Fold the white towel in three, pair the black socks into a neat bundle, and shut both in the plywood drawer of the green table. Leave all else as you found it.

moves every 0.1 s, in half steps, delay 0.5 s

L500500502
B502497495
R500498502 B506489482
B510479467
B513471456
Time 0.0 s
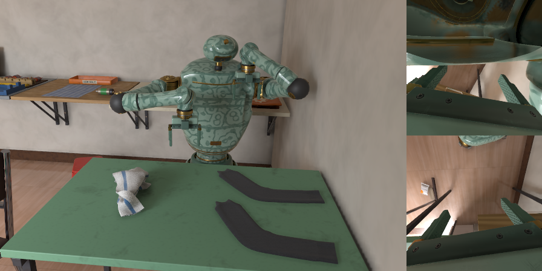C520 R483641605500600501600500509110e412596616 L554599658500600500600500508110e604577616

B515469453
B514472457
B510479468
L504498502 B505490484
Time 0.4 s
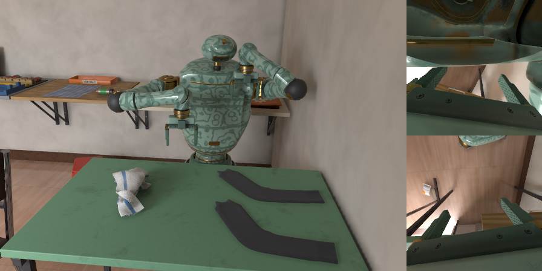C520 R480640605499600501600501507110e409596617 L552600656500600500600500506110e600577613

hold
hold
hold
hold
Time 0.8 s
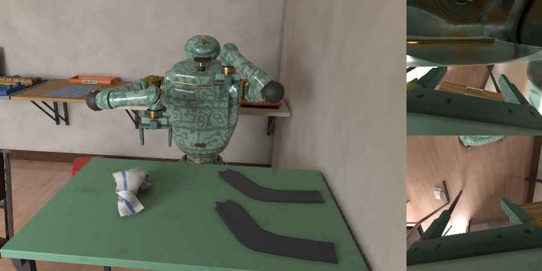C520 R450641604500600501600500493110e384596626 L528600644500600501600500492110e574577596

hold
hold
hold
hold
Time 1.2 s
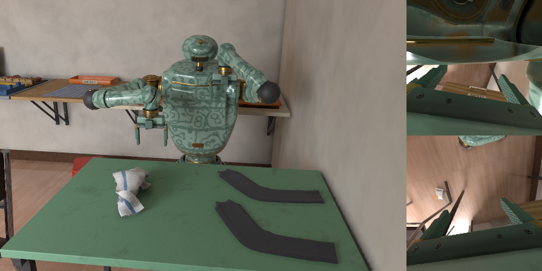C520 R447641604500600501600500491110e379596628 L526599643500600500600500490110e568577593

R500496502 L500498502
R500490502e500482504 L500490502e518478509
R500478502e500462508 L500480504e535456520
R502466502498500500500e501448512 L502468506498500500500e543442528
R502458504e503440516 L502458504e543436532
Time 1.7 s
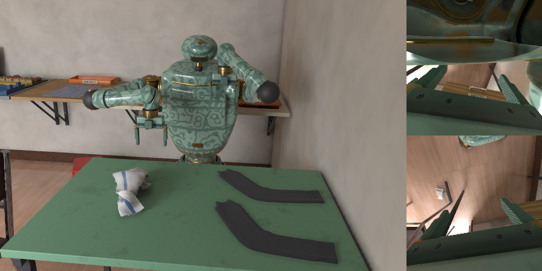C520 R447641604500600501600500491110e379596628 L526599643500600500600500490110e568577593

R500448502e503434516 L502450502e543432536
R500446500e503438514 L502448502e537436534
R500456502e505448514 L500458502e527446529
R500458502e505448514 L500458502e525448529
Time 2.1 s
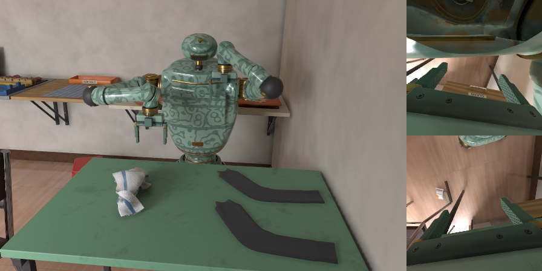C520 R447637604500600501600500491110e379592629 L526596644500600500600500490110e571573595

R500458502e505448514 L500456502e523448527
R500458500e505450514 L500458502e521452527
R500456500e505446514 L500458500e521448527
R500456500e505446514 L500458500e519448527
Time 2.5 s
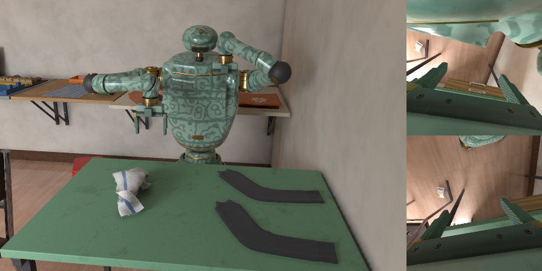C520 R447627604500600500600500491110e380579632 L526586644500600500600500490110e580559602

R500454502e505446512 L502454502e517446527
R500460502e506454510 L500460502e513454523
R500464500e506458510 L500464500e511460518
R500462500e506454510 L500462500e513456521
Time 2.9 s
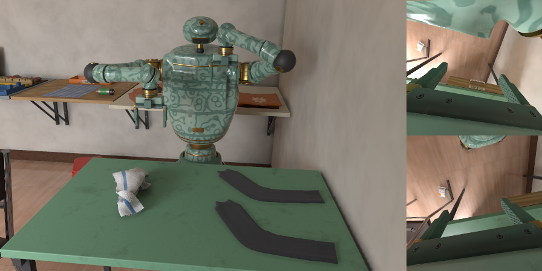C520 R447618605500600500600500491110e381568635 L526577644500600500600500490110e585548608

R500462500e506454510 L500460500e511456520
R502462502e506456510 L502462502e509458518
R500460500e506452510 L500460500e511454520
R500462500e506454510 L500462500e511454520
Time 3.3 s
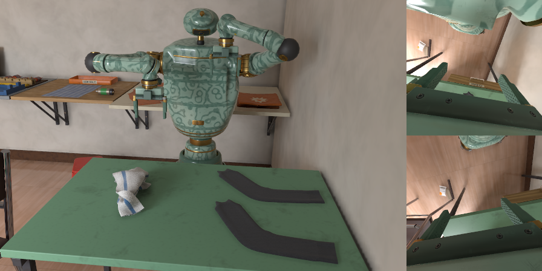C520 R447609605500600500600500491110e382557638 L526568644500600500600500490110e588537614

R500462502e506452510 L500460500e509454518
R500458500e506448510 L500458500e509452518
R500462500e508450508 L500462500500500500500e509454518
R500470500e506456506 L500470498e509460514
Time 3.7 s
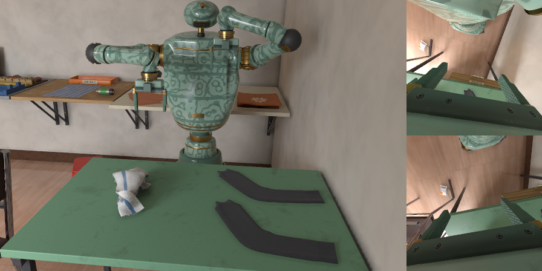C520 R447602605500600500600500491110e384547640 L526561644500600500600500490110e591528618

R500480500e506468504 L500480498e508472510
R500492500502500500500e504484502 L500490500502500500500e504486506
hold
R500498500500500500500 L500498500500500500500
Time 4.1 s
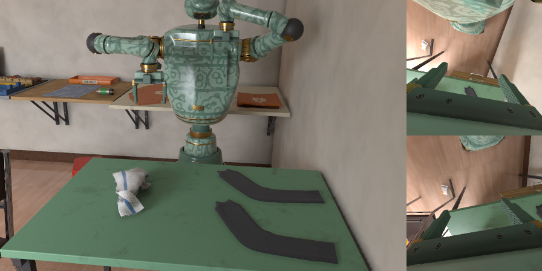C520 R447593604500600500600500491110e385536642 L526552644500600500600500490110e593517622

hold
hold
hold
B501500500
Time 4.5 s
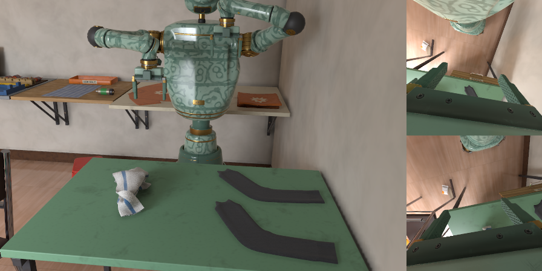C520 R447589604500600501600500491110e386530643 L526548643500600501600500490110e594511625

B503499500
B505498500
B508496500
B510495500
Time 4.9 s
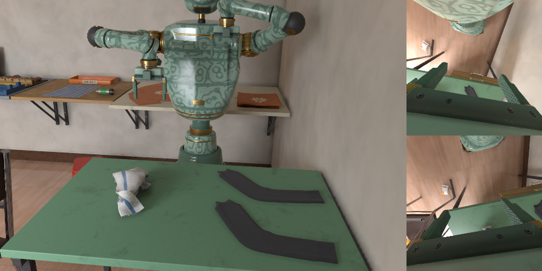C520 R447589604500600501600500491110e386530643 L526548643500600501600500490110e594511625

B512495500
B514495500
B516493500
B518492500
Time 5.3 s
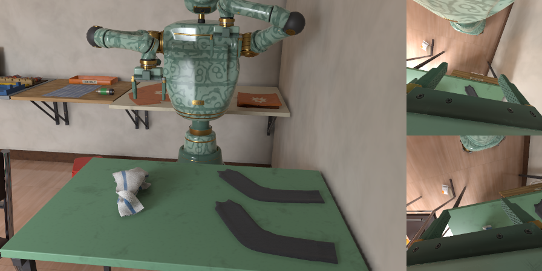C520 R446589603500600501600500491110e386530642 L525548642500600500600500490110e594511624

B520492500
B522491500
B523490500
B524490500
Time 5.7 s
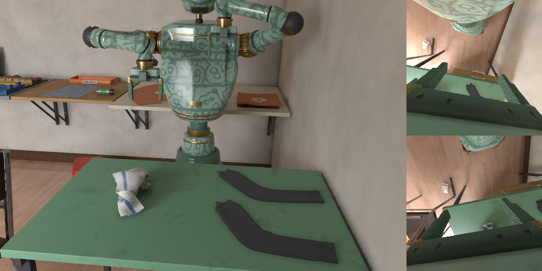C520 R444589598500600501600500491110e383530637 L523548637500600500600500490110e591511619

B525490500
B527489500
B528488500
B529488500
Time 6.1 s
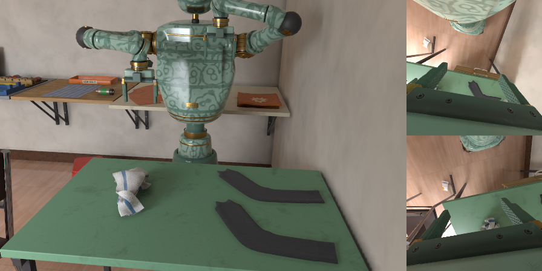C520 R439589589500600501600500491110e379530629 L518548628500600501600500490110e587511611

B529488500
B529488500
B529487500
B529487500
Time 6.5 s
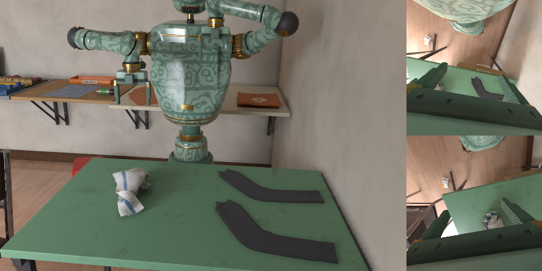C520 R434589580500600501600500491110e373530619 L513548619500600500600500490110e581511600

B529488500
B529488500
B529488500
B528488500
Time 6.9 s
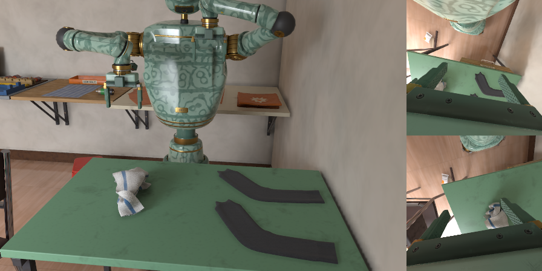C520 R427589566500600501600500491110e367530607 L506548606500600501600500490110e575511588

B527489500
B525490500
B524490500
B523490500
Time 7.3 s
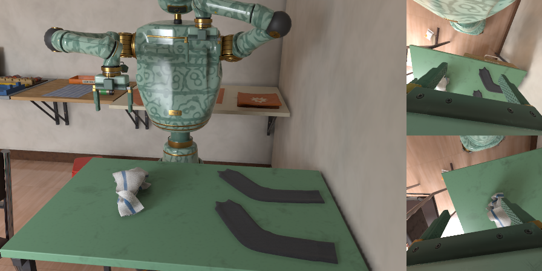C520 R421589554500600501600500491110e360530595 L500548594500600501600500490110e568511576

B522491500
B520492500
B518492500
B516493500
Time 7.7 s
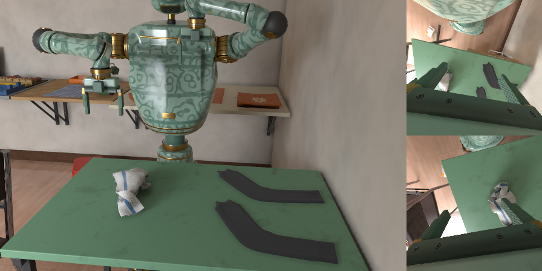C520 R415589544500600501600500491110e355530584 L494548583500600501600500490110e563511565

B514494500
B512495500
B510496500
B507497500
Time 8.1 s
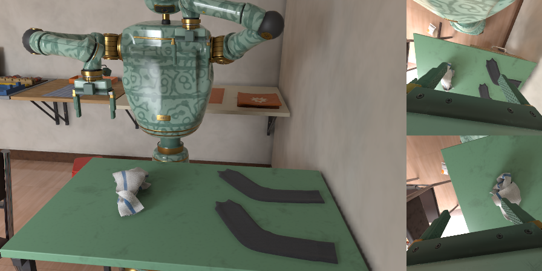C520 R410589535500600501600500491110e350530575 L489548574500600501600500490110e558511556

B505498500
hold
hold
hold
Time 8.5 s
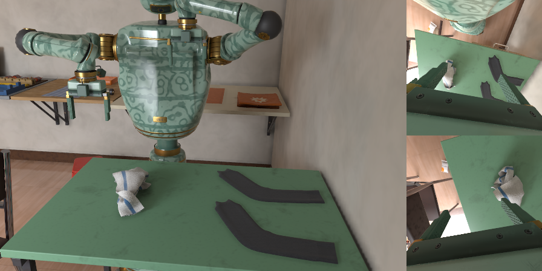C520 R407589529500600501600500491110e346530569 L486548568500600501600500490110e555511550

hold
R502500502
R506500504502502496500
R512502509504504492500
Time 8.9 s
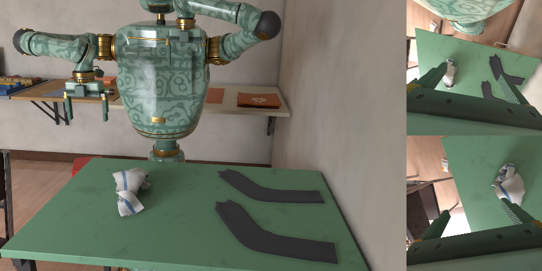C520 R406589528500600501600500491110e345530566 L485548567500600501600500490110e553511548

R517502513509506488500e500504500
R525504519511508484500e500504500
R533502521513512481500e494510504
R539502526517516477500e496514502
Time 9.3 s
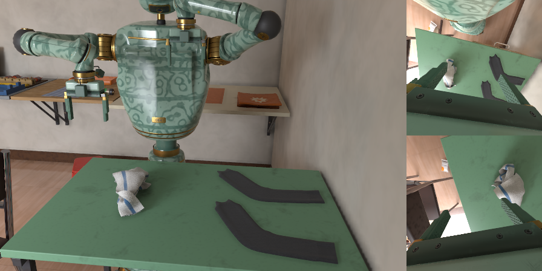C520 R407589528500600501600500491110e345530566 L485548567500600501600500490110e554511548

R545496528519518473500e494514504
R553492530523522469500e494518504
R559486533527526467500e492520506
R561478531532530463500e494522506
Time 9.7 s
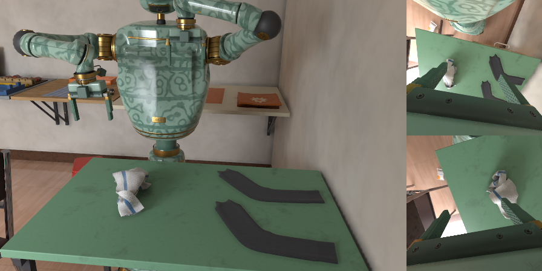C520 R411590531510599507599491485110e345531567 L485548567500600501600500490110e554511548

R565468529538534462500e494524506
R565458523542538460500e492524508
R565448515546540458500e490526510
R562438505552544456500e492528510
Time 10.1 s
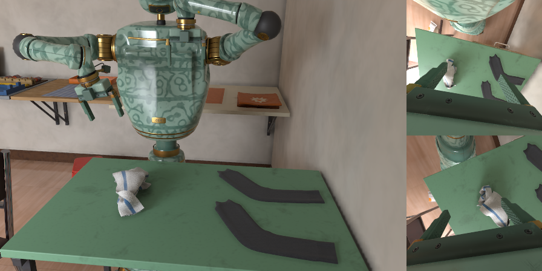C520 R421589537532593520592476468110e344534567 L485548567500600501600500490110e554511548

R556430494558548456500e489530512
R547424480564550457500e489530514
R536420463572552455500e487528515
R522418447578552455500e489530516
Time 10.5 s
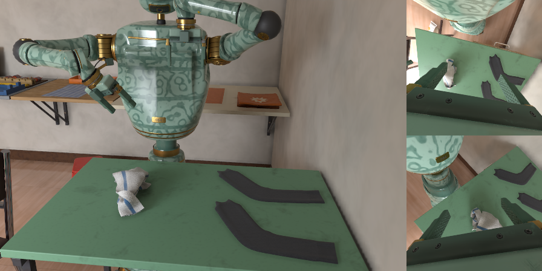C520 R435582542562573531571466438110e343538568 L485548567500600501600500490110e554511548

R507426430584552458500e489534518
R490434417588552458500e489532520
R474450407592552458500e489532520
R460468398596548456500e489534522
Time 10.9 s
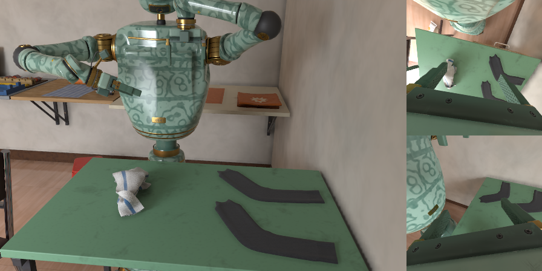C520 R446566540590535527534485407110e341544570 L485548567500600501600500490110e554511548

R446490394600546456500e491530522
R436512395604544456500e491528522
R430536405606542454500e491528522
R426558415604538454500
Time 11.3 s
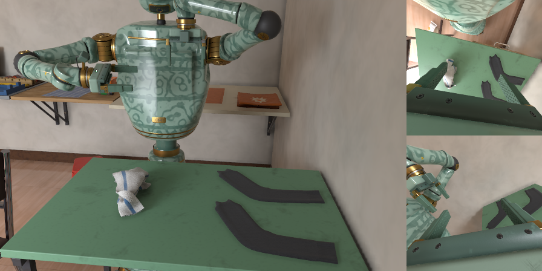C520 R447552524600497499501541409110e339550573 L485548567500600501600500490110e554511548

R425578431604536454500
R426590447604532454500
R433602467602530454500
R443606486600528456500
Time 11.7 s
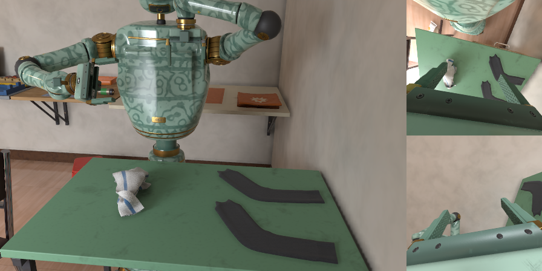C520 R435551502589483458500593463110e337555577 L485548567500600501600500490110e554511548

R454606506598524456500e493520524
R463602522592522458500e495520524
R472594535588520458500e495518522
R480582543584518460500e495512518
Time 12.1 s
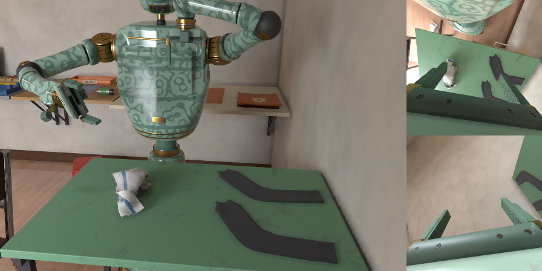C520 R420568488572501430532589534110e335561582 L485548567500600501600500490110e554511548

R490574554580514461500e495512518
R496560558574512463500e495510518
R502546558568510465500e495508516
R506534556563508469500e495506514
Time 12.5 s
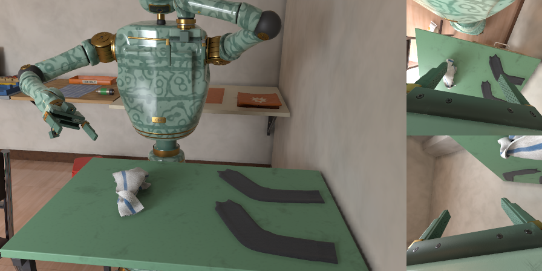C520 R411591490564530430562533571110e334565587 L485548567500600501600500490110e554511548

R508526554557506470500e495506516
R508518552551504472500e497506514
R508510546545504476500e497504512
R508504540539502480500e498504510
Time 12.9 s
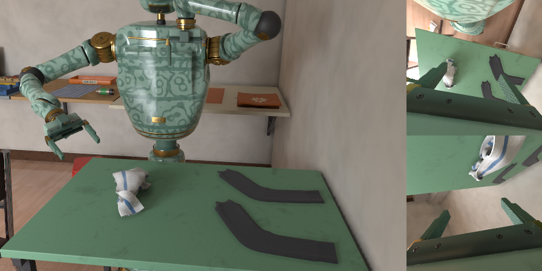C520 R409606501569548446570472565110e333567591 L485548567500600501600500490110e554511548

R507500534531502481500
R505500528525502485500
R505498522520500489500
R503498516514498493500
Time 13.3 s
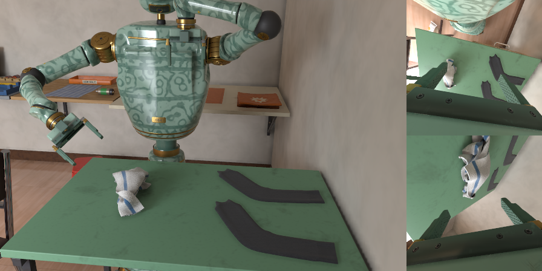C520 R410611513578551464563435543110e332568595 L485548567500600501600500490110e554511548

R502498508508500496500
hold
hold
hold
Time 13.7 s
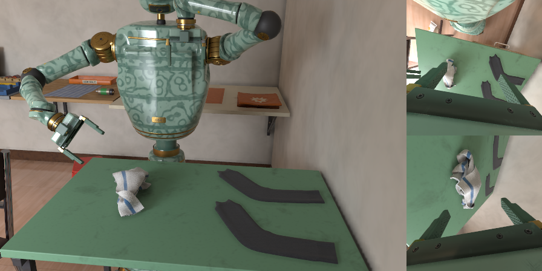C520 R411611520583548473554420525110e331569597 L485548567500600501600500490110e554511548

L498500502
L494502502504502502500
L488504501508502506500
L482506503510502508500e500510496
L474510505514504511500e498508496
L464512506517504515500e496516492
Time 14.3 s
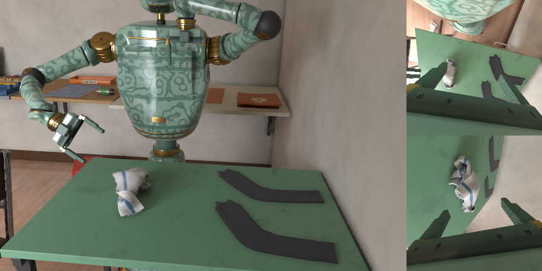C520 R412611521585547476552417521110e331569597 L485548567500600501600500490110e554511548

L456512508521504519500e496522490
L450512510525504523500e496526490
L444510510529500527500e496530490
L436508509533498529500e497536486
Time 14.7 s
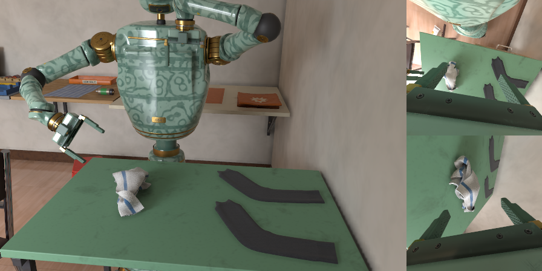C520 R412611521585547476552417521110e331569597 L483549567496600505599504489110e553513547

L428504507537494534500e497538488
L420500503540488538500e496540490
L416496494542482540500e496546490
L413492482544476540500e494548490
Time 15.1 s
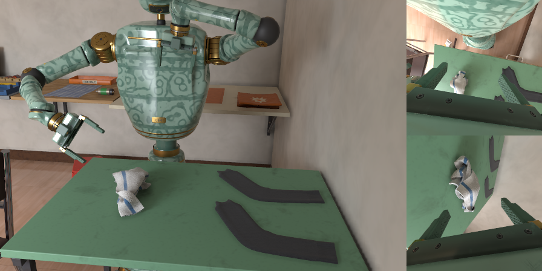C520 R412611521585547476552417521110e331569597 L474552569484597521597519487110e552517545

L409492468544468540500e492556490
L410492452546460540500e494556494
L413496432548452538500e496558496
L420504409547446534500e496558498
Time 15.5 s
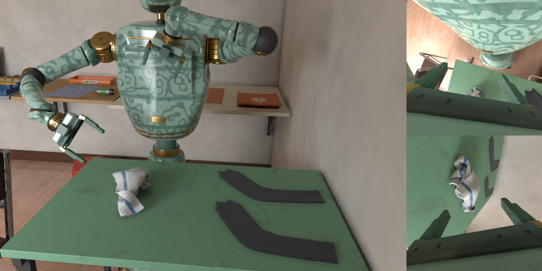C520 R412611521585547476552417521110e331569597 L458553570461581544590543500110e551524542

L429516387547438530500e494560500
L440526367547432526500e494558502
L456536350547426522500e492554504
L473544333547420518500e488548503
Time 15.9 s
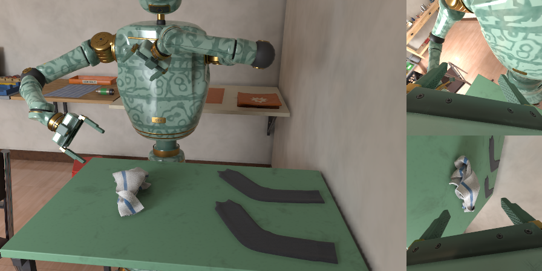C520 R412611521585547476552417521110e331569597 L439551563431549553571561536110e549535540

L492548321547416514500
L512554316548414508500
L532558321548416504500e474528497
L547564338548420500500e472526497
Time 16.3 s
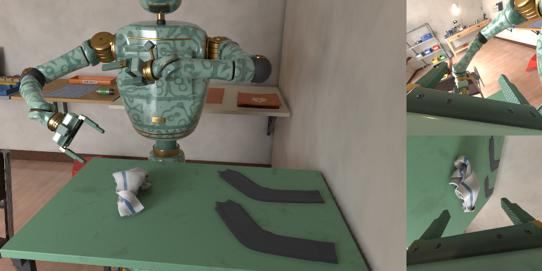C520 R412611521585547476552417521110e331569597 L423554540405516529532552579110e547547540

L558574362550426494500e470522497
L565578391550432490500e468516497
L566586419551438488500e468514497
L566590445551446486500e470512497
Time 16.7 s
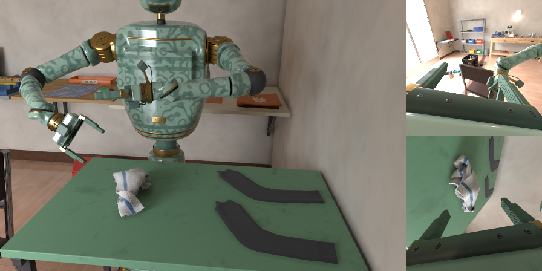C520 R412611521585547476552417521110e331569597 L421564503404505474475521595110e543556540

L561590469551454484500e472512499
L556588490551460482500e472510499
L552582508549466482500e472510499
L543572522547474482500e476508499
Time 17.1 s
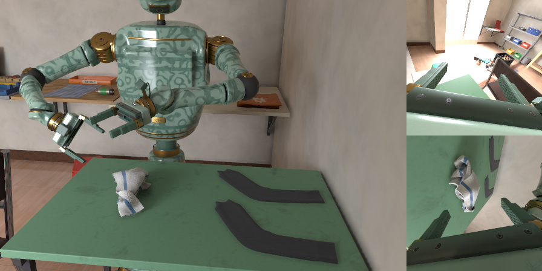C520 R412611521585547476552417521110e331569597 L432579473430525433429491570110e537561539

L535562530543480484500e478506499
L529556535539484486500e480506499
L525544535535488487500e482506501
L519534535530492489500
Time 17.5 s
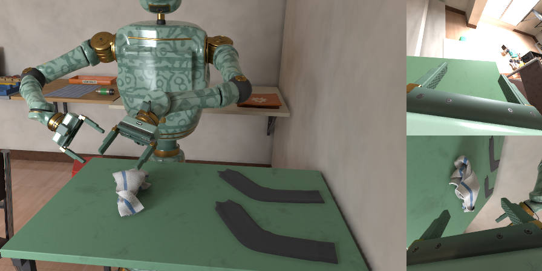C520 R412611521585547476552417521110e331569597 L445599465459558429409480536110e531563539

L513526531526494493500
L509520526520496495500
L507512520514498495500
L505506512508500496500
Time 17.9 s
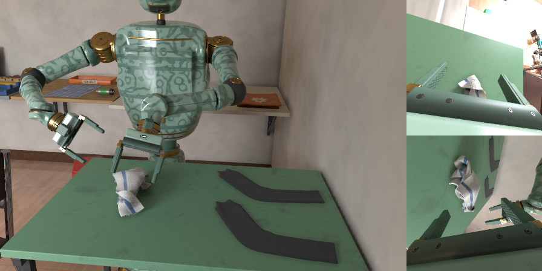C520 R412611521585547476552417521110e331569597 L452612470476580445403483517110e527565539

L502502504
hold
hold
R512524499500500500471 L498508500500500500474
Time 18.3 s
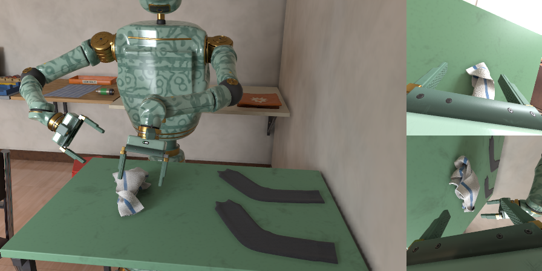C520 R412611521585547476552417521110e331569597 L456620477485592463401486507110e524566539

R522548497500500500460 L496520498500500500460
R526558495500500498460 L496526498500498500466
R526556493500500498460 L494524498500498500470
R526556493500500500463 L496524498500500500500
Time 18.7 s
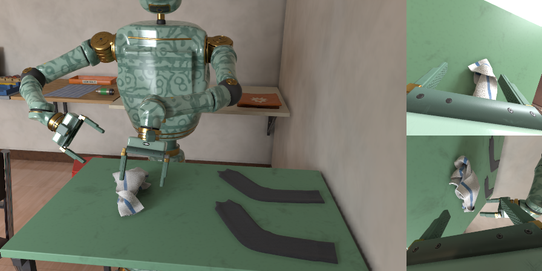C520 R412611521585547476552417521110e331569597 L456621479486593467401488507110e524566539

R526554495 L496524498
R526552495 L498524498
R524544495 L498524500
R514526497 L500514502
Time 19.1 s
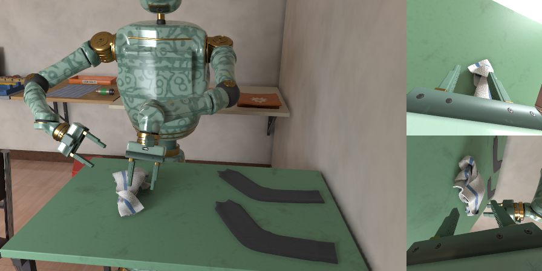C520 R416620520585546476551417521054e334574595 L455625478487593467401488506044e522567540

L502504502
hold
hold
hold
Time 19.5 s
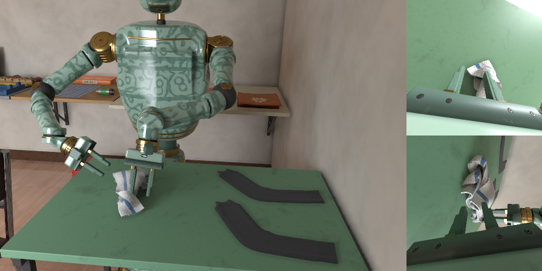C520 R422632519585546476551417521031e341582592 L455631477486593467401488506040e519570540

hold
hold
hold
hold
R512498497 L500526502
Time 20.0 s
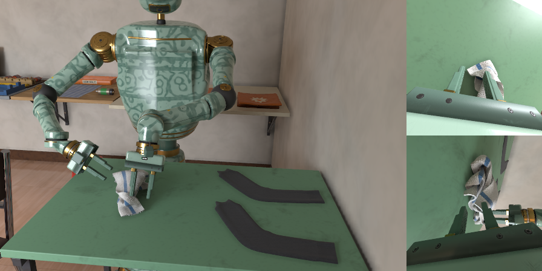C520 R423634518585547476551417521031e343584591 L455632478486593467401488506040e519571541

R524498493 L502552502
R530498491 L502554504
R530500493 L500540502
R532500493 L500532502
R530498493 L502526502
R520498495 L502520504
hold
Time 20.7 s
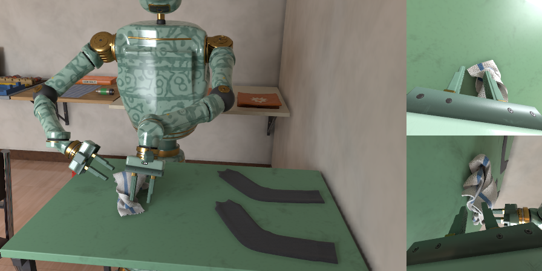C520 R425634518585547476551417521031e344584590 L455638478487593467401488506040e517573542

hold
hold
hold
hold
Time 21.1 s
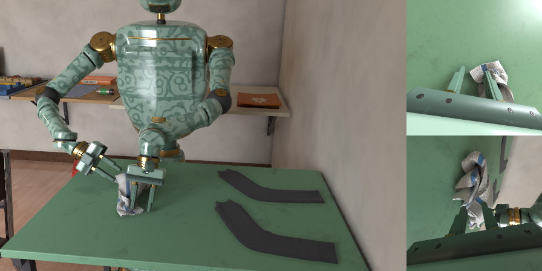C520 R431634516585547476551417521031e347586587 L455643478486593466401487506040e516575543

hold
R500502496
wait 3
R500500498500500500492 L498514504502500496491
R502500498500500500484 L494512504502500496482
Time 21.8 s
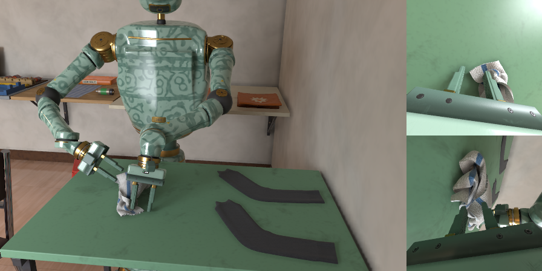C520 R433634516585547476552417521031e348586586 L455643478485593466401486506040e516576543

L494512502
R504500498500500500492 L494514502502500496490
R504500498500500500492 L492514502
R504500498500500500495 L494516502502500496494
L490516502502500496494
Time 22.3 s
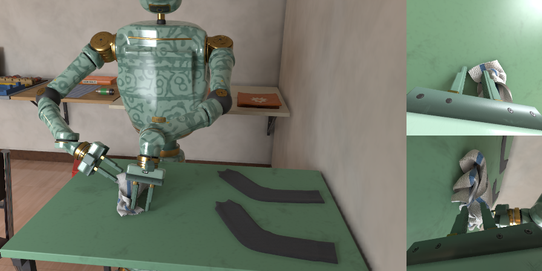C520 R433634515585547476552417521026e348586586 L454643478485593466401486506032e516576543

R502500498 L490518504
hold
L496518504500500500500
hold
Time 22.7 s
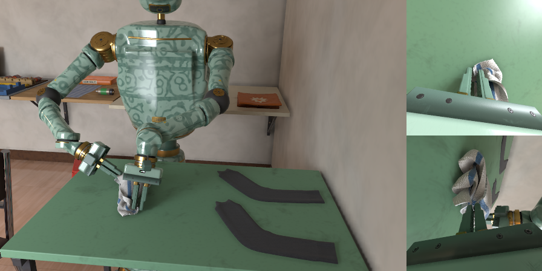C520 R434634515585547476552417521005e348586586 L452643478485593466401487506013e514575543

hold
R494464494489488518500 L500472504504482506500
R490426490478474535500 L502428506505464514500
R489408488472468543500 L506398502503458518500
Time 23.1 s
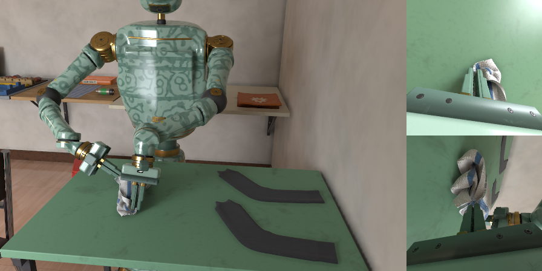C520 R434634515585547476552417521002e349586586 L451643478487593466401488506007e511575543

R488410492472468543500 L510392504503458518495
R485412487472470543500e492420458 L510392504503456518500
R481416481472470543500e500422458 L512398506503456518500
R477422475474470543500e506428460 L516404509503456518500
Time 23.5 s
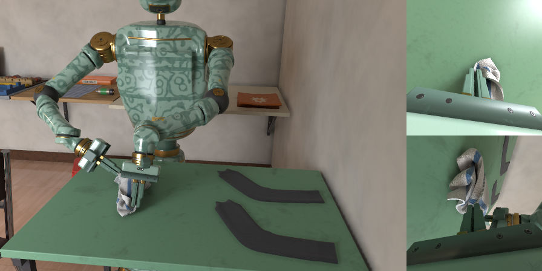C520 R433629514582552478557423529002e347584584 L451639478486593466401484498004e513575543

R477426473474468543500 L520408509503456520500
R475426471472468543500 L520410509503456520500
R473426471472470543500 L520410511503456518500e526452491
R473426471472470541500 L520410511503456518500
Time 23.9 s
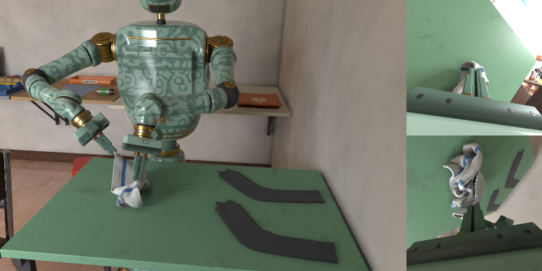C520 R430610512567572482567452556002e343566575 L453617479485592463410472467003e521568540

R473424469472470541500 L522410511503456518500
R473426469472470543500 L522412511503456518500
R473424467472470543500 L520412511503456518500
R473422469472470543500 L520412511503456518500
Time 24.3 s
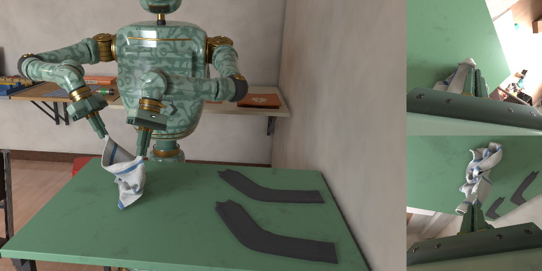C520 R425594506546586479561487578002e345552567 L456598481484590460429461441003e528562538

R475418471472472541500 L520410511501458518500
R479412473472476537500 L516406507497466516500
R485406477473482529500 L514402503493474512500
R489398484475490517500 L510396498488486507500
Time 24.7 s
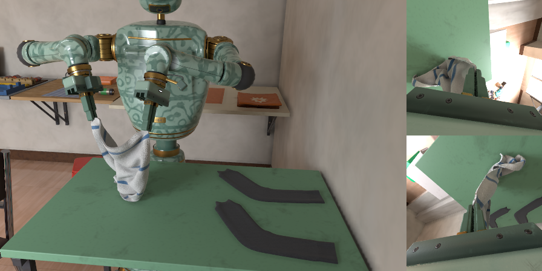C520 R419579499524592468540520589002e349539562 L461579484485589457458455421003e533551536

R490392490476496507500 L506390496480494505500
R494388494476500503500 L502386494476498503500
R496384496476500501500 L502384494476500503500
R496384496478500501500 L502384494476500503500
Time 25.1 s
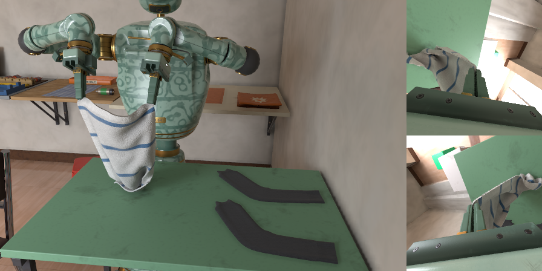C520 R414560492506588453513546588002e353529560 L465559485486587453487451414003e536539536

R496392496478500501500 L502392494478500501500
R498432498486502501500 L502430496486500501500
hold
R500498498498500500500 L500498498498500500500
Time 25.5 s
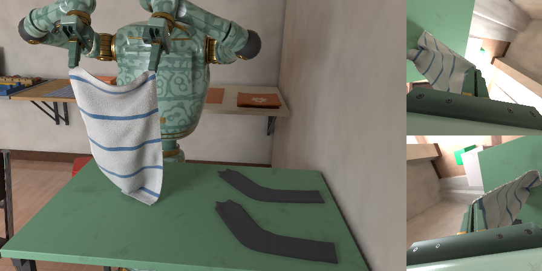C520 R412540490503580440508560580002e354519562 L466539484486580442492441420003e537526537

R500500500
hold
hold
hold
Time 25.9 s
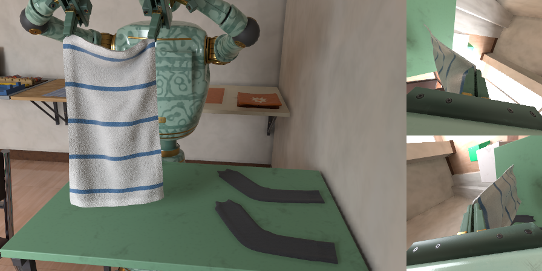C520 R411519489502571429508570571002e355511564 L466518484484571431493430429003e535516539

hold
hold
hold
hold
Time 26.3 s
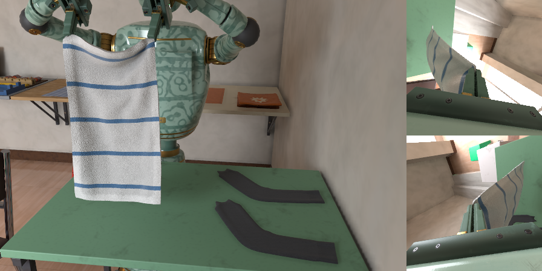C520 R411519489502571429508571570002e355511564 L466518483485571431493430429003e535516539

hold
hold
hold
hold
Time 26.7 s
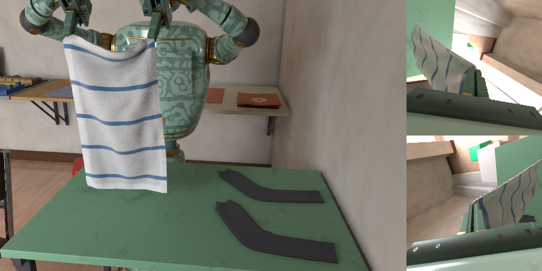C520 R411519489502571429508571571002e355511564 L466518483485571431493430429003e535516539

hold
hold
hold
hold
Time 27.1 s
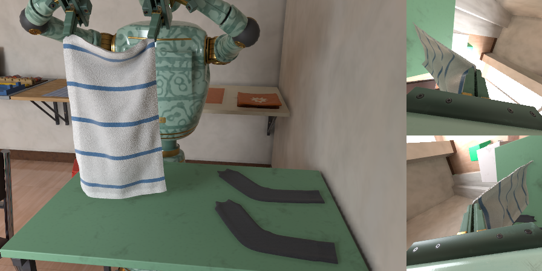C520 R411519489502571429508571571002e355511564 L466518483485571431493430429003e535517539

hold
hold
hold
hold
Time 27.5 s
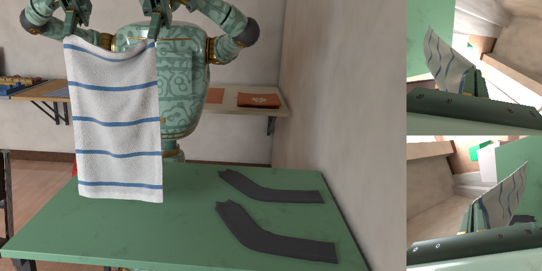C520 R411519489502571429508571571002e355511564 L466518483485571431493430429003e535517539

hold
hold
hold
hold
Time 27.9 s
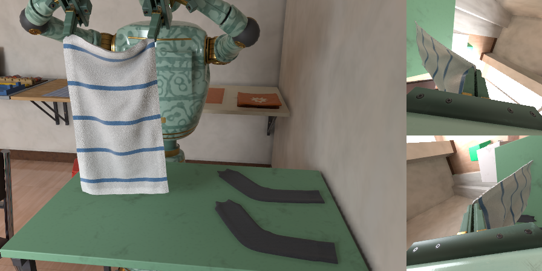C520 R411519489502571429508571571002e355511564 L466518483485571431493430429003e535517539

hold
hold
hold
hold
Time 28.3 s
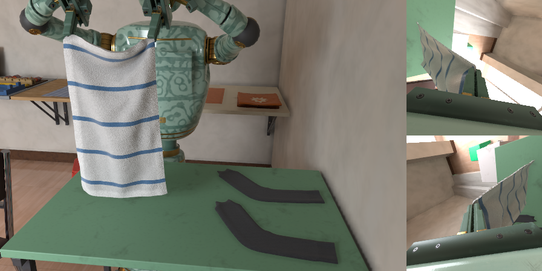C520 R411519489502571429508571571002e355511564 L466518483485571431493430429003e535517539

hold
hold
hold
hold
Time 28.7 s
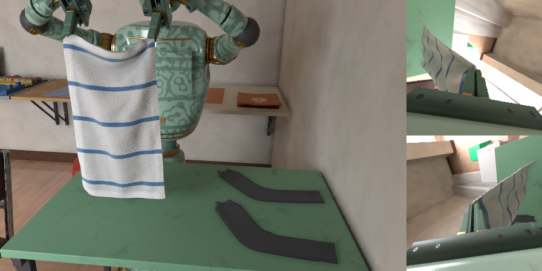C520 R411519489502571429508571571002e355511564 L466518483485571431493430429003e535517539

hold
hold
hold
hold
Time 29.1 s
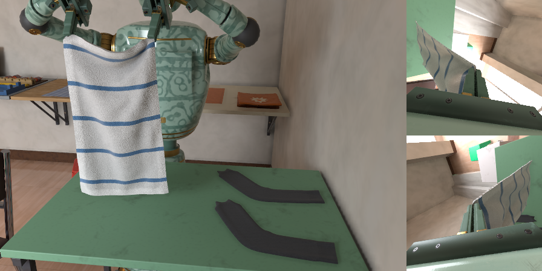C520 R411519489502571429508571571002e355511564 L466518483485571431493430429003e535517539

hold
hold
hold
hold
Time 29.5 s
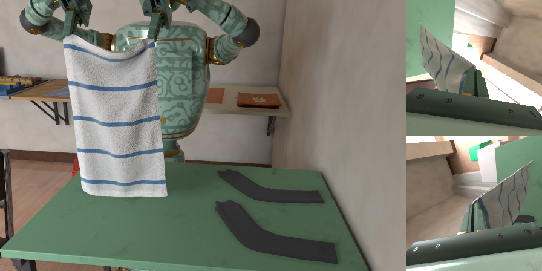C520 R411519489502571429508571571002e355511564 L466518483485571431493430429003e535517539

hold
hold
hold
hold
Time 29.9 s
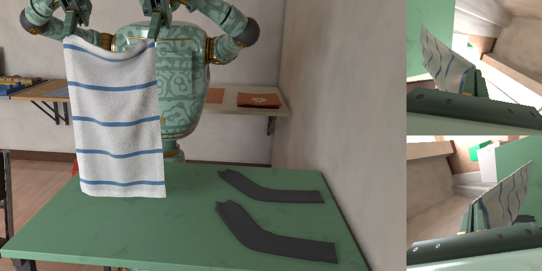C520 R411519489502571429508571571002e355511564 L466518483485571431493430429003e535517539

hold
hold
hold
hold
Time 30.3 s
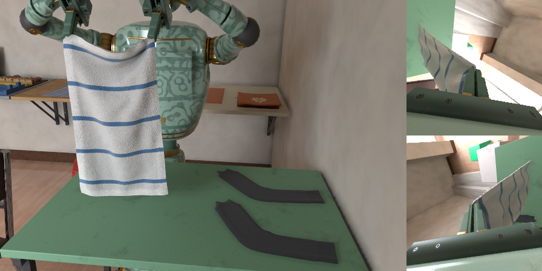C520 R411519489502571429508571571002e355511564 L466518483485571431493430429003e535517539

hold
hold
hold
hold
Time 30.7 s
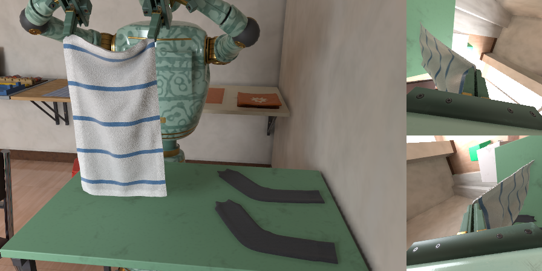C520 R411519489502571429508571571002e355511564 L466518483485571431493430429003e535517539

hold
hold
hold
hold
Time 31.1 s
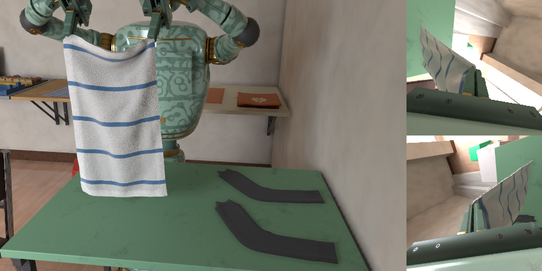C520 R411519489502571429508571571002e355511564 L466518483485571431493430429003e535517539

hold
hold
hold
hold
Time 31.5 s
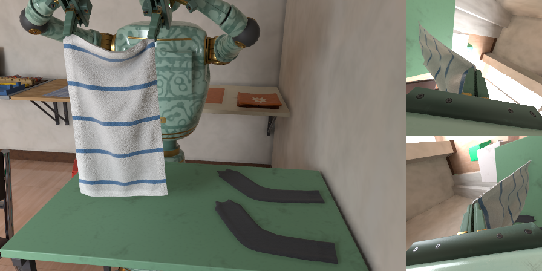C520 R411519489502571429508571571002e355511564 L466518483485571431493430429003e535517539

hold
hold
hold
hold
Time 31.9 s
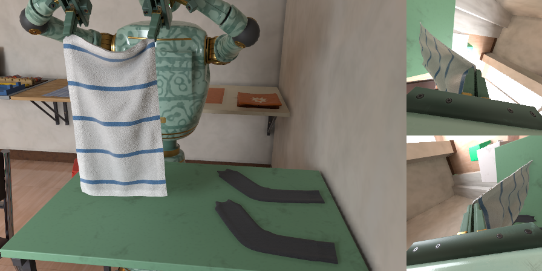C520 R411519489502571429508571571002e355511564 L466518483485571431493430429003e535517539

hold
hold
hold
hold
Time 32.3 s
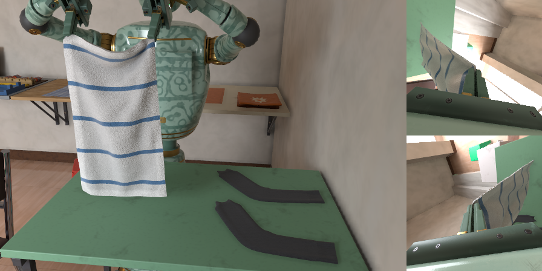C520 R411519489502571429508571571002e355511564 L466518483485571431493430429003e535517539

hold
R495524512 L507526512
R491550526e484514505 L515554525e532536497
R492560540502500500500 L518562537502500500500
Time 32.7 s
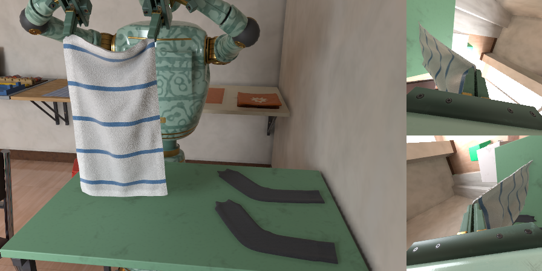C520 R411519489502571429508571571002e355511564 L466518483485571431493430429003e535517539

R496556550506500500500 L516556549506500500500
R499550562510500498500 L511550563510500498500
R505546568514500499500 L507548570514500499500
R507548570516500499500 L507550572516500499500
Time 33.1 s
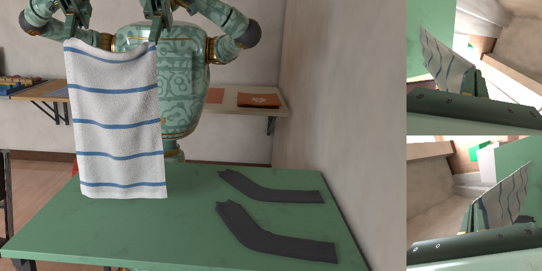C520 R411523490502570429508571570002e354512564 L467522485485571431493429429003e536518539

R507554570516500499500 L509554570516500499500
R507562568518498499500 L507560568518500497500
R507568566522498499500 L505564566522500497500
R507570564522500499500 L505570566524500497500
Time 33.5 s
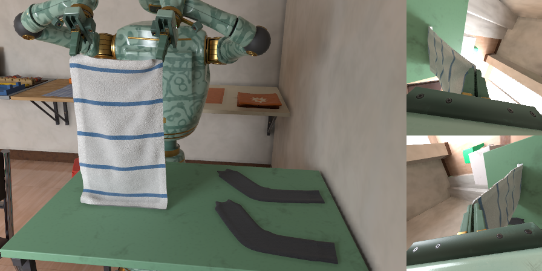C520 R410534500502573432508568573002e347516569 L470533494485573433493432427003e544523540

R507572564522500497500 L507572564524500497500e512520501
R509572564522500497500 L507572564522500499500e506528498
R507572564522500499500 L505570566522500499500
R507572562522500499500 L505572566522500497500
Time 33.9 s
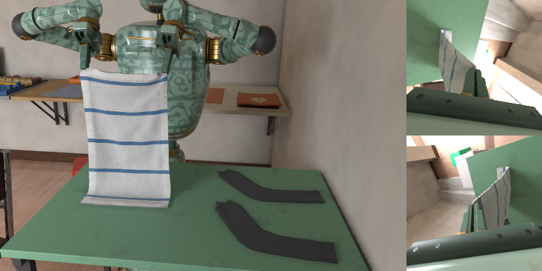C520 R411547516503581442508558581002e343517572 L472546510486581443492442419003e549523542

R507570562522500497500 L507570564522500497500
R507570562522500497500 L507568562522500497500
R507570560524500497500 L505568560524500499500
R506568554528500497500 L506568556528500497500
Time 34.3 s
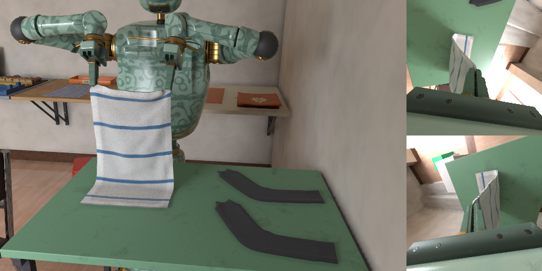C520 R413563530504589455509544589002e341520574 L473562524487589457491456411003e551527542

R506566550532500497500 L506564552532500497500e500550500
R504566548536498498500 L504564550536500498500
R506564548536498496500 L504562548536500498500
R506562546534500495500 L506562548534500495500
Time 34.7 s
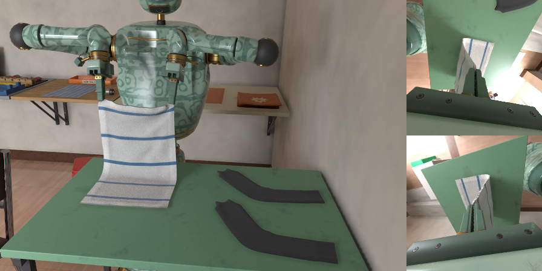C520 R414578543506595470510530595002e340526573 L474577537489595472491470405003e552532542

R504562546534500495500 L506560548534500495500
R504562546534500497500 L504560548536500498500
R504556542532500497500 L504556544534500497500
R503534528520500497500 L505534528520500499500
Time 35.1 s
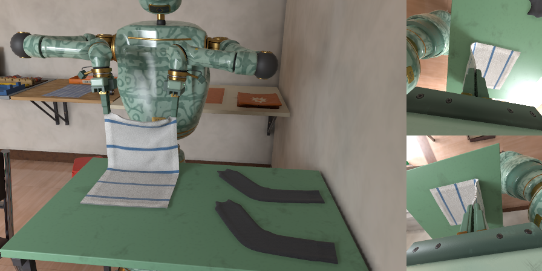C520 R415593554508599494510506599002e340533572 L475592548491599495491494401003e553542542

L502510510
hold
hold
hold
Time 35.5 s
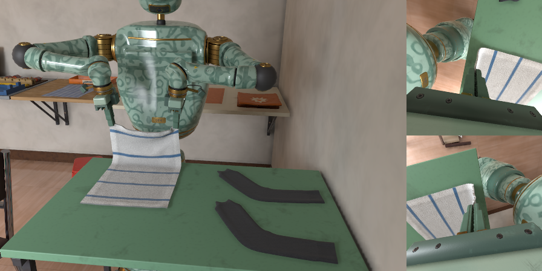C520 R416606564511598519510480598002e340542571 L476605558493598521491520403003e553553543

R500500500502500500500
hold
hold
hold
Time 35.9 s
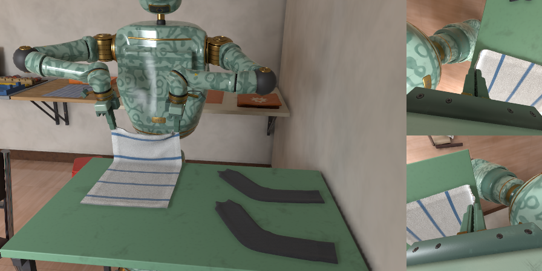C520 R417609566512596524509475596002e341546571 L477608560494596526491526404003e553557544

hold
hold
L500500502502500500500
hold
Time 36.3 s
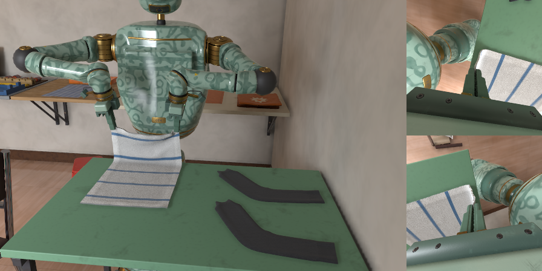C520 R417609566512596525509474596002e341546571 L477608560494596526491526404003e553557544

hold
hold
hold
hold
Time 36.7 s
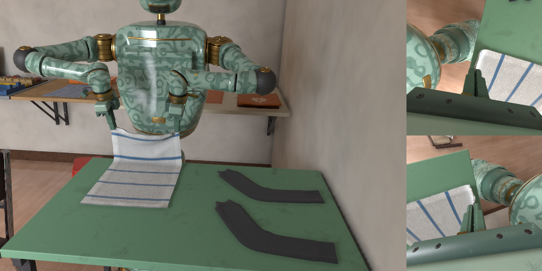C520 R417609566512596525509474596002e341546571 L477608560494596526491526404003e553557544

hold
R497512474514500499500 L499514476514500497500
R496526448526500497500 L498530452526500497500
R495536438528500497500 L496540442528500497500
R495538440520500499500 L496542446520500499500e474530499
R494540448512500501500 L496542452512500499500e472530499
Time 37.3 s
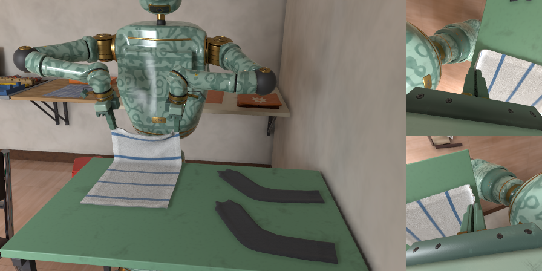C520 R417609566512596525509474596002e341546571 L477608560494596527491526404003e553557544

R494544452508500500500 L498542454508500498500
R496546450508500498500 L498544452506500498500
R496546450506500498500 L496544452506500498500
R496544458504500500500 L496542460504500500500
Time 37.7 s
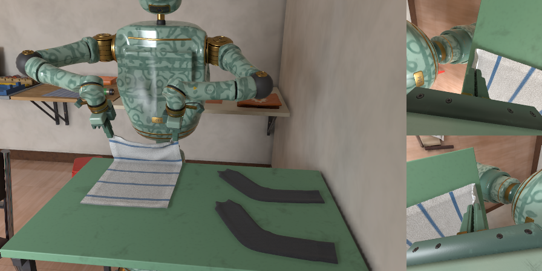C520 R416615555513590541509458590002e345549567 L476614550496590543491542410003e550560544

R495542466 L497538470502500500500
R497540472 L499536476
R497540478500500500500 L499536478
R497538480 L499534478
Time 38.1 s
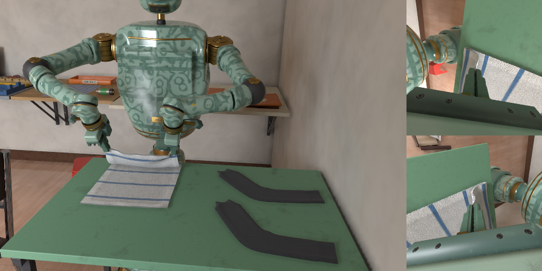C520 R415624544514587548508451587002e352554562 L475624540496587549492549413003e544566543

R499536482 L499532482
R501522488 L498520490
hold
hold
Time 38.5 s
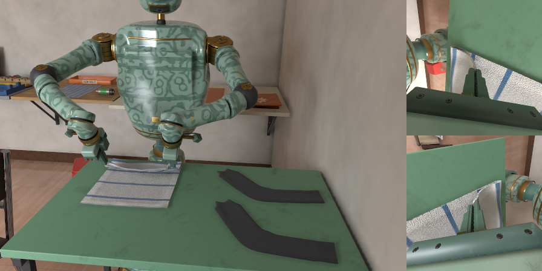C520 R414632538514586549508450586002e359560559 L475631534496586551492551414003e538570543

hold
hold
hold
R500498502
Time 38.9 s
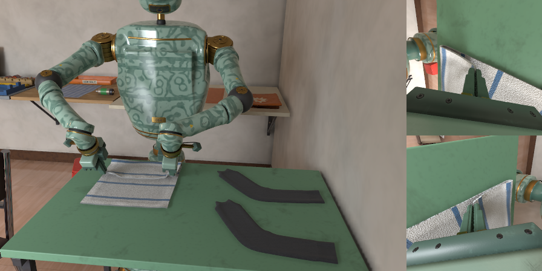C520 R414640534514586549508450586002e363565558 L474638530496586551492550414003e534573544

hold
L500500500
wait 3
R500498500500500500510 L502498498500500500510
R498496498500500500517 L502498496500500500517
R496496496 L502498494
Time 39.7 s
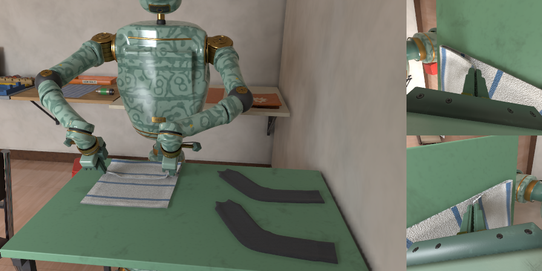C520 R414639534514586549508450586002e363565558 L474638530496586551492550414003e534573544

R494496494500500500506 L504496494500500500506
R487488487498500500500 L511486486498500500500
R479478477494500502505 L515476475494500500505
R477472465488500501500 L514470461488500501500
R482470457482500503505 L510470452482500501505
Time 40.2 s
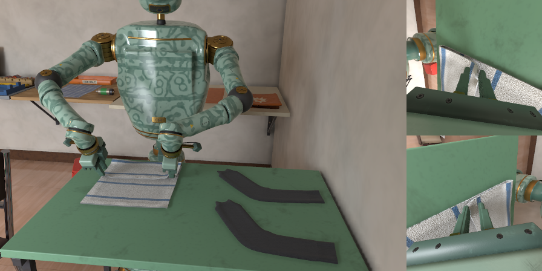C520 R414639533514586549508450586019e363564558 L475638529496586551492550414020e534573544

R488470445474500503500 L502472444474500503500
R495472440468500503505 L493474440468500503505
R499474436466500503500 L489476435466500503500
R499480432466500505500 L487480431466500503500
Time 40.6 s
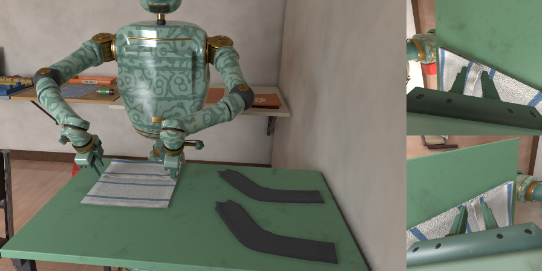C520 R411637530514587547509452587030e362563558 L476635526496587549492548413031e535571543

R501492426470500509500 L485492425470500499500
R505506418476498511500 L484508417474500495500
R510518410479496513500 L480520409476500491500
R510524414483496513500 L478524411480498489500
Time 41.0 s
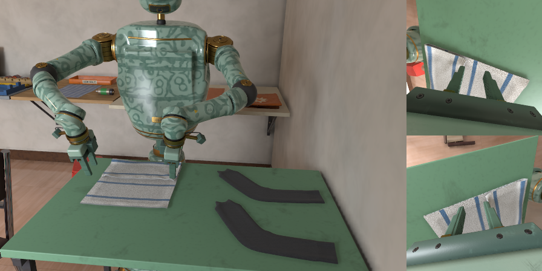C520 R408630517512595528509471595040e360558558 L477628513494595530491529405041e537567542

R506516446490498510500 L486516443486498493500
L495506482494500498500
L500500500
R500500502
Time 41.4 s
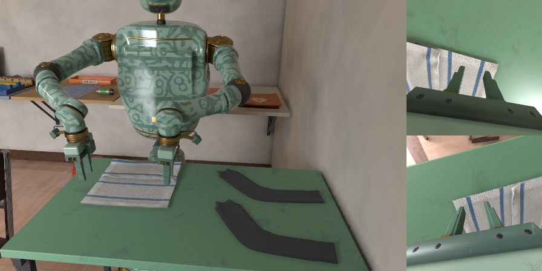C520 R409629501506599508509491599040e364557555 L473628496496599510491509401041e531565540

hold
hold
R502536502500502500500 L498536496500502500500
R502572502500504500500 L494570494500504500500
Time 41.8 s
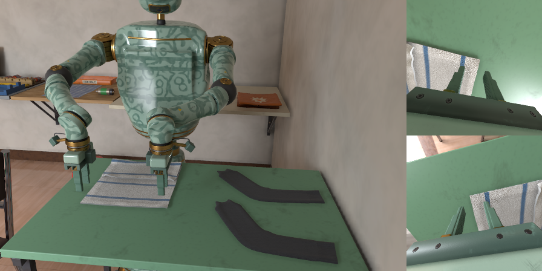C520 R410632491500600502508498600040e376559551 L471631486500600503492503400041e519565539

R502576500500504500500 L494574496500504500500
R500554500 L496554498
R502526502 L500530502
L500510502498500500500
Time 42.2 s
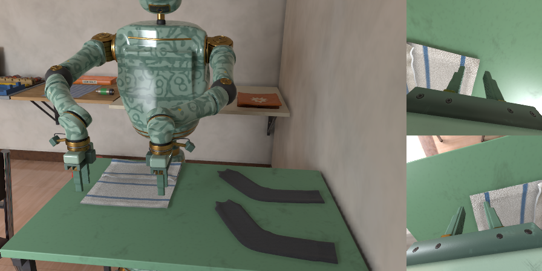C520 R410633491500600502508498600040e376560551 L471631486500600502492502400041e519565539

R500514500
hold
hold
R502512506498500500492 L500510504500500500492
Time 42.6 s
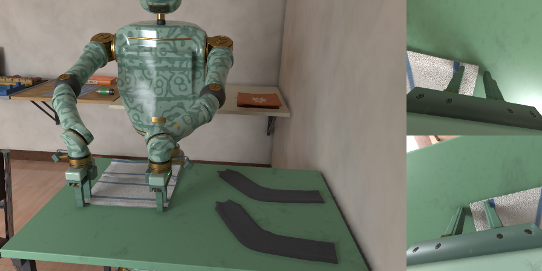C520 R410646491500600502510498599040e382567552 L470644485500600503490503401041e510571541

R502510510498500500483 L500510508500500500483
R502512510 L502510510
R502512510500500500490 L502510510498500500490
R501512514 L503510514
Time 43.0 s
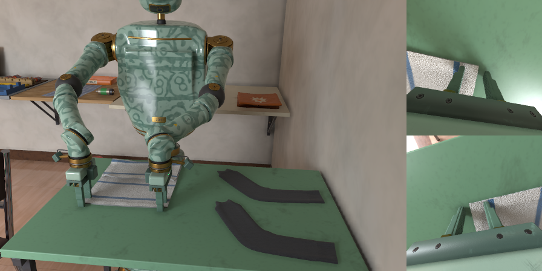C520 R410646491500600502510498599040e383567552 L470644485500600502490502401040e509571541

R499512514500500500493 L503510514500500500493
R499512516500500500494 L503510514502500500493
R499512512500500502495 L503512512
R499512512502500502500
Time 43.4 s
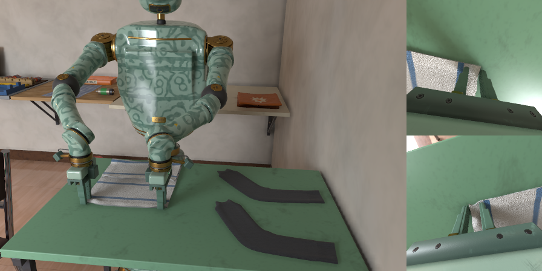C520 R411646492501600502510498599014e380567553 L470644486500600502489502401015e511571541

hold
hold
hold
hold
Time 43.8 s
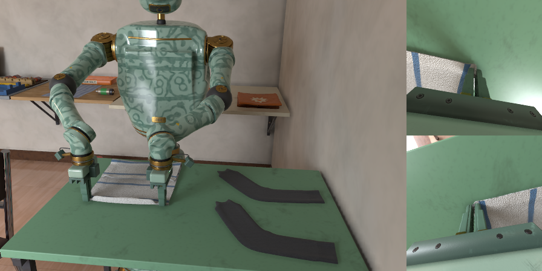C520 R411646494501600501511499599005e377567553 L470644488500600502490502401005e515572542

hold
R499484512500500498500e478484501 L503482512500500500500
R499454518498500496500e454470504 L503454518500498502500
R501434522496500496500e446460508 L503434522498498504500
R503430530496498496500 L503430530496500506500
R504432542494498496500 L504432542494500506500
R506436556492500498500 L506438556492500504500
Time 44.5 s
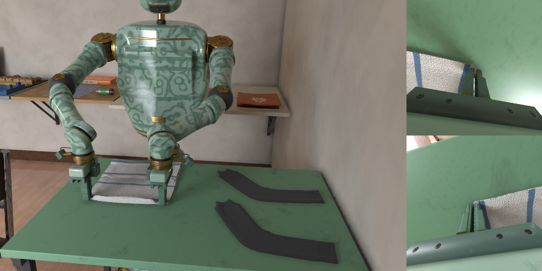C520 R411646495500600501511499599004e377567554 L470644489500600502489501401005e516572542

R507444566490500500500 L505444566490500504500
R507450570488500499500 L507450570488500503500
R507466572484500499500 L507466574484500503500
R507480578478500499500 L509480580480500505500
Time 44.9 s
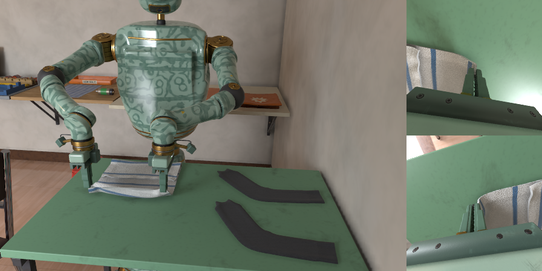C520 R411634500503600498510501599003e366560555 L471633493497600499490499400004e528569541

R508490582474500499500 L508488584478502507500
R510494583476498499500 L506494584478502507500
R509504580478498499500 L507502582480500505500
R509512576482500499500 L507510578482500503500
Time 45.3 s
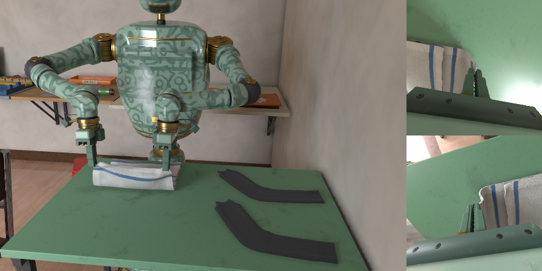C520 R413622512504599490510510599003e354553561 L472621506494599491490490401004e542565542

R507522572486500499500 L507522574486500501500
R507532570492500502500 L507530570492500502500
R507538568494500502500 L507534568494500502500
R507538566494500502500 L507536566494500500500
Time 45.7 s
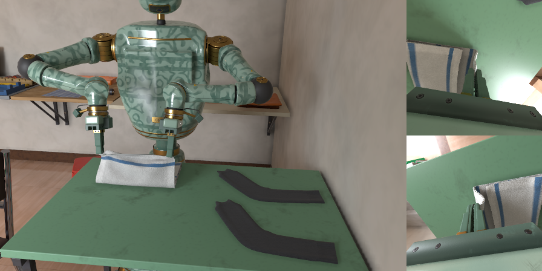C520 R414619527505597474510525596003e344553568 L473618521490597476490475404004e552566547

R506538556494500500500 L506536558
R504536546494500500500 L504536546496500500500
R505536534 L503536534496500500500
R505536528496500502500e510528506 L503536528496500500500
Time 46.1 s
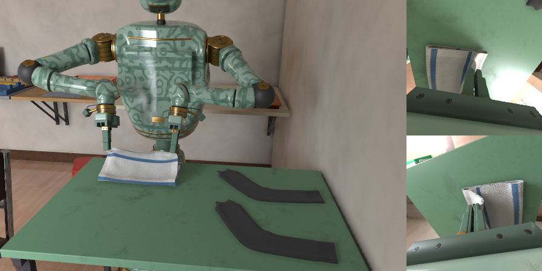C520 R416624545505593462510537592003e342559573 L475622539488592464491463408004e554571551

R503536524 L503536526
R501534524496500500500 L503532524498502500500
R501520516 L501520516498502502500
R500506506 Le498502500
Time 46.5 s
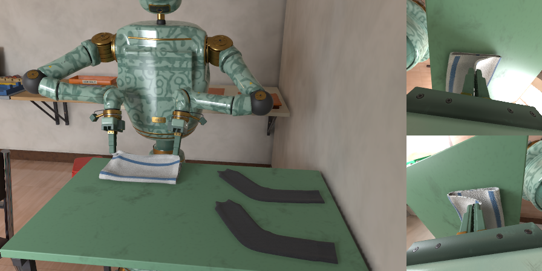C520 R417632557505591458510541591003e343568576 L476630551488591460491459409004e554579555

hold
hold
hold
hold
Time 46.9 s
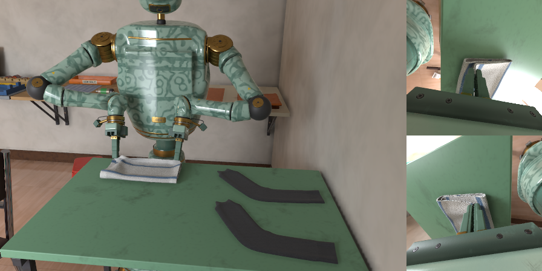C520 R418639563504590456509543590003e345574578 L477638556488590458491457410004e554585560

R500500502502500500510 L502500502502500500507
R498500504504500500519 L504498504504500498517
R498498506504500500500 L504498506
R496496510506500500504 L504496508506500500505
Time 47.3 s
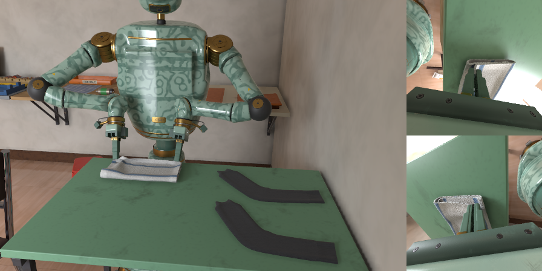C520 R418640563505589456510544589003e345575579 L477639557487590458491457410004e554585560

R489490518518500499500 L513490515518498499500
R483482523530500497503 L521482517528498497503
R479468515534500495500 L526468511534500495500
R474452501536500496504 L526454497536500496504
R471434483536500496500 L523436475536500496500
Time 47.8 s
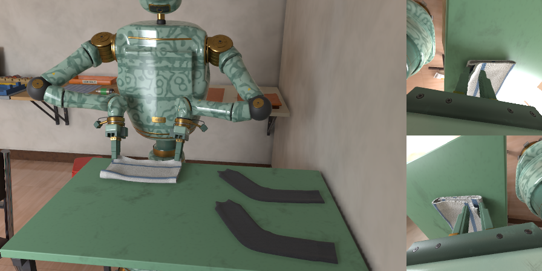C520 R417640564505590458509542590022e345574579 L478639558487591460490458410021e554585560

R469422465534498497500 L518424455534500495500
R474418451522498499500 L505420438520502495500
R480420443508496500503 L491422428506504492503
R485424439500494504500 L479426423498506490500
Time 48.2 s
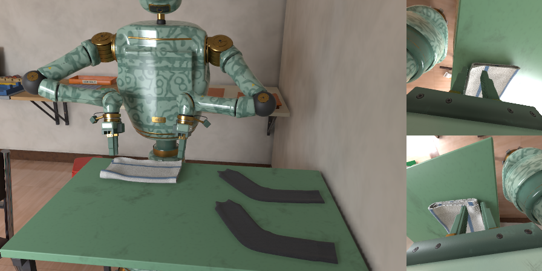C520 R414636568506596475510525596029e340567579 L481635561489597476491475404029e558579558

R485426437496494506500 L469428419494506490500
R489428435496494506500 L468430417492506490500
R489430437496494504503 L467430419492506490503
R489428437494494504500 L467428419492506490500
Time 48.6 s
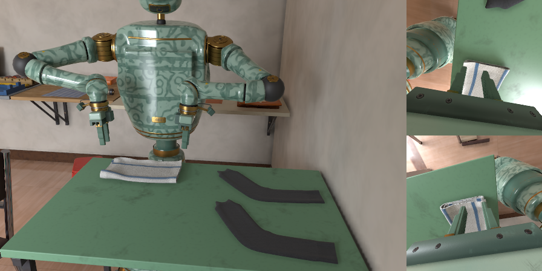C520 R408623563508600496510504599033e334550579 L485622554492600497490497401033e562563552

R489428437494494506500 L467428419490506490500
R489428437494492506500 L468428417490506490500
R489430437494494504504 L468430417490506490503
R489430437494494504500 L468430417490506492500
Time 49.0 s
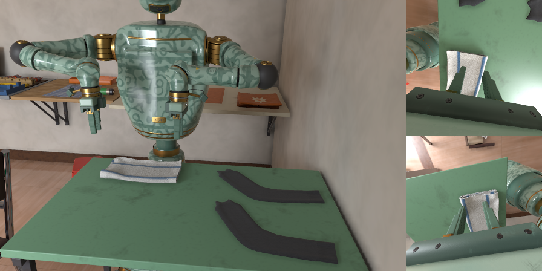C520 R405605548505600496505504600036e335540577 L479604535499600496485496401036e552550543

R489428437494494506500 L468428417490506492500
R489428437494494506500 L467428419492506490500
R490434442494494504500 L469434423492506490500e424472499
R494458464496496502500 L480460451e452490500
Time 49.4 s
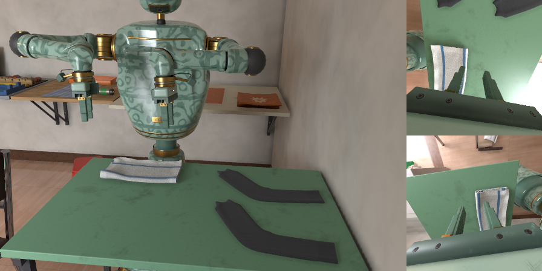C520 R403592536503600493500507600039e338532574 L473590520506599491481492402039e540537537

R499484488498498502500 L495486484496500498503
L502498500496500500500
hold
hold
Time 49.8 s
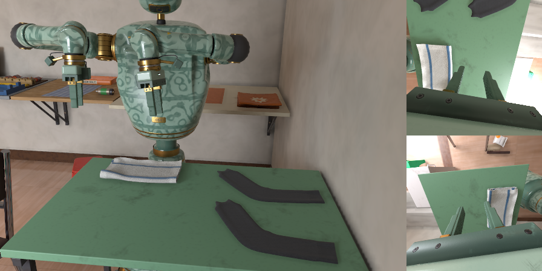C520 R400574520500599488495512599043e342524571 L465573500513598485475489404042e525528535

hold
hold
B500501500
B501508501
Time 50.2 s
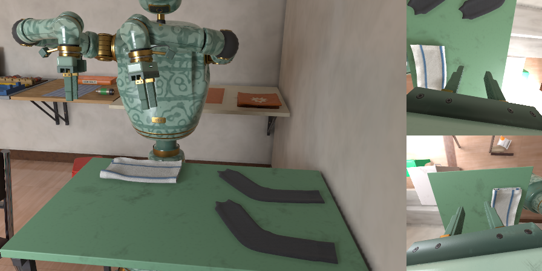C520 R399569515499599487492513599043e344522569 L462567494516597482473487405045e518526535

B502521502
B504536504
B505548506
B505555506
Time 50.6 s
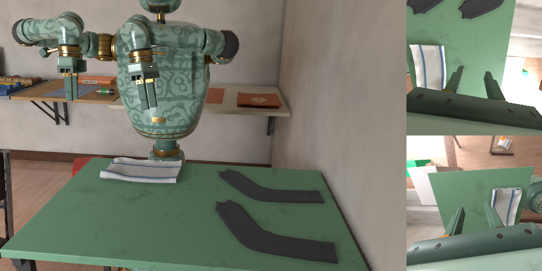C520 R399569515499599486492514599043e344522569 L462568494516597482473487405045e519526535

B505556506
B505552506
B504544505
B503531503
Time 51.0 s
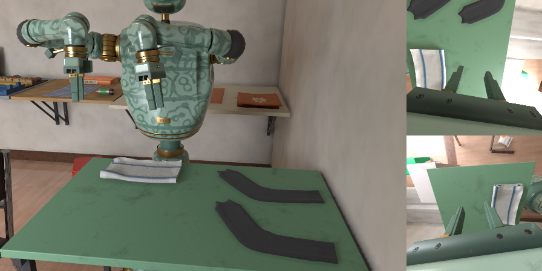C520 R407569514499599486492514599043e353522567 L470568492516597482473487405045e527526534

B502515502
hold
hold
R496500502
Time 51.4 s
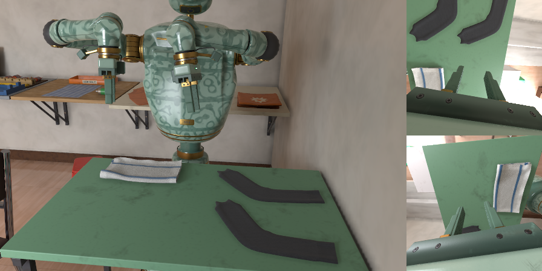C520 R434569508499599486490514599043e377522561 L497568488516597482475487404045e552526531

hold
hold
hold
hold
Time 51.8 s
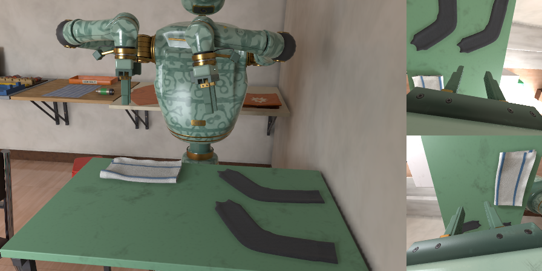C520 R443569506499599486489513599043e386522558 L507568487516597482476487404045e561526530

hold
hold
hold
R500508500e500510498 L500508500e500502498
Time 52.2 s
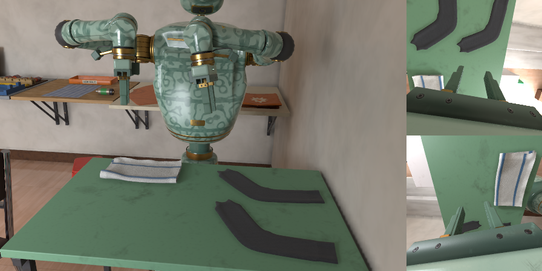C520 R442569506499599486489514598043e386522558 L506568487516597482476487404045e561526530

R500520500e498522496 L500520500e502510496
R500532500e496534494 L500534500e505518492
R500540500e495542492 L500542500e505528490
R500552500502500500500e495550490 L500552500502500500500e507538488
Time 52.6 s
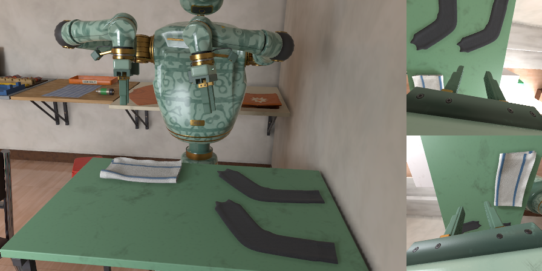C520 R442569506499599486489514599043e386522558 L506568487516597482476487404045e561526530

R500558498e495554490 L500556498e505542486
R500554500e493550489 L502552500e507538488
R500540502e495540492 L502540502e507530490
R500530502e494532494 L500530502e505526490
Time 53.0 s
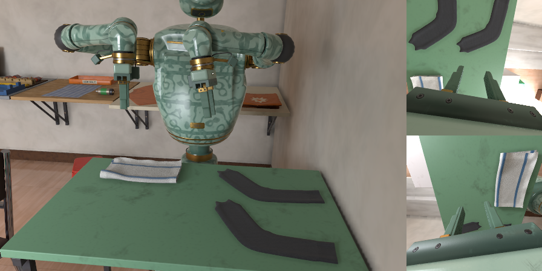C520 R442573506499599486489514598043e385526558 L506572487516597482476486404045e562528529

R500534502e495538492 L500534502e503530488
R500538500e495540490 L500538500e505532488
R500540500e495540490 L500538500e505532488
R502538502e495540490 L500536502e505530488
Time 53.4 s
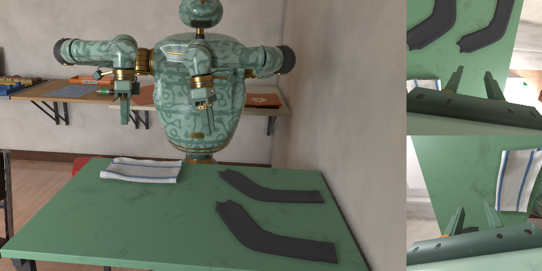C520 R442584506499599487489513599043e384538555 L506583486516597483476487404045e563537526

R502536502e495540490 L500538502e505530488
R500534500e495538492 L500536500e505530488
R500534500e495534492 L500532500e505526488
R500536502e495536492 L500534502e505530486
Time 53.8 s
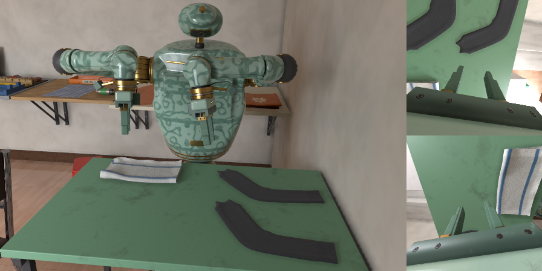C520 R442593506499599487489513599043e383546554 L506592486516597483476487404045e564543524

R500540502e493542489 L500540502e505532486
R500540502e493542489 L500540502e505530486
R502538502e493542489 L500538502e505528486
R502532504e493540489 L502532504e505524488
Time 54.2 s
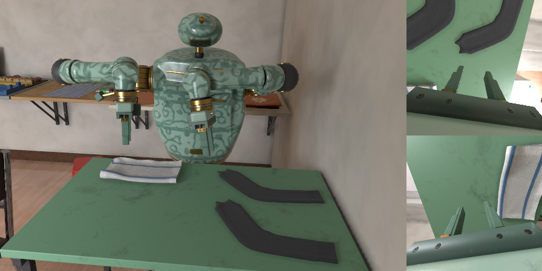C520 R442601506499599487489513599043e382554552 L506599486516597483476487404045e565550522

R500522502498500500500e495530492 L502520504e505514492
R500508504 L500508504e500500498
L500500504498500500500
hold
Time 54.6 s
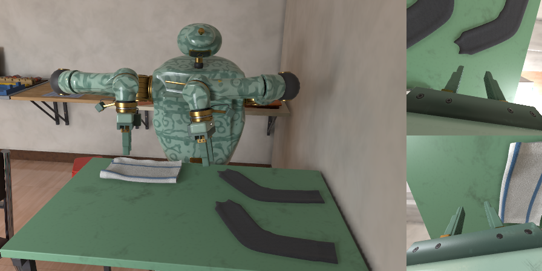C520 R442609506499599487489513599043e380563549 L506608486516597483476487404045e566556519

hold
hold
hold
R545510493502496500500 L542510477502500498500
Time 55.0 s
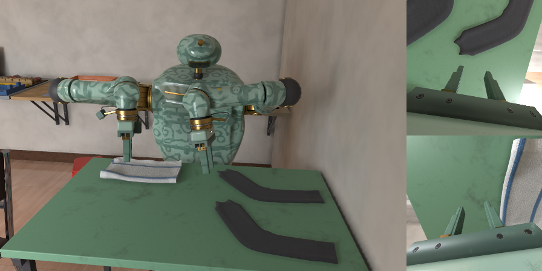C520 R442615506499599486489514599043e379569548 L506614487516597483476487404045e567560517

R587520484502494500500 L582520454502500496500
R610524480504492500500 L603528441502500496500
R608524482504492500500 L600526443502500494500
R603524486502492498500 L596522445502500494500
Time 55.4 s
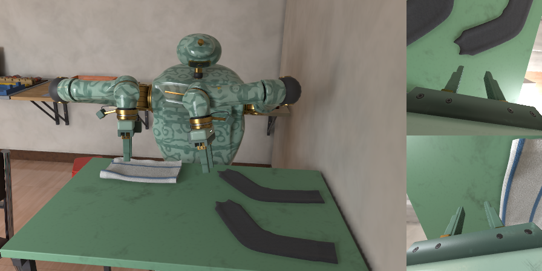C520 R442615506499599486489514598043e379569548 L506613487516597482476486404045e567559517

R606524484502492498500 L596524445502500494500
R608524482502492498500 L598524443502500494500
R606524482502492498500 L598522443500500494500
R603524484502492498500 L596522445500500494500
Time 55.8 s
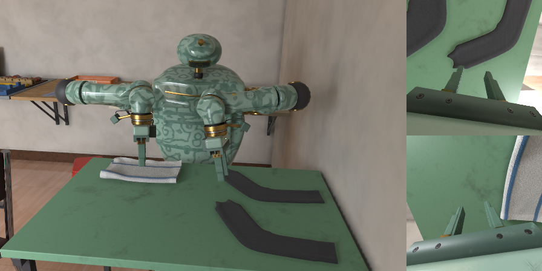C520 R457618503499599488485512598043e390568538 L520617478518597484476488404045e576564518

R605524484502492498500 L596524445500500494500
R606524482502492498500 L596524443500502494500
R606524482502490498500 L596522443500502494500
R604524482502490498500 L596522443500500494500
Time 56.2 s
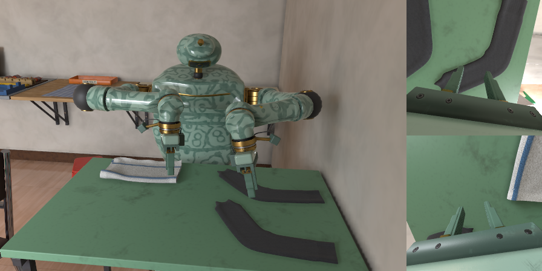C520 R479624500500600491480509598043e410569526 L541622466522597486475492403045e586571519

R595522485502492498500 L588520446500500494500
R561512490 L555512466500500496500
R522504498 L517502487
hold
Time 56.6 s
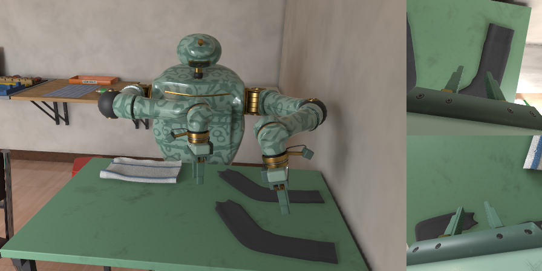C520 R499628496501600493475507597043e432574520 L559627455525596487475494403045e591578520

hold
hold
hold
hold
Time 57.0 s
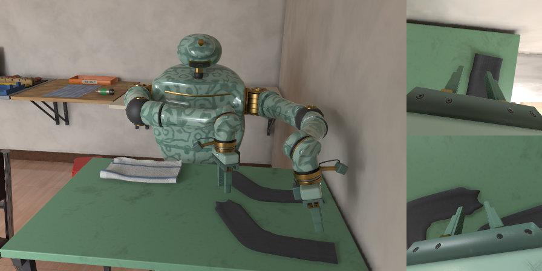C520 R521633493501600496469504595043e452579521 L579632443528595489475497403045e588583518

L498496502
hold
L500498502
hold
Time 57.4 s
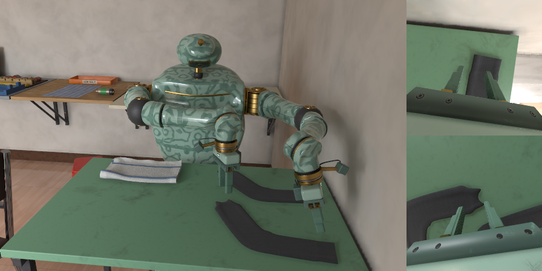C520 R521633493502600495469505595043e452579521 L579632443529595489475496403045e588583518

hold
R500532504 L502532496
R500564506 L505564490
R500568504 L503568490
R500550502 L500548496
R500524504 L500524502
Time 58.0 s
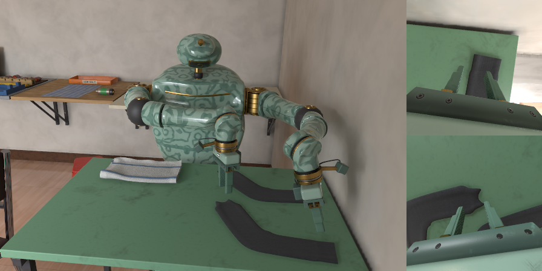C520 R521633493502600495469505595043e452579521 L579632443529595488475496403045e588583518

R500508504
R500508502500500502503
R500508502500500502503
R500508502500500500500
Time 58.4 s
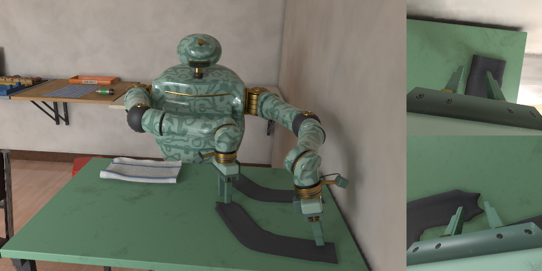C520 R521644493502600495469505595043e451585521 L580642441529595489475496403045e586588517

hold
hold
R500508498498500500490 L500510496500500500490
R502508494498500500480 L499510492498500502480
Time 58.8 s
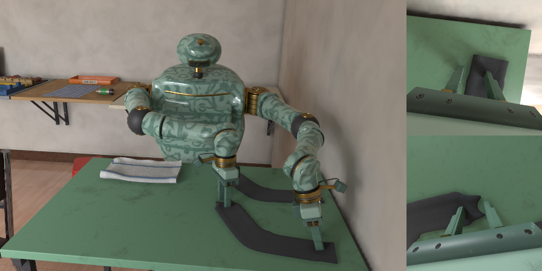C520 R521646493502600495469506595043e452587521 L580644441529595488475496403045e585589517

R503508488496500498500 L497510490
R505506482494500498490 L497510488498500502490
R505506482494500498500 L497510486496500502500
R505506484494500498492 L499510488494500502493
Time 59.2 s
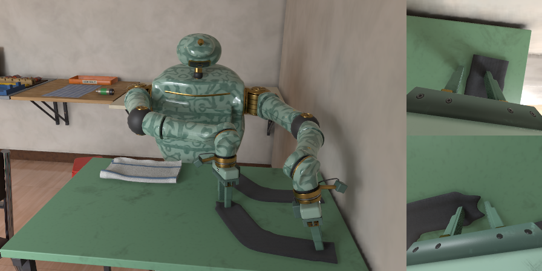C520 R521646493502600495469506595044e452587521 L580644441529595488475496403045e585589517

R505508484496500500492 L499510488496500502493
R505508488498500500495 L499510488498500500495
hold
hold
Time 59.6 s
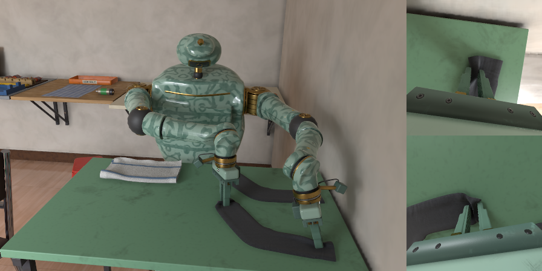C520 R521646492502600493469507595016e452587521 L579644440528595486475494403015e584590517

R500508496
hold
hold
hold
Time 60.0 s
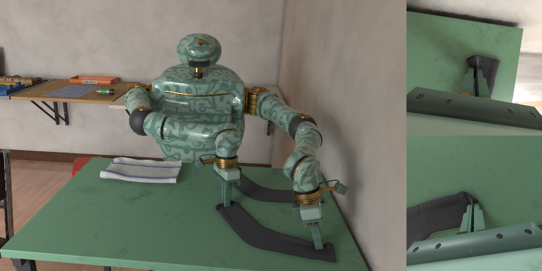C520 R522646489503599490469510594002e453587521 L578644437527595483475490404003e583590516

R497482492496500504500 L497486492496500504500
R493456487489500507500 L493462487489500507500
R489440487487500509500 L491442487485500509500
R485436491485500509500 L487438491485500509500
R477442492487502509500 L475444488487502511500e510472505
R467450491489504511500 L463452485489504511500e502474502
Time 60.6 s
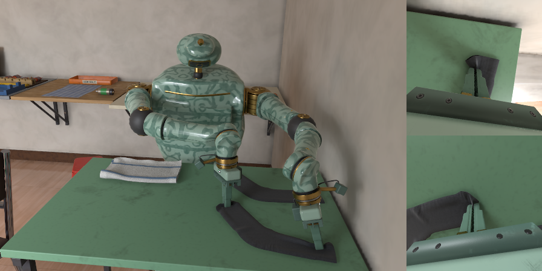C520 R522646489503599489469511594002e453587521 L578644437527595482475489404003e583590516

R458456495491506513500 L451456486489506511500
R452460496491506513500 L441460488489506513500
R446460496491508511500 L437460487489506513500
R444462498491508511500 L437460487491508513500
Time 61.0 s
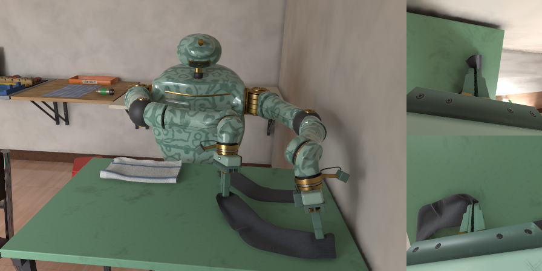C520 R520635486498598481468517593002e453579521 L576634434522594474475480405003e587586518

R446462498491506513500 L439462485491508513500
R450464496491506513500 L443464488491506511500
R468476500 L464478493493504508500
R488490501498502504500 L486492499
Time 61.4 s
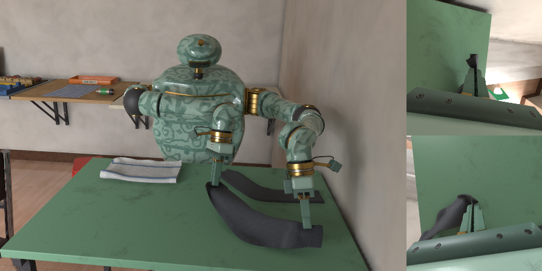C520 R512626485489596474470522593002e449571522 L566625431513593466474470408003e586581517

L500500500
hold
hold
R500500502 B497498502
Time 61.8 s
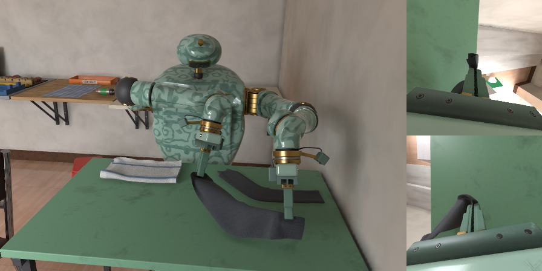C520 R500618484479592468472526593002e442563523 L553616428502592460473462412003e581579516

B490492510
B479484521
B468475532
B460466542
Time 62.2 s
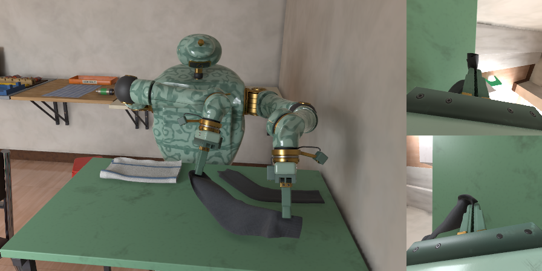C520 R499616484477592467473526593002e442562523 L552615428501591459473461412003e581579516

B455459551
B452458551
B452462545
B456467541
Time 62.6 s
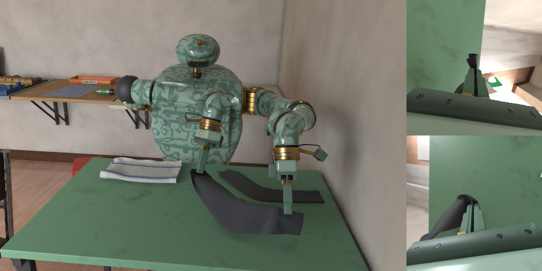C520 R500617490478592467470526592002e442562526 L555616436502591459475461411003e581579522

B462473536
B470480529
B480487519
B491494508
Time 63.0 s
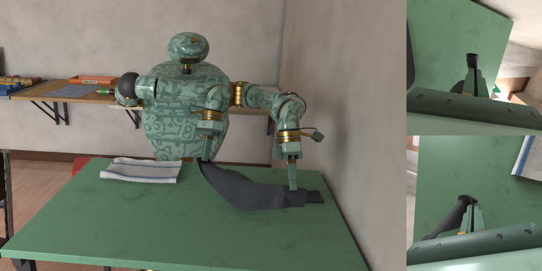C520 R503616512483592464457526586002e441562539 L565615466508591459488460409003e580579554

hold
hold
hold
hold
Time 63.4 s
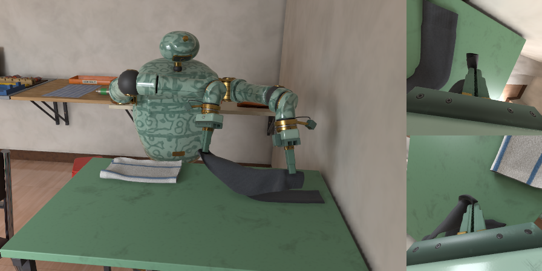C520 R504616529487592462448526581002e439562550 L570615490512591460498460408003e575579580

hold
hold
hold
R499498502
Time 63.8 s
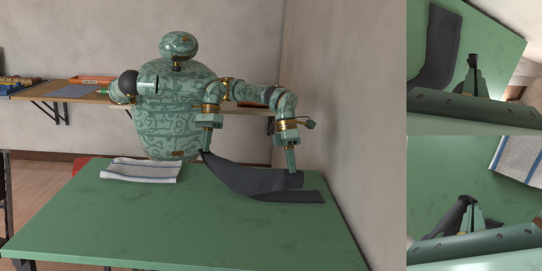C520 R504617529487592462448526581002e438562552 L571616491512591461498461408003e574579584

hold
hold
hold
hold
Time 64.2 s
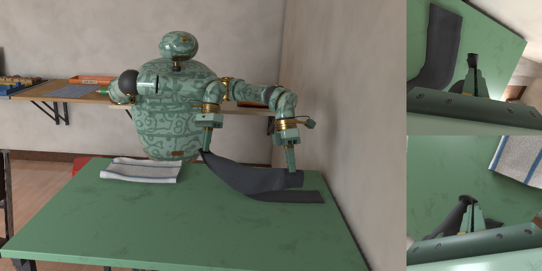C520 R504617530487592462448526581002e438562552 L570616491512591461498461408003e574579584

hold
hold
hold
hold
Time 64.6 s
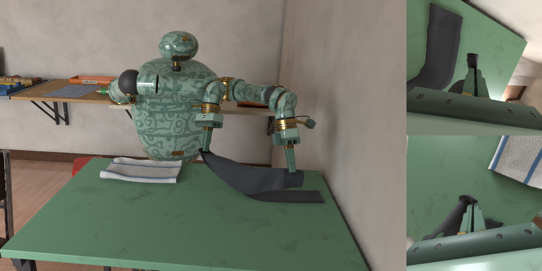C520 R504617530487592462448526581002e438562552 L570616491512591461498460408003e574579584

hold
hold
R522514510503500497500 L522512510503500497500
R542528518506500496500 L542526518506500496500
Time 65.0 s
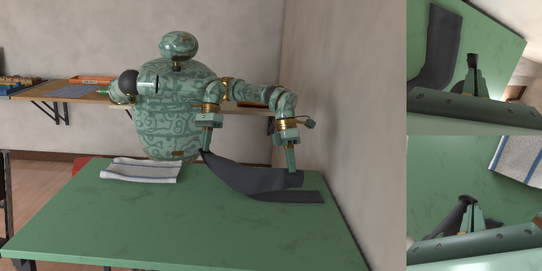C520 R504617530487592462448526581002e438562552 L570616491512591461498461408003e574579584

R553534524508500496500 L553536524508498495500
R550534527508500495500 L548534526508498495500
R541536534510498491500 L539534534509500493500
R534538540512498490500 L534538540512500492500
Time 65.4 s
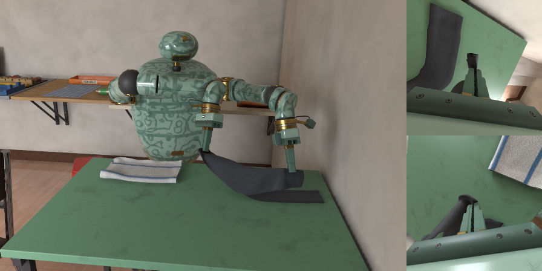C520 R504617530487592462448526581002e438562552 L570616491512591461498461408003e574579584

R530540545514500490500 L531540544516500491500
R528542545517500489500 L529540547519500490500
R527542547523500485500 L527540548525500486500
R526542544528500483500 L526540546528500483500
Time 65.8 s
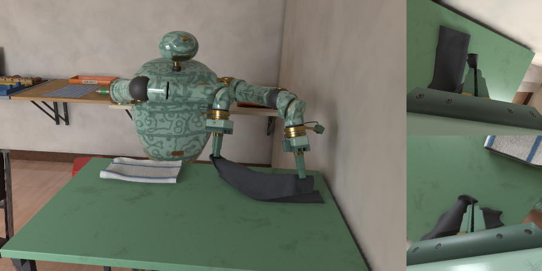C520 R515624535490594468449523583002e447567554 L581623496516593466497466406003e578582586

R518542532519500488500 L516542532519500488500
R509540516 L508540518
R503526510 L505524510
hold
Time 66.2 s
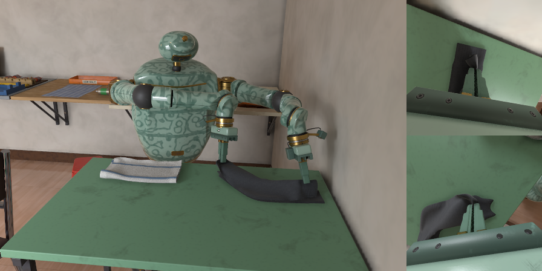C520 R521633544498598480450517585002e450574554 L588632505524595477495478403003e583585590

hold
hold
L500500500
R499498502500500500510 L499500502500500500510
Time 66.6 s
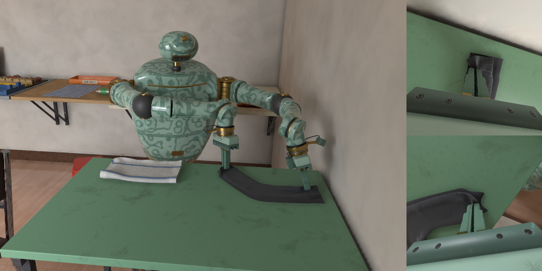C520 R525642550505599491451511587002e450582553 L591641511530595488494490401003e583588590

R499498504 L499498504500500500509
R495498507500500500513 L499496508500500500515
R495498507 L501496509
R494492511500500500504 L501492513500500500514
R490480520 L500482522e518484515
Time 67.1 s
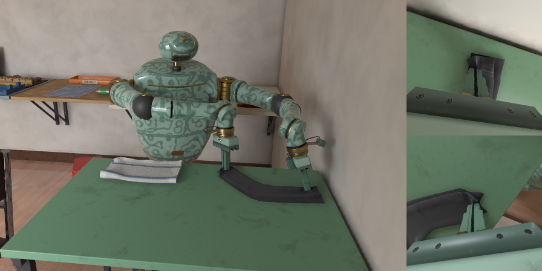C520 R525643550505599490451511587002e450583553 L592642511530595488494489401003e583589591

R478468524502504501504 L493468529502498501517
R457456522504514500500 L477458532504494506500
R438450517506526500506 L459456530507492511506
R420448513509536504500 L445454528510490514500
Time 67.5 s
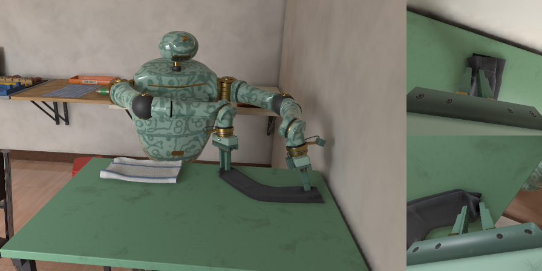C520 R524643551505599490452511587023e449583552 L591641512530595488494489401013e584589592

R413446510511542504506 L438452530511488517506
R409448509511542504500 L431456530511488517500
R409456504509542504500 L426464532509486516505
R406470495506542502500 L418482536503482514500
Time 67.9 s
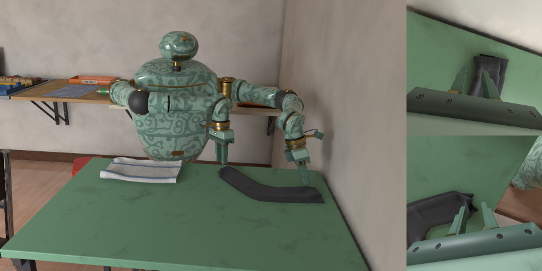C520 R521638555505600491454510588031e445577551 L591637517529595489495490401032e588585595

R405484486504540501500 L412496540498478510504
R403494481502538501500 L407506542496476509500
R402496476502538501500 L402512545496476509505
R402498476501538503500 L402514545495476507500
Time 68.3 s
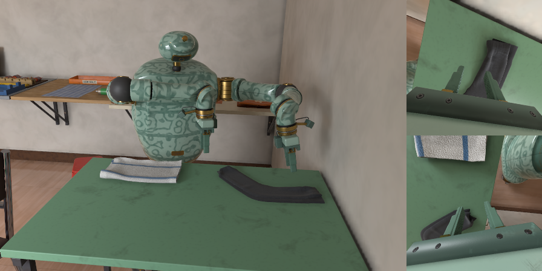C520 R502626557501600497482503598043e429565548 L577626524519598498504497400044e587578595

R402500476501540503500 L402512545495476507505
R402500476500540500500 L402512545495476509500
R402500476500538500500 L402514545496476509505
R402500476499538502500 L402514545496476509500
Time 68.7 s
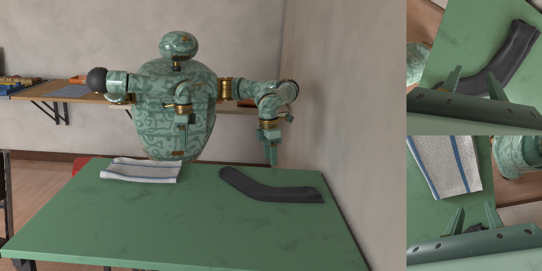C520 R484622555501600500508500600043e409559548 L562625531512599500517498401053e588575596

R416500479501532503500 L418510537497480507500
R453498489501518503500 L456506522499488504500
L486502508
L499500502
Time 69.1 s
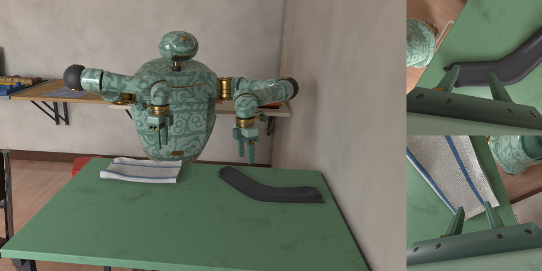C520 R461622550501600500539500592043e389558552 L539628541507600497536495407063e586573595

R500500500
L500512500
L504548501
L506572502
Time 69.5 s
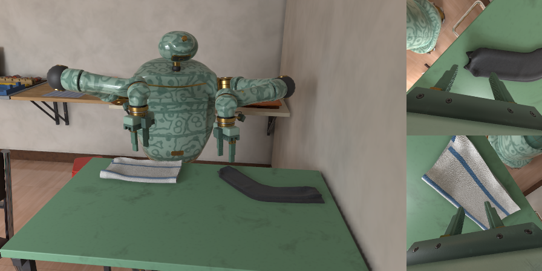C520 R445621546501600500558500582043e374560559 L524630548503600496548495413068e582571592

L504566501
L502544501
L499520502
L499506502
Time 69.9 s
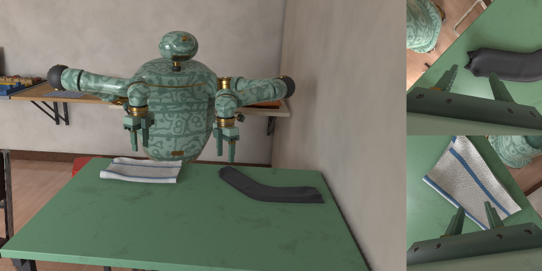C520 R445622546500600500558500581043e374560559 L523632549503600496549495413068e582572592

hold
hold
L504506495498500499484
L509506488498500499468
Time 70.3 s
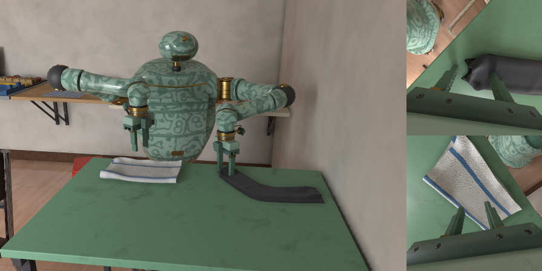C520 R445622545500600500558500581043e374560559 L524645548503600496549495413068e583580591

L510506485497500497500
L509506486495500496490
L511506483493500495490
L510506485493500495490
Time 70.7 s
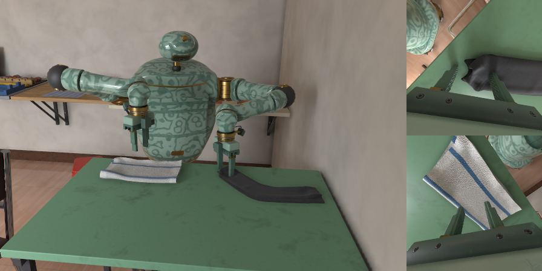C520 R445622546500600500558500581043e374560559 L524645549502600495549495413068e583580591

L511506481493500495490
L510508485496500499492
L509508488498500499491
L507508494500498500494
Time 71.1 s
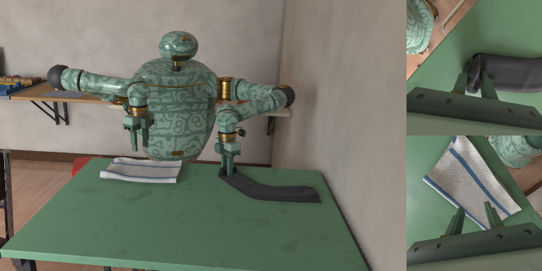C520 R445622546500600500558500581043e374560559 L526645546504600492549491413026e583580591

hold
hold
hold
hold
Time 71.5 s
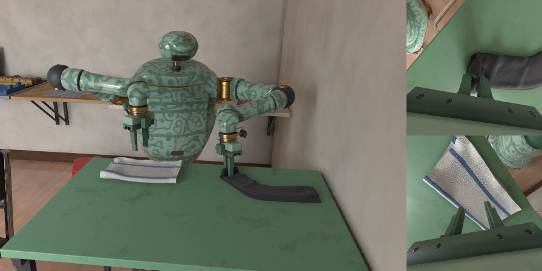C520 R445621546500600500558500581043e374560559 L528645542506599487548486414007e583581591

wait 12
L509480493497498497500
L514452486493496497500
L517434483491494496500
L520430482490492498500
L527432474490486498500
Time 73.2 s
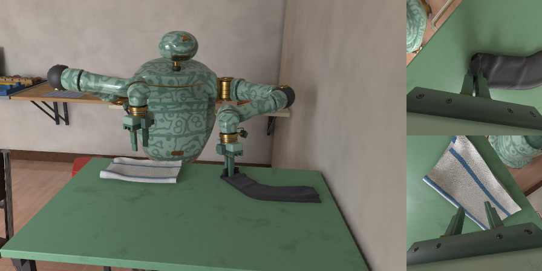C520 R445622546500600500558500581043e374560559 L528644542506599488549486414007e583581591

L535434464491482501500
L541436458491480501500
L544442457490478503500
L545456455495476507500
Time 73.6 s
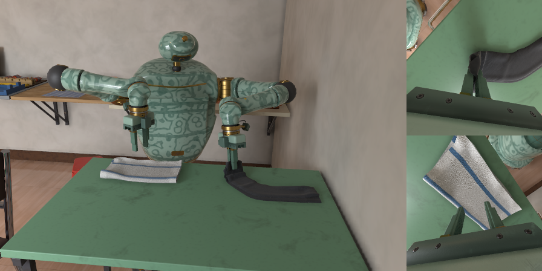C520 R445621546500600500558500581043e374560559 L531634539509598483551481416006e584576592

L547468454501474513500
L550478452506472519500
L552486453505470521500
L554494458503470520500
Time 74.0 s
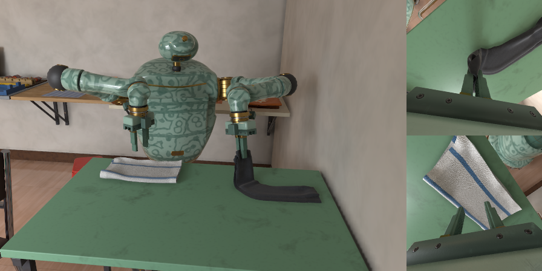C520 R445622546500600500558500581043e374560559 L538621531511597477562476425006e585569595

L556502465501470520500
L560510476501472520500
L565516481500472522500
L563522485499472521500
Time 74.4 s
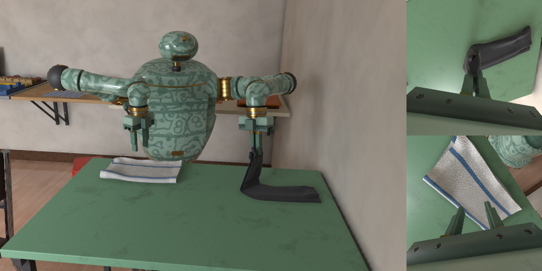C520 R445622545500600500558500581043e374560559 L547615522505598480576483437006e584568594

L561526486497472518500e514518509
L557534489495472513500
L554538488495474509500
L549542489493474506500
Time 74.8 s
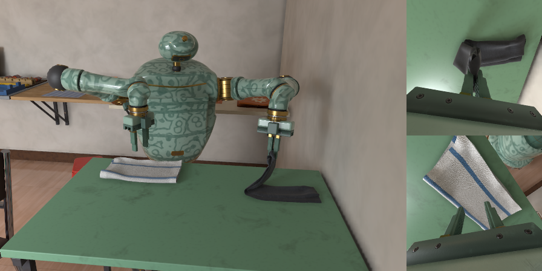C520 R445622545500600500558500581043e374560559 L559615514494598483589498455006e584571593

L547542490494476504500
L537542492495482502500
L527540495496488499500
L523538496496492494500
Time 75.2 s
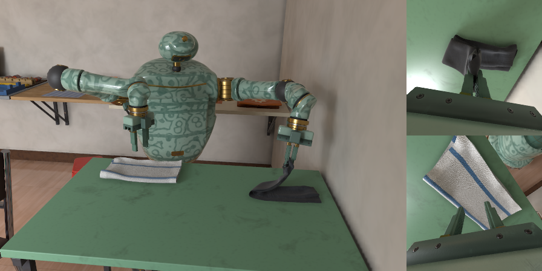C520 R445622545500600500558500581043e374560559 L574622511484596478596511476006e587575595

L518536498496494494500
L511522500
hold
hold
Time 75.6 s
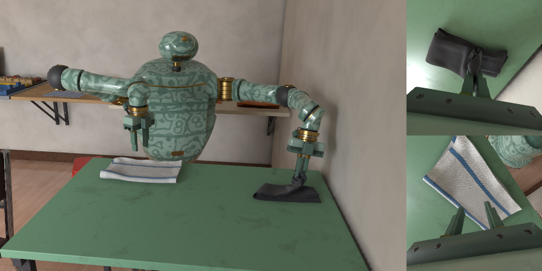C520 R445622546500600500558500581043e374560559 L583631508484595472599513491006e589581596

hold
hold
L504498500500500496507
L506498500500500489519
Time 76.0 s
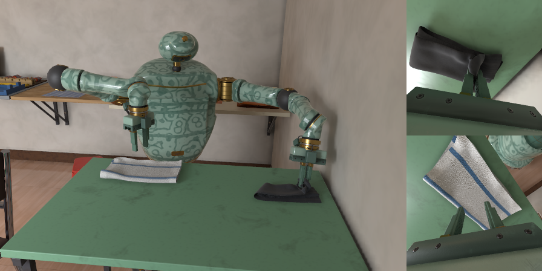C520 R445622545500600500558500581043e374560559 L587637508488595470599511494006e590585597

L506498500499500487500
L508498501497500484500
L519500501499500474500
L528500500499500463500e496482499
L529492498498500461500
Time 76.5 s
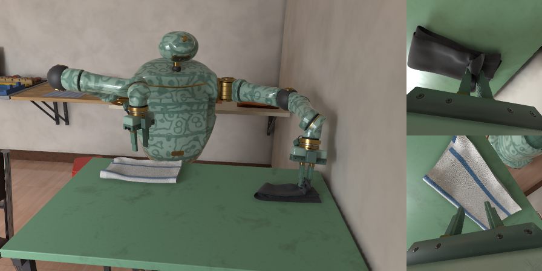C520 R445622545500600500558500581043e374560559 L587637508489595470599509494013e590584597

L524480498497502463504
L513460500498502478500
L501444503
L488438508502502501500
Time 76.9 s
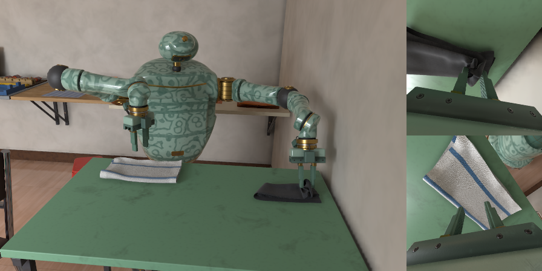C520 R445622546500600500558500581043e374560559 L590637507502595469600495494025e590583597

L474448518504508501500
L450472537506518507500
L430492557511526511503
L420502566513530511500
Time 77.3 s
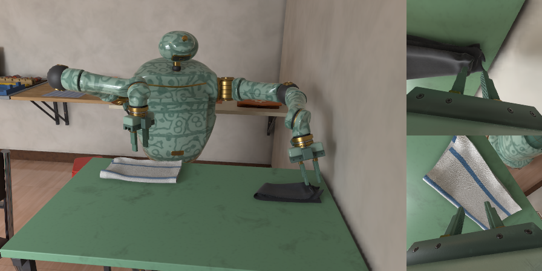C520 R445622545500600500558500581043e374560559 L594632507525591467595471493029e589579597

L415502568514532514500e519492529
L415504568514532514500e515488527
L416504571514532514500e513494522
L414504570514532514500
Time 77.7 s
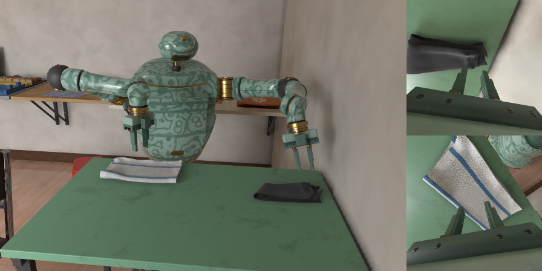C520 R445622545500600500558500581043e374560559 L587623513520593468595474484029e591574600

L416504569514532514500
L415502568514532514500
L422502567513530511500
L450502543510520508500
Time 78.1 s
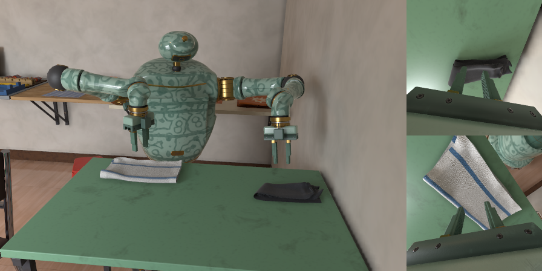C520 R445622545500600500558500581043e374560559 L569624527505596474590484460032e596572607

hold
L495500502
hold
R499498502 L499498502
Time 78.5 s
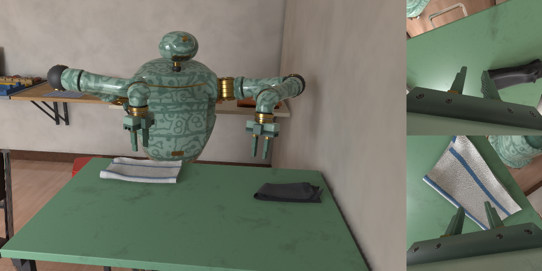C520 R445622546500600500558500581043e374560559 L551625541492598483579496439032e598572610

R499490502498500499500e499494504 L499490502e500496504
R499476502e497482507 L499476502498500499500e498488506
R499460504e500466513 L499460504e495476509
R499452504e501456515 L500450504e491466507
R499442502e503450516 L501442503e490460509
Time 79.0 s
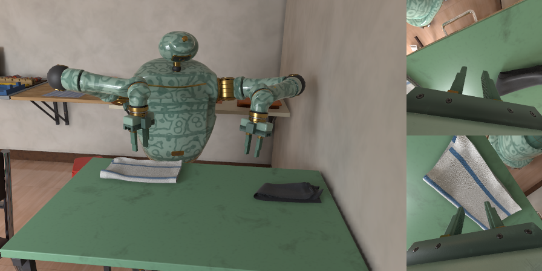C520 R445622545500600500558500581043e374560559 L547625545489599487576500434032e597572610

R499444502e503450516 L499444502e491458507
R499458502e501460513 L499458502e492464505
R499468502e501468509 L500468500e493472506
R500460500e502464511 L500462500e492468505
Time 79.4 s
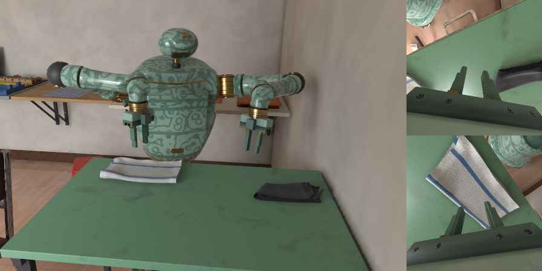C520 R445617546500600499558500581043e374556560 L547620545489598486575499434032e597569611

R502462501e503464510 L499462502e492468505
R499462502e503464510 L499462502e492468505
R500460500e502462511 L500462500e490464505
R500462500e503462510 L500462500e492466505
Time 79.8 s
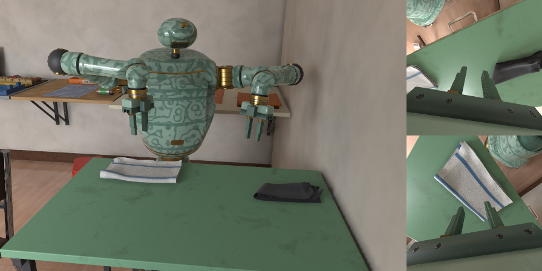C520 R445606546500600499558501581043e374546564 L547609546489598486575500434032e595561613

R500462500e503462510 L500462500e492468505
R500466500e504464508 L501466498e490470503
R500476500e502472505 L501476498e492476504
R500490500 Le496492500
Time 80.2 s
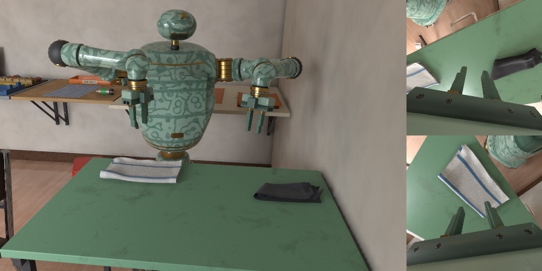C520 R445598546500600500558500581043e375538566 L547601546489598487575500434032e593554614

hold
hold
L500496500500500500500
R499496502
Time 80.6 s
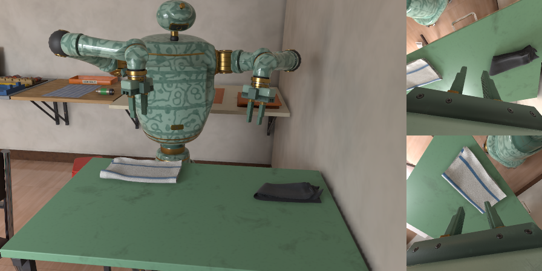C520 R445590546500600499558500581043e376530568 L547594545489598487575500434032e591547615

R497500503500502500503 L498500506
R476518508500518500500 L494524528495510496500
R449540517500534500500 L490552556488520491500
R436548523501540498500 L483564573485526490500
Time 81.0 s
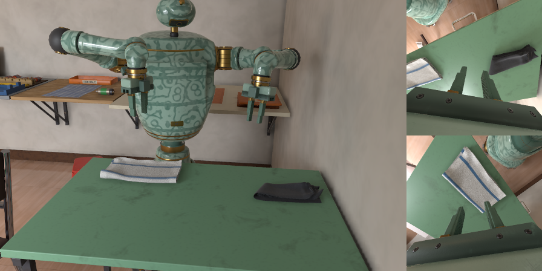C520 R445589545500600500558500581043e376528568 L547593545489598487575500434032e591546615

R435550525501542498504 L483564575485528490500
R436552523502544501500 L483566573485526490500
R434552522502544501503 L483568573485526490500
R436550523500542500500 L483568573485528488500
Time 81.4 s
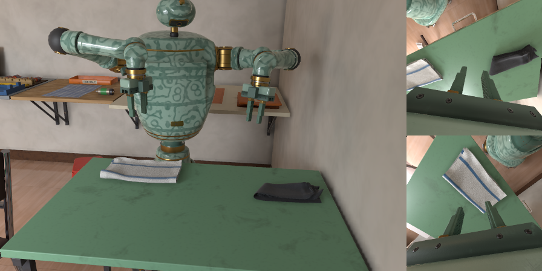C520 R443590546500600500563500578046e374529568 L547595547489598486574498432032e592547616

R438548524500542500500 L486566572485528488500
R444542519500542500500 L488568566485526490500
R454536515499538502500 L493572559483526489500
R468526511501524503500 L501574549471530485500
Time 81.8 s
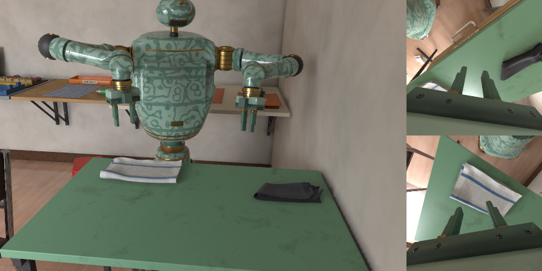C520 R431600550501600500581500558050e362535575 L544607560493597477561486422032e598555628

R478516509 L507574539462532482500
R488508504 L510576529456534481500
L513578522454534481500
R500500500500500500500 L513580516456532481500
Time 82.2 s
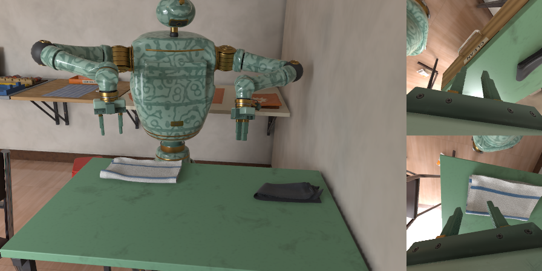C520 R416612555501600500597499526053e351542584 L541624577496594466540470413032e602563638

L513580505459526485495
L509582482465516491500e481550493
L504578461471506498500e474558471
L502550467482502502500
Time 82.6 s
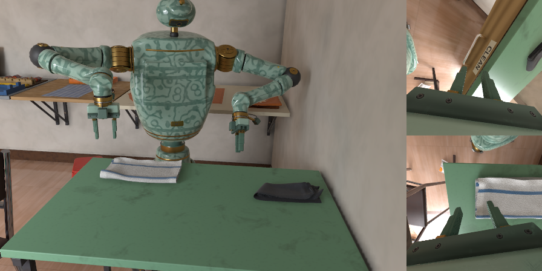C520 R411616557500600500599500515053e348545587 L541639585497585448519449416032e603572651

L501518485
hold
L501498498
hold
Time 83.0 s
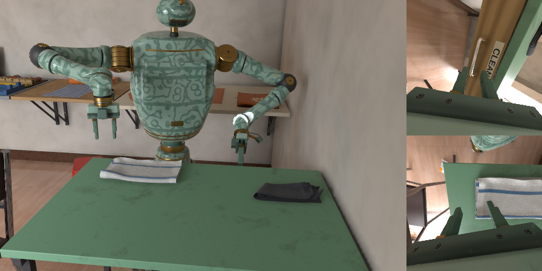C520 R411616557500600500599500515053e347544587 L544656587493566425495425434027e600581656

L501500498
L501502492
L500508478
L497514469
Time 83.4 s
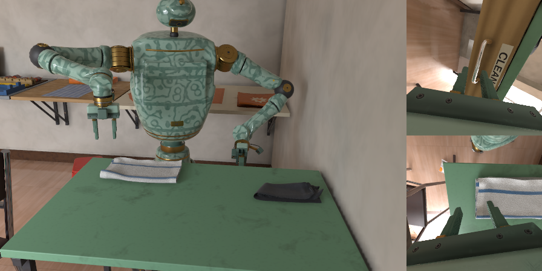C520 R411616557500600500599500515053e348545587 L544665582491557419494418443027e598586653

L498518465
L498516465501500498497
L497514469501500498497
L497512473500500500487
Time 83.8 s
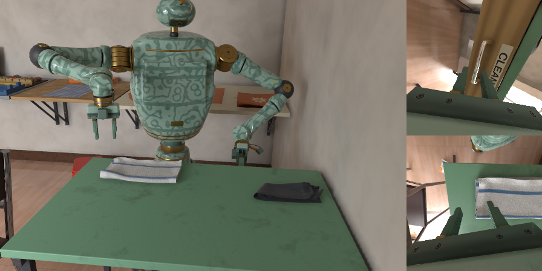C520 R411616557500600500599500515053e348545587 L544665581491557418494418443027e598587653

L498508482
L499506491
L499502497
hold
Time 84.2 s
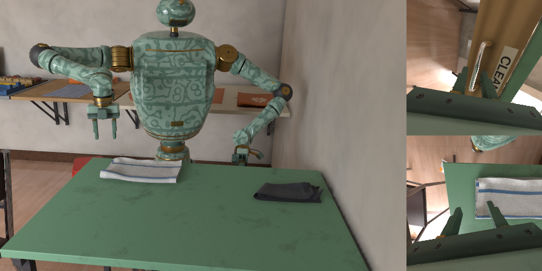C520 R411616557500600500599500515053e348545587 L544668575491557418494418443027e595590648

L502498501500500500487
hold
hold
hold
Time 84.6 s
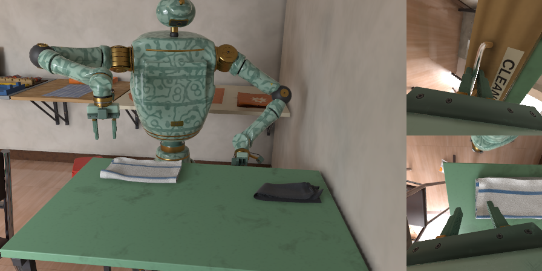C520 R411616557500600500599500515053e348545587 L543671569492557419494418443013e593592645

L501498513
L503498531
L505498560
L508498582
L509498589e516482542
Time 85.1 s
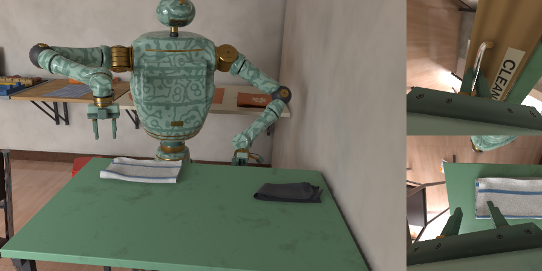C520 R411616557500600500599500515053e348545587 L543671569491557419495418443010e593592645

R499498504 L509496589
L508496588
L509496589
L509496589
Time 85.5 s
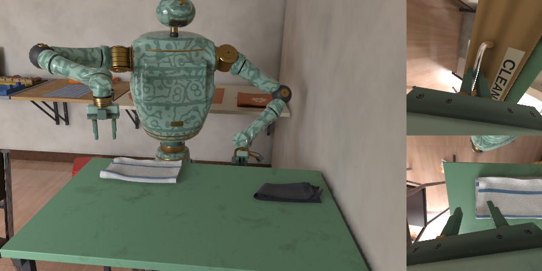C520 R411616556500600501599500515053e347545587 L543671576491557418495418443010e594591648

L509496589
L509496589
L509494589
L509494589e505484527
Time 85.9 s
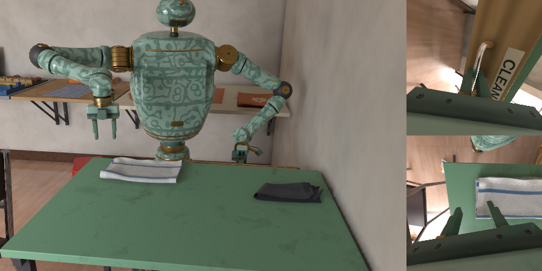C520 R411616557500600501599500515053e347545588 L545671593491557418495418443010e597589657

L509494584
L507494573
L506494558
L503494537
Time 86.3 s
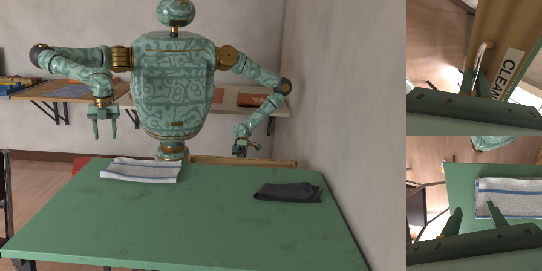C520 R411616557500600501599500515053e347545588 L547672610491557418495418443010e598586666

L503494520
hold
hold
L503490516501500498510
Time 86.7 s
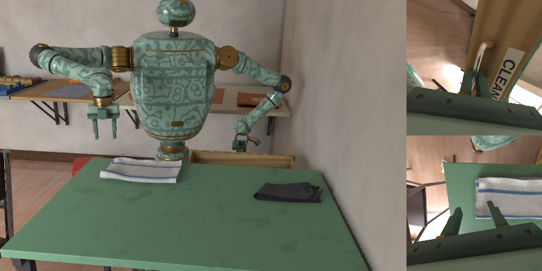C520 R411616557500600501599500515053e347545588 L548672624491557418495418443010e599584671

L503484520501500498518
L501482520
L503486514504500500500
L522476532525500496500
L541464550547500494500
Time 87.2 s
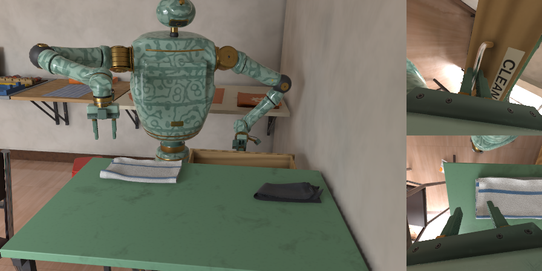C520 R411616557500600501599500515053e347545588 L549672626491557418495418443010e599583672

L544466538556500493500
L537474516555500495500
L531478503553500496500
L527480502549500495500
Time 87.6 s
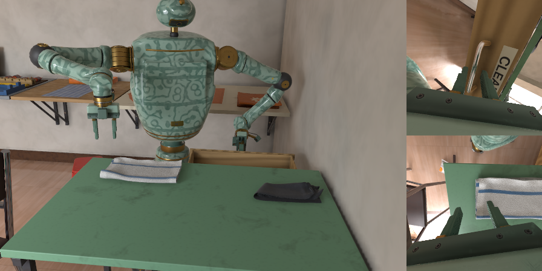C520 R411616557500600500599500515053e347545587 L549669630492559419494419442028e600580674

L526480503546500496500
L522476500544496495500
L515466489544492495500
L507458481544488497500
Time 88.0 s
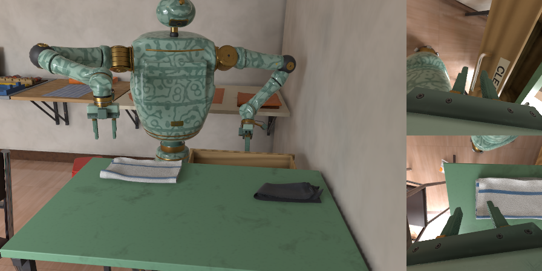C520 R411616557500600500599500515053e347545588 L558662638495585447491447416028e604558679

L500450472546482498500
L488442459547474494500
L470440442539470493508
L450454428519468494500e498572408
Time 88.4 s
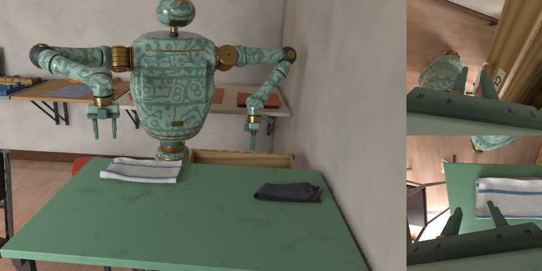C520 R411616557500600500599500515053e347545587 L564658637499598478492478403028e604551680

L436468420504466495506
L431474416496466494500
L428478418494466493507
R500502500 L428478418494466493500
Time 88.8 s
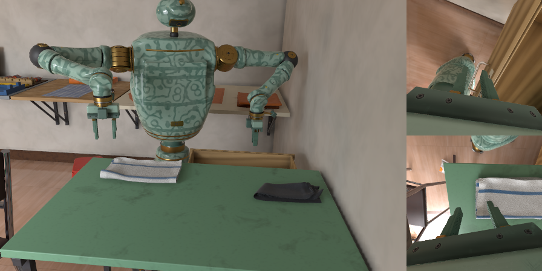C520 R411616557500600500599500515053e347545587 L563647631502599511504510401028e605557673

R501504498 L428478418495466496506
R501506496 L426478417495466496500
R502508494499502497500 L424482418495464496500
R502510494500506496500 L421488421494462498500
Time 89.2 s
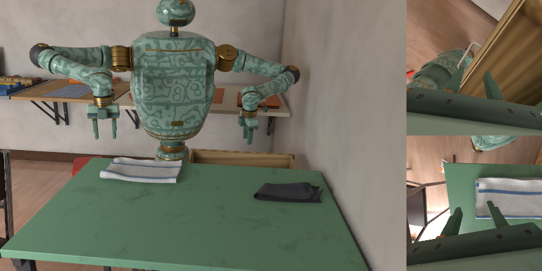C520 R411616557500600500599500515053e347544587 L551638614501598518528517406042e603571653

R503512493500510496503 L419492425495462502500
R504516491500512496500 L417496424496460505500
R505518491500512494500 L415498424496460505500
R506520489500510494500 L415498424495460502500
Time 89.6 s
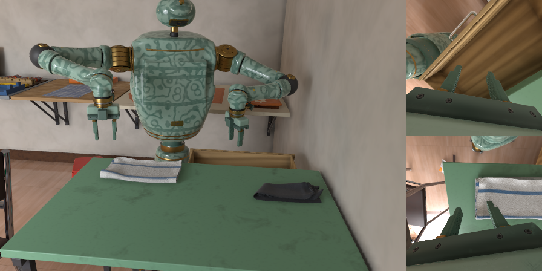C520 R411617556500600501599500515053e348545587 L535633596501599515551512415055e595577629

R504522489500510494500 L415496424495460502500e427508445
R505522487498512493500 L415496424494460504500
R506520489500512494500 L417498424494460504500
R504520489500510496500 L417498424494460504500
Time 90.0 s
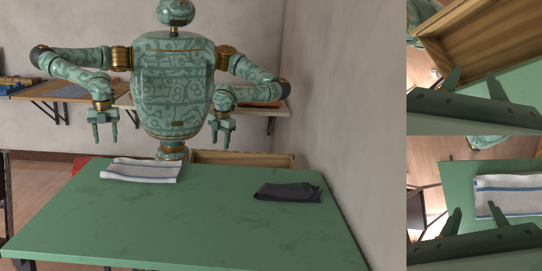C520 R412620555502600500599498510056e348546586 L520631582498599513570510430055e582578611

R504522489500510496500 L417498424494460504503
R505520487500512494500 L416498422494460504500
R505516491500510496500 L432500436495468502500
R504508495499504497500 L468500467495482502500
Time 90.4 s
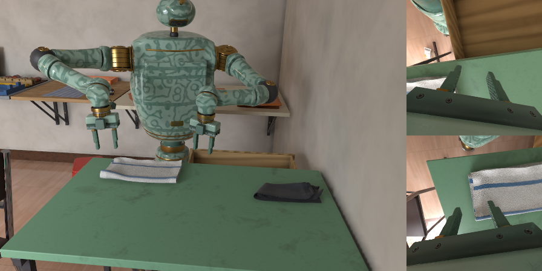C520 R413625552507600500600493501056e348548586 L499630563493599509589511456055e565578597

L495500492
hold
R499498502 L502500501
hold
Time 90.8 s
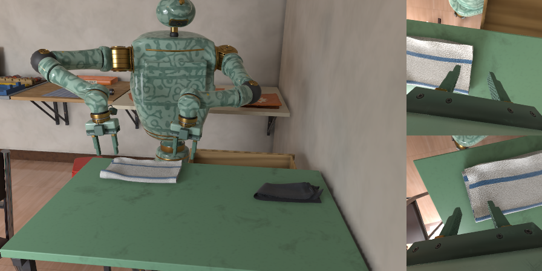C520 R414630549511599500599489492056e350550584 L481629547489599504598512484058e546576589

hold
hold
hold
hold
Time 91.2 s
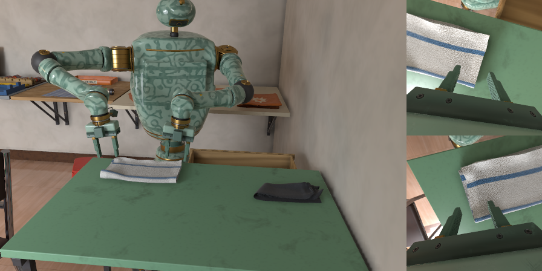C520 R415631549512599499599488491056e350550584 L477629543488599501599512492058e541576588

R502536501 L499538497
R504572501 L497572497
R504574501 L498574499
R502552501e514518486 L500554500
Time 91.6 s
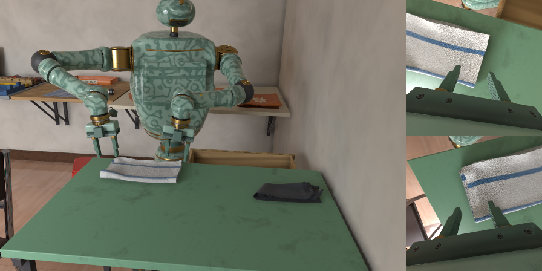C520 R415631549512599499599488491056e350550584 L477629543488599501599512491058e541576588

R501526503e507504492 L499528502
R499508502
hold
hold
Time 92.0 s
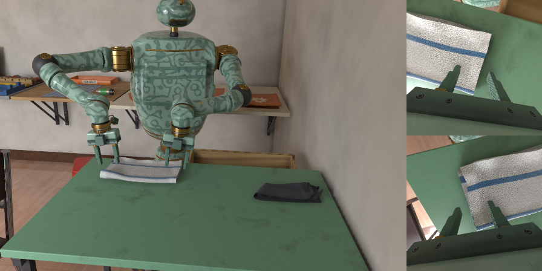C520 R415641549512599499599488491056e351553582 L477639542488599501599512491058e539580589

R506506500500500500488 L495506502501500498486
R511506500500500500474 L489506502501500498473
R513508499 L489508502
R511508500501500503490 L489510502501500498490
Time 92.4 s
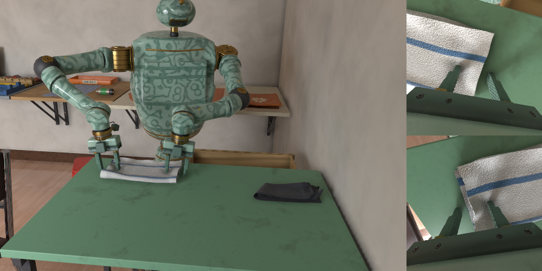C520 R415645549513599499599487490056e353555580 L477644542487599500599513491058e538584590

R513508499501500503490 L484510503501502498490
R511510500501500503490 L486510503501500498490
R515512499501500503490 L484512503501500498490
R515512499501500503492 L484514503503500499492
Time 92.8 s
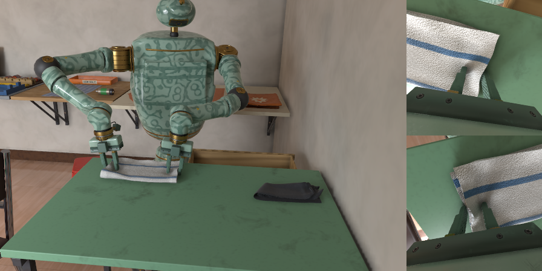C520 R417645549514599498599486491031e354555579 L475644542487599500599513491032e537584590

R509512499502500501493 L489514502503500499493
R503512499502500501494 L495514502501500498495
R500512500502500501493 L497514501500500500495
R500514500501500503494
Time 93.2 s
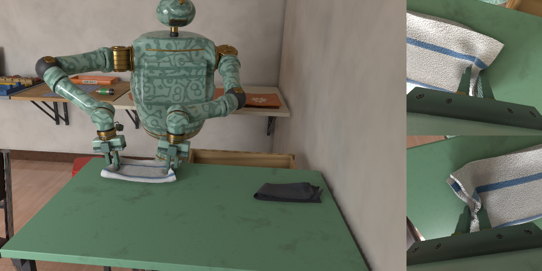C520 R420645548513599498599487491015e356555577 L472643542487599500599513491016e534584590

hold
hold
hold
hold
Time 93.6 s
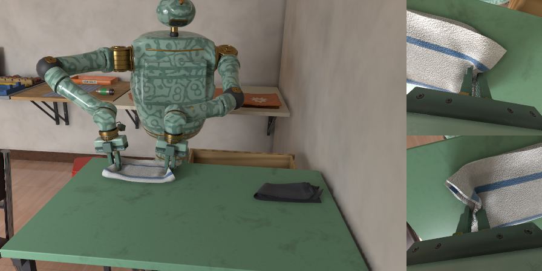C520 R422645548513599499599487490012e357555576 L470643543488599500599512491009e532583589

R503482499 L501484503
R504452500 L504454501501502498500
R506432500501502503500 L504432500501502496500
R509426504 L507426503
R525436507499502502500 L522434508
R544452514 L544450514501500498500
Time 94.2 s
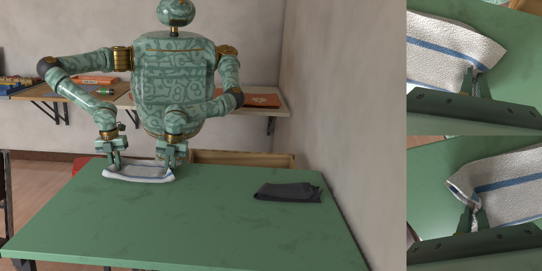C520 R422645548513599499599487490012e358555576 L470643543487599500599513491009e532583589

R570470524501500503500e553472460 L572470525
R591484532501500503500 L592486534501500498500
R603492539501500503500 L603494539501500498500
R605494539 L605496539501500496500e596502540
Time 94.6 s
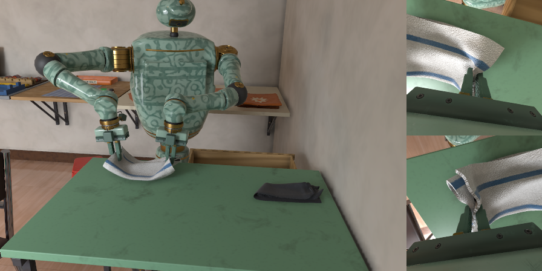C520 R423635548512599499599488490012e356550577 L471633543489599501599511490008e535577587

R602494540500500500500 L604496541e592502545
R602494540500500500500 L603496543e589498553
R601496544501500503500 L602498547501500496500e583496557
R597500549 L598500552
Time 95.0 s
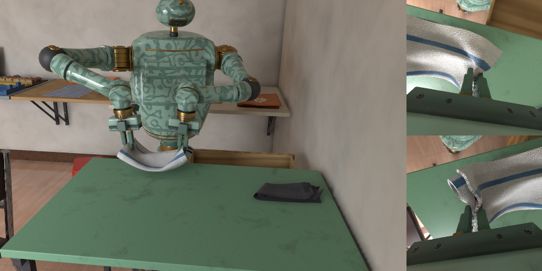C520 R434626552510600499599490489012e366544570 L482624546490600500599510490008e550573589

R590504555 L592506558501500496500
R588508563500500500500 L588510563
R584512568 L585514570501500496500
R582514571501500503500 L583516574501500496500
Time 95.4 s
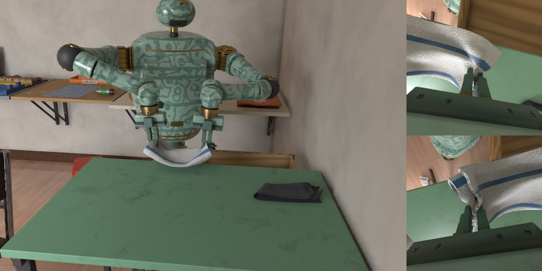C520 R459624561508600499599492489012e387541560 L507623555491600500599509490008e571573599

R580516573 L581516575501502496500
R576518571501500503500 L575518573501502496500
R561530559 L561530559500500496500
R545546545499500502500 L545546545
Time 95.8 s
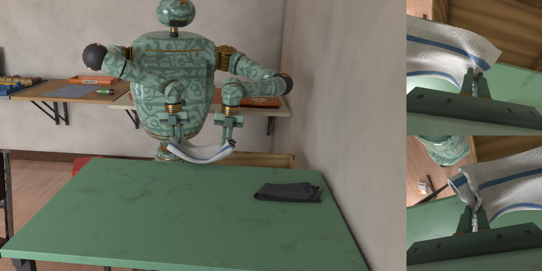C520 R476625570506600499599494489012e411540557 L525624565493600500599507490008e587572614

R526564527501500503500 L527564529502500494500
R513574516501500503500 L514574520
R507580511501500503500 L508578514500500496500
R505580510 L507578511500500496500
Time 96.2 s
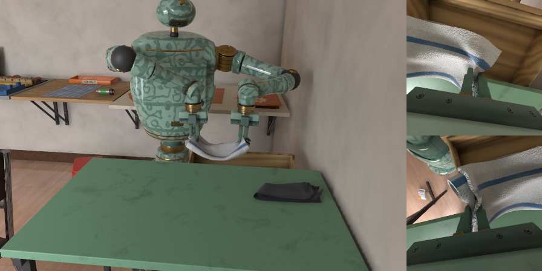C520 R494628586504600500599496489012e434542560 L542627581495600500599505490008e599570634

R502580507499500502500e510572514 L505580508
R499580502e493588512 L502580505
R496576500e481596512 L501574503
R496570499e482582515 L500566500
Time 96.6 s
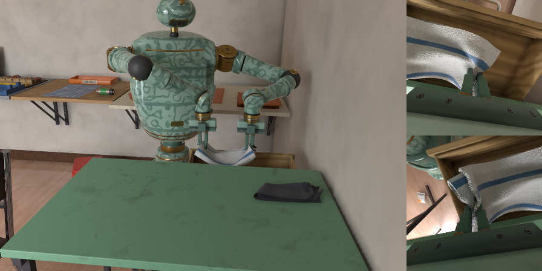C520 R503642594502600500599498489012e446552565 L551641589498600501599502490008e601574642

R496558499e490558515 L503556499
R496546500e490544515 L502544501
R496526500e492528510 L502526501
Re497512503
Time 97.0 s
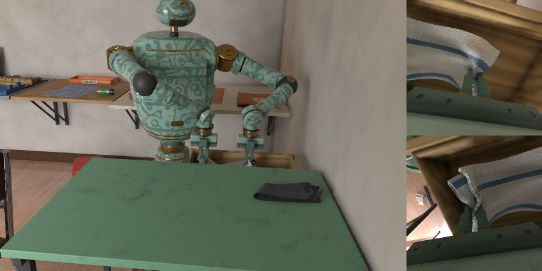C520 R504657596500600500599500490012e448568568 L552656591500600501599500490008e598581643

hold
hold
hold
hold
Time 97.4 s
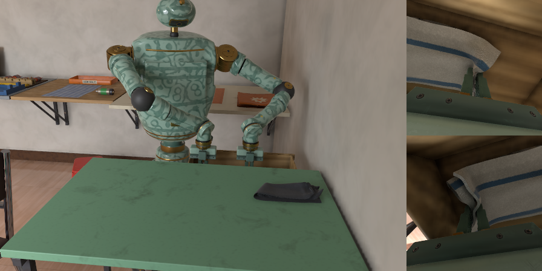C520 R503672596500600500599500490012e445582571 L553671591500600501600500490008e595587642

hold
R496500500500500500510 L504498501498500499509
R493498502500500500520 L506498500498500499525
R493498502 L506498500
R493494502500500500507 L504494500500500500506
R495474502 L504474500
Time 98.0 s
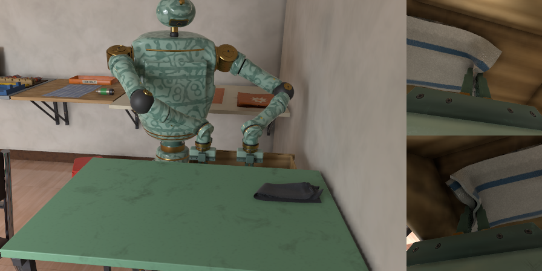C520 R503673596500600500599500490012e444583571 L553672591500600500600500490008e595587642

R496450500500500500503 L503450499500500500504
R496430499 L501428498
R494416498 L497418497
R491404495 L496406494
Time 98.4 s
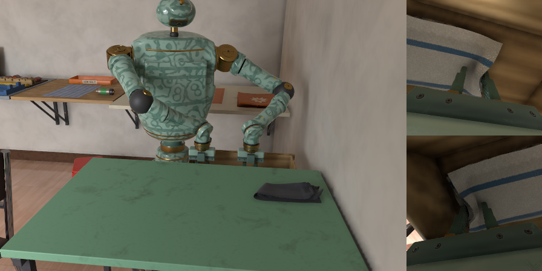C520 R502673596501600500599499490032e443583571 L554672591500600500600500490033e596587643

R490398492 L493398489
R481400487 L491402478500500500500
R468408482499500502503 L494412464498500499506
R450424473500496500500 L497428439491500501500
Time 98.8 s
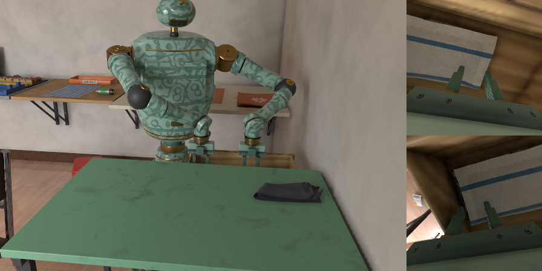C520 R501664596501600500599499490042e442577567 L555662590500600499600500490043e598582644

R432438466502494501500 L501444417485500501508
R420446462501492503500 L503456401482500502500
R415452460499492502500 L503460394482500502503
R410460460499492502500 L503468394480500501500
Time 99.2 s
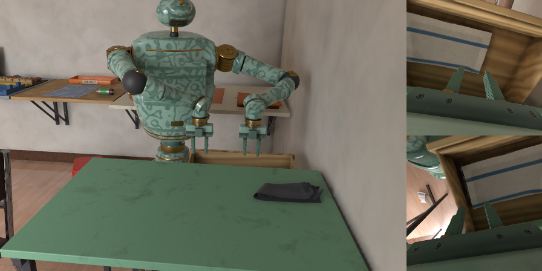C520 R498643594501600500599499490042e439561562 L554642588500600499600500490043e601574643

R406468461499492502500e389484499 L503476396481500499503
R401480463501490503500 L502486398484500498500
R398492464502488501500 L501498400484500496500
R396498465499488502500 L500506402487500495500
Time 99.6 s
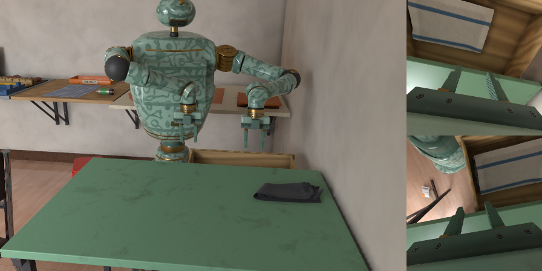C520 R485628587501600500600499494045e424549557 L554629571499599490599500490052e599572635

R393500466499490502500 L498508403487498495505
R393500466499490502500 L498508403485498494500
R393502466499490502500 L499508401486500493503
R393502466499488502500 L499510401486500493500
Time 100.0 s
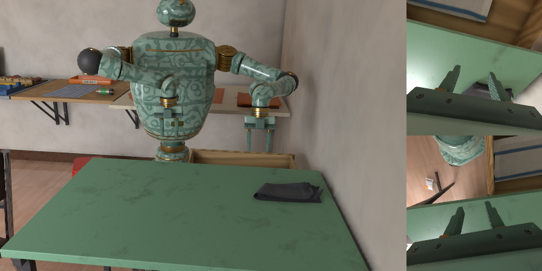C520 R468622580501600500600499499045e400544557 L554623552498598479599499490058e593573624

R399502468501490503500 L499510410487500495500
R434502482501494503500 L500506444491500496500
hold
R498500499
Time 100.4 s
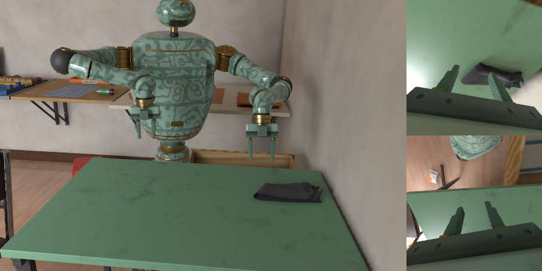C520 R446621573501600500600499507045e374546565 L554624531501596471599496491063e584576612

hold
L500500500
hold
hold
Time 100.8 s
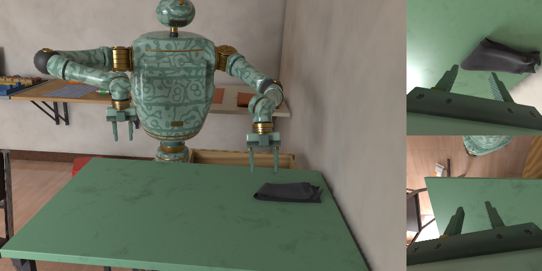C520 R425621566501600500599499515045e355548578 L553626511505593463599491491066e572577601

R499500502
R497500501
hold
hold
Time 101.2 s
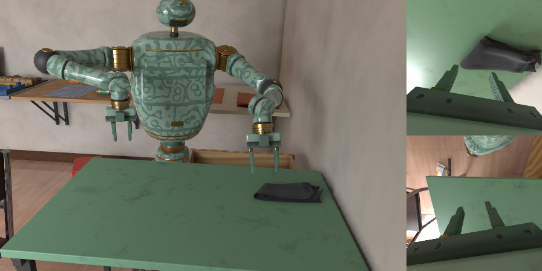C520 R425621566500600500599500515045e355548578 L554626510505592462599491491066e572577601

hold
L499528497
L498556493
L498564493
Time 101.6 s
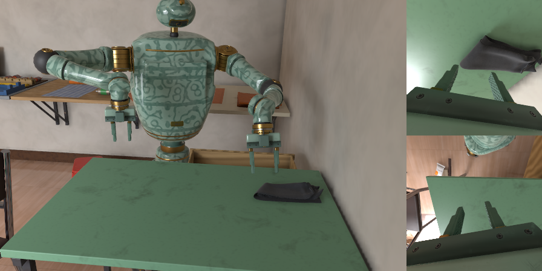C520 R424621566500600500599500515045e355548578 L554626510505592462599491491066e572577601

L500558494
L499548497
L500536500
L499518502
hold
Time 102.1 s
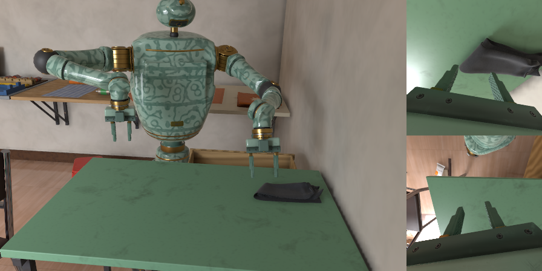C520 R424621566500600500599500515045e355548578 L553631510505592462599491492066e570579601

hold
hold
hold
L508504501501500498484
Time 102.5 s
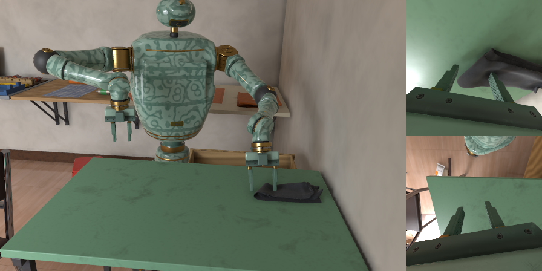C520 R424621566500600500599500515045e355548578 L553643509505592462599491492066e566583600

L517504500500500496469
L520504499500500494500
L517506500500500494490
L519506501501498496490
L519508501500498500490
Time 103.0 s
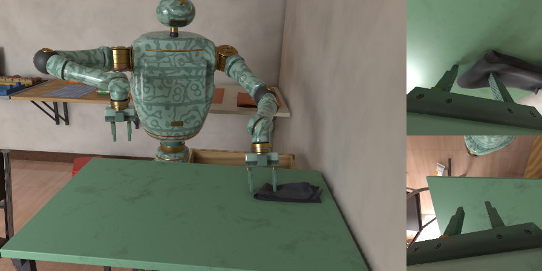C520 R424621566500600500599500515045e355548578 L553643509505592461599491491067e566584601

L522508500502500501490
L521510501502500501492
L515512501502500501492
L507512503500500500495
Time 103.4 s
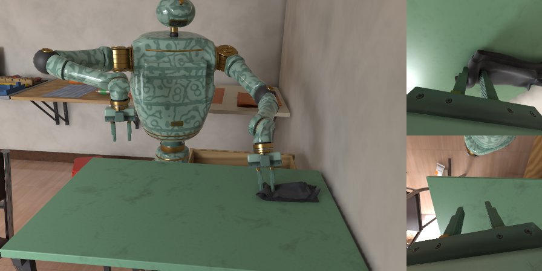C520 R424621566500600500599500515045e355548578 L557643508510592461599486491025e567583600

L506512502501500498495
hold
hold
L505512504502498501500
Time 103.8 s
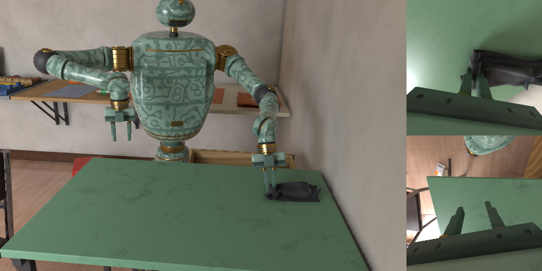C520 R424621566500600500599500515045e355548578 L560643508509592461599486492009e567583600

L505510504
L509488504503500497500
L515460501503502493500
L515434499499502491500
L518422503499502491500e523462502
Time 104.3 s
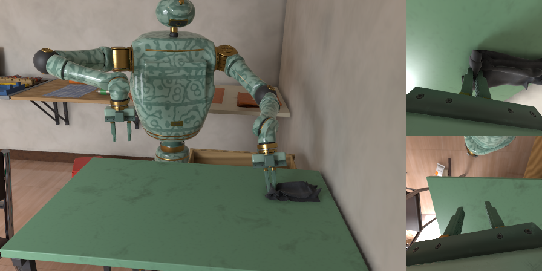C520 R424621566500600500599500515045e355548578 L560643508510591460599486491007e567583601

L528418506502500494500e526456505
L541412511
L549412518504500500500
L551412523504500500500
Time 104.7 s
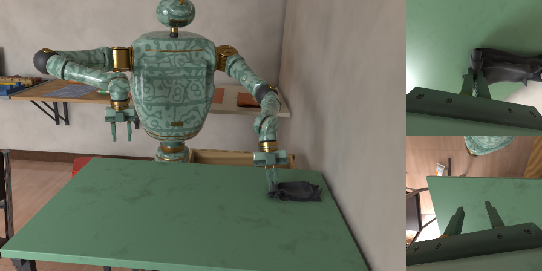C520 R424621565500600501599500515045e355548578 L562640508512592462598484491007e569582601

L544418538506498500500
L537428555508498501500
L533438572509498504500
L528446585509498504500
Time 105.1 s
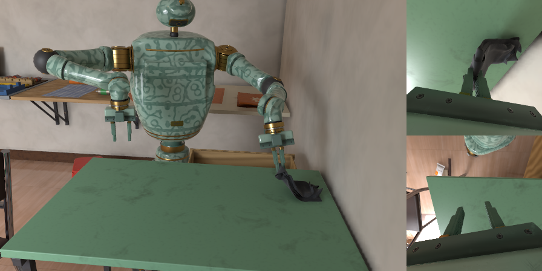C520 R424621566500600500599500515045e355548578 L567624509515591461597479490007e574573602

L521460593
L515474597503498503500
L511490602501500503500
L508500605497500501500
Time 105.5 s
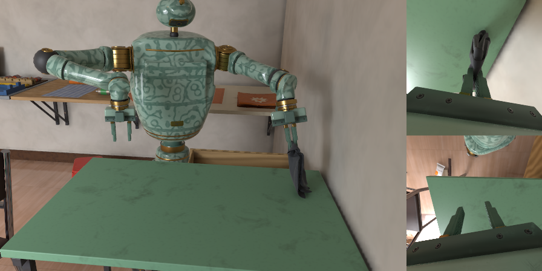C520 R424621565500600500599500515045e355548578 L577605517515593465597480490007e583566607

L505506607497500501500
L503508606497500503500
L502518603497502501500
L503528599496502500500
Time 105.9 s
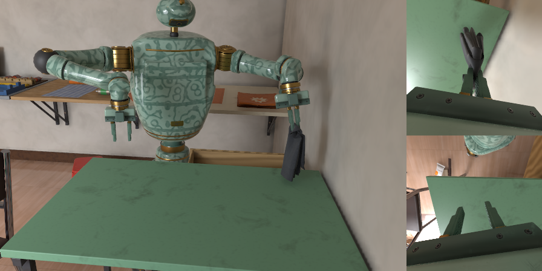C520 R424621566500600501599500515045e355548578 L582596536514594469598482490007e594562621

L504544591496500499500
L505558583499500497500
L504568568499502497500
L504574553500502496500
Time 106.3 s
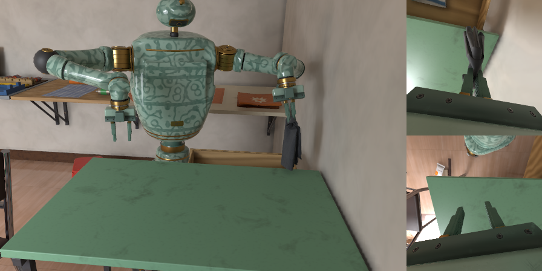C520 R424621566500600501599500515045e355548578 L584596558514593466598482490007e603560643

L504576534500500494500
L503578514498500493500
L504578501498500493500
L504574500498500493500
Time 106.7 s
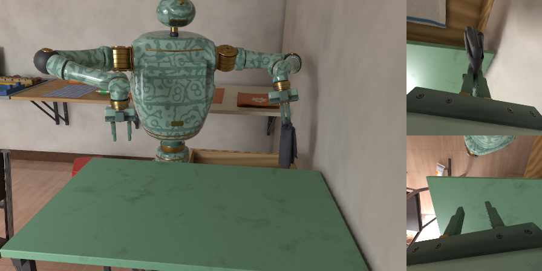C520 R424621566500600500599500515045e355548578 L586605577515592463598480491007e606556665

L502550501500500496500
L501520503
hold
hold
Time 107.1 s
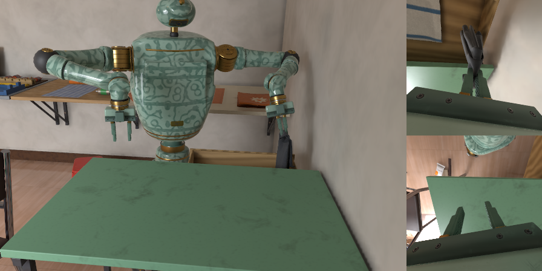C520 R424621566500600500599500515045e355548578 L587622585519591462597476490007e605555670

hold
hold
hold
hold
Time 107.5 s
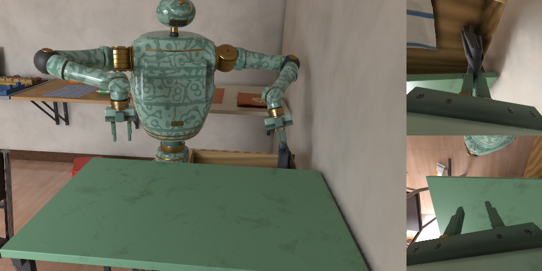C520 R424621566500600500599500515045e355548578 L587633585522590462596473490007e605559668

hold
hold
hold
hold
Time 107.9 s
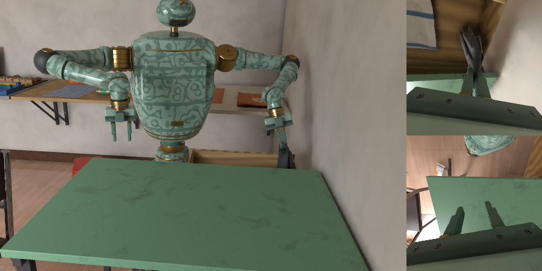C520 R424621566500600500599500515045e355548578 L587633585522590462596473490007e605559668

hold
hold
hold
hold
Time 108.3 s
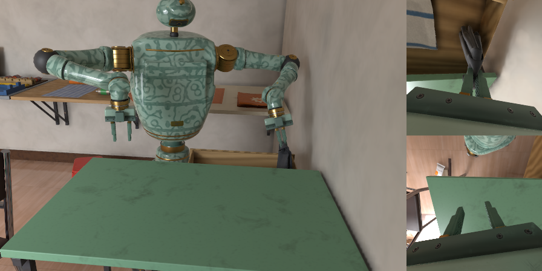C520 R424621566500600500599500515045e355548578 L587633585522590462596473490007e605559668

hold
L486518503500500489500
L471538504499500480500
L463544503496500482500
L463544503497500486500e492542463
L460544504
L460544504499500502500
R500500500 L464544506502500507500
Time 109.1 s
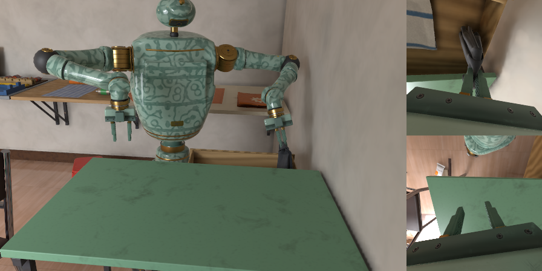C520 R424621566500600500599500515045e355548578 L587633585523590462595472490007e605561667

L473538505502500511500
L488530504505500521500
L501524503507500533500
L511518500508498537500
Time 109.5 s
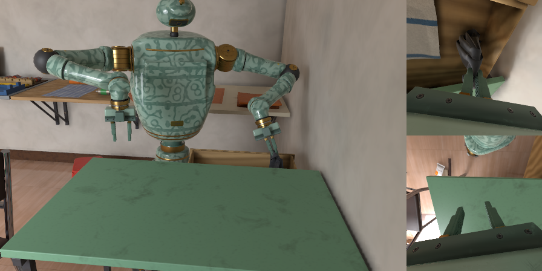C520 R424621566500600500599500515045e355548578 L578644585533586460591460491007e604570659

L513516499508498537500
L515516499506500534500
L518518498507500533500
L522522498508500529500
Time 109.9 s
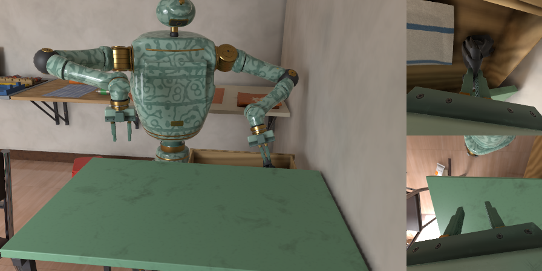C520 R424621565500600500599500515045e355548578 L573653586525589462595469490007e603574657

L524526498509500527500
L526528499507500526500
L525526496508500524500
L516516497504502517500
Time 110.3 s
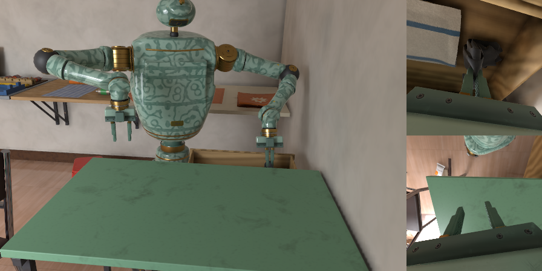C520 R424621565500600500599500515045e355548578 L575657586501595467599496490007e604569661

hold
L499498502
hold
hold
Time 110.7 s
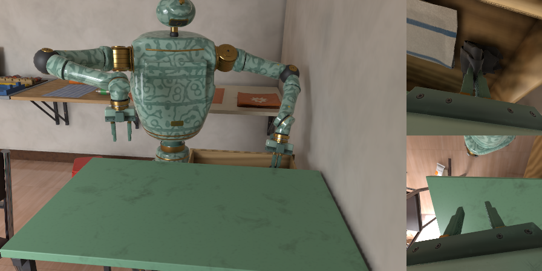C520 R424621565500600500599500515045e355548578 L580662585481594473598517490007e604570659

L504500501500500496506
L506500500498500493519
L509500499498500493500
L511500500499500491504
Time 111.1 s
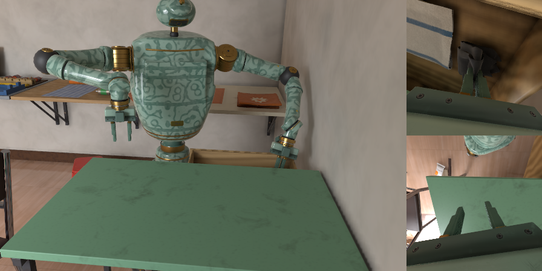C520 R424621565500600500599500515045e355548578 L583665585474593475596524490007e603571658

L513502500500500483500
L515504499500500477500
L518506498500500472500
L520502499499500470500
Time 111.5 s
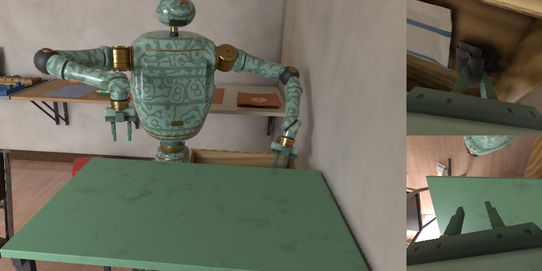C520 R424621565500600500599500515045e355548578 L583665585476594474597522490026e604571658

L513482499499500474500
L506462500500500483503
L503448503502500490500
L499440508504500495500
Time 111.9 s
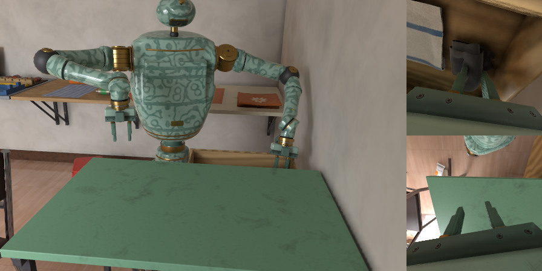C520 R424621566500600500599500515045e355548578 L586665584487596474599510490030e604571658

L493428519508498496500
L489416528511498498500
L487410534513498499500
L486414533513498499500
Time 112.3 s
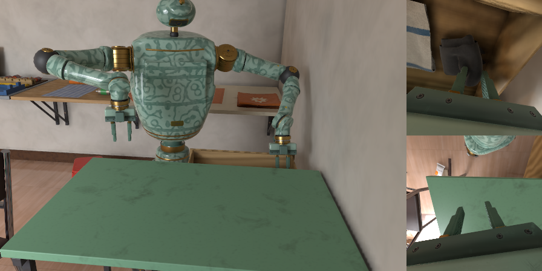C520 R424621565500600500599500515045e355548578 L589662584505596474599492490033e604570658

L492446521509500499500
L497482507
hold
hold
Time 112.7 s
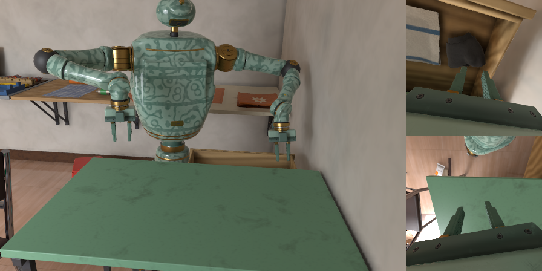C520 R424621565500600500599500515045e355548578 L588647588508597479599489490033e605563663

hold
hold
L500498500
L499498502500500500489
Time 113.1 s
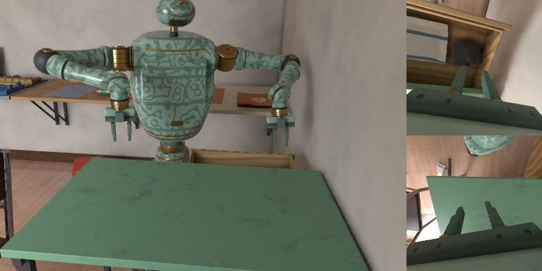C520 R424621566500600500599500515045e355548578 L586635592509598485599489490033e605559666

L495506530507500503500
L486520576518498509489
L482528606526498512500
L479530614527498512489
L475536606521500508500
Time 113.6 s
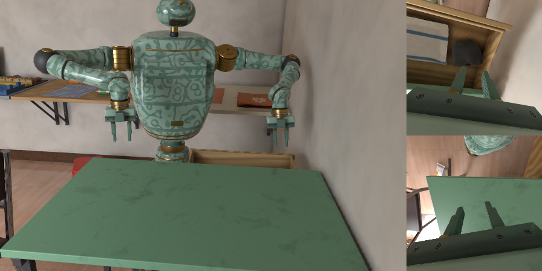C520 R424621565500600500599500515045e355548578 L586635592509598485599489490032e605559666

L470546598509500504500
L471562572499500502500
L475582540489500502500
L477578504484500503500
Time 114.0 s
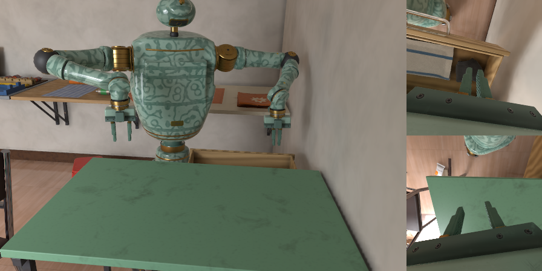C520 R424621566500600500599500515045e355548578 L583640609503600498599497490000e605556671

L476550478484500503500
L476522455484500503500
L480506435482500502500
L486502418480500501500
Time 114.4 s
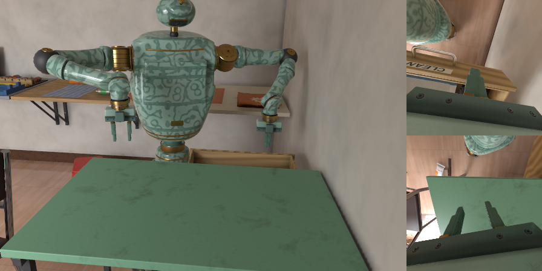C520 R424621566500600500599500515045e355548578 L578652626501600503599500490000e604553677

L487500399475500504500e500528460
L488498391471500504500
L488498391471500504500
L487496393471500502500
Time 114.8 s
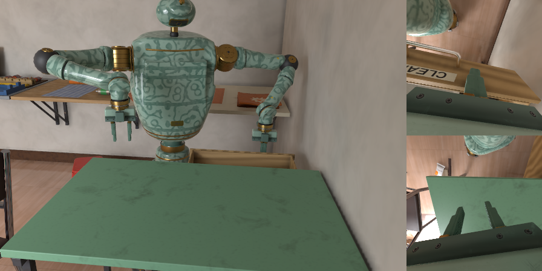C520 R424621566500600500599500515045e355548578 L573662621499600491600500490000e605559673

L488496391471502502500
L488494391471502504500
L488494395471500504500
L490492413476500502500
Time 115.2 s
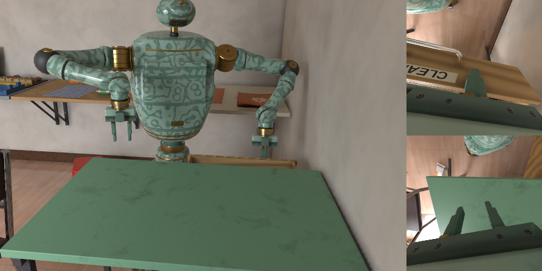C520 R424621566500600500599500515045e355548578 L571662602497597475600500490000e605565666

L493492438485500501500
L495492456
L495494462494500500500
L497494463494500500500
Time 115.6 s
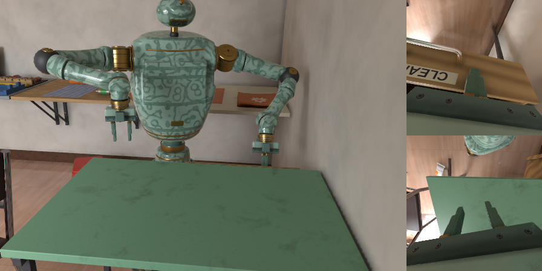C520 R424621566500600500599500515045e355548578 L569662583496591459599500490000e603572657

L497494463493500502500
L497494469
hold
hold
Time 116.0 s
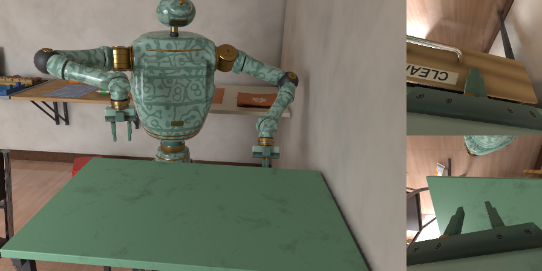C520 R424621566500600500599500515045e355548578 L567662570495587450600500490000e602576652

hold
hold
hold
hold
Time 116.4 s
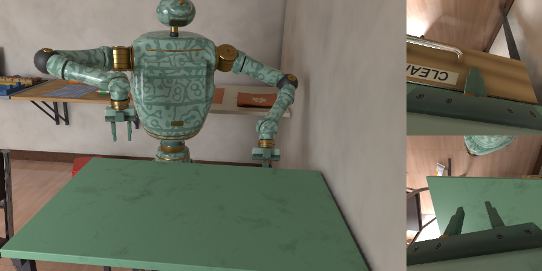C520 R424621566500600500599500515045e355548578 L567662565495585448600500490000e600578649

hold
L500494487
L499494485
L499494485
L499492491498500499510
L500486513500500500508
L503482537503500499504
L501482560507500498500
L499480566507500498510
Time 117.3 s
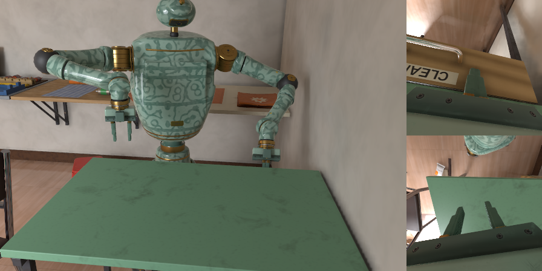C520 R424621566500600500599500515045e355548578 L567662564495585448600500490000e600579648

L492474567509500499500
L480468570511500500511
L471460572513500500500
L466454575513500499510
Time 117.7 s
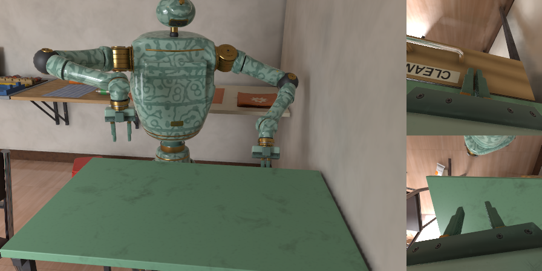C520 R424621565500600501599500515045e355548578 L566660567495586450599500490013e601577650

L463452576516500497500
L463456570515500499500
L477472545
hold
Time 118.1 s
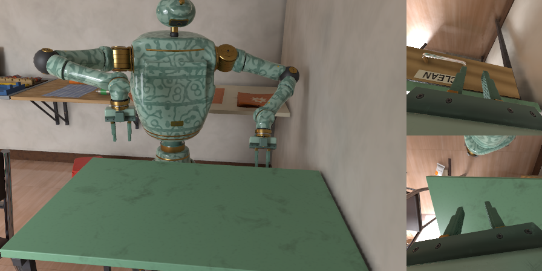C520 R424621565500600500599500515045e355548578 L564655582496589455600500490034e604570659

L499498502
hold
hold
hold
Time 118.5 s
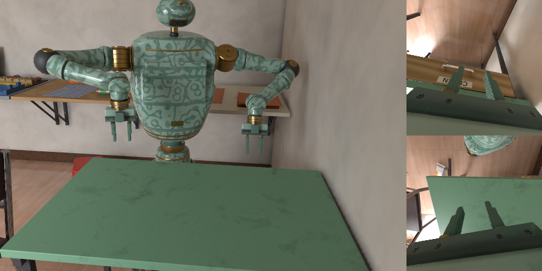C520 R424621566500600500599500515045e355548578 L558646596497593463600500490044e605564666

hold
hold
hold
hold
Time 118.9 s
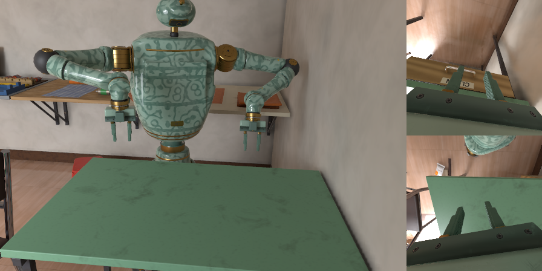C520 R424621565500600500599500515045e355548578 L556644600496594465600500490044e605563667

hold
hold
hold
hold
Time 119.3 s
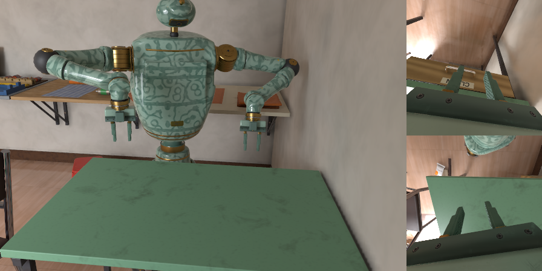C520 R424621565500600500599500515045e355548578 L556644600496594465600500490044e605563667

hold
hold
hold
hold
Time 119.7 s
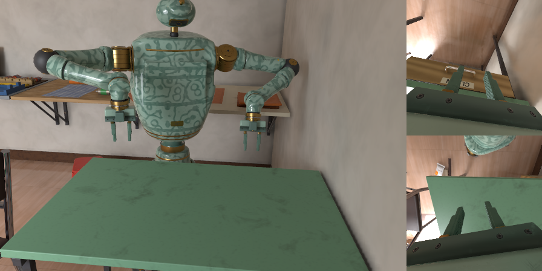C520 R424621566500600500599500515045e355548578 L556644600496594465600500490044e605563667

done
